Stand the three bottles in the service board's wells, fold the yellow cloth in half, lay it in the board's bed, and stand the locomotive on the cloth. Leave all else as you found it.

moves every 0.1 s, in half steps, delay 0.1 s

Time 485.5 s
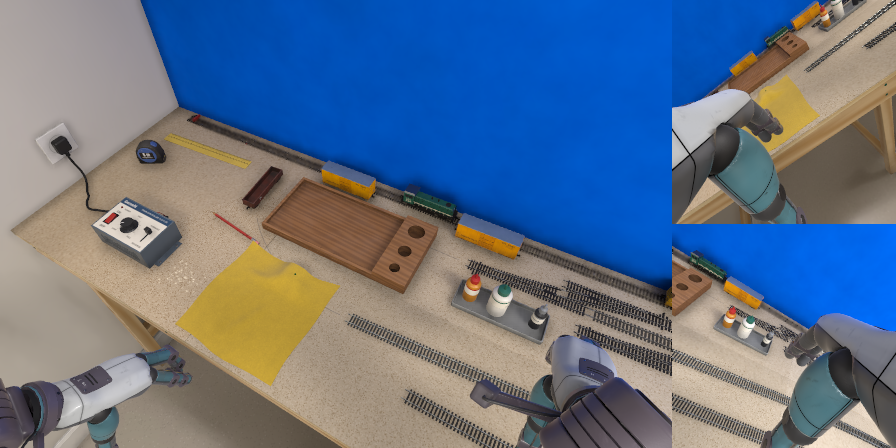C550 R562650295500600500557500582119t521486652i530630654m506630655e612633186 L419673301501600500443501418119t521514652i530370654m506370654e332699242

hold
B501501500
B504505501
B508510501
B512515502
B515519503
B519523504
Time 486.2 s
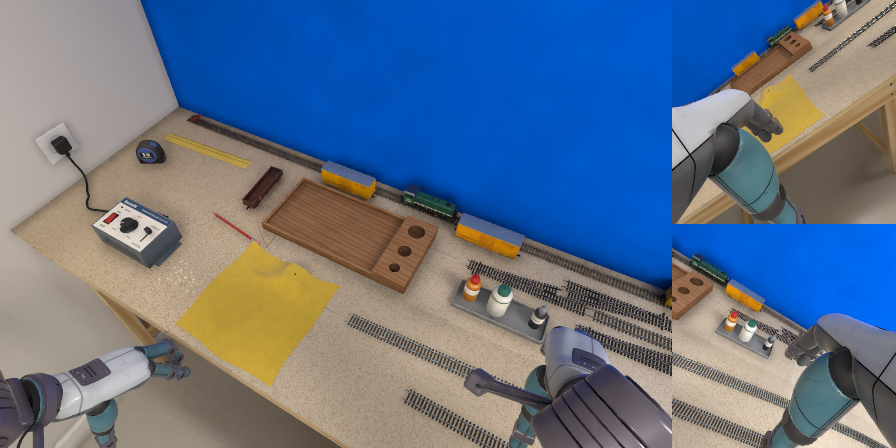C550 R560649299500600500557500582119t521486652i530630654m506630655e611633190 L418672305501600501443501418119t521514652i530370654m506370654e331699246

B522527504
B525531504
B527534505
B528536505
B530538506
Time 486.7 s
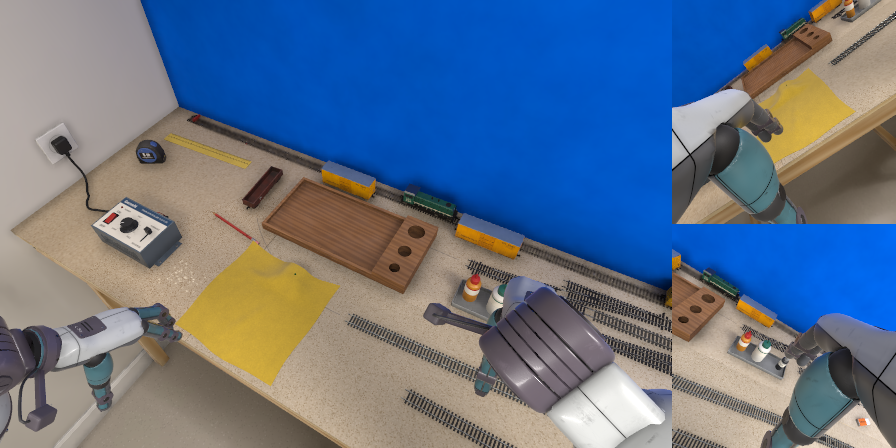C550 R552650319500600500556500583119t521486652i530630654m506630655e605633210 L410672322501600501444501417119t521514652i530370654m506370654e324699262

B531539506
B531540506
B531539505
B531538505
B530537506
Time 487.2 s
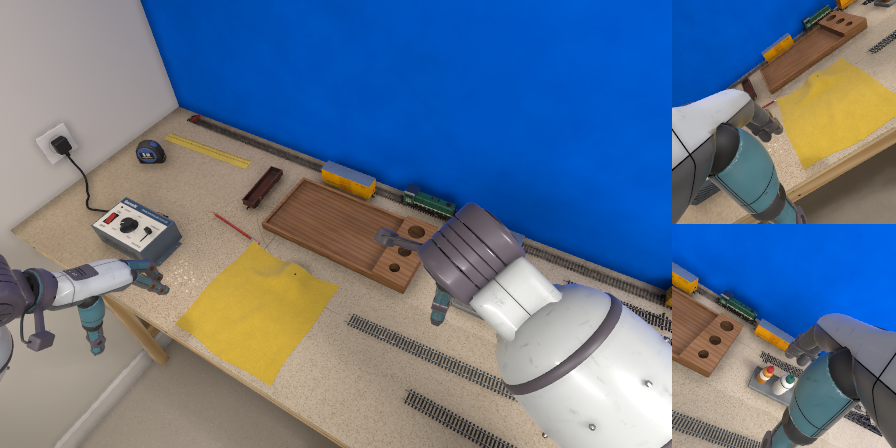C550 R541650346500600500554500584119t521486652i530630654m506630655e595633238 L398673346501600500446501416119t521514652i530370654m506370654e314699284

B528535505
B525533505
B523529504
B520525504
B517521503
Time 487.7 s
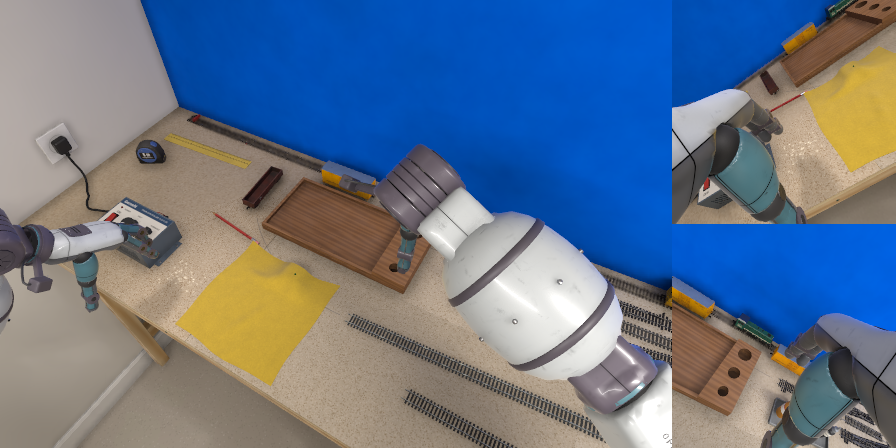C550 R530650369500600500553500585119t521486652i530630654m506630655e587633262 L388673367501600500447501415119t521514652i530370654m506370654e304699303

B514517503
B510513502
B506508501
hold
hold
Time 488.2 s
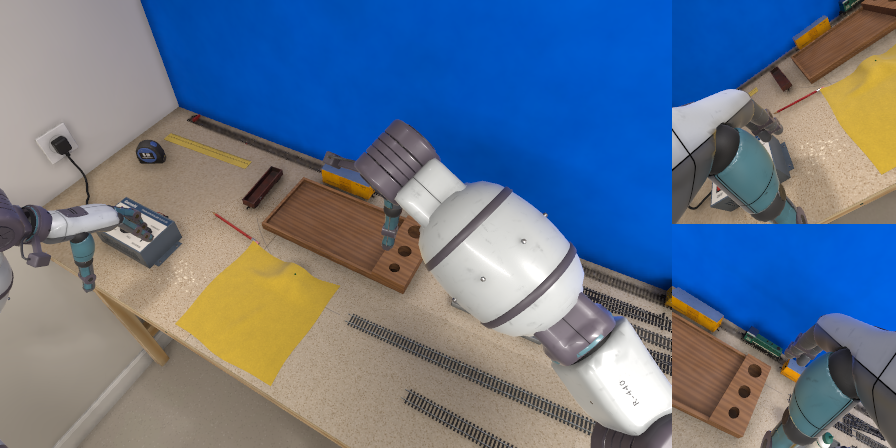C550 R525650380500600499552501586119t521486652i530630654m506630655e583633273 L383673376501600500448501414119t521513652i530370654m506370654e300699311

hold
hold
hold
R507506499500498500500t500501500i500499500m500499500
R517510495500496500500t500504501i500496501m500496500
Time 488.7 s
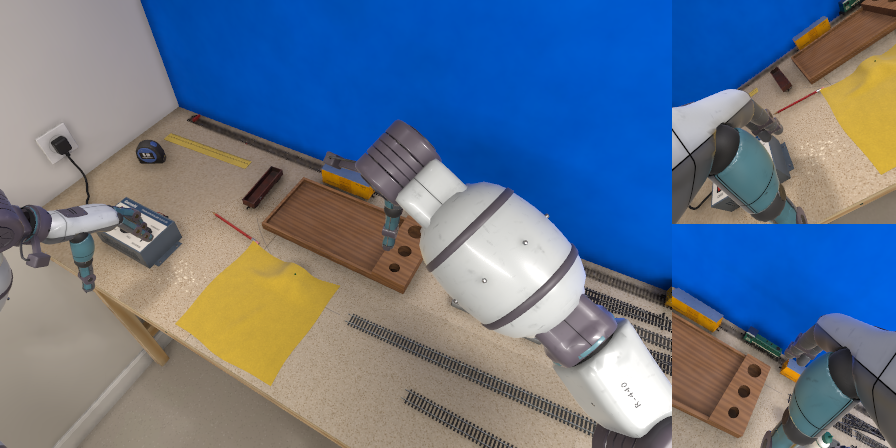C550 R526650379500600500552500585119t521486652i530630654m506630655e583633273 L383673376501600501448501415119t521514652i530370654m506370654e300699311

R530514492500494500500t500507501i500493501m500493500
R537518491500494500500t500509501i500491501m500490500
R546524489500492500500t500510500i500490500m500489500
R553530488500490500500t500511500i500490500m500489500
R559532485500488500500t500511500i500490500m500489500e538530453
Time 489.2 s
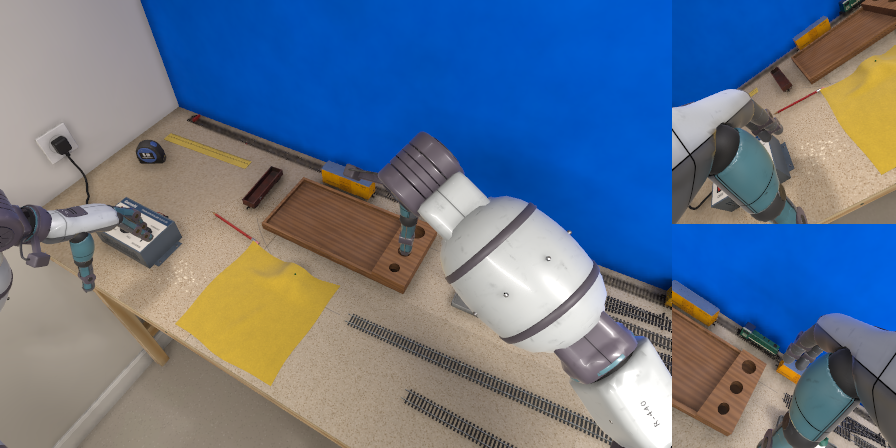C550 R533654377500600500547500588102t522497653i530618655m506619654e588638268 L383673376501600501448501415119t521514652i530370654m506370654e300699311

R560532484500488500500t500511500i500490500m500489500e535526452
R560532484500488500500t500511500i500489500m500489500e532528455
R559532485500488500500t500511500i500490500m500489500e531530454
R560534487500488500500t500503500i500499500m500499500
R562532485500488500500t501515499i500491499m500495499
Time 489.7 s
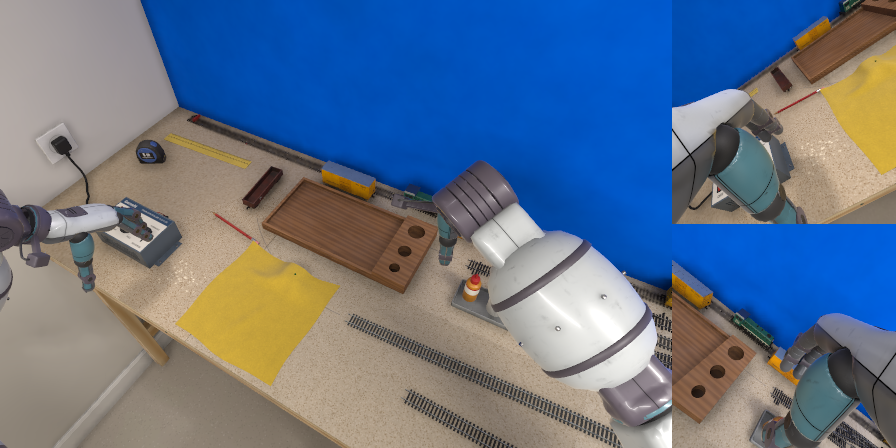C550 R548662373500600500538500593068t522514653i530602655m506602655e597645256 L383673376501600501448501415119t521514652i530370654m506370654e300699311

R562532485500488500500t500499500i500498500m500498500
R560532484501488501500t500501500i500496500m500495500
R559532485501488501500t500506500i500494500m500497500
R559532485500488500500t501521497i500486498m500494499e518518457
R553528488500490500500t500501500i500499500m500499500e515516463
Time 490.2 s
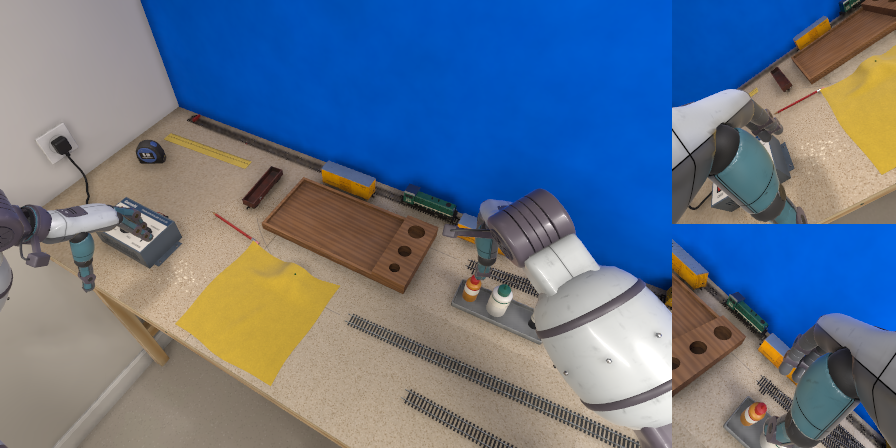C550 R564670369500600500527500596057t522520653i530596655m506597654e603654245 L383673376501600501448501415119t521514652i530370654m506370654e300699311

R546524489500492500500t499492500i500506500m500501500e512516471
R535522491500494500500i500509501e508514479
R527514495500494500500
R517508495
R513506497500498500500
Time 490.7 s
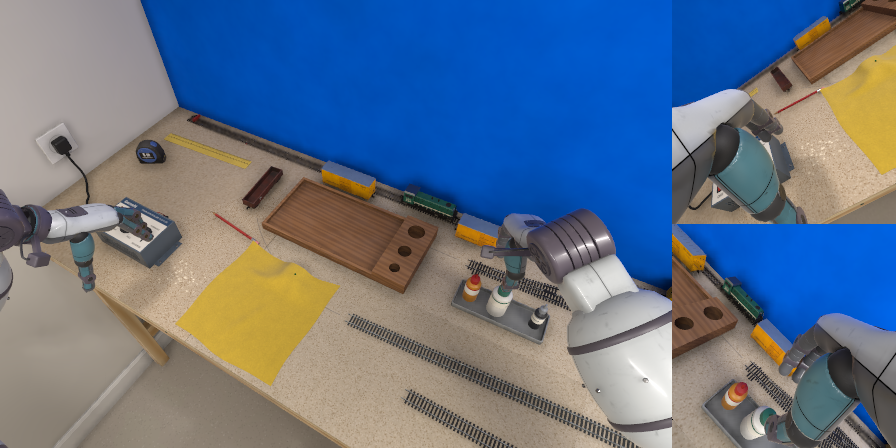C550 R575676367500600500520500598057t521519653i530596655m506597654e606657237 L383673376501600501448501414119t521514652i530370654m506370654e300699311

hold
hold
hold
R496516493
R492536485
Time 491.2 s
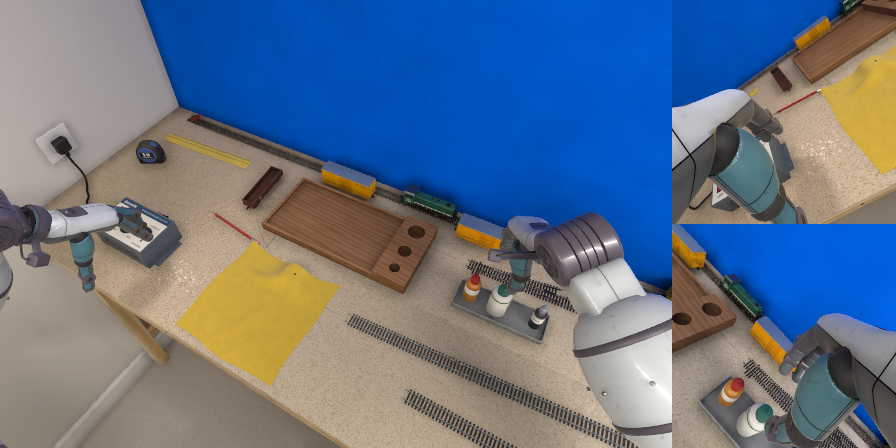C550 R577677366500600500519500598057t521519653i530597655m506597654e606658236 L383673376501600500448501414119t521514652i530370654m506370654e300699311

R494554484
R495560488
R498560494
R499552499e503518489
R500540500
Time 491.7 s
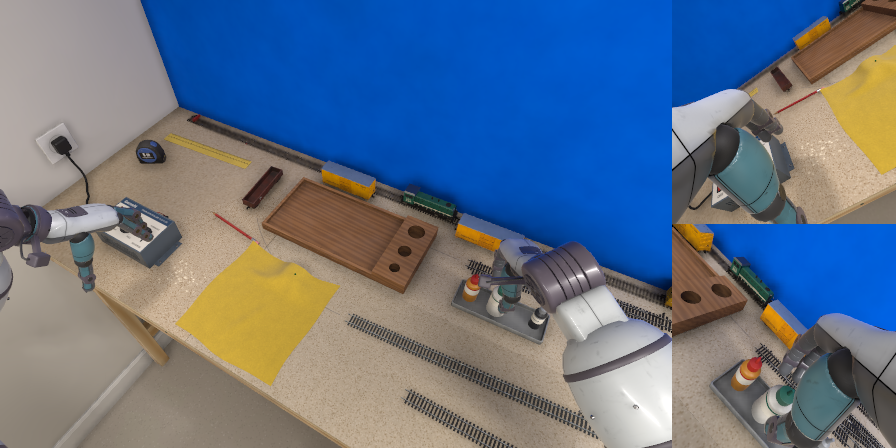C550 R575691363500600500519500598057t521519653i530597655m506597654e608664232 L383673376501600500448501415119t521514652i530370654m506370654e300699311

R500528500
R500516500
hold
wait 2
Rt500504501i500496500m500497501
Rt500506501i500495500m500496501
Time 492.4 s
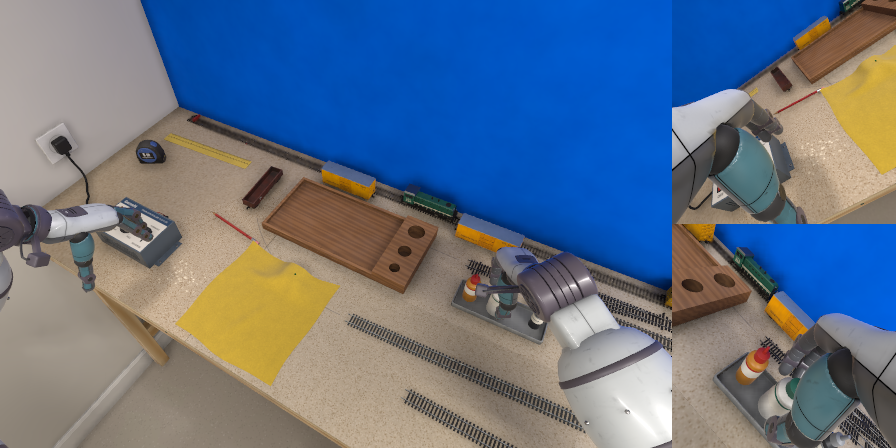C550 R575696363500600500519500598057t521519653i530597655m506597654e608666231 L383673376501600501448501414119t521514652i530370654m506370654e300699312

Ri500495500m500495500
Rt500505500i500495500m500494500
Rt500505500i500495500m500494500
Rt500505500i500495500m500495500
Rt500505500i500495500m500494500
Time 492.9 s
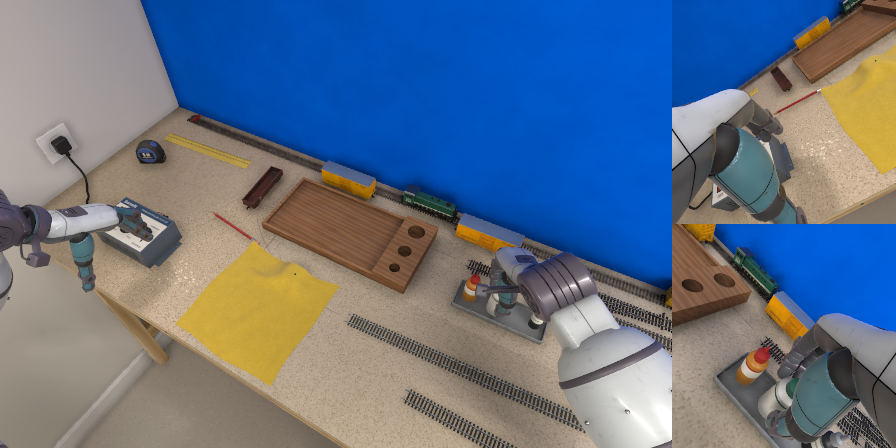C550 R575696363500600500519500598042t521526654i530589655m506589655e608666231 L383673376501600500448501414119t521514652i530370654m506370654e300699312

Rt500505500i500495500m500494500
Rt500505500i500495500m500495500
Rt500501500i500494500m500500499
Rt500505499i500498499m500498499
Rt501509498i500496499m500497499
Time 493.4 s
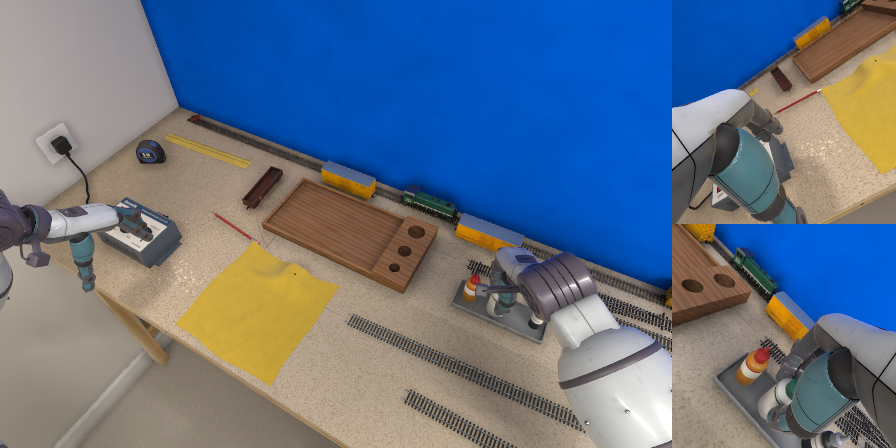C550 R575696363500600500519500598033t521530654i530583655m506584655e608666231 L383673376501600500448501414119t521514652i530370654m506370654e300699312

Rt501511497m500496499
Ri500495499
R500488500i500494499m500495499
R500464500
R500432500t500510498i500494498
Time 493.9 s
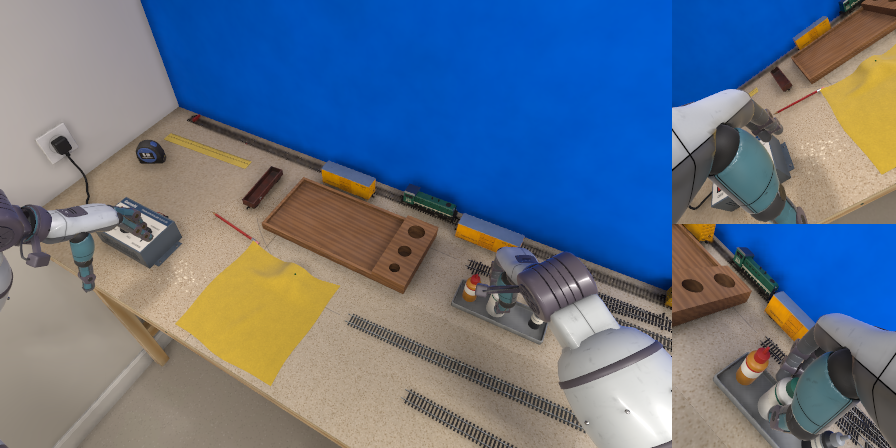C550 R575696363500600500519500598032t522532653i530583655m506584655e608666231 L383673376501600500448501414119t521514652i530370654m506370654e300699312

R499404499e495456515
R493392507t500511498i500493498e490446528
R482396522500498500500t501512497m500495498e485448540
R465428545500494500500t501513497e476460564
R445470570500492500500i499493498e470480580
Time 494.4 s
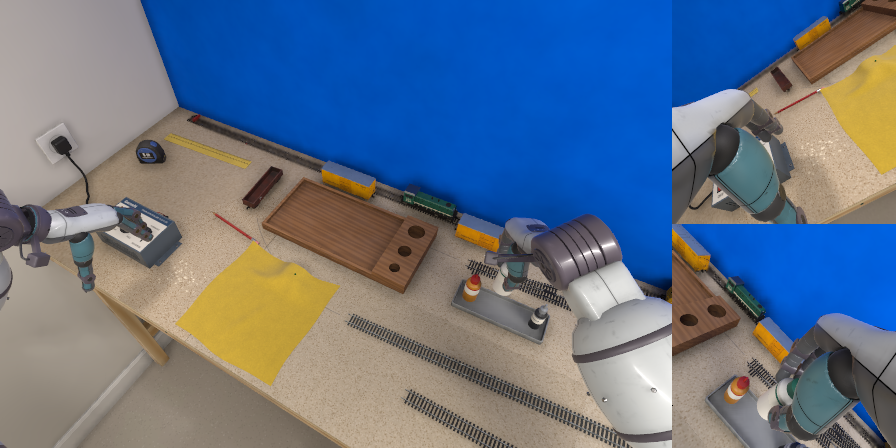C550 R574673365500600500518500598031t521531653i530582654m505583655e606656237 L383672375501600501448501414119t521514652i530370654m506370654e300699311

R431502588500492500500e462490593
R428516594499490499500e456494595
R428512594501490499500e452494594
R428516591501490499500e451502586
R428514591503492500500e447502585
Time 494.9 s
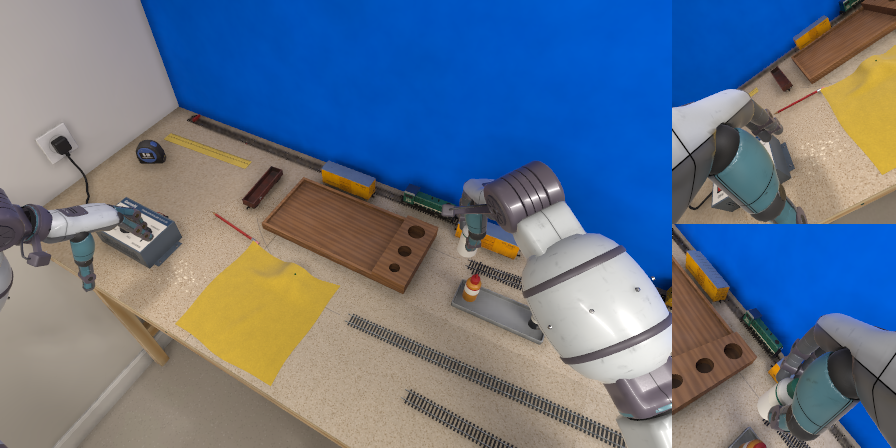C550 R557671386500600499510501599031t521532653i530582654m505583655e596653259 L383673376500600500448501414119t521514652i530370654m506370654e300698311

R428514591503490500500e443502583
R433520584501492499500e443506575
R445532570501492499500e451514562
R463542549e469518538
R483548523e489522515
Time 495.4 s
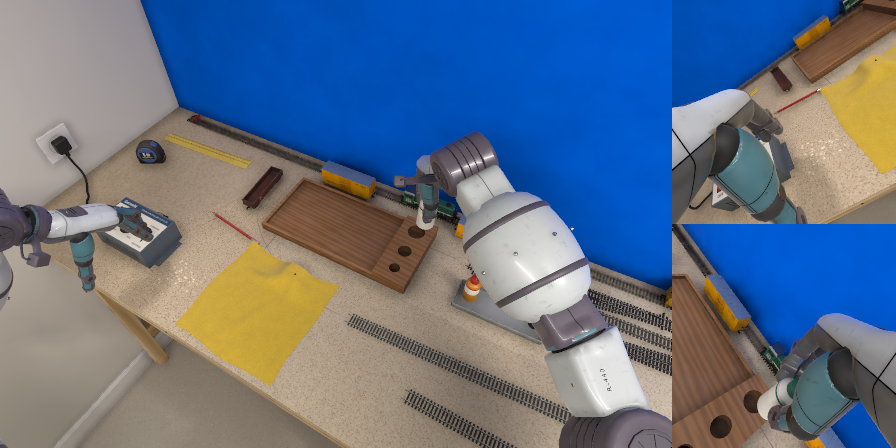C550 R540676408500600499502501600031t521532653i530582654m505583655e582653280 L383673376501600500448501414119t521513652i530370654m506370654e300699312

R497538505e501520501
R503518500e504512496
R501506499
hold
hold
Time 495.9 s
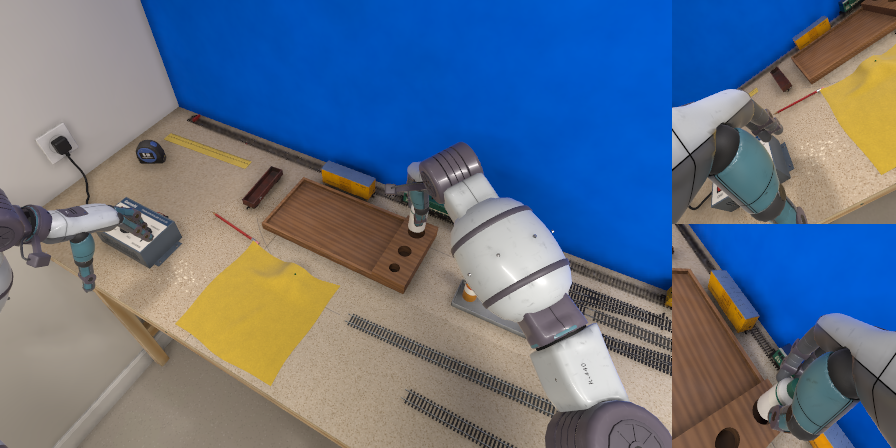C550 R538684411500600500502500600031t521532653i530582654m505583655e580657282 L383673376501600501448501415119t521514652i530370654m506370654e300699311

R499508499501500499500
R500516497504500496500
R500520497503500495500
R501516499
R500514500
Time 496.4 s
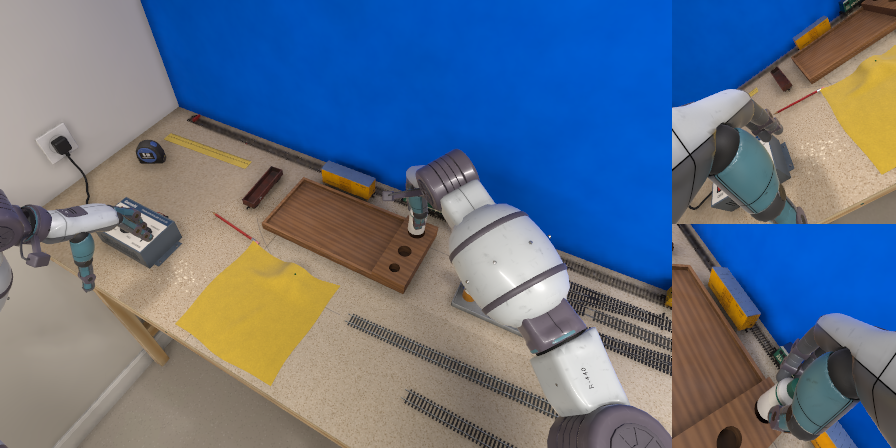C550 R538686411503600502502498600031t521532653i530582654m505583655e581659281 L383673376501600500448501415119t521514652i530370654m506370654e300699311

R500516500
R500520500
R500522500
R500524500
R500522500
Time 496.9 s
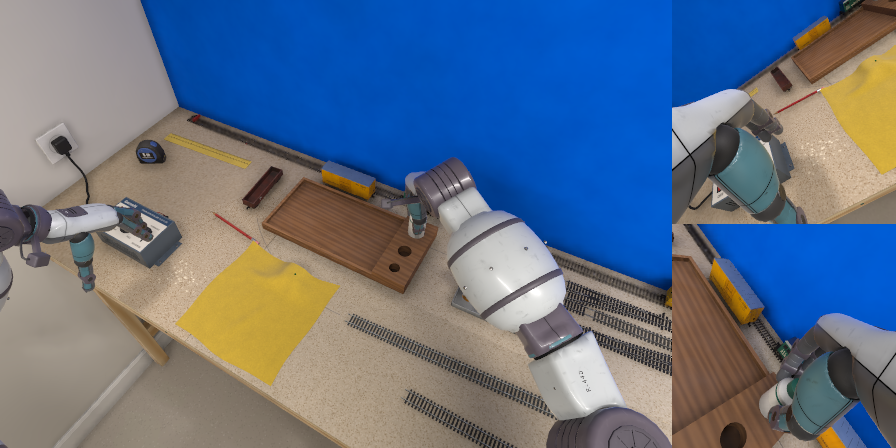C550 R538691411503600502502498600031t521532653i530582654m505583655e582661281 L383673376501600500448501414119t521514652i530370654m506370654e300699311

R500514500
hold
hold
Rt500509498i500494499m501496499
Rt500503500i500498500m500498500
Rt500499500i500501500m500501500
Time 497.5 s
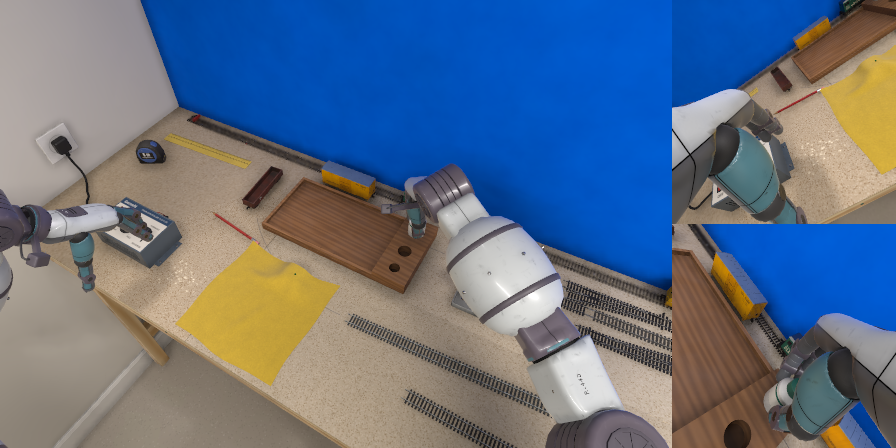C550 R538694411503600502502498600031t521532653i530583654m506583655e582663281 L383673376501600501448501414119t521514652i530370654m506370654e300699311

hold
Ri500501500m500501500
Rt500499500i500501500m500501500
Rt500497500i500503500m500503500
Rt500493500i500508500m500508500
hold
Rt500496500
Rt500499500m501501500
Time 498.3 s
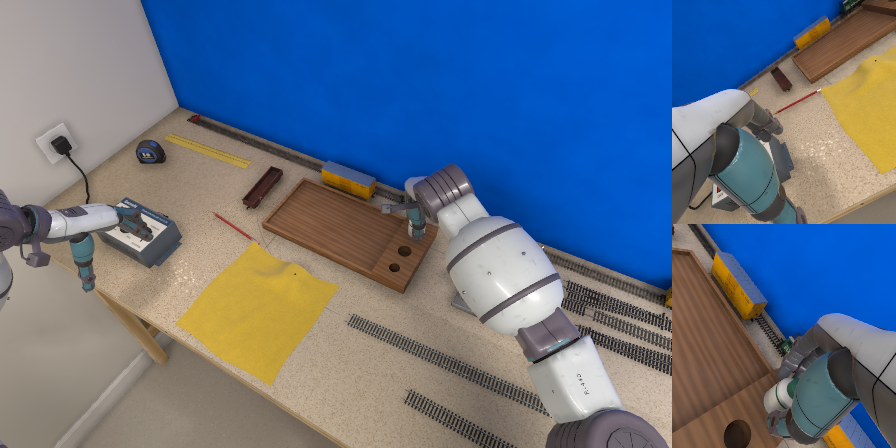C550 R538694411503600502502498600046t521524653i530591655m505591655e582663281 L383673376501600500448501414119t521513652i530370654m506370654e300699311

hold
R500496500
R500478500e499482501
R500452500e496468504
R503424495e497458500
R509412484e502456493
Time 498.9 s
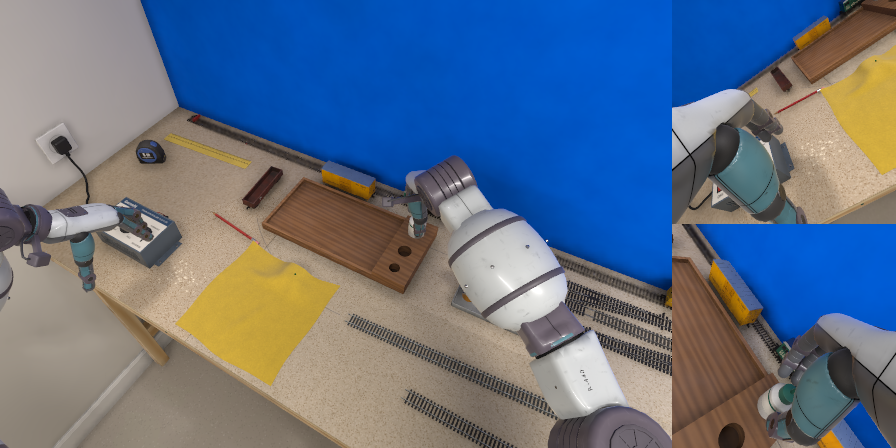C550 R538688411503600502502498600049t521523653i530592655m506593655e582660281 L383673376501600500448501414119t521514652i530370654m506370654e300699311

R528426459499500501500e522466470
R548454433e543484446
R562482416498500504500e557504428
R566492412e560510417
R566502409497500503500e558512411
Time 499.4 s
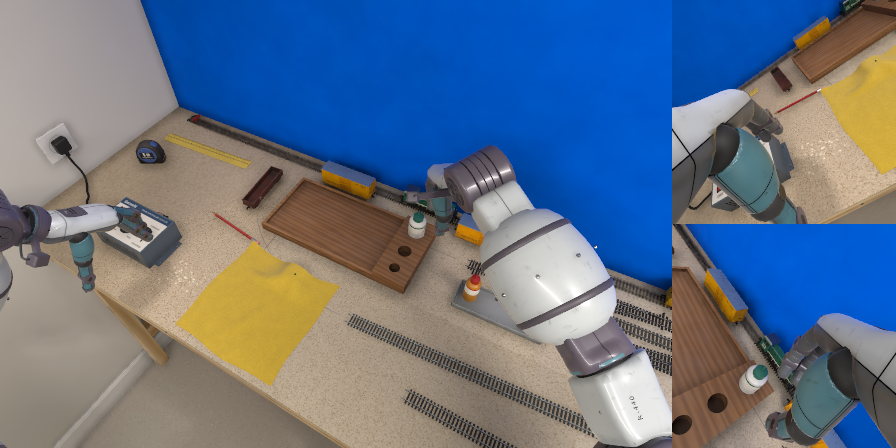C550 R548674397502600502502498600049t521523653i530592655m506593655e589654271 L383673376501600501448501415119t521514652i530370654m506370654e300699311

R565506410497502503500e552516414
R560512414497506503500e546516413
R556524421497510503500e539516420
R545524439497510503500
R531522459497510500500
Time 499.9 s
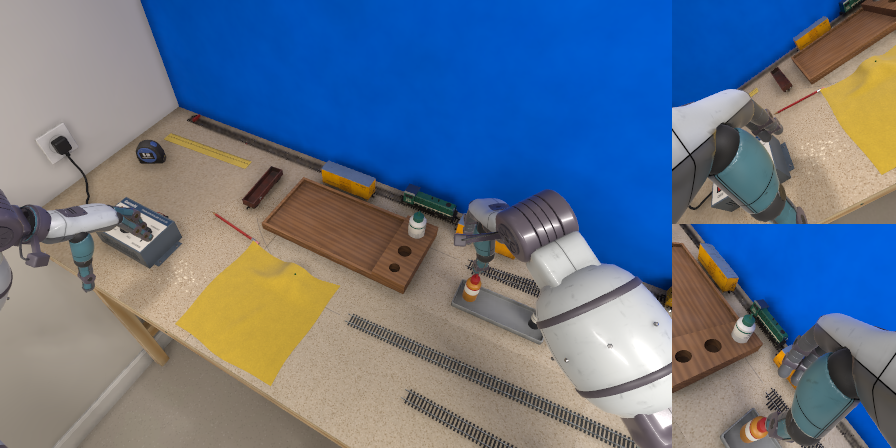C550 R563677375500600501507499600049t521523653i530592655m506593655e602657249 L383672376501600501448501415119t521513652i530370654m506370654e300699311

R514514480
hold
hold
hold
hold
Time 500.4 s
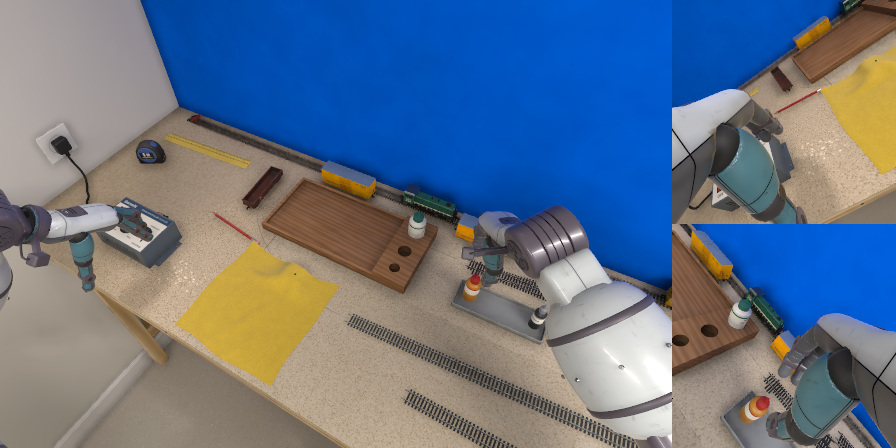C550 R566679371500600500510500600049t521523653i530592655m506593655e604659243 L383673376501600500448501414119t521514652i530370654m506370654e300699311

hold
R501500499
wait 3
R493518501
R486536502
R486554502
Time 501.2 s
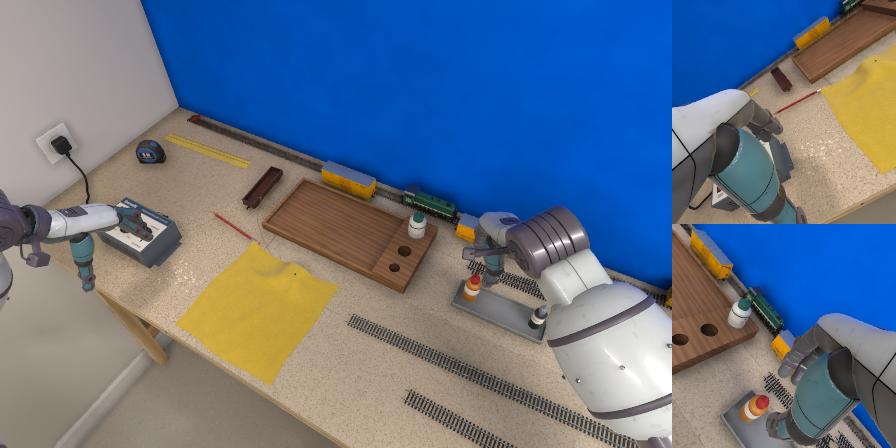C550 R565680371500600500510500600049t521523653i530592655m506593655e604659243 L383673376501600501448501415119t521514652i530370654m506370654e300699311

R489560502e502524496
R494558500e503522492
R497548500e503520492
R500540500e503518492
R500528500
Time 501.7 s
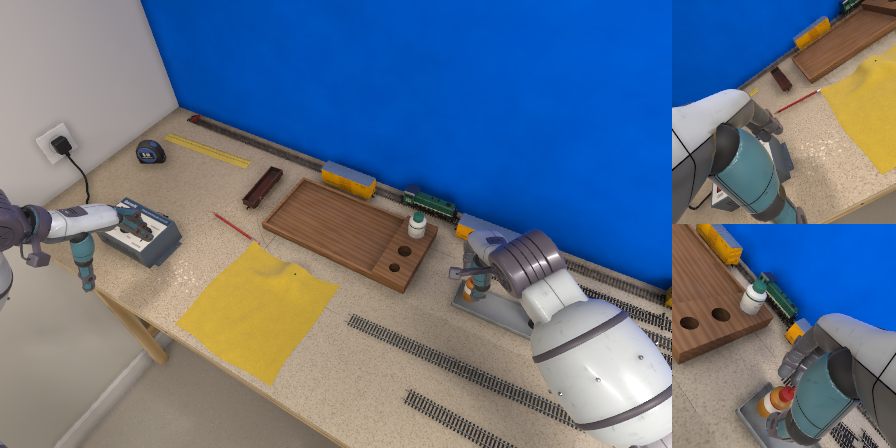C550 R563694371500600500510500600049t521523653i530592655m506593655e605665242 L383673376501600500448501415119t521514652i530370654m506370654e300699311

R500516500
hold
hold
hold
Rt500504500i500497500m500496500
Rt500506500i500495500m500494500
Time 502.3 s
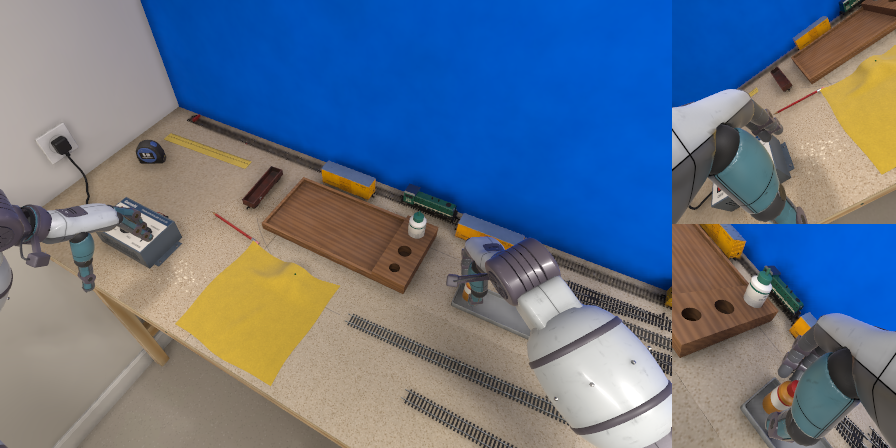C550 R563698371500600500510500600049t521523653i530592655m506592655e605667241 L383673376501600501448501414119t521513652i530370654m506370654e300699311

Ri500495500
Rt500504500i500495500m500494500
Rt500504500i500495500m500494500
Rt500504500i500495500m500494500
Rt500504500i500495500m500494500
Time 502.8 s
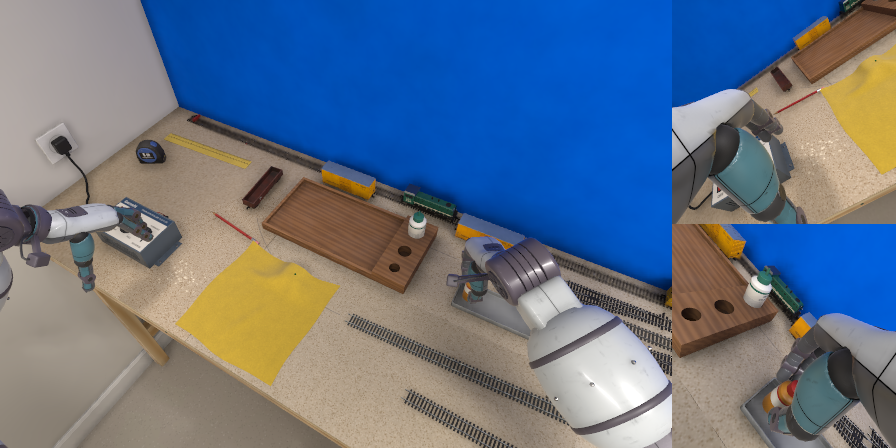C550 R563698371500600500510500600032t521531653i530584655m506583655e605667241 L383673376501600500448501414119t521514652i530370654m506370654e300699311

Rt500504500i500495500m500494500
Rt500504500i500495500m500494499
Rt500499500i500495500m500499499
Rt500499500i500495500
Rt500504499i500499499m500498499
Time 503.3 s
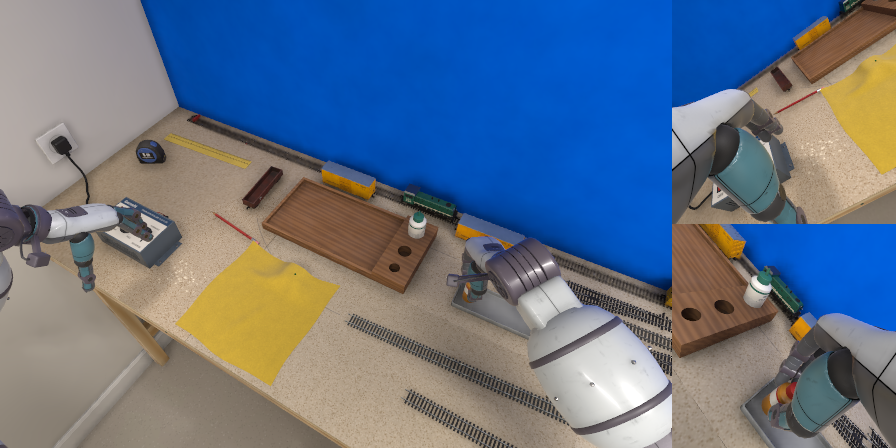C550 R563698371500600500510500600024t521533654i530577655m506578655e605667241 L383673376501600500448501414119t521514652i530370654m506370654e300699311

Rt501510498i500498499m500496499
hold
R500488500t500509498i500496499
R500466500t500509498i500495499m500496499
R499438501
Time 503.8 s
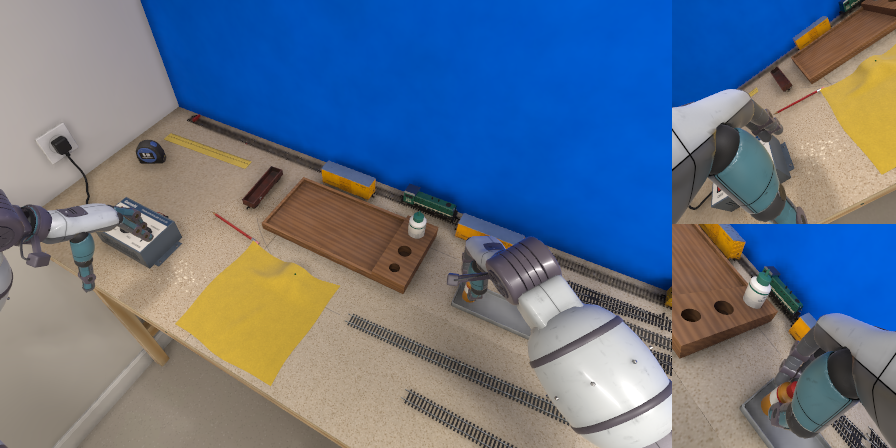C550 R563696371500600500510500600022t522535653i530577655m506577655e605667241 L383673376501600500448501414119t521513652i530370654m506370654e300699311

R496416501
R481414512500490500500e489456526
R458434532500478500500
R441464548500468500500
R432486553499464501500t500510498i500494498m500495498
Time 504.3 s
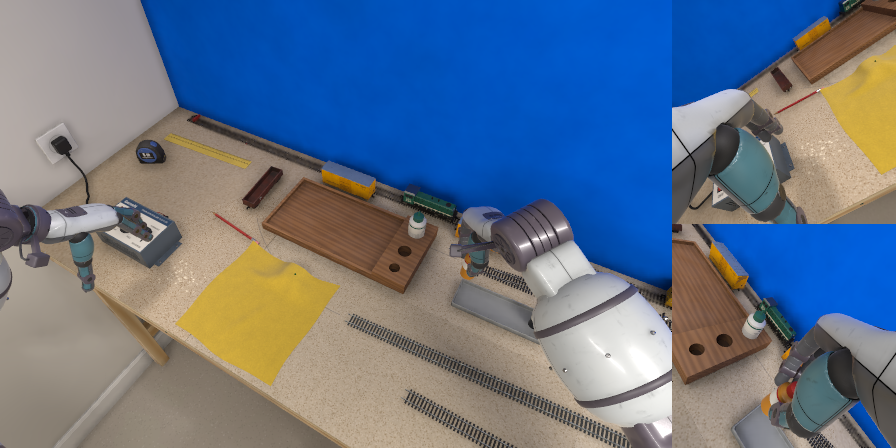C550 R557678375500600500500500600022t522535653i530577655m506577655e603659247 L383672375501600501448501415119t521514652i530370654m506370654e300698311

R430494554499464501500t500511498
R430494554500464500500t500512497i500493498e464498567
R430496551500462500500e461498567
R430494551501462501500e458500567
R438504547501468501500m501494498
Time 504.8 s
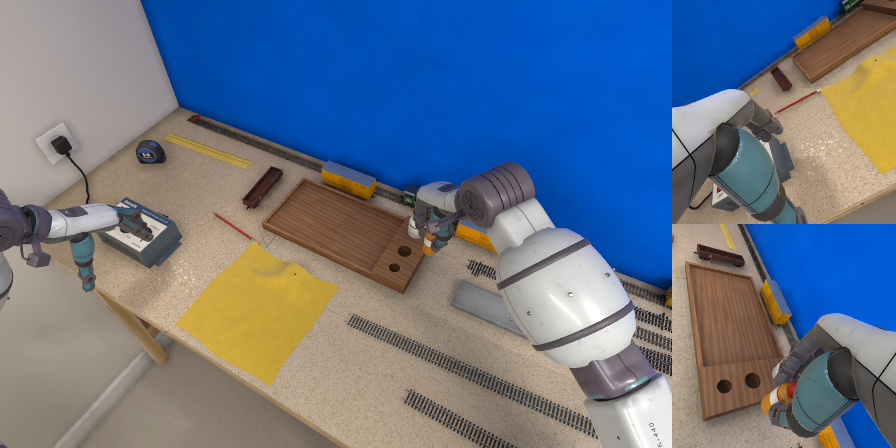C550 R539676389500600499467501594021t522535653i530577655m506577655e593658265 L383673376501600501448501414119t521514652i530370654m506370654e300699311

R450524540500474500500
R469538525500482500500
R487544512
R499534501
hold
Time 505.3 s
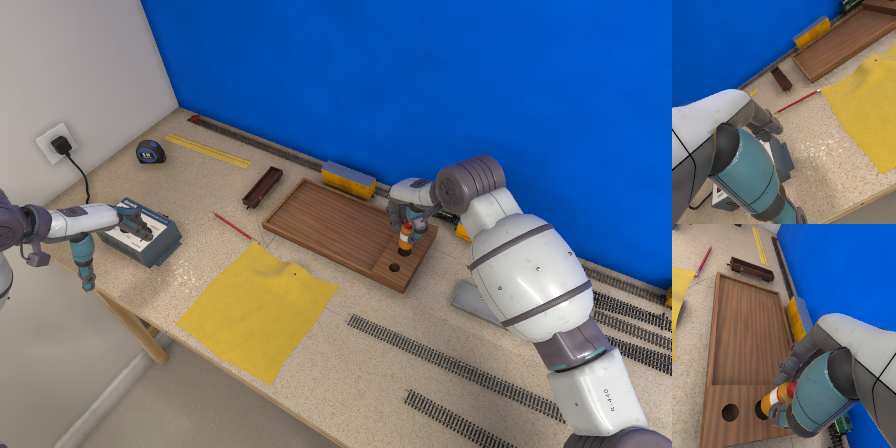C550 R530684396500600499451501587021t522535653i530576655m506577655e586663276 L383673376501600500448501415119t521514652i530370654m506370654e300699311

hold
hold
R499500501
hold
hold
R500500500
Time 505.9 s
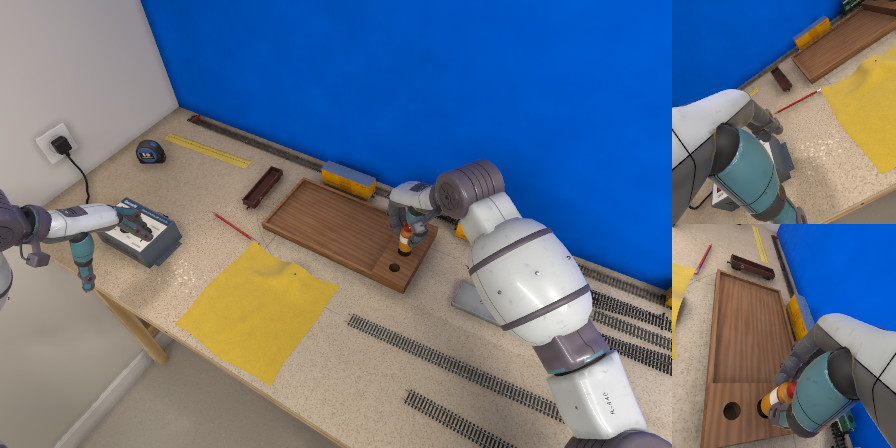C550 R530685396500600500452500587021t522535653i530576655m506577655e586664275 L383673376501600500448501414119t521514652i530370654m506370654e300699311

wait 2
R500508503504500499500
R498516504507500496500
R497520503507500496500
R499518501
R500518500e505504493
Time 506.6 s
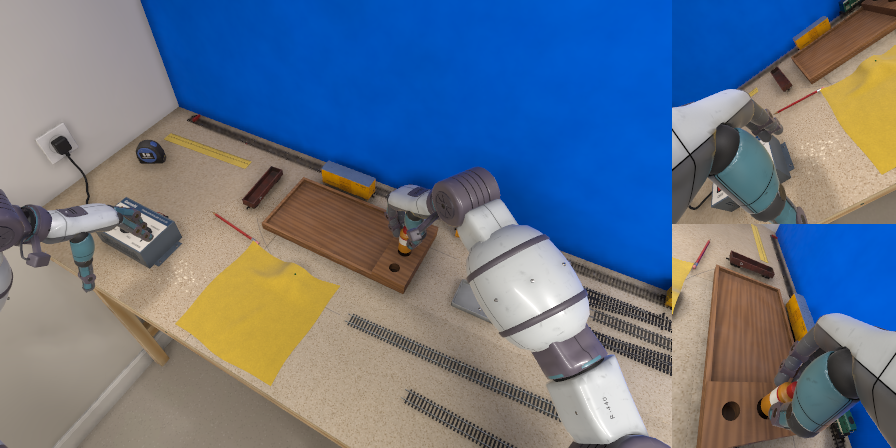C550 R530688397502600504451498587021t522535653i530576655m506577655e587666274 L383673376501600500448501415119t521513652i530370654m506370654e300699311

R500518500
R500520500
R500522500
R501524501
R501522501
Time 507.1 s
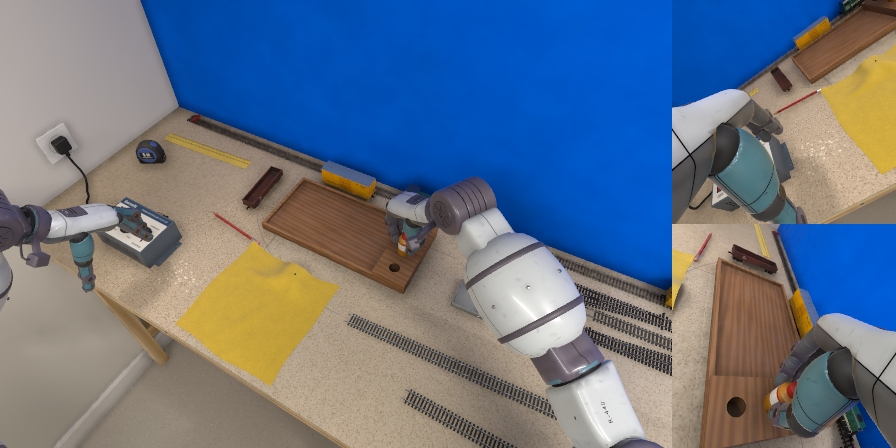C550 R530693397502600504451498587021t522535653i530576654m506577655e588668274 L383673376501600500448501415119t521514652i530370654m506370654e300699311

R500514500
R500506500
hold
Rt501512497i499494498m500494497
Rt501509498i499496499m500495498
Rt500503500i500499500m500498500
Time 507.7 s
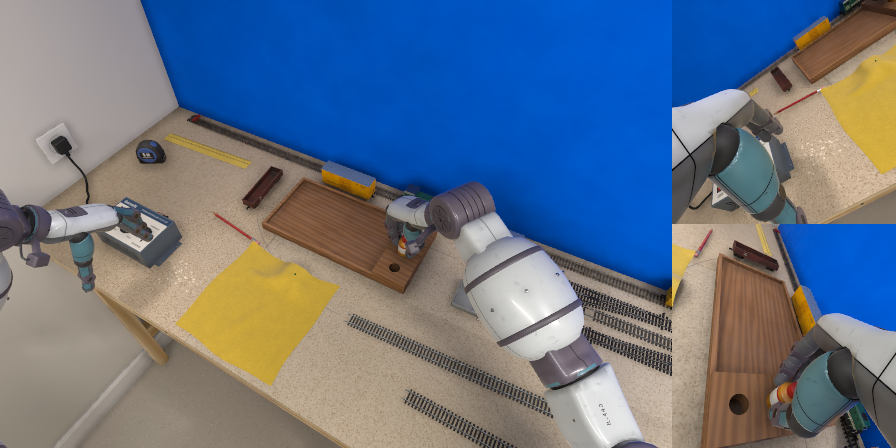C550 R530695397502600504451498587021t522535653i530576654m506577654e588670273 L383673376501600501448501414119t521514652i530370654m506370654e300699311

Rt500499500i501500500m500501500
Ri501501500
Rt500499500m500501500
Ri500501500m500501500
Rt500497500i500503500m500504500
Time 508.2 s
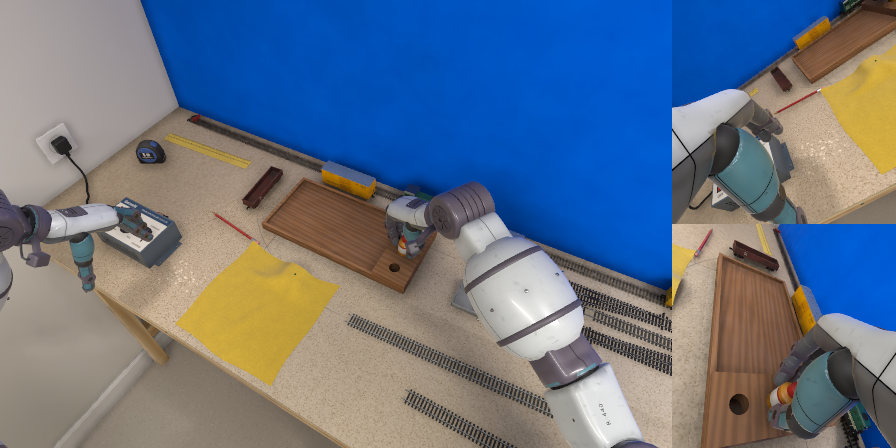C550 R530696397502600504451498587025t521533653i531578655m506578655e588670273 L383673376501600500448501414119t521514652i530370654m506370654e300699311

Rt500494500i500508500m500509500
Rt500492500i499510500m500510500
Rt500495500
Rt500499500
Rt500501500
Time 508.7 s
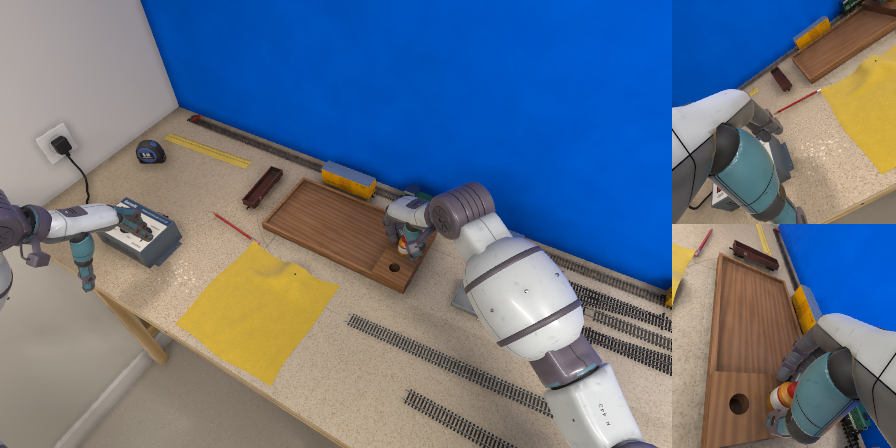C550 R530696397502600504451498587043t521526653i530588655m506589655e588670273 L383673376501600500448501414119t521514652i530370654m506370654e300699311

R500496500
R500478500t500501500
R500454500
R503426497e497456505
R507410493500502500500
R531418478500510500500
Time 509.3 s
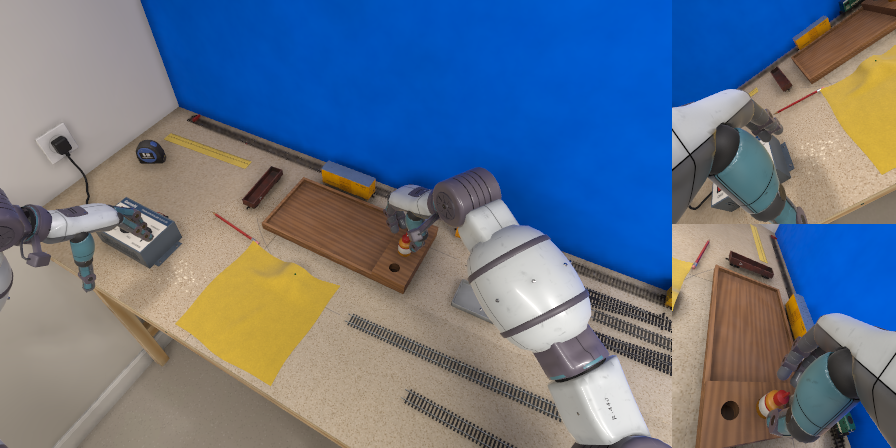C550 R531685397502600504452497587042t521527653i530588655m506589655e587665274 L383673376501600500448501414119t521513652i530370654m506370654e300699311

R556440461499518501500
R581468447499522501500e542482439
R588488443499524501500e545492428
R591502440499526501500e546498422
R590500441499526501500
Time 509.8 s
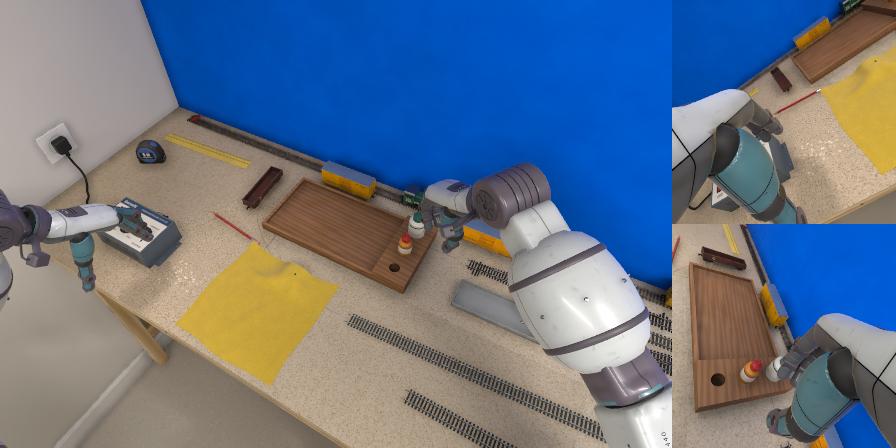C550 R548674385502600503468498595042t521527653i530588655m506589655e595659263 L383672376501600501448501415119t521514652i530370654m506370654e300699311

R590502441497526500500
R588498443497526503500
R587500441497526503500e530494425
R590500441497526500500
R588502440497528500500
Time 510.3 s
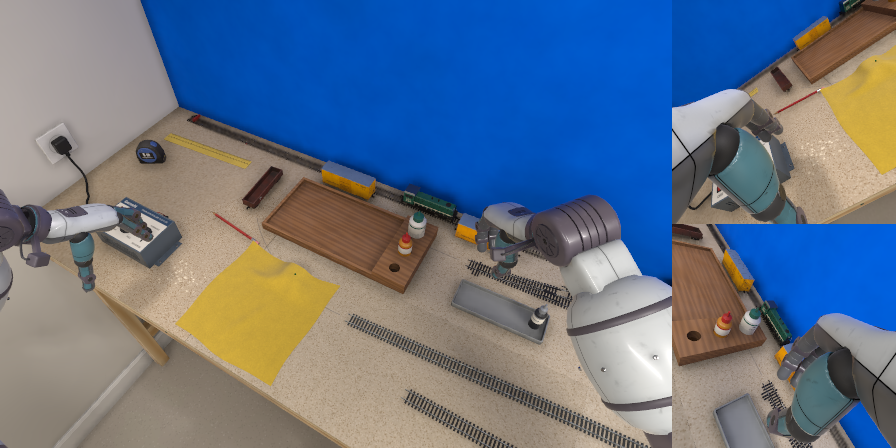C550 R570674370500600501491499600042t521527653i530588655m506589655e604659243 L383673376501600500448501415119t521514652i530370654m506370654e300699311

R587504441499528501500
R585512445499526501500
R578520449500524500500e515504433
R560524460499520499500
R540518473499514499500
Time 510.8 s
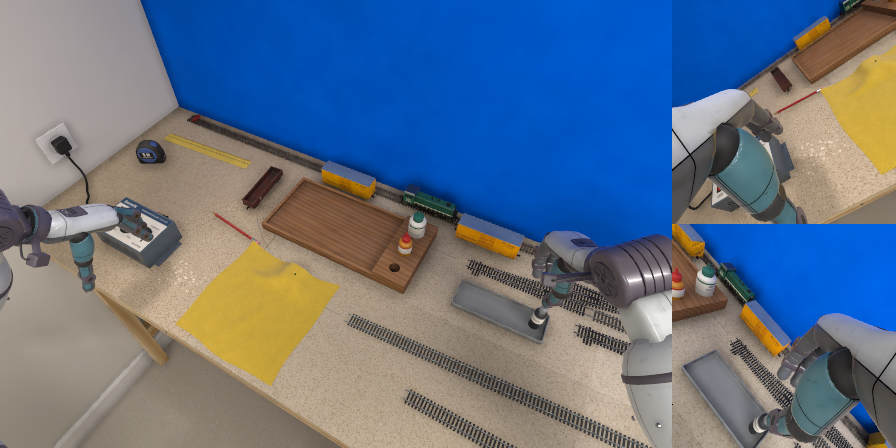C550 R592677355500600501514499599042t521527653i530588655m506589655e609660225 L383673376501600500448501415119t521513652i530370654m506370654e300699311

R519512488
hold
hold
R497498500500502500500
hold
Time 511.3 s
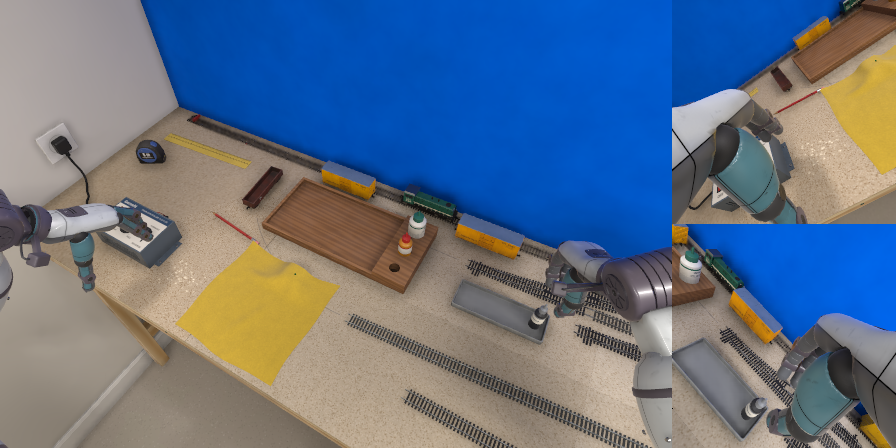C550 R596679353500600500518500598042t521527653i530588655m506589655e610661220 L383673376501600500448501414119t521514652i530370654m506370654e300699311

R500500500500500500500
hold
hold
R493518501
R486536502
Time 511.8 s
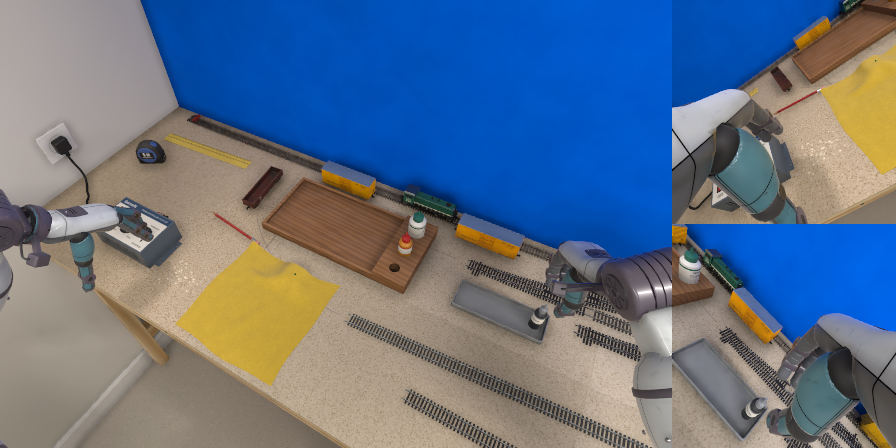C550 R596679353500600500519500598042t521527653i530588655m506589655e610661220 L383673376501600500448501414119t521513652i530370654m506370654e300699311

R484556503
R487562503
R494562502e502520487
R499554501
R500540500
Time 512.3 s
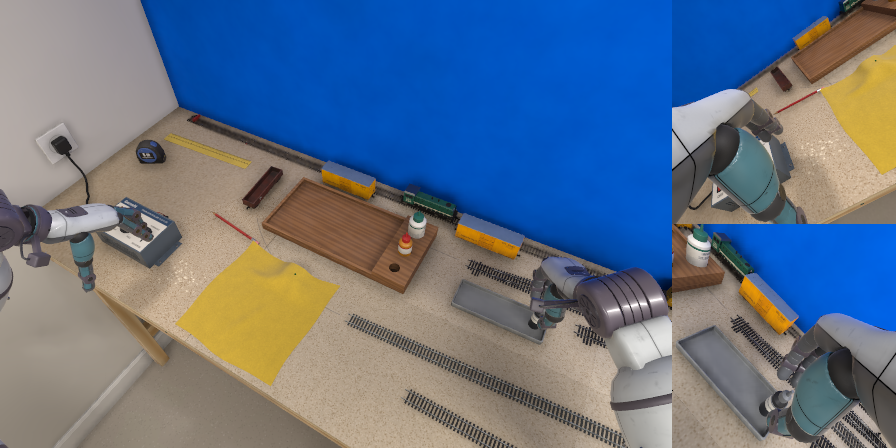C550 R593694354500600500519500598042t521527653i530588655m506589655e610666219 L383673376501600500448501415119t521514652i530370654m506370654e300699311

R499530499
R501516499
R500508500
hold
hold
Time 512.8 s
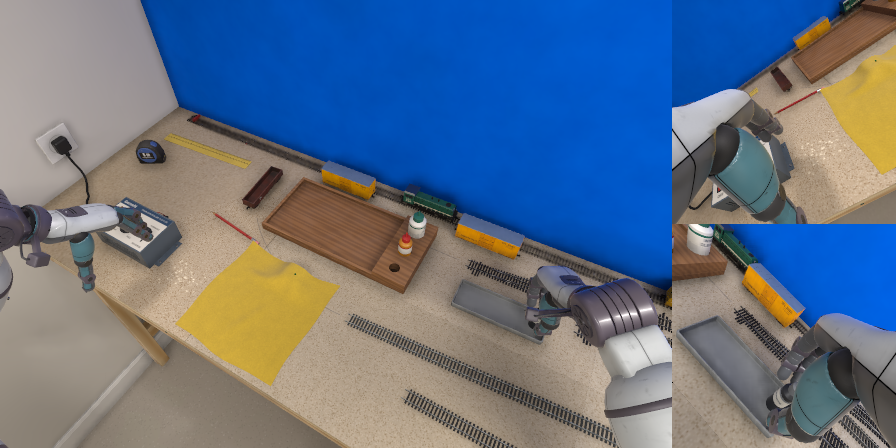C550 R593699354500600500519500598042t521527653i530588655m506589655e611669218 L383673376501600501448501414119t521514652i530370654m506370654e300699312

hold
hold
hold
R500498497
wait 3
Rt500503500i500498500m500498500
Rt500506500i500495500m500494500
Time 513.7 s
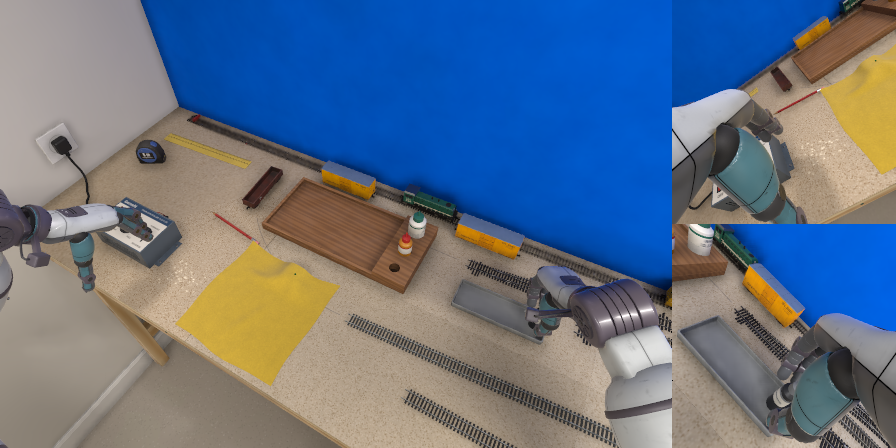C550 R593699353500600500519500598041t521527653i530588655m506589655e611669217 L383673376501600500448501414119t521513652i530370654m506370654e300699312

Ri500495500
Rt500505500i500495500m500494500
Rt500505500i500495500m500494500
Ri500495500m500494500
Rt500504500i500494500m500494500
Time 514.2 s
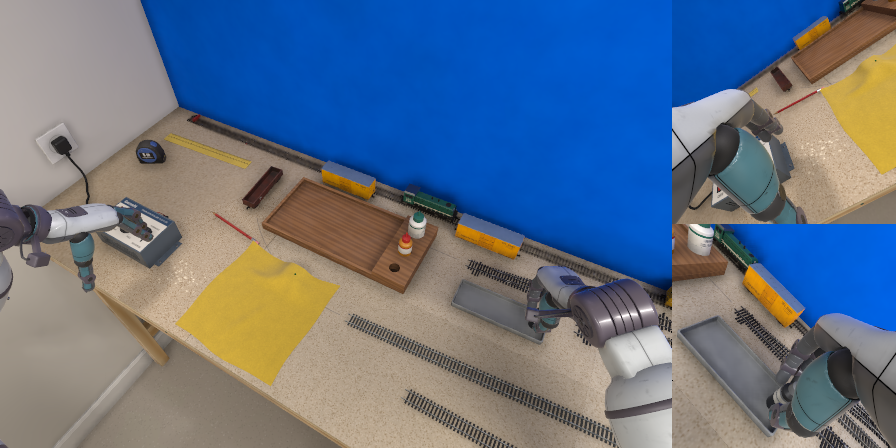C550 R593699353500600500519500598025t522535653i530581655m506580655e611669218 L383673376501600500448501414119t521514652i530370654m506370654e300699312

Rt500505500i500494500m500494500
Rt500505500i500494500m500494500
Rt499500500i500494500m500499500
Rt499502499i500498499m500498499
Rt500507498i500497499m500497499
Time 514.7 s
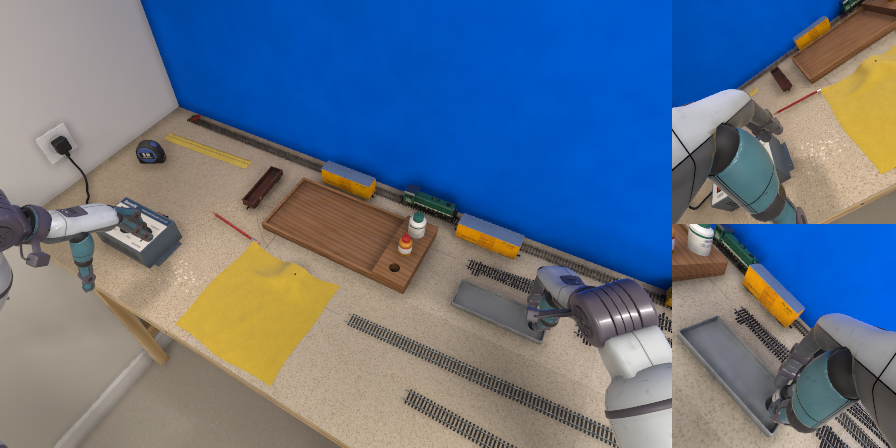C550 R593699353500600500519500598016t522537654i530573655m506575655e611669218 L383673376501600501448501414119t521514652i530370654m506370654e300699312

Rt501513497i500496498m500496498
Rt501511497
R500496500i500495498m500496498
R500476500
R499452501
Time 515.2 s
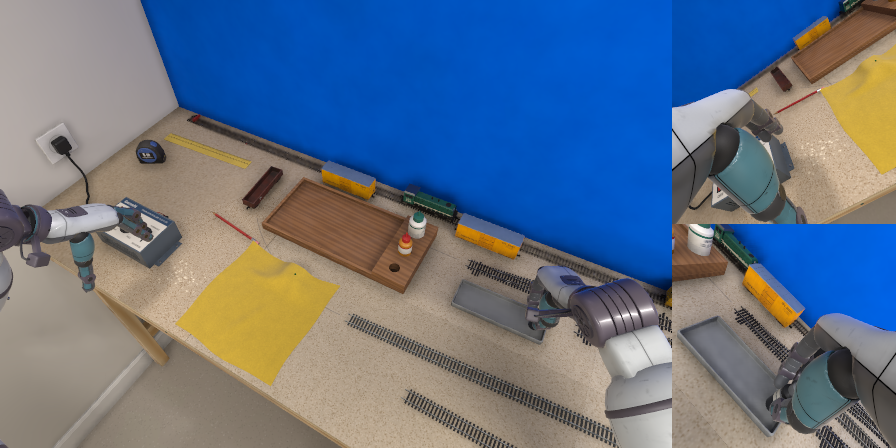C550 R593698353500600500519500598014t522540653i530573654m505574655e611669218 L383673376501600500448501414119t521513652i530370654m506370654e300699312

R494424502500498500500m501495498e498468515
R487410506500496500500e496460525
R458422519500484500500e494468538
R427456535499474499500e490482552
R407482546499466499500
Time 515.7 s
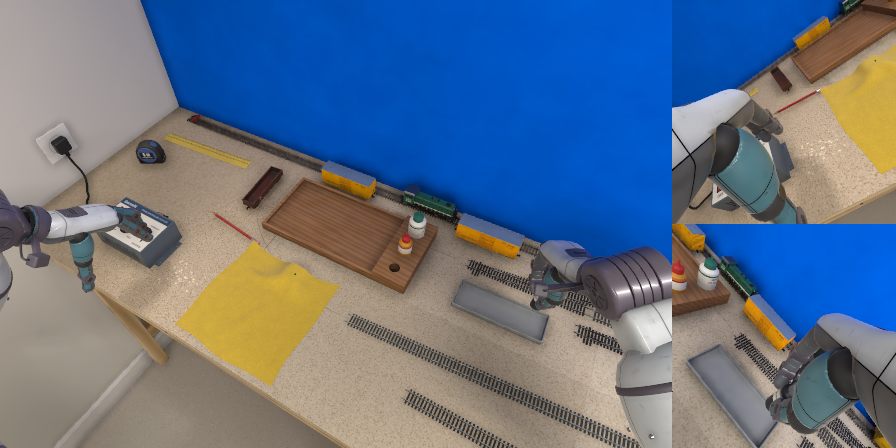C550 R587680356500600500511500599014t522540653i530573654m506574655e610662223 L383673375501600501448501415119t521514652i530370654m506370654e300699311

R401490548500464500500m500495498
R400500547499464501500
R401496548500464500500e477500571
R400498547500464500500e475498571
R400498547501464501500e472500573
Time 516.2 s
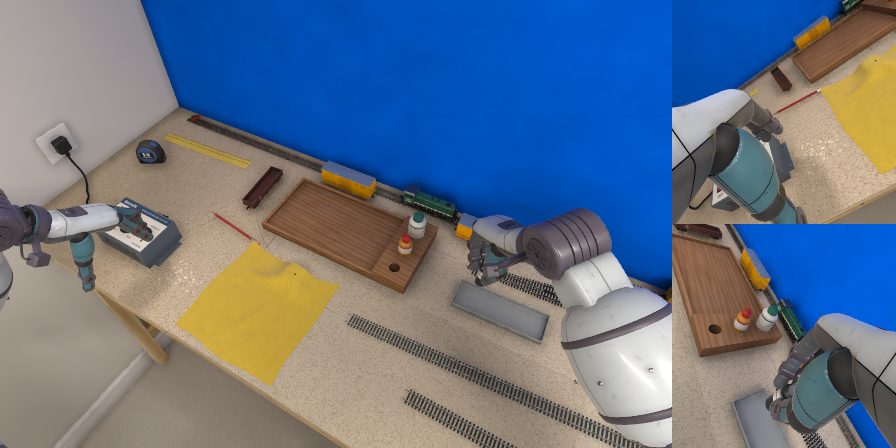C550 R561678368501600500479500598014t522540653i530573654m506574655e605661241 L383673376501600500448501414119t521514652i530370654m506370654e300699311

R400498547501464501500e467502577
R401496548500462500500e461502580
R401496548500462500500t501510498i499494499e456500582
R402500547500464503500t501511497i499493498m500494498e454504578
R416514538501470501500t501512497
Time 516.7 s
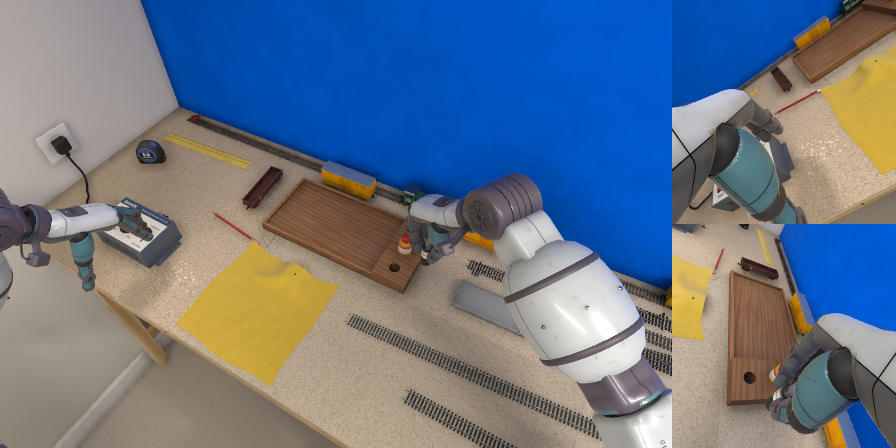C550 R535677381501600500448501586014t522540653i530573655m506574655e596661261 L383673376501600500448501414119t521514652i530370654m506370654e300698311

R436528530500478500500
R465538518500488500500t501510497i500494498m501495498
R485540508t501508498i500495498m501496498
R497528500501498501500t501509498
Rt500509498
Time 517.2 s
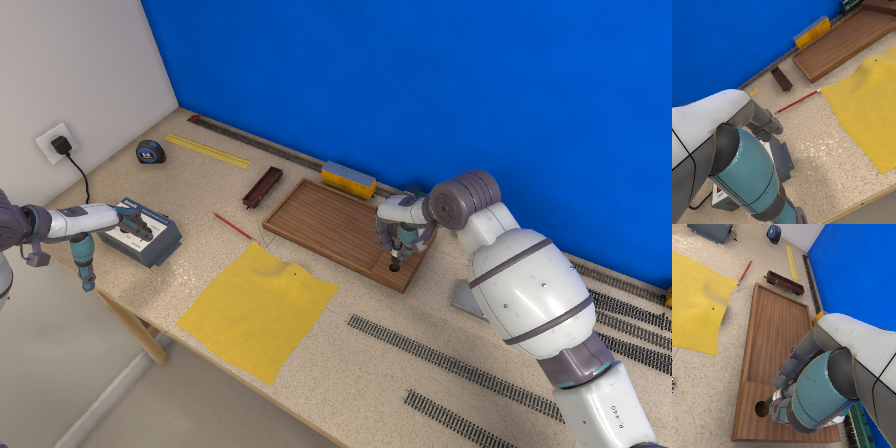C550 R524685386500600500437501578013t522540653i530573654m506574655e589665272 L383673376501600500448501415119t521514652i530370654m506370654e300699312

hold
hold
R499508496
R499516493501500499500
R499522496
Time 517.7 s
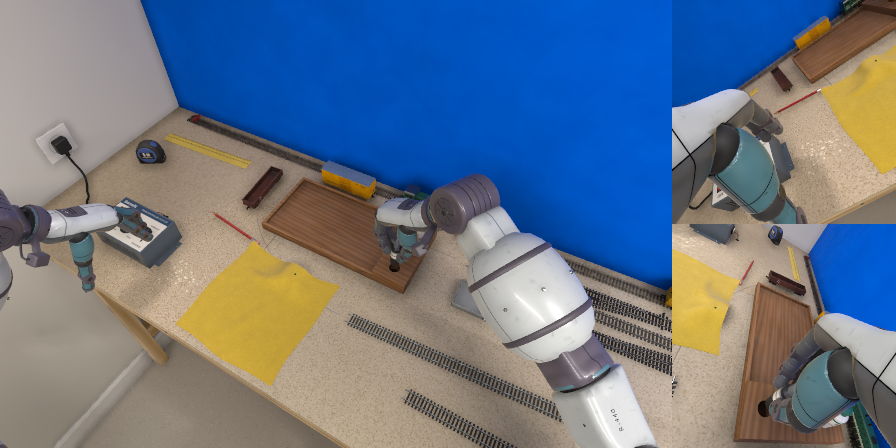C550 R523687386500600500437500577014t522539653i530573654m506574655e589667271 L383673376501600500448501414119t521514652i530370654m506370654e300699311

R500518497
R499518499
R500516500e503504495
R500520500e503504495
R500522500
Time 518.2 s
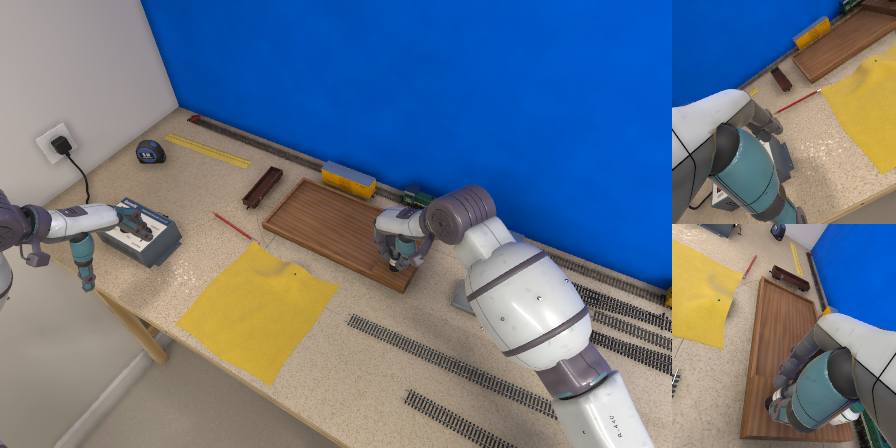C550 R523691385501600501437500577014t522539653i530573654m506574655e590669270 L383673376501600500448501414119t521513652i530370654m506370654e300699311

R500526500
R500524500
R500516500
hold
hold
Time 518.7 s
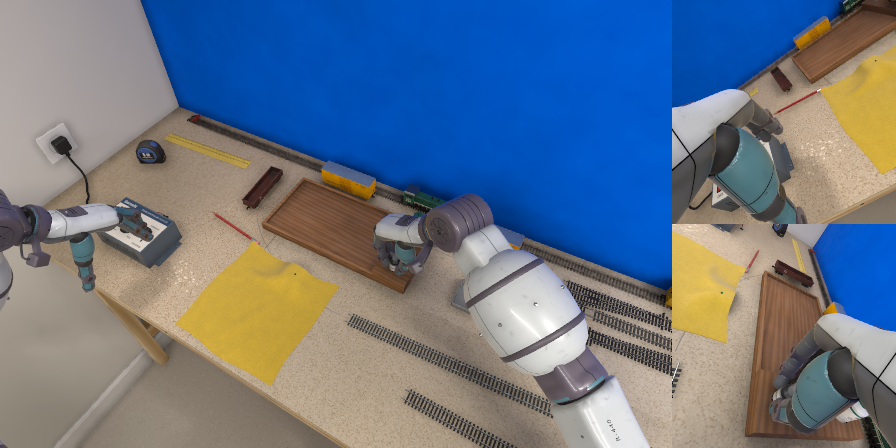C550 R523696385501600501437500577013t522540653i530573654m506574655e591672269 L383673376501600501448501415119t521514652i530370654m506370654e300699311

Rt500511497m500495498
Rt500509498i500496499m500496499 Lt500499500i500501500m500502500
Rt500503500i500499500m500499500 L506500500t500495501i500505501m500505500
Rt500499500i500501500m501500500 L510500499t500492501i500508501m500508500
Rm500501500 L513502499t500490501i500510501m500510500
Rt500499500i500501500 L516502499t500490500i500510500m500511500
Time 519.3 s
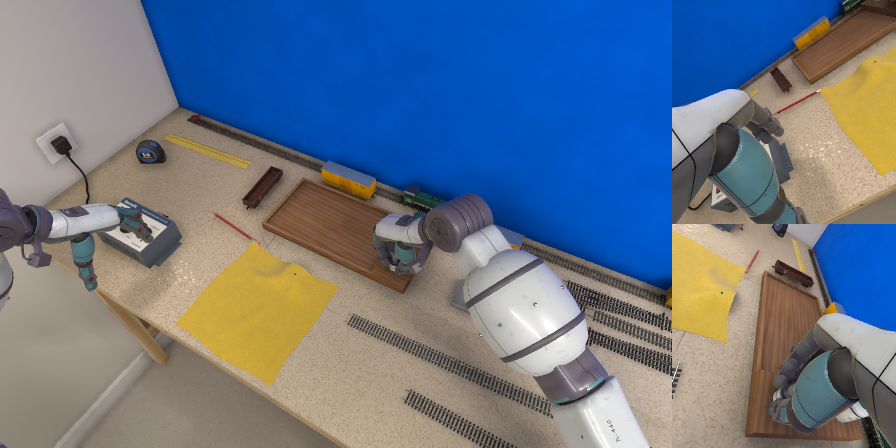C550 R523696385501600501437500577015t522539654i530574655m506574655e591672269 L384672376501600501448501414113t522509653i530376655m506375654e300698312

Rt500499500i500501500m500501500 L518502500t500489500i500510500m500511500
Rt500497500i500503500m500503500 L521502500t500489500i500510500m500511500
Rt500493499i500508499m500509499 L524502500t500489500i500510500m500511500
R501496501t500491499i500511500m500511499 L526500499t500489500i500511500m500511500
R500476500t499490500i500512501m500512500 L528502499500502500500t500489500i500510500m500511500
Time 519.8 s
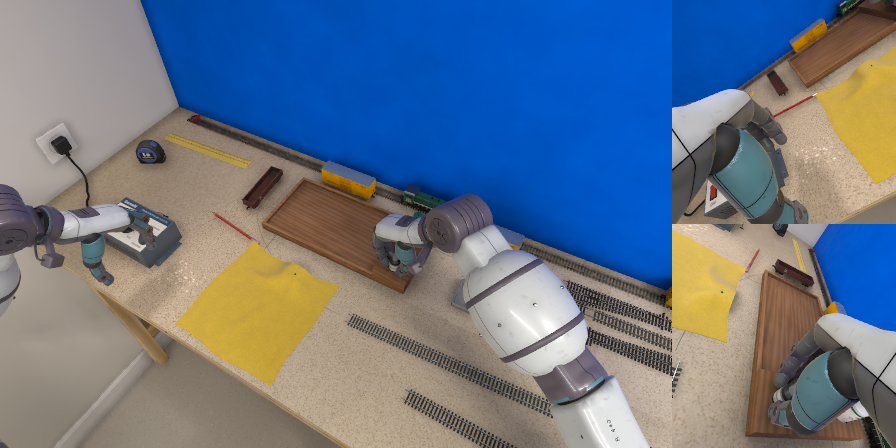C550 R523697385501600501437500577023t522535653i530577654m506579655e591672269 L389673375500600500448501415079t522492653i530392655m506392654e300695313

R500450500t499490500i500512501m500511500 L531502499t500490500i500511500m500511500
R499420499501502501500t500494500m500507500e497456508 L533502498t500498500i500502500m500501500
R493406495500504500500t500497500e497444505 L531502496t501486499i500510499m500505499
R478414485500516500500 L531504496t500501500i500502500m500502500
R460438474500528500500 L531506499t500498500i500502500m500504500
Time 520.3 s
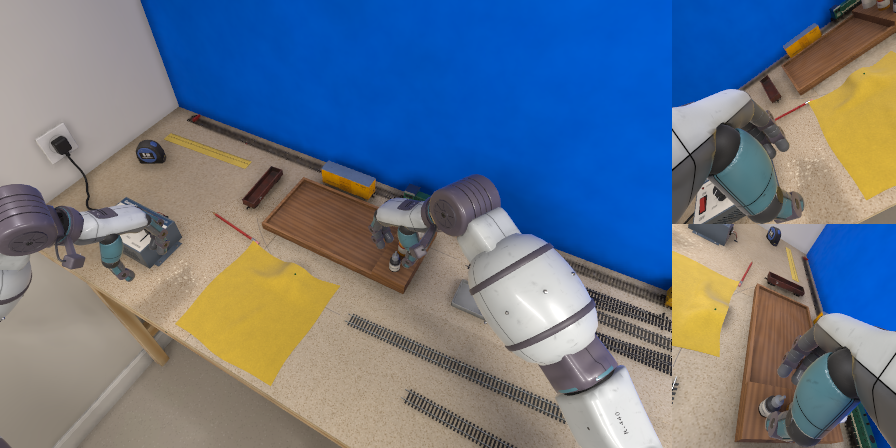C550 R523682385500600501438499578050t521523653i530593655m506593654e590664271 L397674375500600500447500415055t522480653i530405655m506403654e300689316

R452470467500536500500 L531510499t499502500
R448490466500538500500 L531510499
R448500466500538500500 L531510499
R447500464501538501500 L530514497
R447498464501538501500e494468502 L528516499
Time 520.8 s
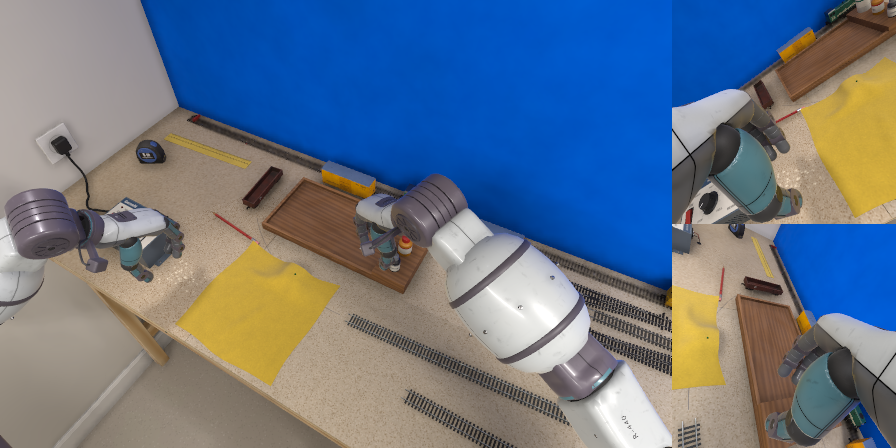C550 R511674377501600501464500593050t521523653i530593655m506593654e590655269 L405676375500600500447500415050t521477653i530407655m506407654e300683318

R447500464500538500500 L526518499
R447500467500538500500 L526520499
R447502467500538500500 L524524497500502500500
R447500467500538500500 L524524500
R447498464500540500500e467460532 L521524500
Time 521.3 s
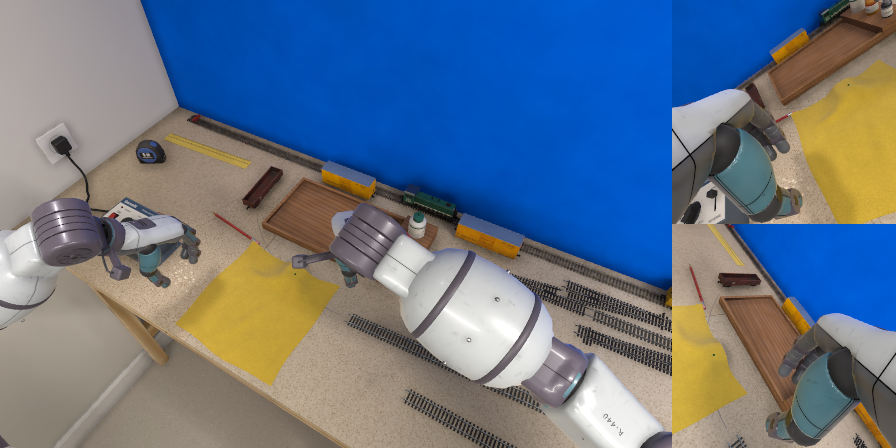C550 R497674368500600501498499600050t521523653i530593655m506593654e587648272 L412681374500600500447500415050t521477653i530407655m506407654e300678320

R447498464500540500500e464460535 L518524500
R445500466499538499500e457464541 L516522497
R445500466499538499500e449464545 L514520498
R444506464497538500500e445458544 L513522499
R437520460499534501500e443434532 L511516501
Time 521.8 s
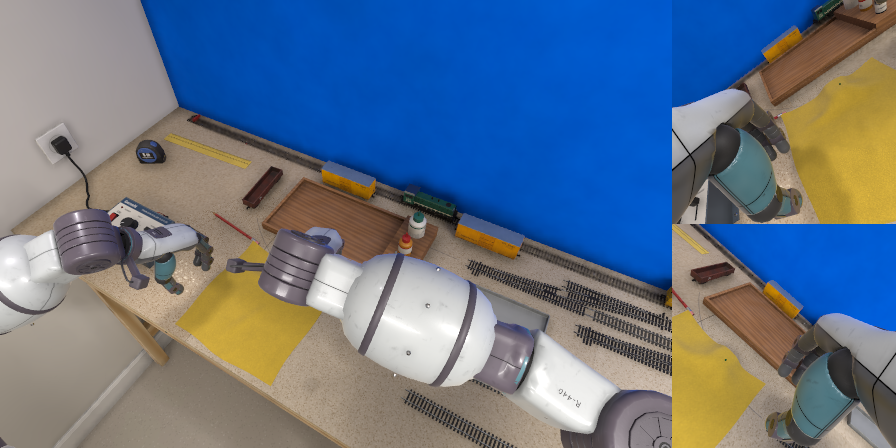C550 R484674359500600501532499595050t521523653i530593655m506593654e577639282 L417687374500600500447500415050t521477653i530407655m506407654e300675321

R432538456500530500500e433408524 L511512501
R436558458499520499500e439438528 L509512498
R444566464499510499500 L507510499
R460564474 L507510499
R474546483 L507508502
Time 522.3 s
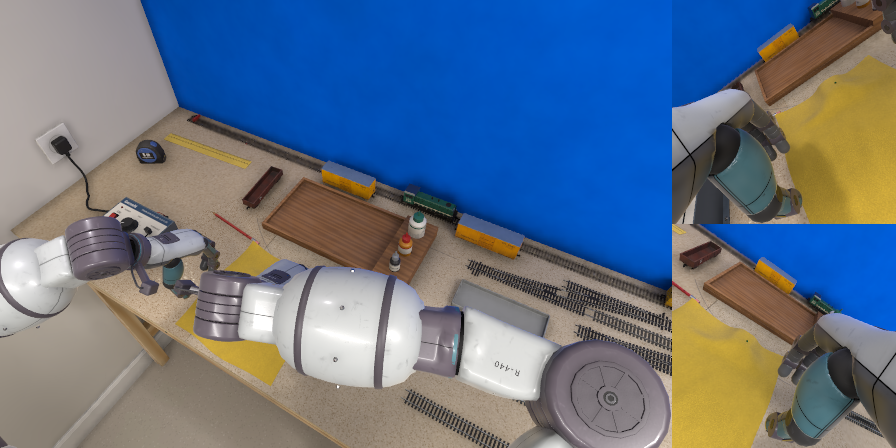C550 R468685349501600501553499585050t521523653i530593655m506593654e563626290 L419690373500600500447500415050t521477653i530407655m506407654e301674321

R486522491
hold
hold
hold
R510518518 L512516516
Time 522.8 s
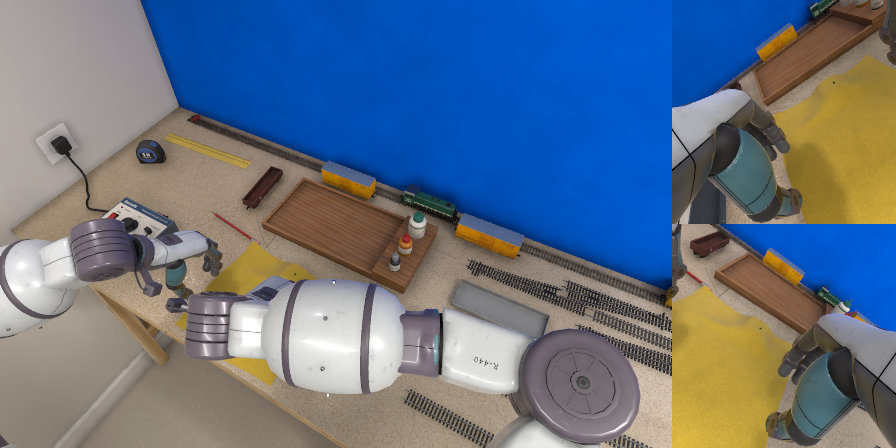C550 R464691346501600501553499585050t521523653i530593655m506593654e561629293 L420691374500600500447500415050t521477653i530407655m506407654e301674321

R521536532 L522532531
R527554543e514532501 L529548541500502500500
R526558541500498500500e514534501 L526552538
R514552525e510526502 L516548524
R504540507 L507540507
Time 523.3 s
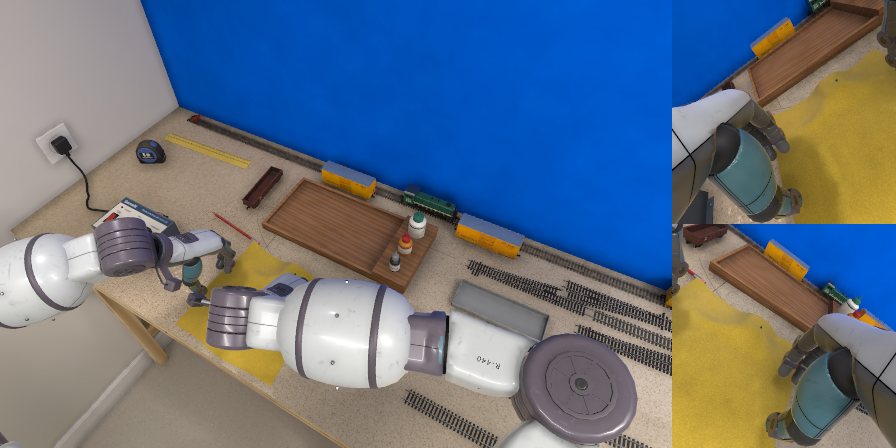C550 R469701354501600500552500585050t521523653i530593655m506593654e563635293 L425699381500600500446500416050t521477653i530407655m506407654e302667325

R499528499 L499530499
R499522499 L499524499
R499514501 L499518499
R500514503 L500518500i500501500
R500514503500500500500
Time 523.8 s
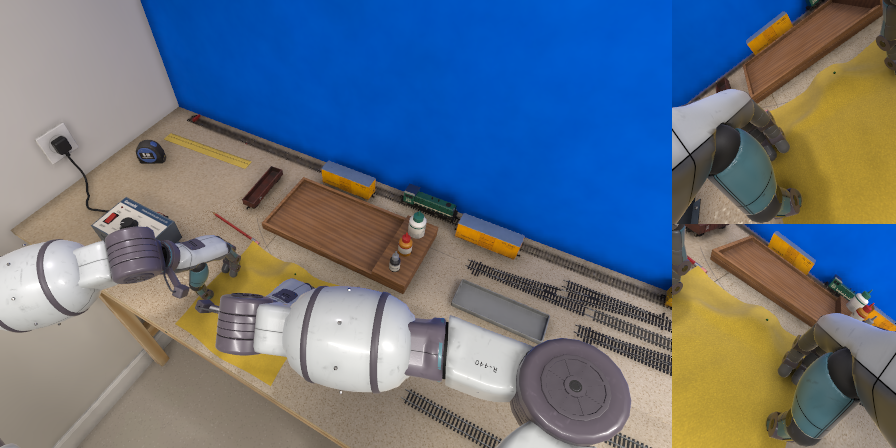C550 R469706354500600500552499585050t521524653i530594655m506594654e564638294 L426705382501600501446502416050t521476653i529406655m506407654e302668324

Rt501499500 Lt501501501
Rt501502501i500498500m500499501 Lt501500501i501502500m500501501
Rt501505500i500495500m500495500 Lt501496500i501505500m500504500
Lt501496500m500505500
Ri500494500m500495500 Lt501495500i500505500m500505500
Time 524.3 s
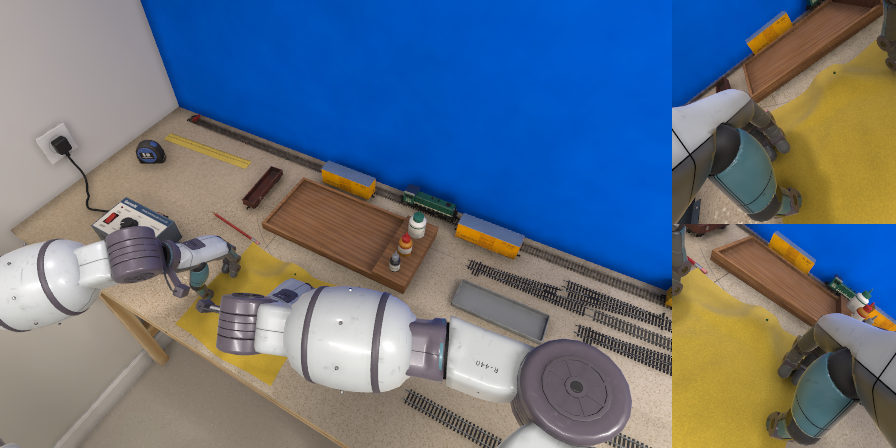C550 R469706354500600500552500585047t521524653i530591655m506591654e564638294 L426705382501600501446501416048t521476653i530408655m506408654e302668324

Ri500494500m500495500 Li500501500m500505500
Rt501505500i500494500m500495500 Lm500505500
Ri500494500m500495500 Lt501495500m500505500
Ri500493500m500495500 Lt501495500m500505500
Rt501501500i500493500m500495500 Lt501494500i500501500m500505500
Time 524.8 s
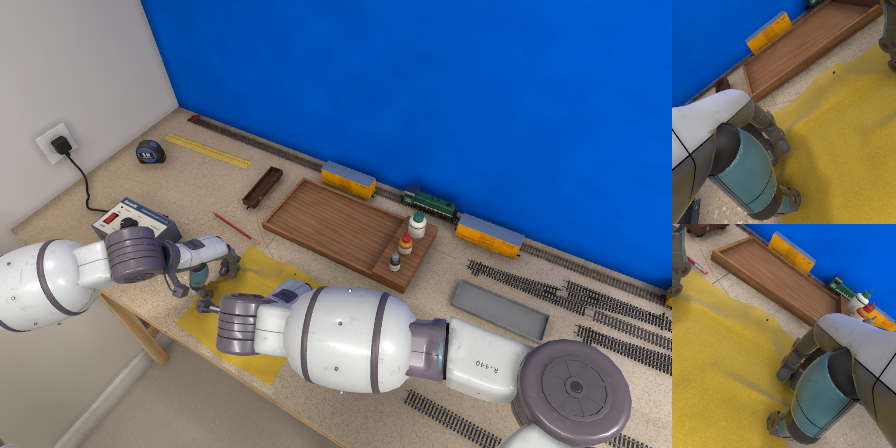C550 R469706354500600501552500585039t521525653i530586655m506584654e564638294 L426705381501600501446501416043t520475653i530407655m506416654e302668324

Ri500493499m500495500 Lm500505500
Ri500498499m500495500 Lt501498500m500505500
Rm500495500 Lm500505500
Rm500495500 Lm500505500
Rm500495500 Lm500506500
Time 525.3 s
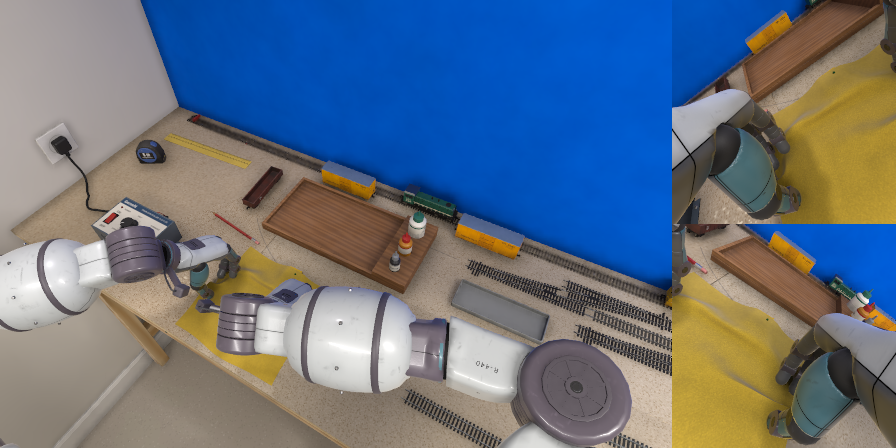C550 R469706354500600500552500585032t521526653i530581654m506576654e564639294 L426705382500600500446501416039t520475654i530408655m506423655e302668325

Rm500495500 Lm500506500
Rm500495500 Li500499500m500506500
Rm500495500 Lt502490499i500504500m500503499
Rm500495500 Lt503475495i500513498m500506497
Rm500495500 Lt504462489i500522495m500511495
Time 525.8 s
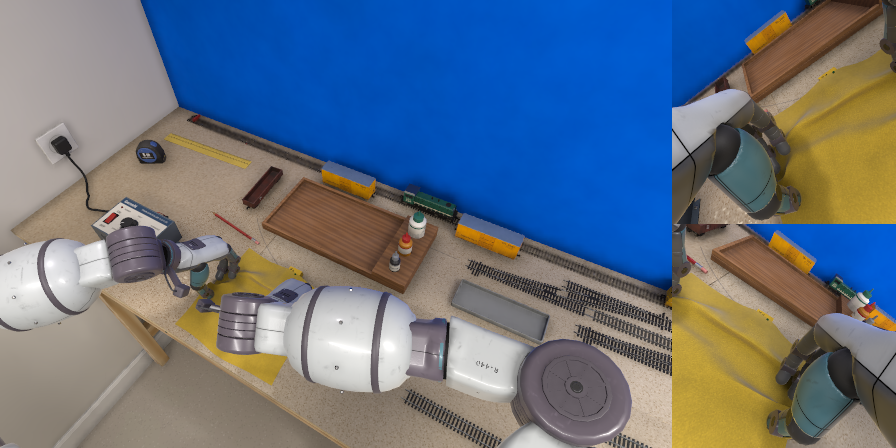C550 R469706354500600500552500585029t521526653i530581654m506569654e564639294 L426705381500600500446500416034t520474653i530411654m506429655e302667325

Rm500495500 Lt504462486i500524493m501512494
Rm500495500 Lt503477490i500518494m501510496
Rm500495500 Lt501484494i499512497m501510497
Rt501517497i500493498m501497498 Lt501484494i499512496
Rt503531493i500483495m501494496 Lt501482493i499514496m500512497
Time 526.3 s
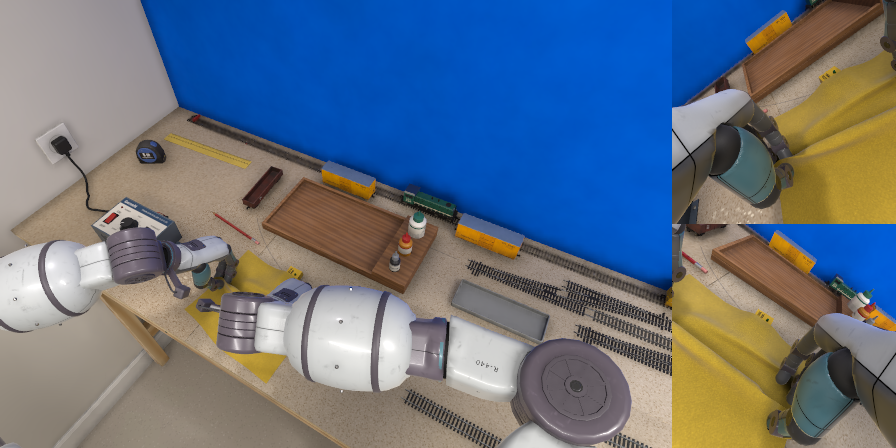C550 R469706354500600500552500585026t521525653i530580654m506562654e564638294 L426705382501600501446501416000t524446647i530427652m506435652e302668324

R501510501t504543487i499477492m501491494 L499510501t501480492i500515495m500513496
R501494504i499482493m501491495 L499496501t501480491i500516494m501514495
R501472504t502522491i500488496m501490496 L499480501t501478490i500518493m502513495
R501462501t502522491i500487495 L499466501t501478490i499519493
R500462497t502523490i500486495e498478494 L501462499m501512494
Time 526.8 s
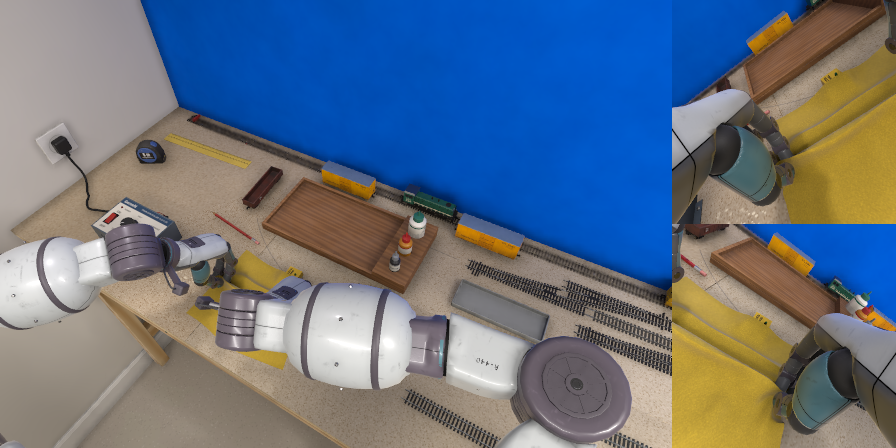C550 R469704355500600500552500585000t524548650i530566651m510558652e564638294 L426703382500600501446501416000t525446648i531427653m506440653e302668324

R497478497t501525489i499486494e497484497 L501476499t500477490
R499492501t501526489i499485494e499490499 Lt500476489i499520492
hold
Rt502527489i499485494 L499502501t501476488
Rt502527488i499484493 Lt500475488
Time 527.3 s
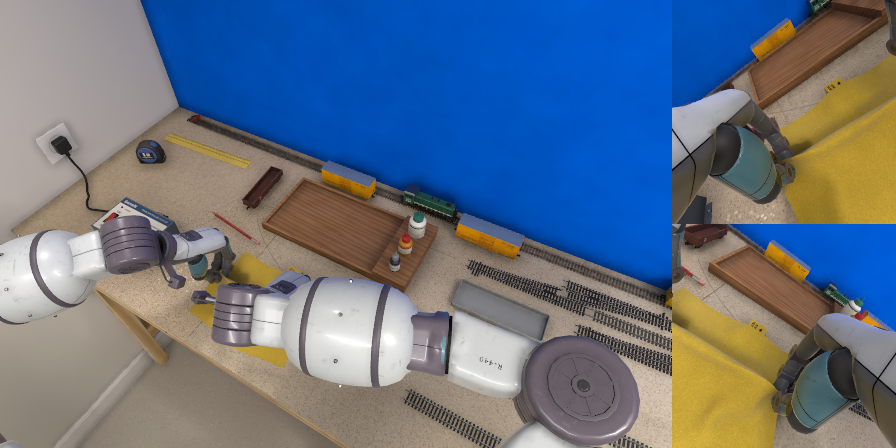C550 R469700355500600500552499585000t524547650i530565651m510558653e564634293 L426699382500600500446500416000t526446649i531427653m507440654e303665325

Rt502528488
Ri499483492
L501500499i498521491
Rt502529487 L501500499
hold
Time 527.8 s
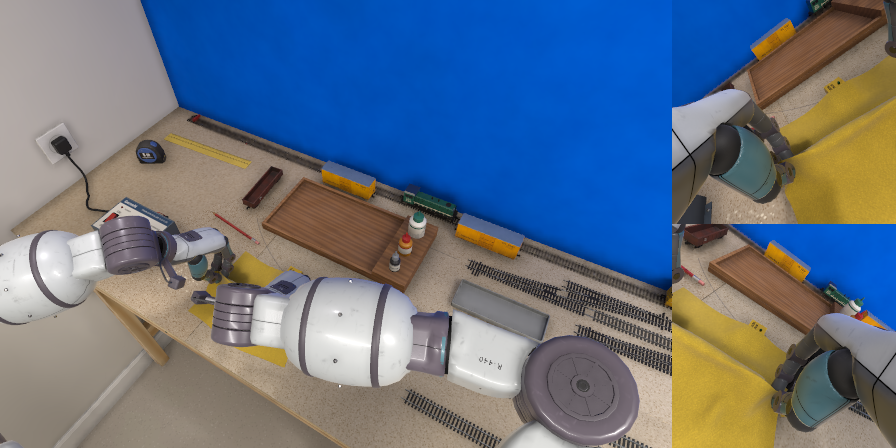C550 R469700355500600500552499585000t525547651i532564652m510557652e564634293 L426699382500600500446501416000t526446649i531427654m507440654e303665325

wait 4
R501498501 L501498501
R505482509 L505482509
R512462519 L512462519
R521438530 L519438531
R526424538e505464482 L525422540
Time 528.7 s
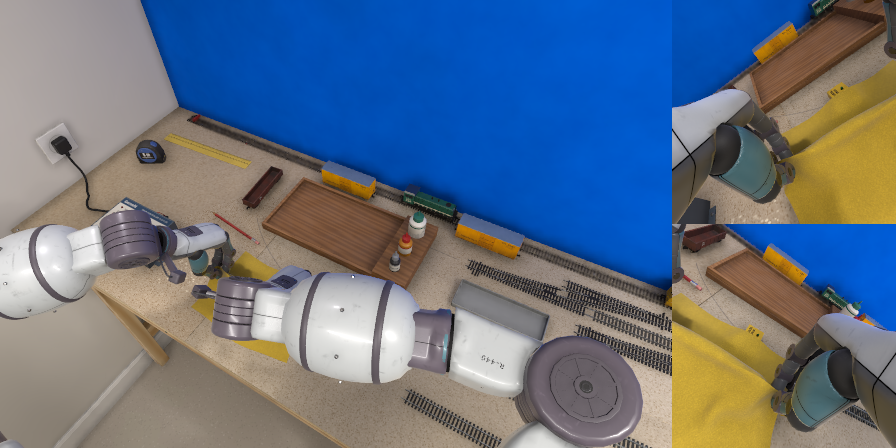C550 R470696357500600501552499585000t525547651i533564652m510557652e564633292 L427695384500600500446501416000t526446649i531427654m507440654e304661327

R529412544e504458480 L530412546
R530412546e502462482 L531410547e540410526
R537420550e504470483 L537420553
R545436556 L543436558
R553456563 L552456561
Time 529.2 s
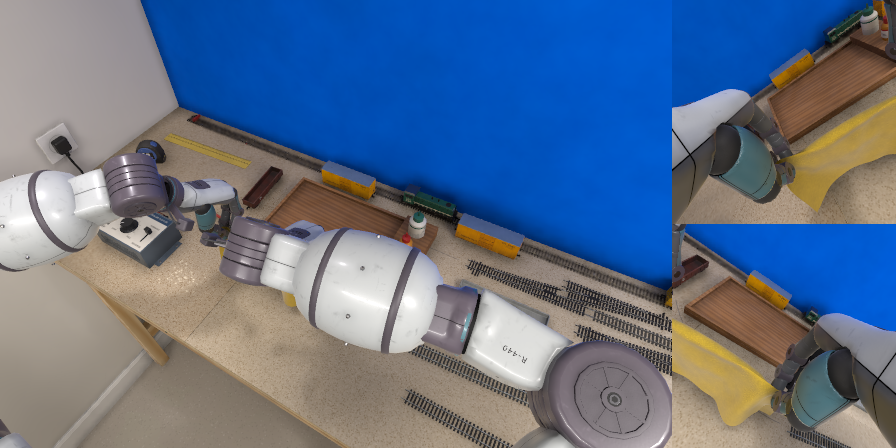C550 R478675368500600500552500585000t525547651i533564652m510557652e565624288 L434674395500600500446500416000t526446649i531427654m507440654e313638334

R559476563500498500500 L556476560500498500500
R561492563e515510492 L560492559
R563500562503498500500e515512492 L560500559501498499500
R562502560e513512494 L559504557
R558504556 L555504556
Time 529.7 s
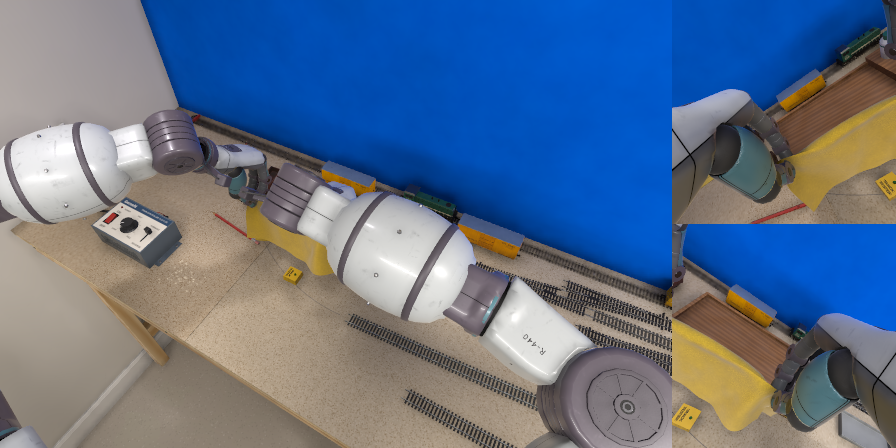C550 R493669384500600500551500586000t525547651i533564652m510557652e567625286 L449667410500600499447499415000t526446649i531427654m507440654e330619341

R546502545 L544502544501498499500
R532504530501498499500 L529504530
R513500515 L513504515
hold
hold
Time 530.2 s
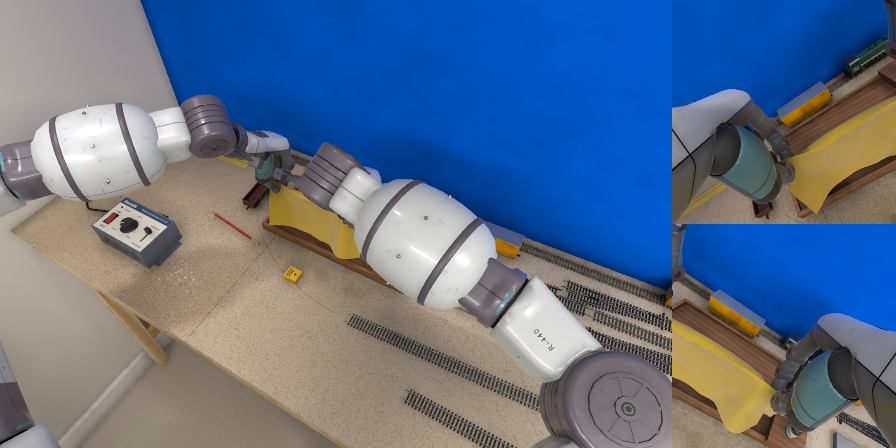C550 R504669394501600500550500587000t525547651i533564652m510557652e569628286 L460668420500600499448499415000t526446649i531427654m507440654e342612347

R500500500 L497500500
hold
hold
hold
R500502500 L500500500
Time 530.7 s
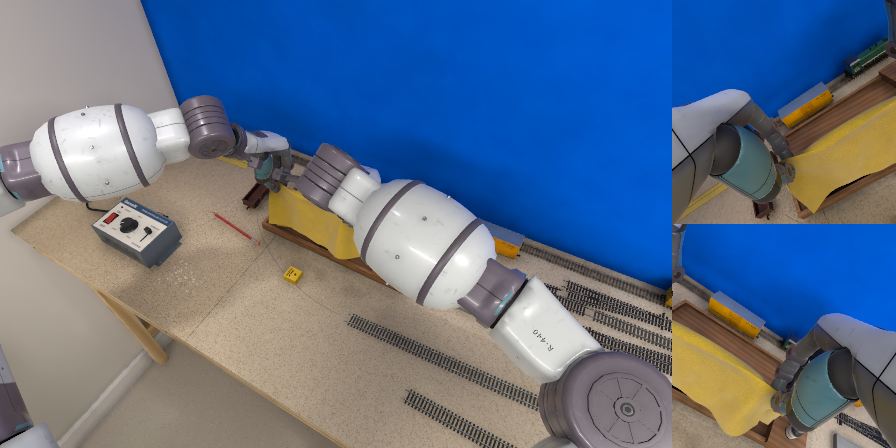C550 R504669394501600501550499587000t525547651i533564652m510557652e569628286 L459668420500600500448500415000t526446649i531427654m507440654e342613347

hold
hold
hold
hold
hold
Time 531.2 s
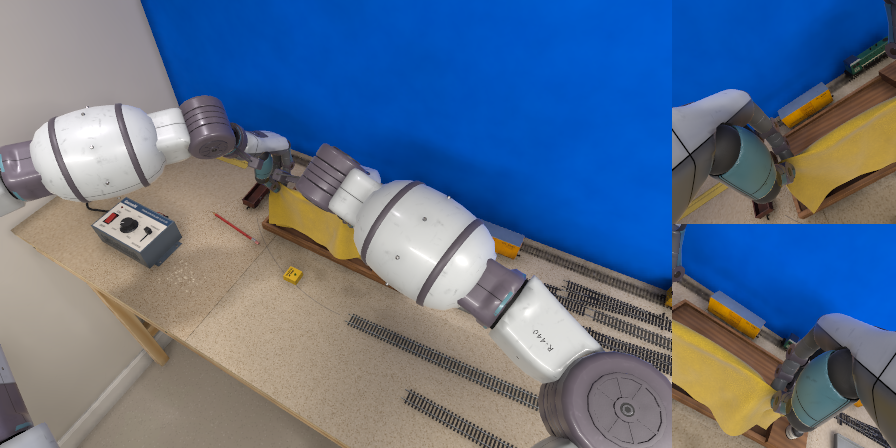C550 R504669394501600501550499587000t525547651i533564652m510557652e569628286 L459668420500600500448500415000t526446649i531427654m507440654e342613347

hold
R508518509 L508518512
R514536519 L516536524
R520550528499500501500e502526509 L522552534
R521552532e501524507 L525552537e530512524
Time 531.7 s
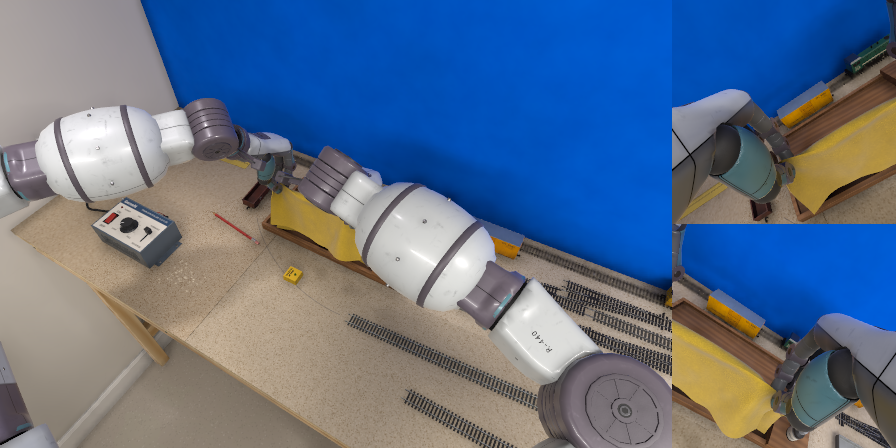C550 R505672396501600501550499587000t525547651i533564652m510557652e569630287 L461671422500600500448500415000t526446649i531427654m507440654e344613348

R521546532e500522508 L525548537
R521544532 L521544535
R519538534 L521540535
R522540537 L521540535
R523540538 L522540537
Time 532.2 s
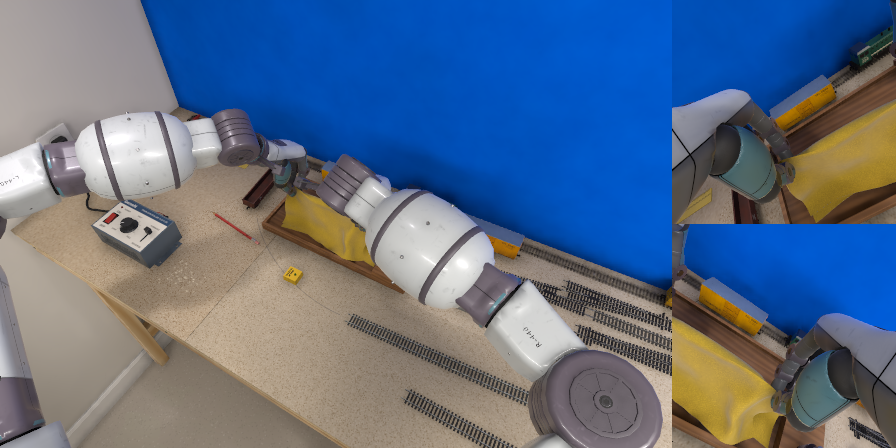C550 R510684404500600500550500587000t525547651i533564652m510557652e568637290 L467683432500600499448500415000t526446649i531427654m507440654e352615355

R523542538 L523542538
R522540537e492518512 L523540538
R522540537 L522538537
R519536537 L521536535
R519536534 L519536534
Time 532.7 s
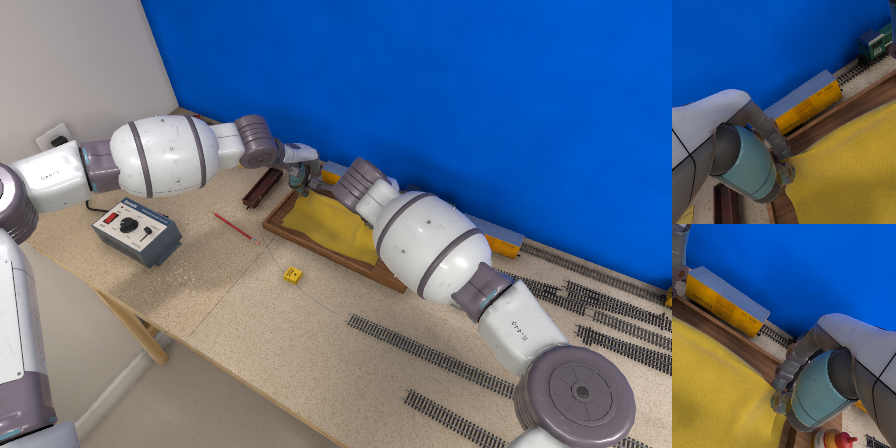C550 R516695414500600500550500587000t525547651i533564652m510557652e566643293 L473693442500600499448499415000t526446649i531427654m507440654e362618360

R518530529 L517530531
R516522524 L513524523
R506510513 L508510512
L503502503
hold
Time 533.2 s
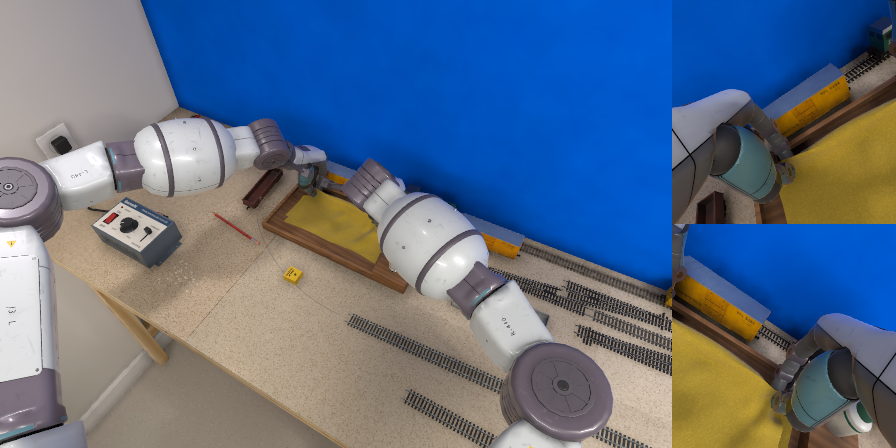C550 R520702421500600500550500587000t525547651i533564652m510557652e564648296 L477700448500600499448500415000t526446649i531427654m507440654e369621364

hold
hold
hold
hold
hold
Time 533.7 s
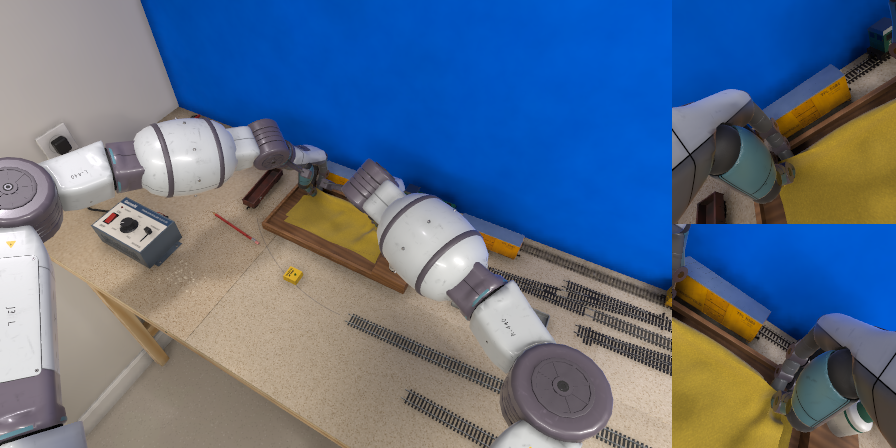C550 R520701421501600500550499587000t525547651i533564652m510557652e564648296 L477700448500600500448500415000t526446649i531427654m507440654e369621364

hold
Rt500525490i497486494m497493496 Lt500479490i499519492m500510494
Rt499513496i498497498m497503499 Lt498493497i499510496m499499497
Rt497497501i499508502m498516502 Lt496509502i499500500m500487500
Rt497491502i499512502m500519503 Lt496516504i499496501m500481502
Rt497488502i498512502m500519503 Lt495518504i499495501m501482502
Rt499492502i498507501m500509501 Lt498511502i500496501m500491501
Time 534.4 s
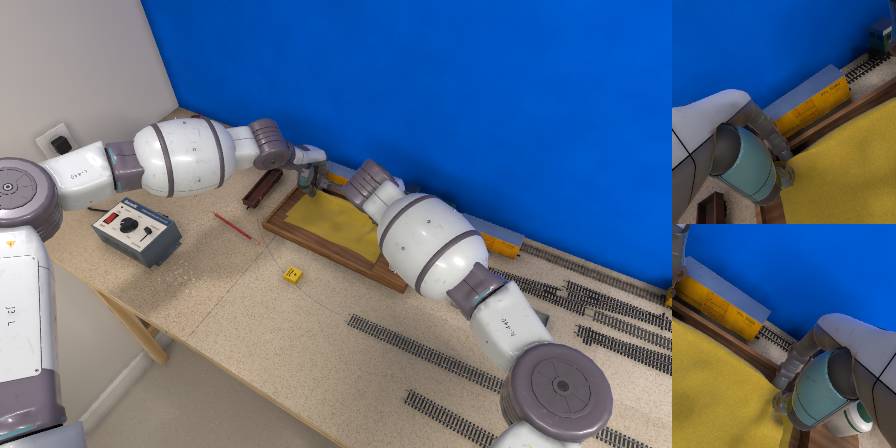C550 R520701421501600500550499587004t522546652i531571654m506569653e564648296 L477700448500600500448500415003t523452651i530427654m506430653e369621364

Ri499502501 Lt500503500m500498500
Ri500499500 Lt500499500m500501500
R499488501t500501500m500499500 L500490500
R500466500 L499468499
R501446499501496499500e499468496 L495446497
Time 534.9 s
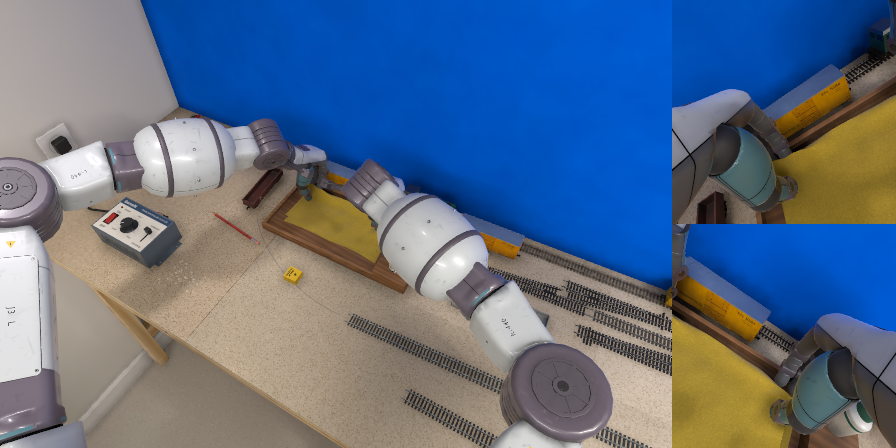C550 R520701421500600500550499587019t521538654i530577655m506578654e564648296 L477699448500600500448500415019t521462653i530423655m506422654e369621364

R507436496500488497500e505464490 L485432492
R513432497502478496500 L474424486
R519434497502468493500 L463414479
R521438497502464493500 L449420473500502500500
R524442497503464492500e521480479 L434430468500504500500
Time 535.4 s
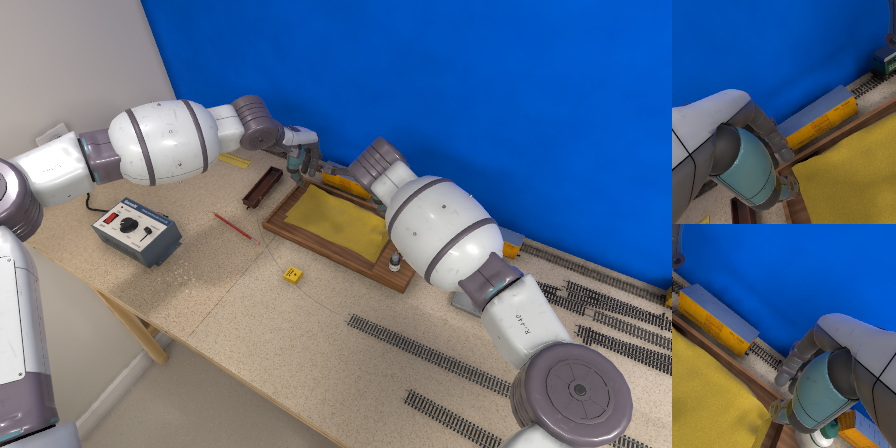C550 R522685420504600502537497593018t521539653i530577655m506577654e566641293 L472682446501600500448501415019t521461653i530423655m506422654e363616359

R521452500503464492500 L421450463499508501500e417512467
R520462501502462490500 L412466458499510501500
R520480504500462492500 L406480458499512501500
R519490507502462493500 L408484456497512500500
R521498508502464493500 L412486458496512501500
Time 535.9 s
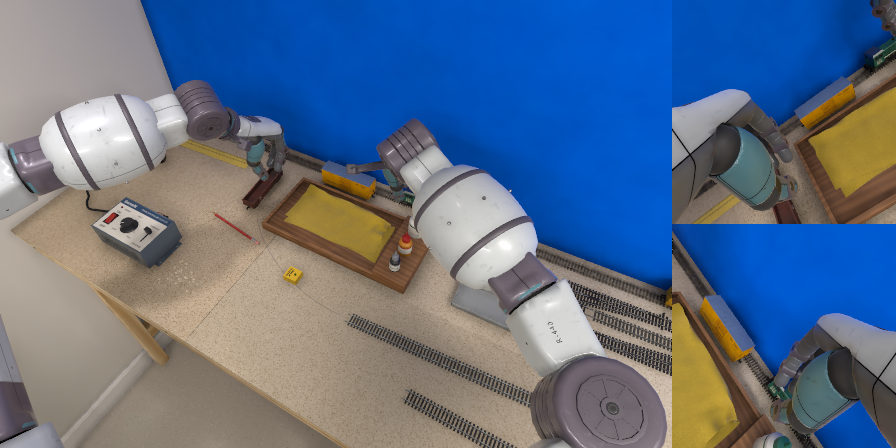C550 R528674421511599506504494600018t521539653i530577655m506577654e570639288 L451670436501600501442501419018t521461653i530423655m506422654e341619350

R522500507502464493500 L417486461497510503500
R519500507502464493500e509516498 L432490469499508501500
R519502507502464493500e507514496 L453494477499506501500
R518502508502462493500e504518499 L472498487
R521502508500462492500e500522503
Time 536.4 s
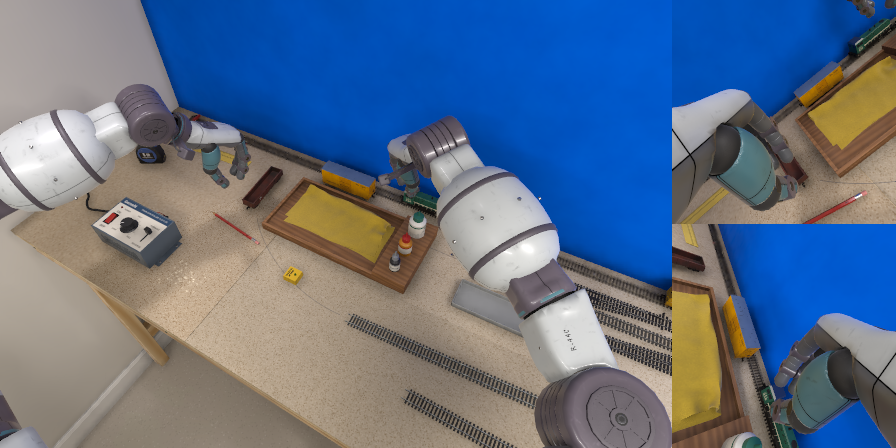C550 R533673423515598512471493595018t521539653i530577655m506577654e573643287 L433666427501600501435501424018t521461653i530423655m506422654e323629341

R524502508502464490500e497516508 L500500500499502501500
R521500508503464492500 L501498501
R518502505502462493500
R517502507500462492500
R518500508500462492500
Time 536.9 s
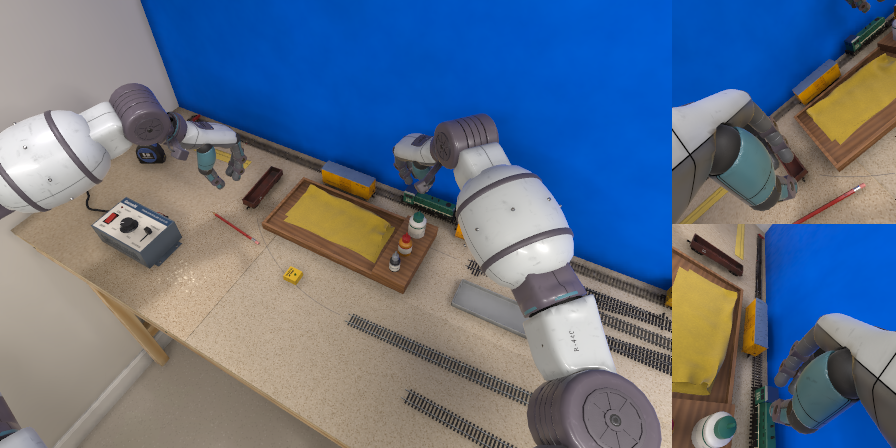C550 R539674425517597520440494580018t521539653i530577655m506577654e572648289 L431666426500600500434500424018t521461653i530423655m506422654e322630340

R521502508502464490500
R522510510502466493500
R522524513502466493500
R520538517500474494500
R515544516e482512519
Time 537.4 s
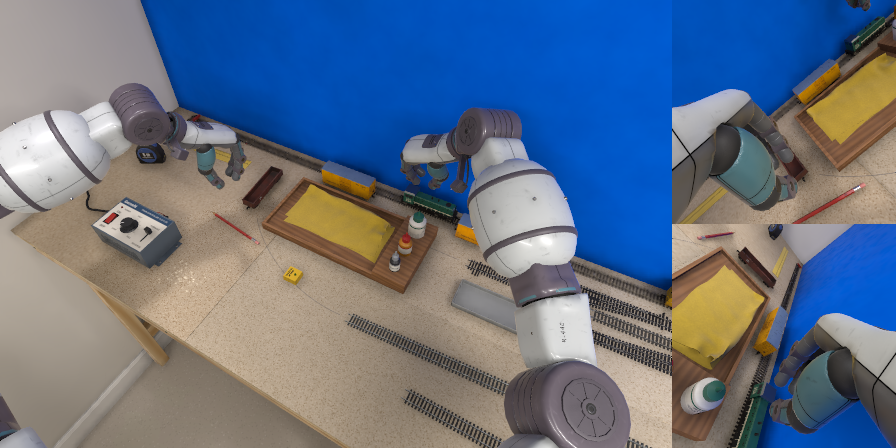C550 R544676427516595527418498557018t521539653i530577655m506577654e567652294 L431666426500600500434500424018t521461653i530423655m506422654e323630340

R508536512500498497500
hold
R500502500
hold
hold
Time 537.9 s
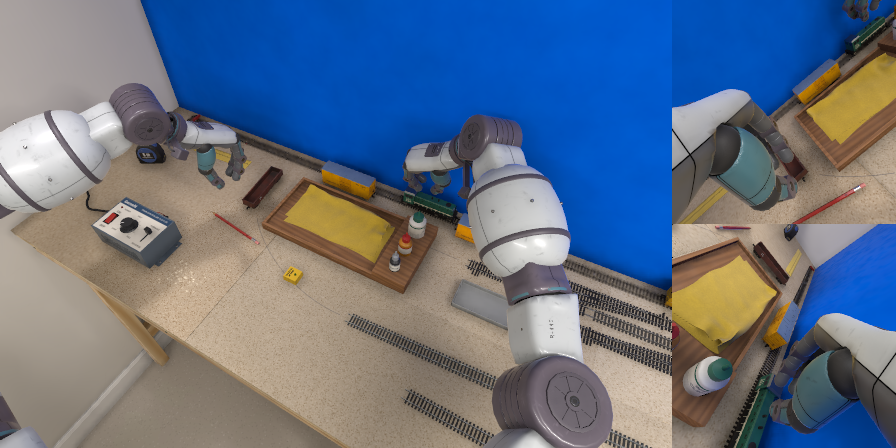C550 R546682430517594528415500552018t521539653i530577655m506577654e565655296 L431666426500600500434500424018t521461653i530423655m506422654e322630340

Rt500497500i500505500m500501500
Rt500479503i500527501m499515502
Rt499450498i500556492m499544498
Rt500431484i500568480m499565487
Rt500441478i500555476m500564477
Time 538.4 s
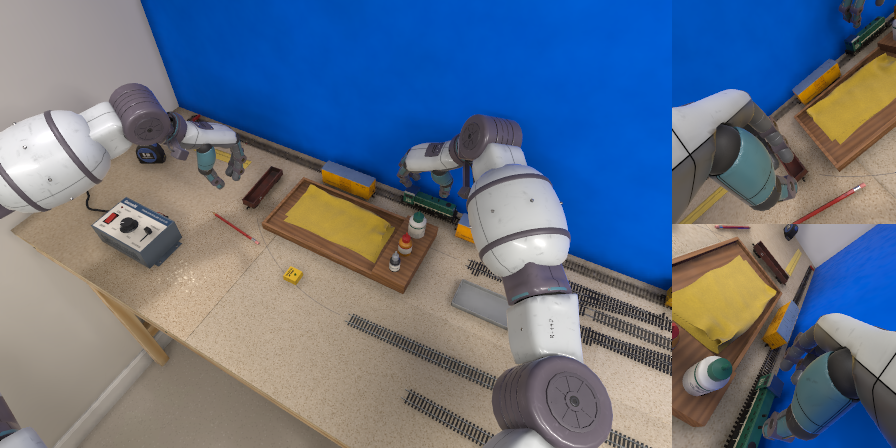C550 R546682430517594528415500552085t521506655i530617653m505606655e565655296 L431666426500600500434500424018t521461653i530423655m506422654e322630340

Rt499464480m501539481
Rt500484487i500512492
Rt501494493i500503497m500507494
Rm500504497
hold
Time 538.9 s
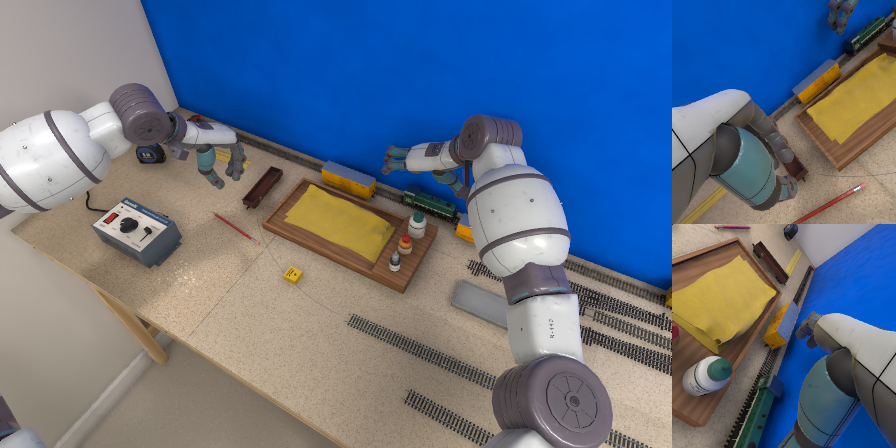C550 R546682430517594528415500552119t521456631i530659631m506659633e565655296 L431666426500600500434500424018t521461653i530423655m506422654e322630340

hold
R504508504t500504503i500496504m500496504
R509518510t500507507i500493507m500492507
R512528516t500510510i500490510m500490510
R514530519t500511509i500489509m500489509
R513532518500498500500t500511508i500489509m500489509
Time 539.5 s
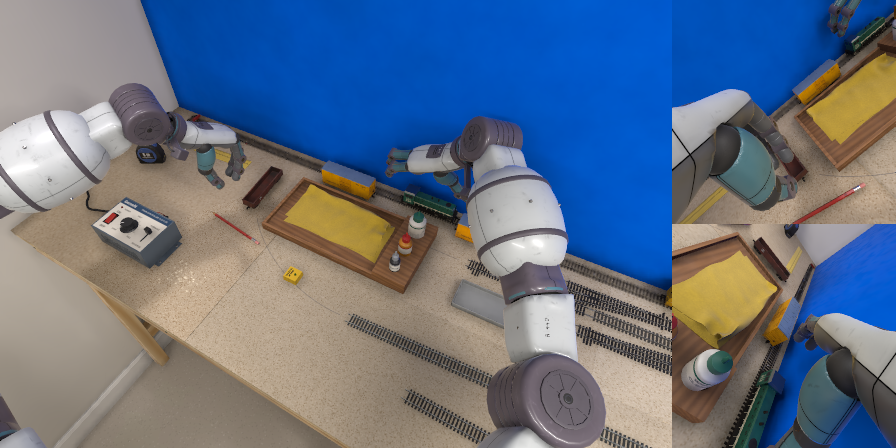C550 R547685432517594528415500552119t521462636i530653637m506653638e563656298 L431666426500600500434500424018t521461653i530423655m506422654e323630340

R510530515t500509505i500495504m500494504
R509530510i500496503m500496503
R507526507t500498499m500499500
R503526503t500505502i500490504m500494502
R500526503t500494496i500499501m500499501
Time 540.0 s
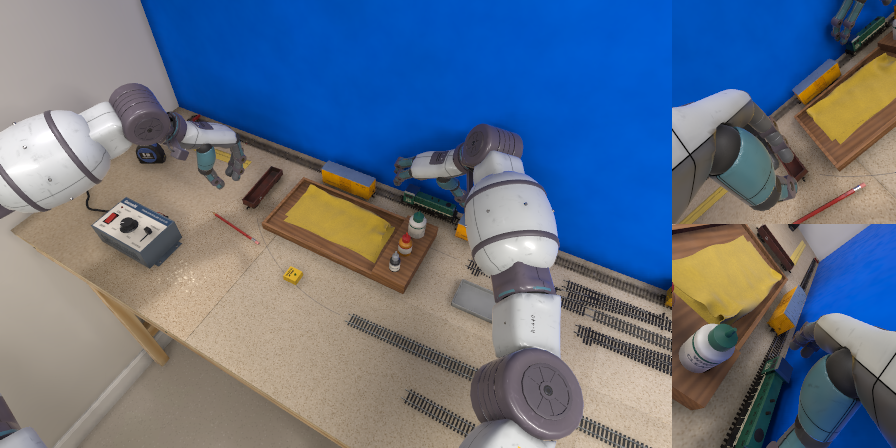C550 R550693435516595528414500551119t522474645i530643645m506643647e559660301 L431666426500600500434500424018t521461653i530423655m506422654e322630340

R501528501t500498499
R500526503t500501501i500503499
R501524501t500514506i500493502m500496501
R501524501t501502501i500501500m500501500
R501518501t500498499e501502499
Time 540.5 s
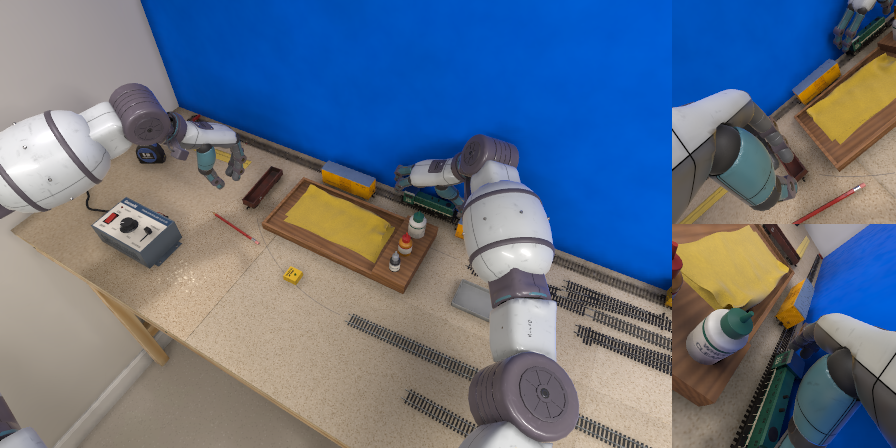C550 R551700436517594528414500551119t521476646i530639647m506641648e559663301 L431666426500600500434500424018t521461653i530423655m506422654e322630340

hold
Ri500501499
hold
Ri500498500m500499500
Rt500504502i500495503m500495502
Rt500505503i500496503m500494503
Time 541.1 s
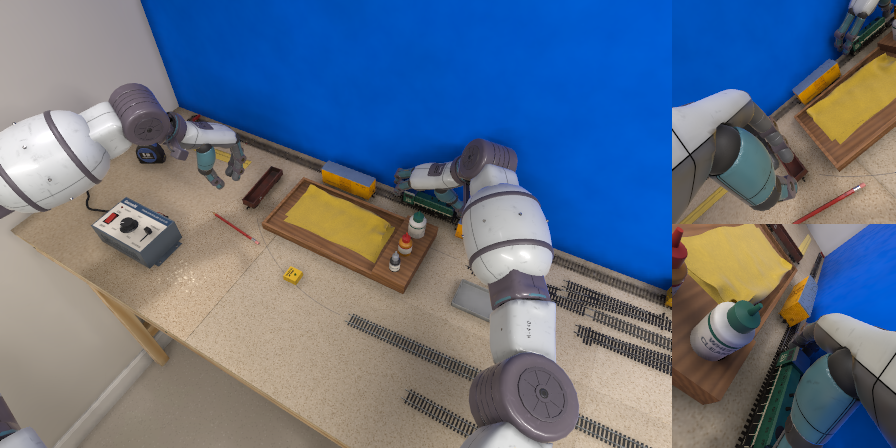C550 R551702436517594528414500551119t522475645i530641646m506642648e560664301 L431666426500600500434500424018t521461653i530423655m506422654e322630340

Rm500495503
Rt500503502i500501499m500496503
Ri500502499m500496503
Rt500504502m500495503
Rt500504502m500495502
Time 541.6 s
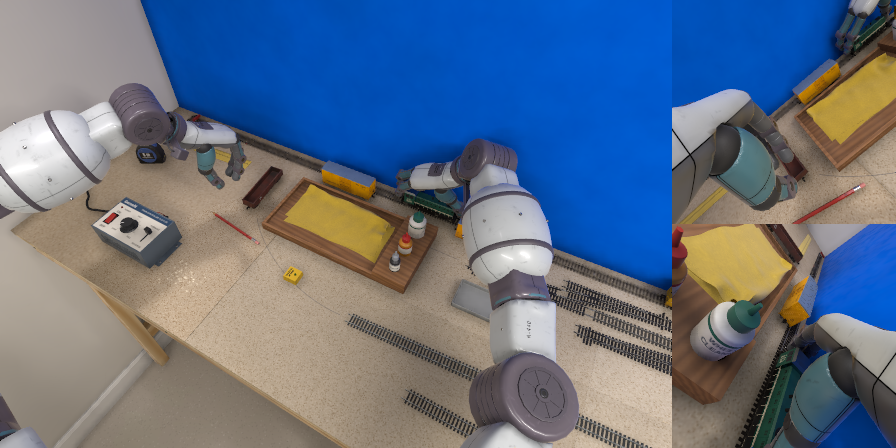C550 R551702436517594528414500551119t521480648i530639648m506635652e560664301 L431666426500600500434500424018t521461653i530423655m506422654e322630340

Rt500504502m500495501
Rt500498499m500499500
Rt500505501i500495502m500498500
Rt500512503i500491504m500496501
Rt500518504i499488504m500494501
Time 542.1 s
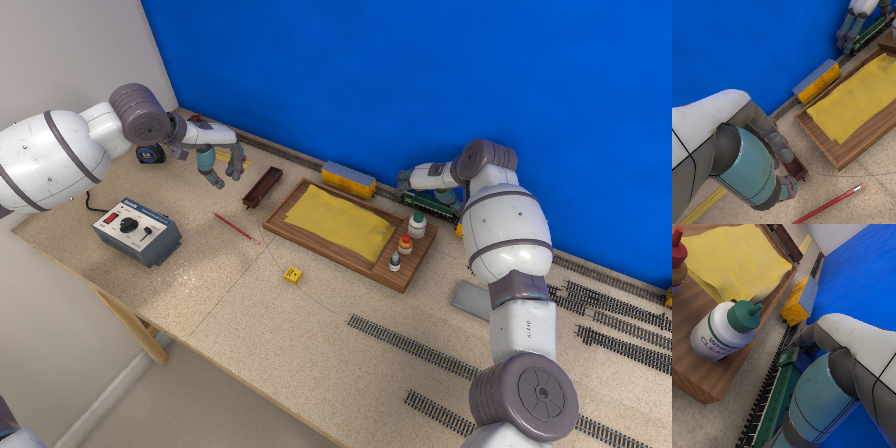C550 R551702436517594528414500551119t521482649i530639648m506631654e560664301 L431666426500600500434500424018t521461653i530423655m506422654e322630340

R500486500m500494501
R500464500t500516504m500493501
R499438499
R495422494i500492503
R491410487
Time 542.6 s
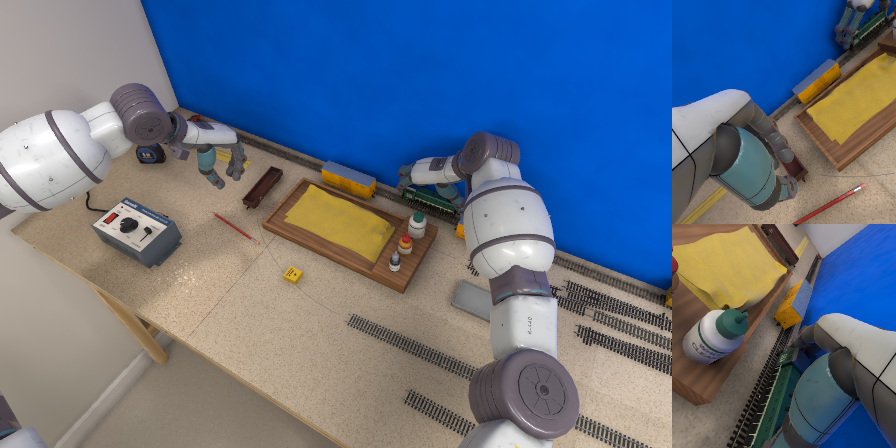C550 R551696436517594528414500551119t521484650i530635650m506630654e559661301 L431666426500600500434500424018t521461653i530423655m506422654e323630340

R486400481e506448489
R464404478e509448489
R433420476e511462488
R406454479e509482492
R393478482e507490493
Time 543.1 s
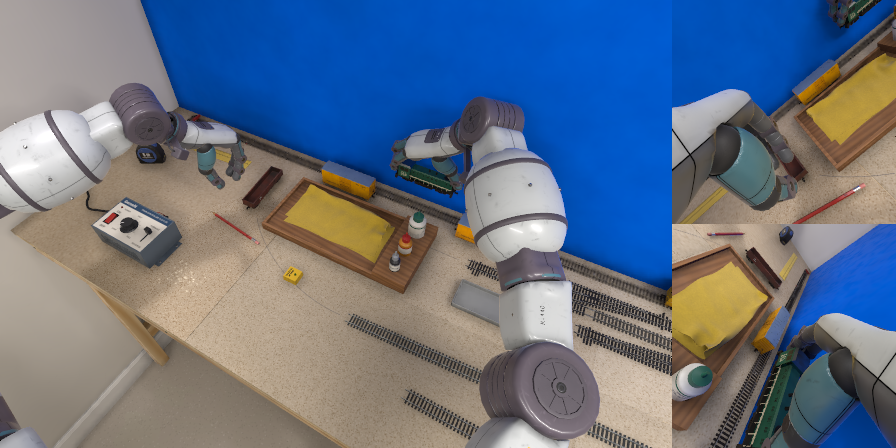C550 R543674432517594528414500551119t522485651i530636649m506630654e560649299 L431666426500600500434500425018t521461653i530423655m506422654e323630340

R388498485e501496499
R386502486
R386506486
R386510483
R395530484e488510511
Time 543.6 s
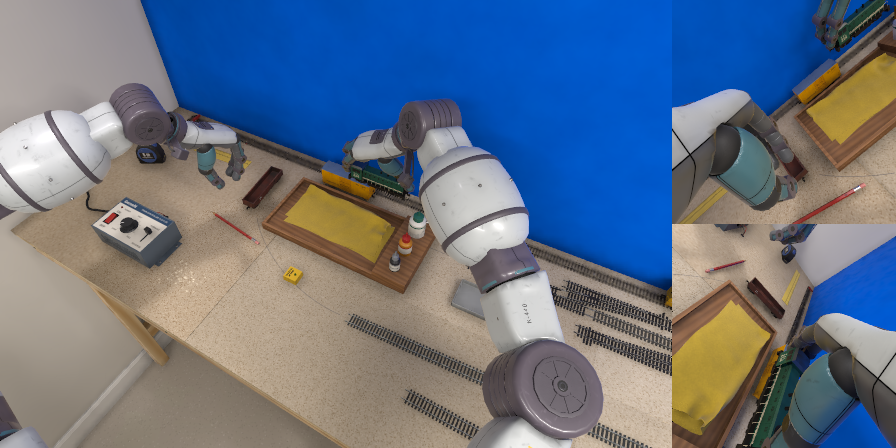C550 R514672428517594528414500551119t522485651i530636649m506630654e560648299 L431666426500600500434500424018t521461653i530423655m506422654e323630340

R406552485e493514507
R426568489
R445572490
R468568494
R486554496
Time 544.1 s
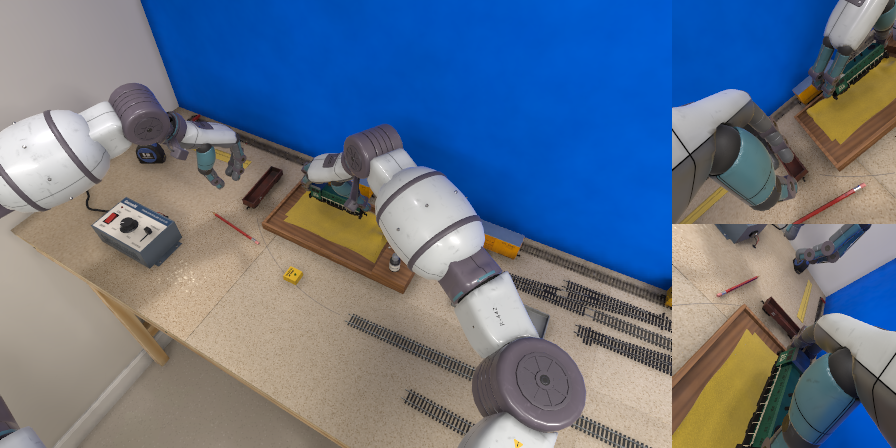C550 R492685425517594528414500551119t522485651i530636649m506630654e558653301 L431666426500600500434500424018t521461653i530423655m506422654e322630340

R497532497t498516503m500492501
R500514497
hold
hold
hold
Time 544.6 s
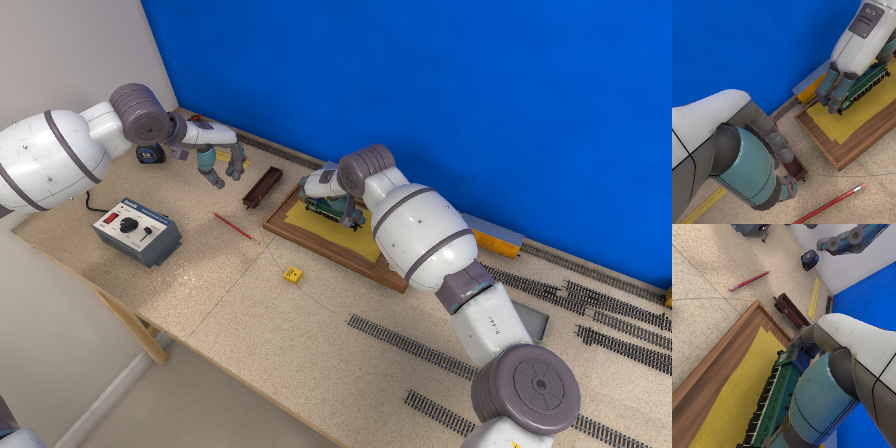C550 R490694424517595528414500551119t522485651i530636649m506631654e559658301 L431666426500600500434500424018t521461653i530423655m506422654e322630340

hold
R500496500
hold
R499496499
hold
hold
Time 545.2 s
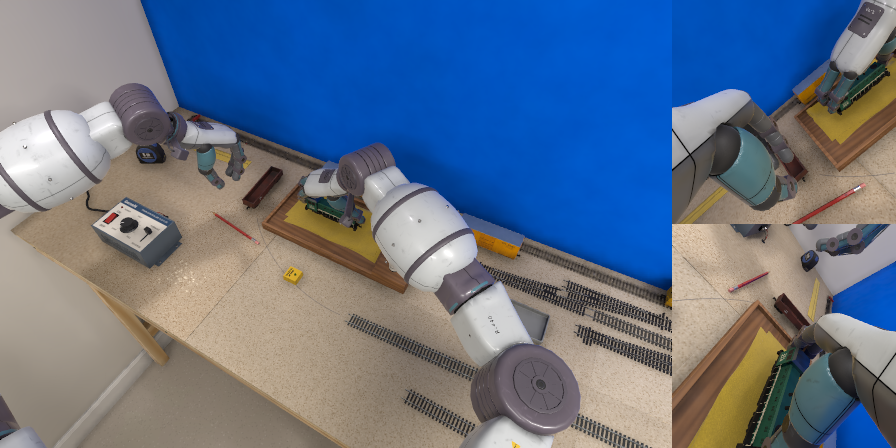C550 R490693424517595528414500551119t522486651i530637649m506631654e559658301 L431666426500600500434500424018t521461653i530423655m506422654e322630340

hold
R500506500
R500514500
R500518500e504504496
R500518500
R499518499
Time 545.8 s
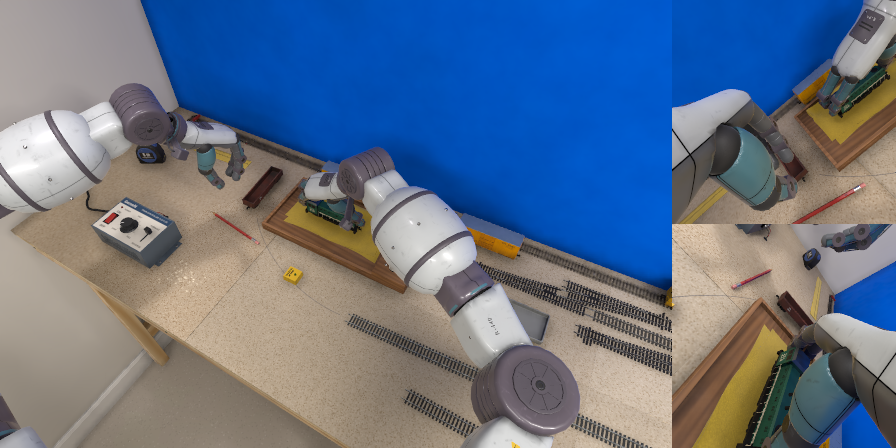C550 R490696424517595528414500551119t521486651i530637649m506631654e559659301 L431666426500600500434500424018t521461653i530423655m506422654e322630340

R499516499
R501510499
hold
R500502500
hold
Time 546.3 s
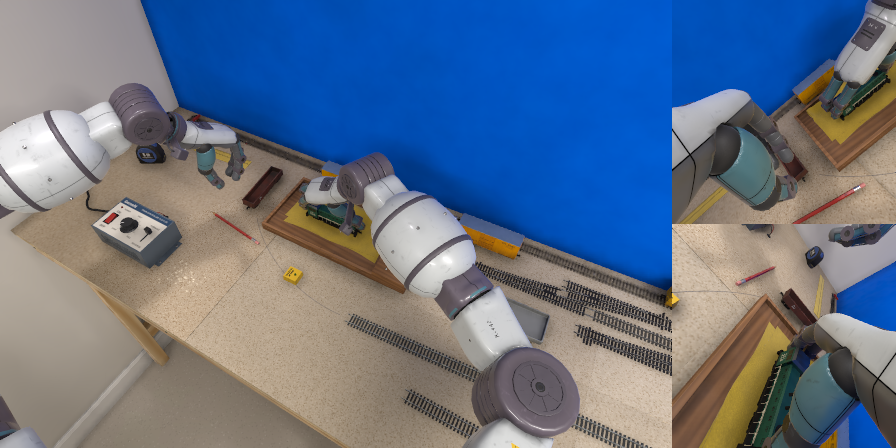C550 R490699424517594528414500551119t521486651i530637649m506631654e559661301 L431666426500600500434500424018t521461653i530423655m506422654e322630340

hold
hold
R500502500t499509502i500494502m500494501
Rt500502500i500498500m500499500
Rt500499500i500501500m500501500
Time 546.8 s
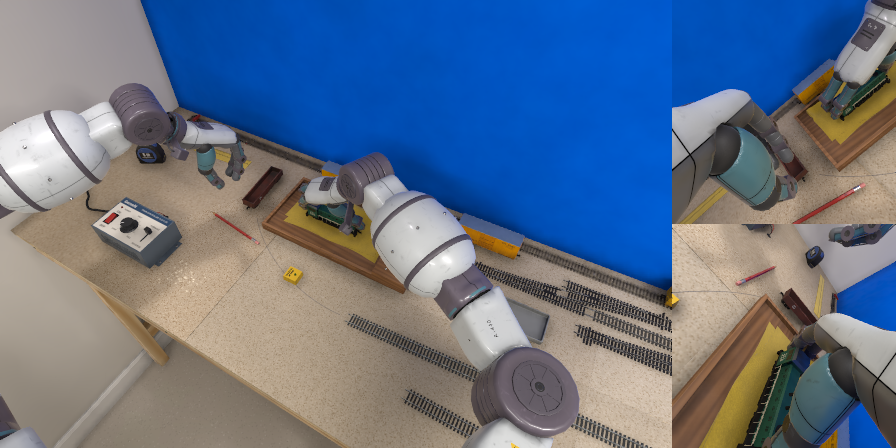C550 R490699424517595528414500551119t521485651i530637649m506631654e559661301 L431666426500600500434500424018t521461653i530423655m506422654e322630340

Ri500501500
Rt500499500m500501499
Ri500500499m500501499
Rt501498500i500503497m500504497
Rt501495498i500508493m500507496
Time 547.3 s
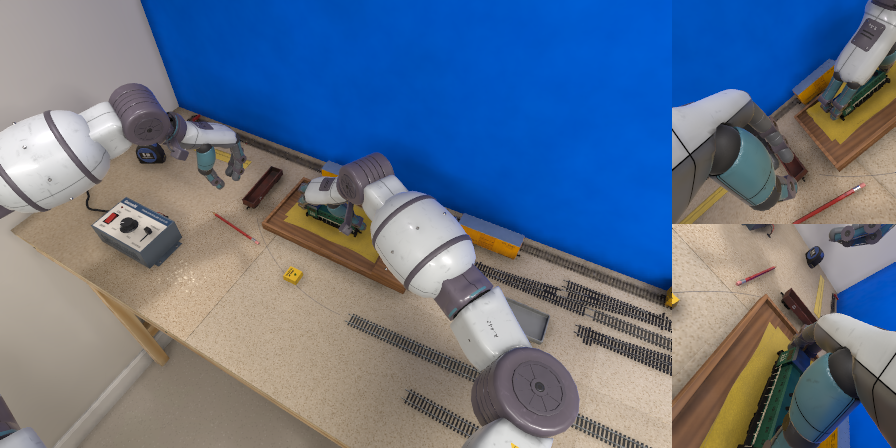C550 R490699424517595528414500551119t520482650i530639648m506633653e559661301 L431666426500600500434500424018t521461653i530423655m506422654e322630340

Rt501490494i500511491m500509494
Rt500486491i500512491m500510493
Rt501491493i500510492m500509493
Rt499497496i499505496m500505496
Rt500501499i499501499m500501499
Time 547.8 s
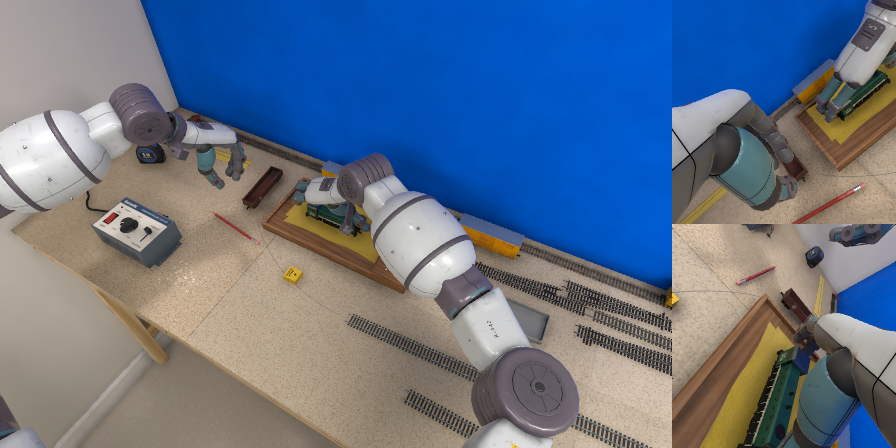C550 R490699424517595528414500551119t522468642i530654636m506646644e559661301 L431666426500600500434500424018t521461653i530423655m506422654e322630340

Rt500502501i500498502m500499501
Ri500498503
Ri500497503
hold
Ri500497502
Ri500497502
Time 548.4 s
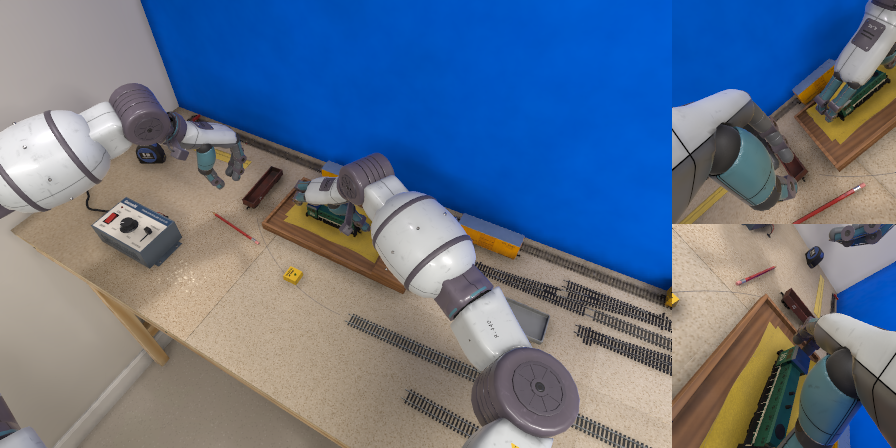C550 R490699424517595528414500551119t522470642i530651639m506646644e559661301 L431666426500600500434500424018t521461653i530423655m506422654e322630340

Ri500497503
Ri500497503
Ri500497502
R500494500i500497502
R500476500
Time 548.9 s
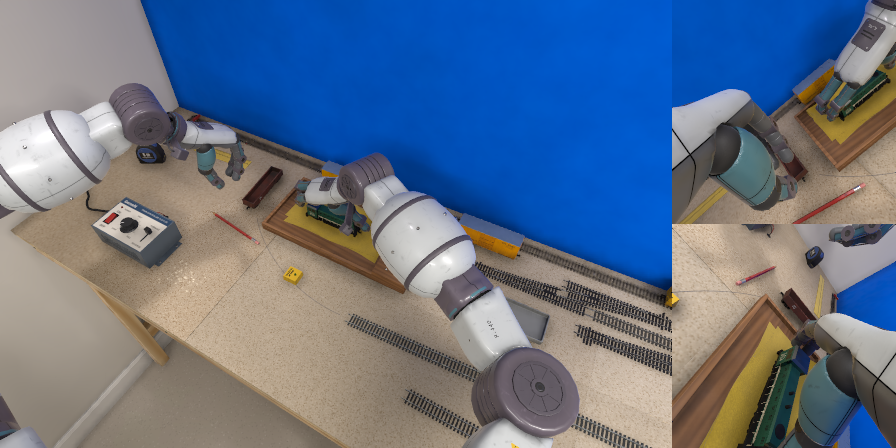C550 R490699424517595528414500551119t522471643i530647642m506646644e559661301 L431666426500600500434500424018t521461653i530423655m506422654e322630340

R500456500
R499442499
R496436493e496460501
R491432487e500454494
R486430475
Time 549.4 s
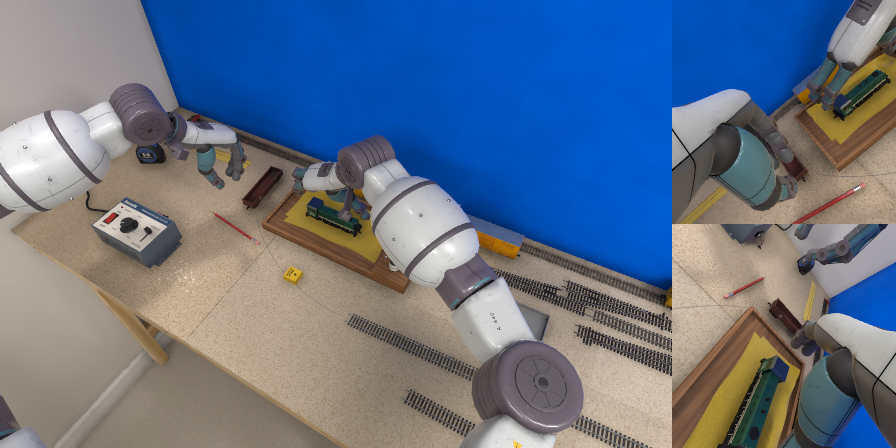C550 R490687423516595528414500551119t522471643i530646643m506646644e558655301 L431666426500600500434500424018t521461653i530423655m506422654e322630340

R478424460
R473422452
R472426450
R474434456500500500500e507454483
R479452468e503464489
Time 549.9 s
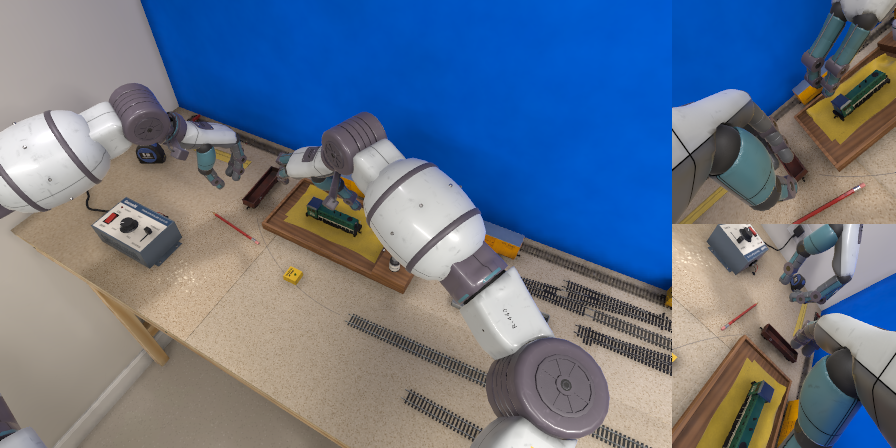C550 R484668413517594529414500551119t522471643i530645643m506646644e561645298 L431666426500600500434500424018t521461653i530423655m506422654e322630340

R487468479
R495490491
hold
hold
hold
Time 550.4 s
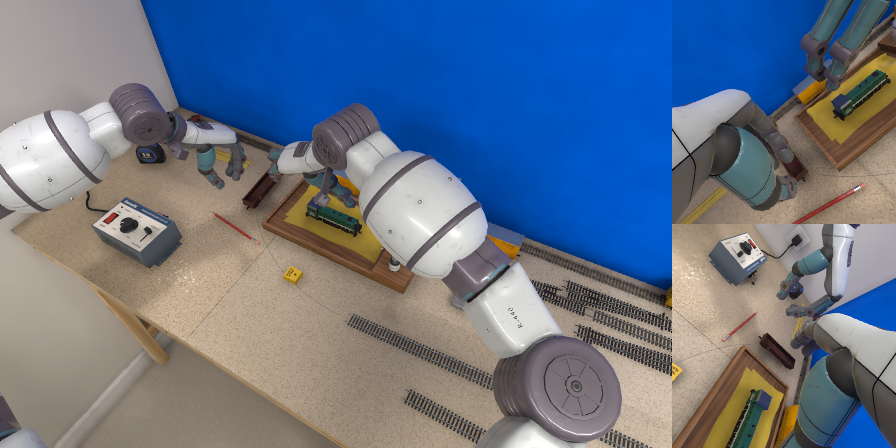C550 R481662409517594529414500551119t522471643i530645643m506646644e561639296 L431666426500600500434500424018t521461653i530423655m506422654e322630340

hold
hold
hold
hold
hold
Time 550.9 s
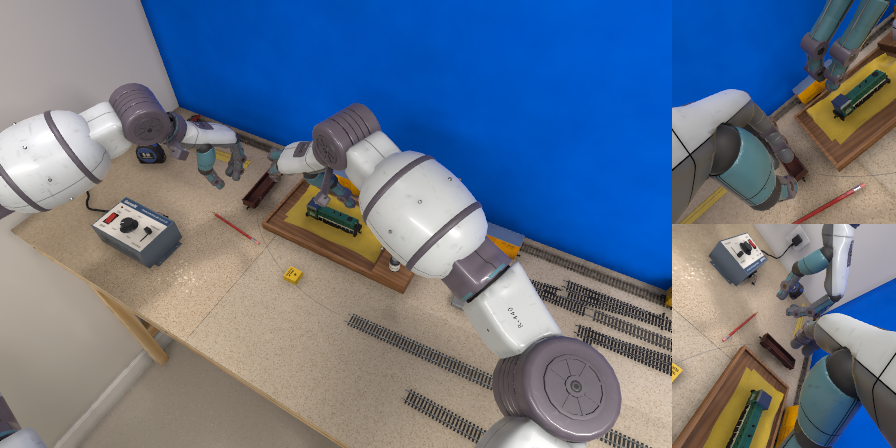C550 R481662409517594528414500551119t522471643i530645643m506646644e561639296 L431666426500600500434500424018t521461653i530423655m506422654e323630340

hold
hold
hold
hold
hold
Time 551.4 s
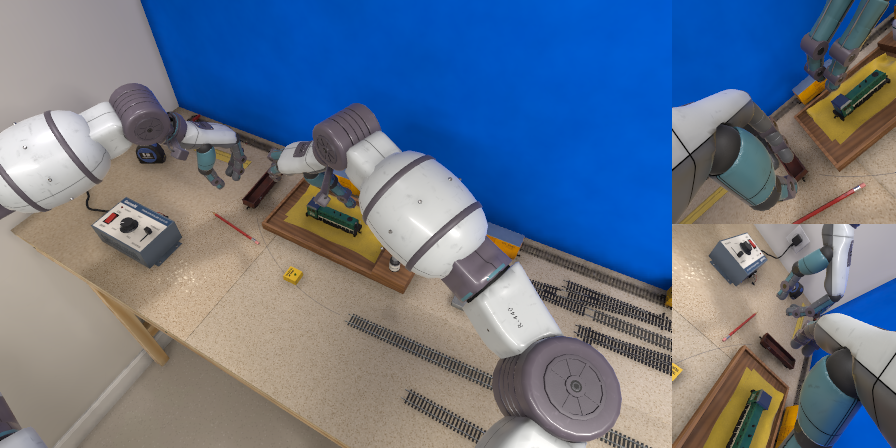C550 R481662409517594528414500551119t522471643i530645643m506646644e561639296 L431666426500600500434500424018t521461653i530423655m506422654e323630340

done
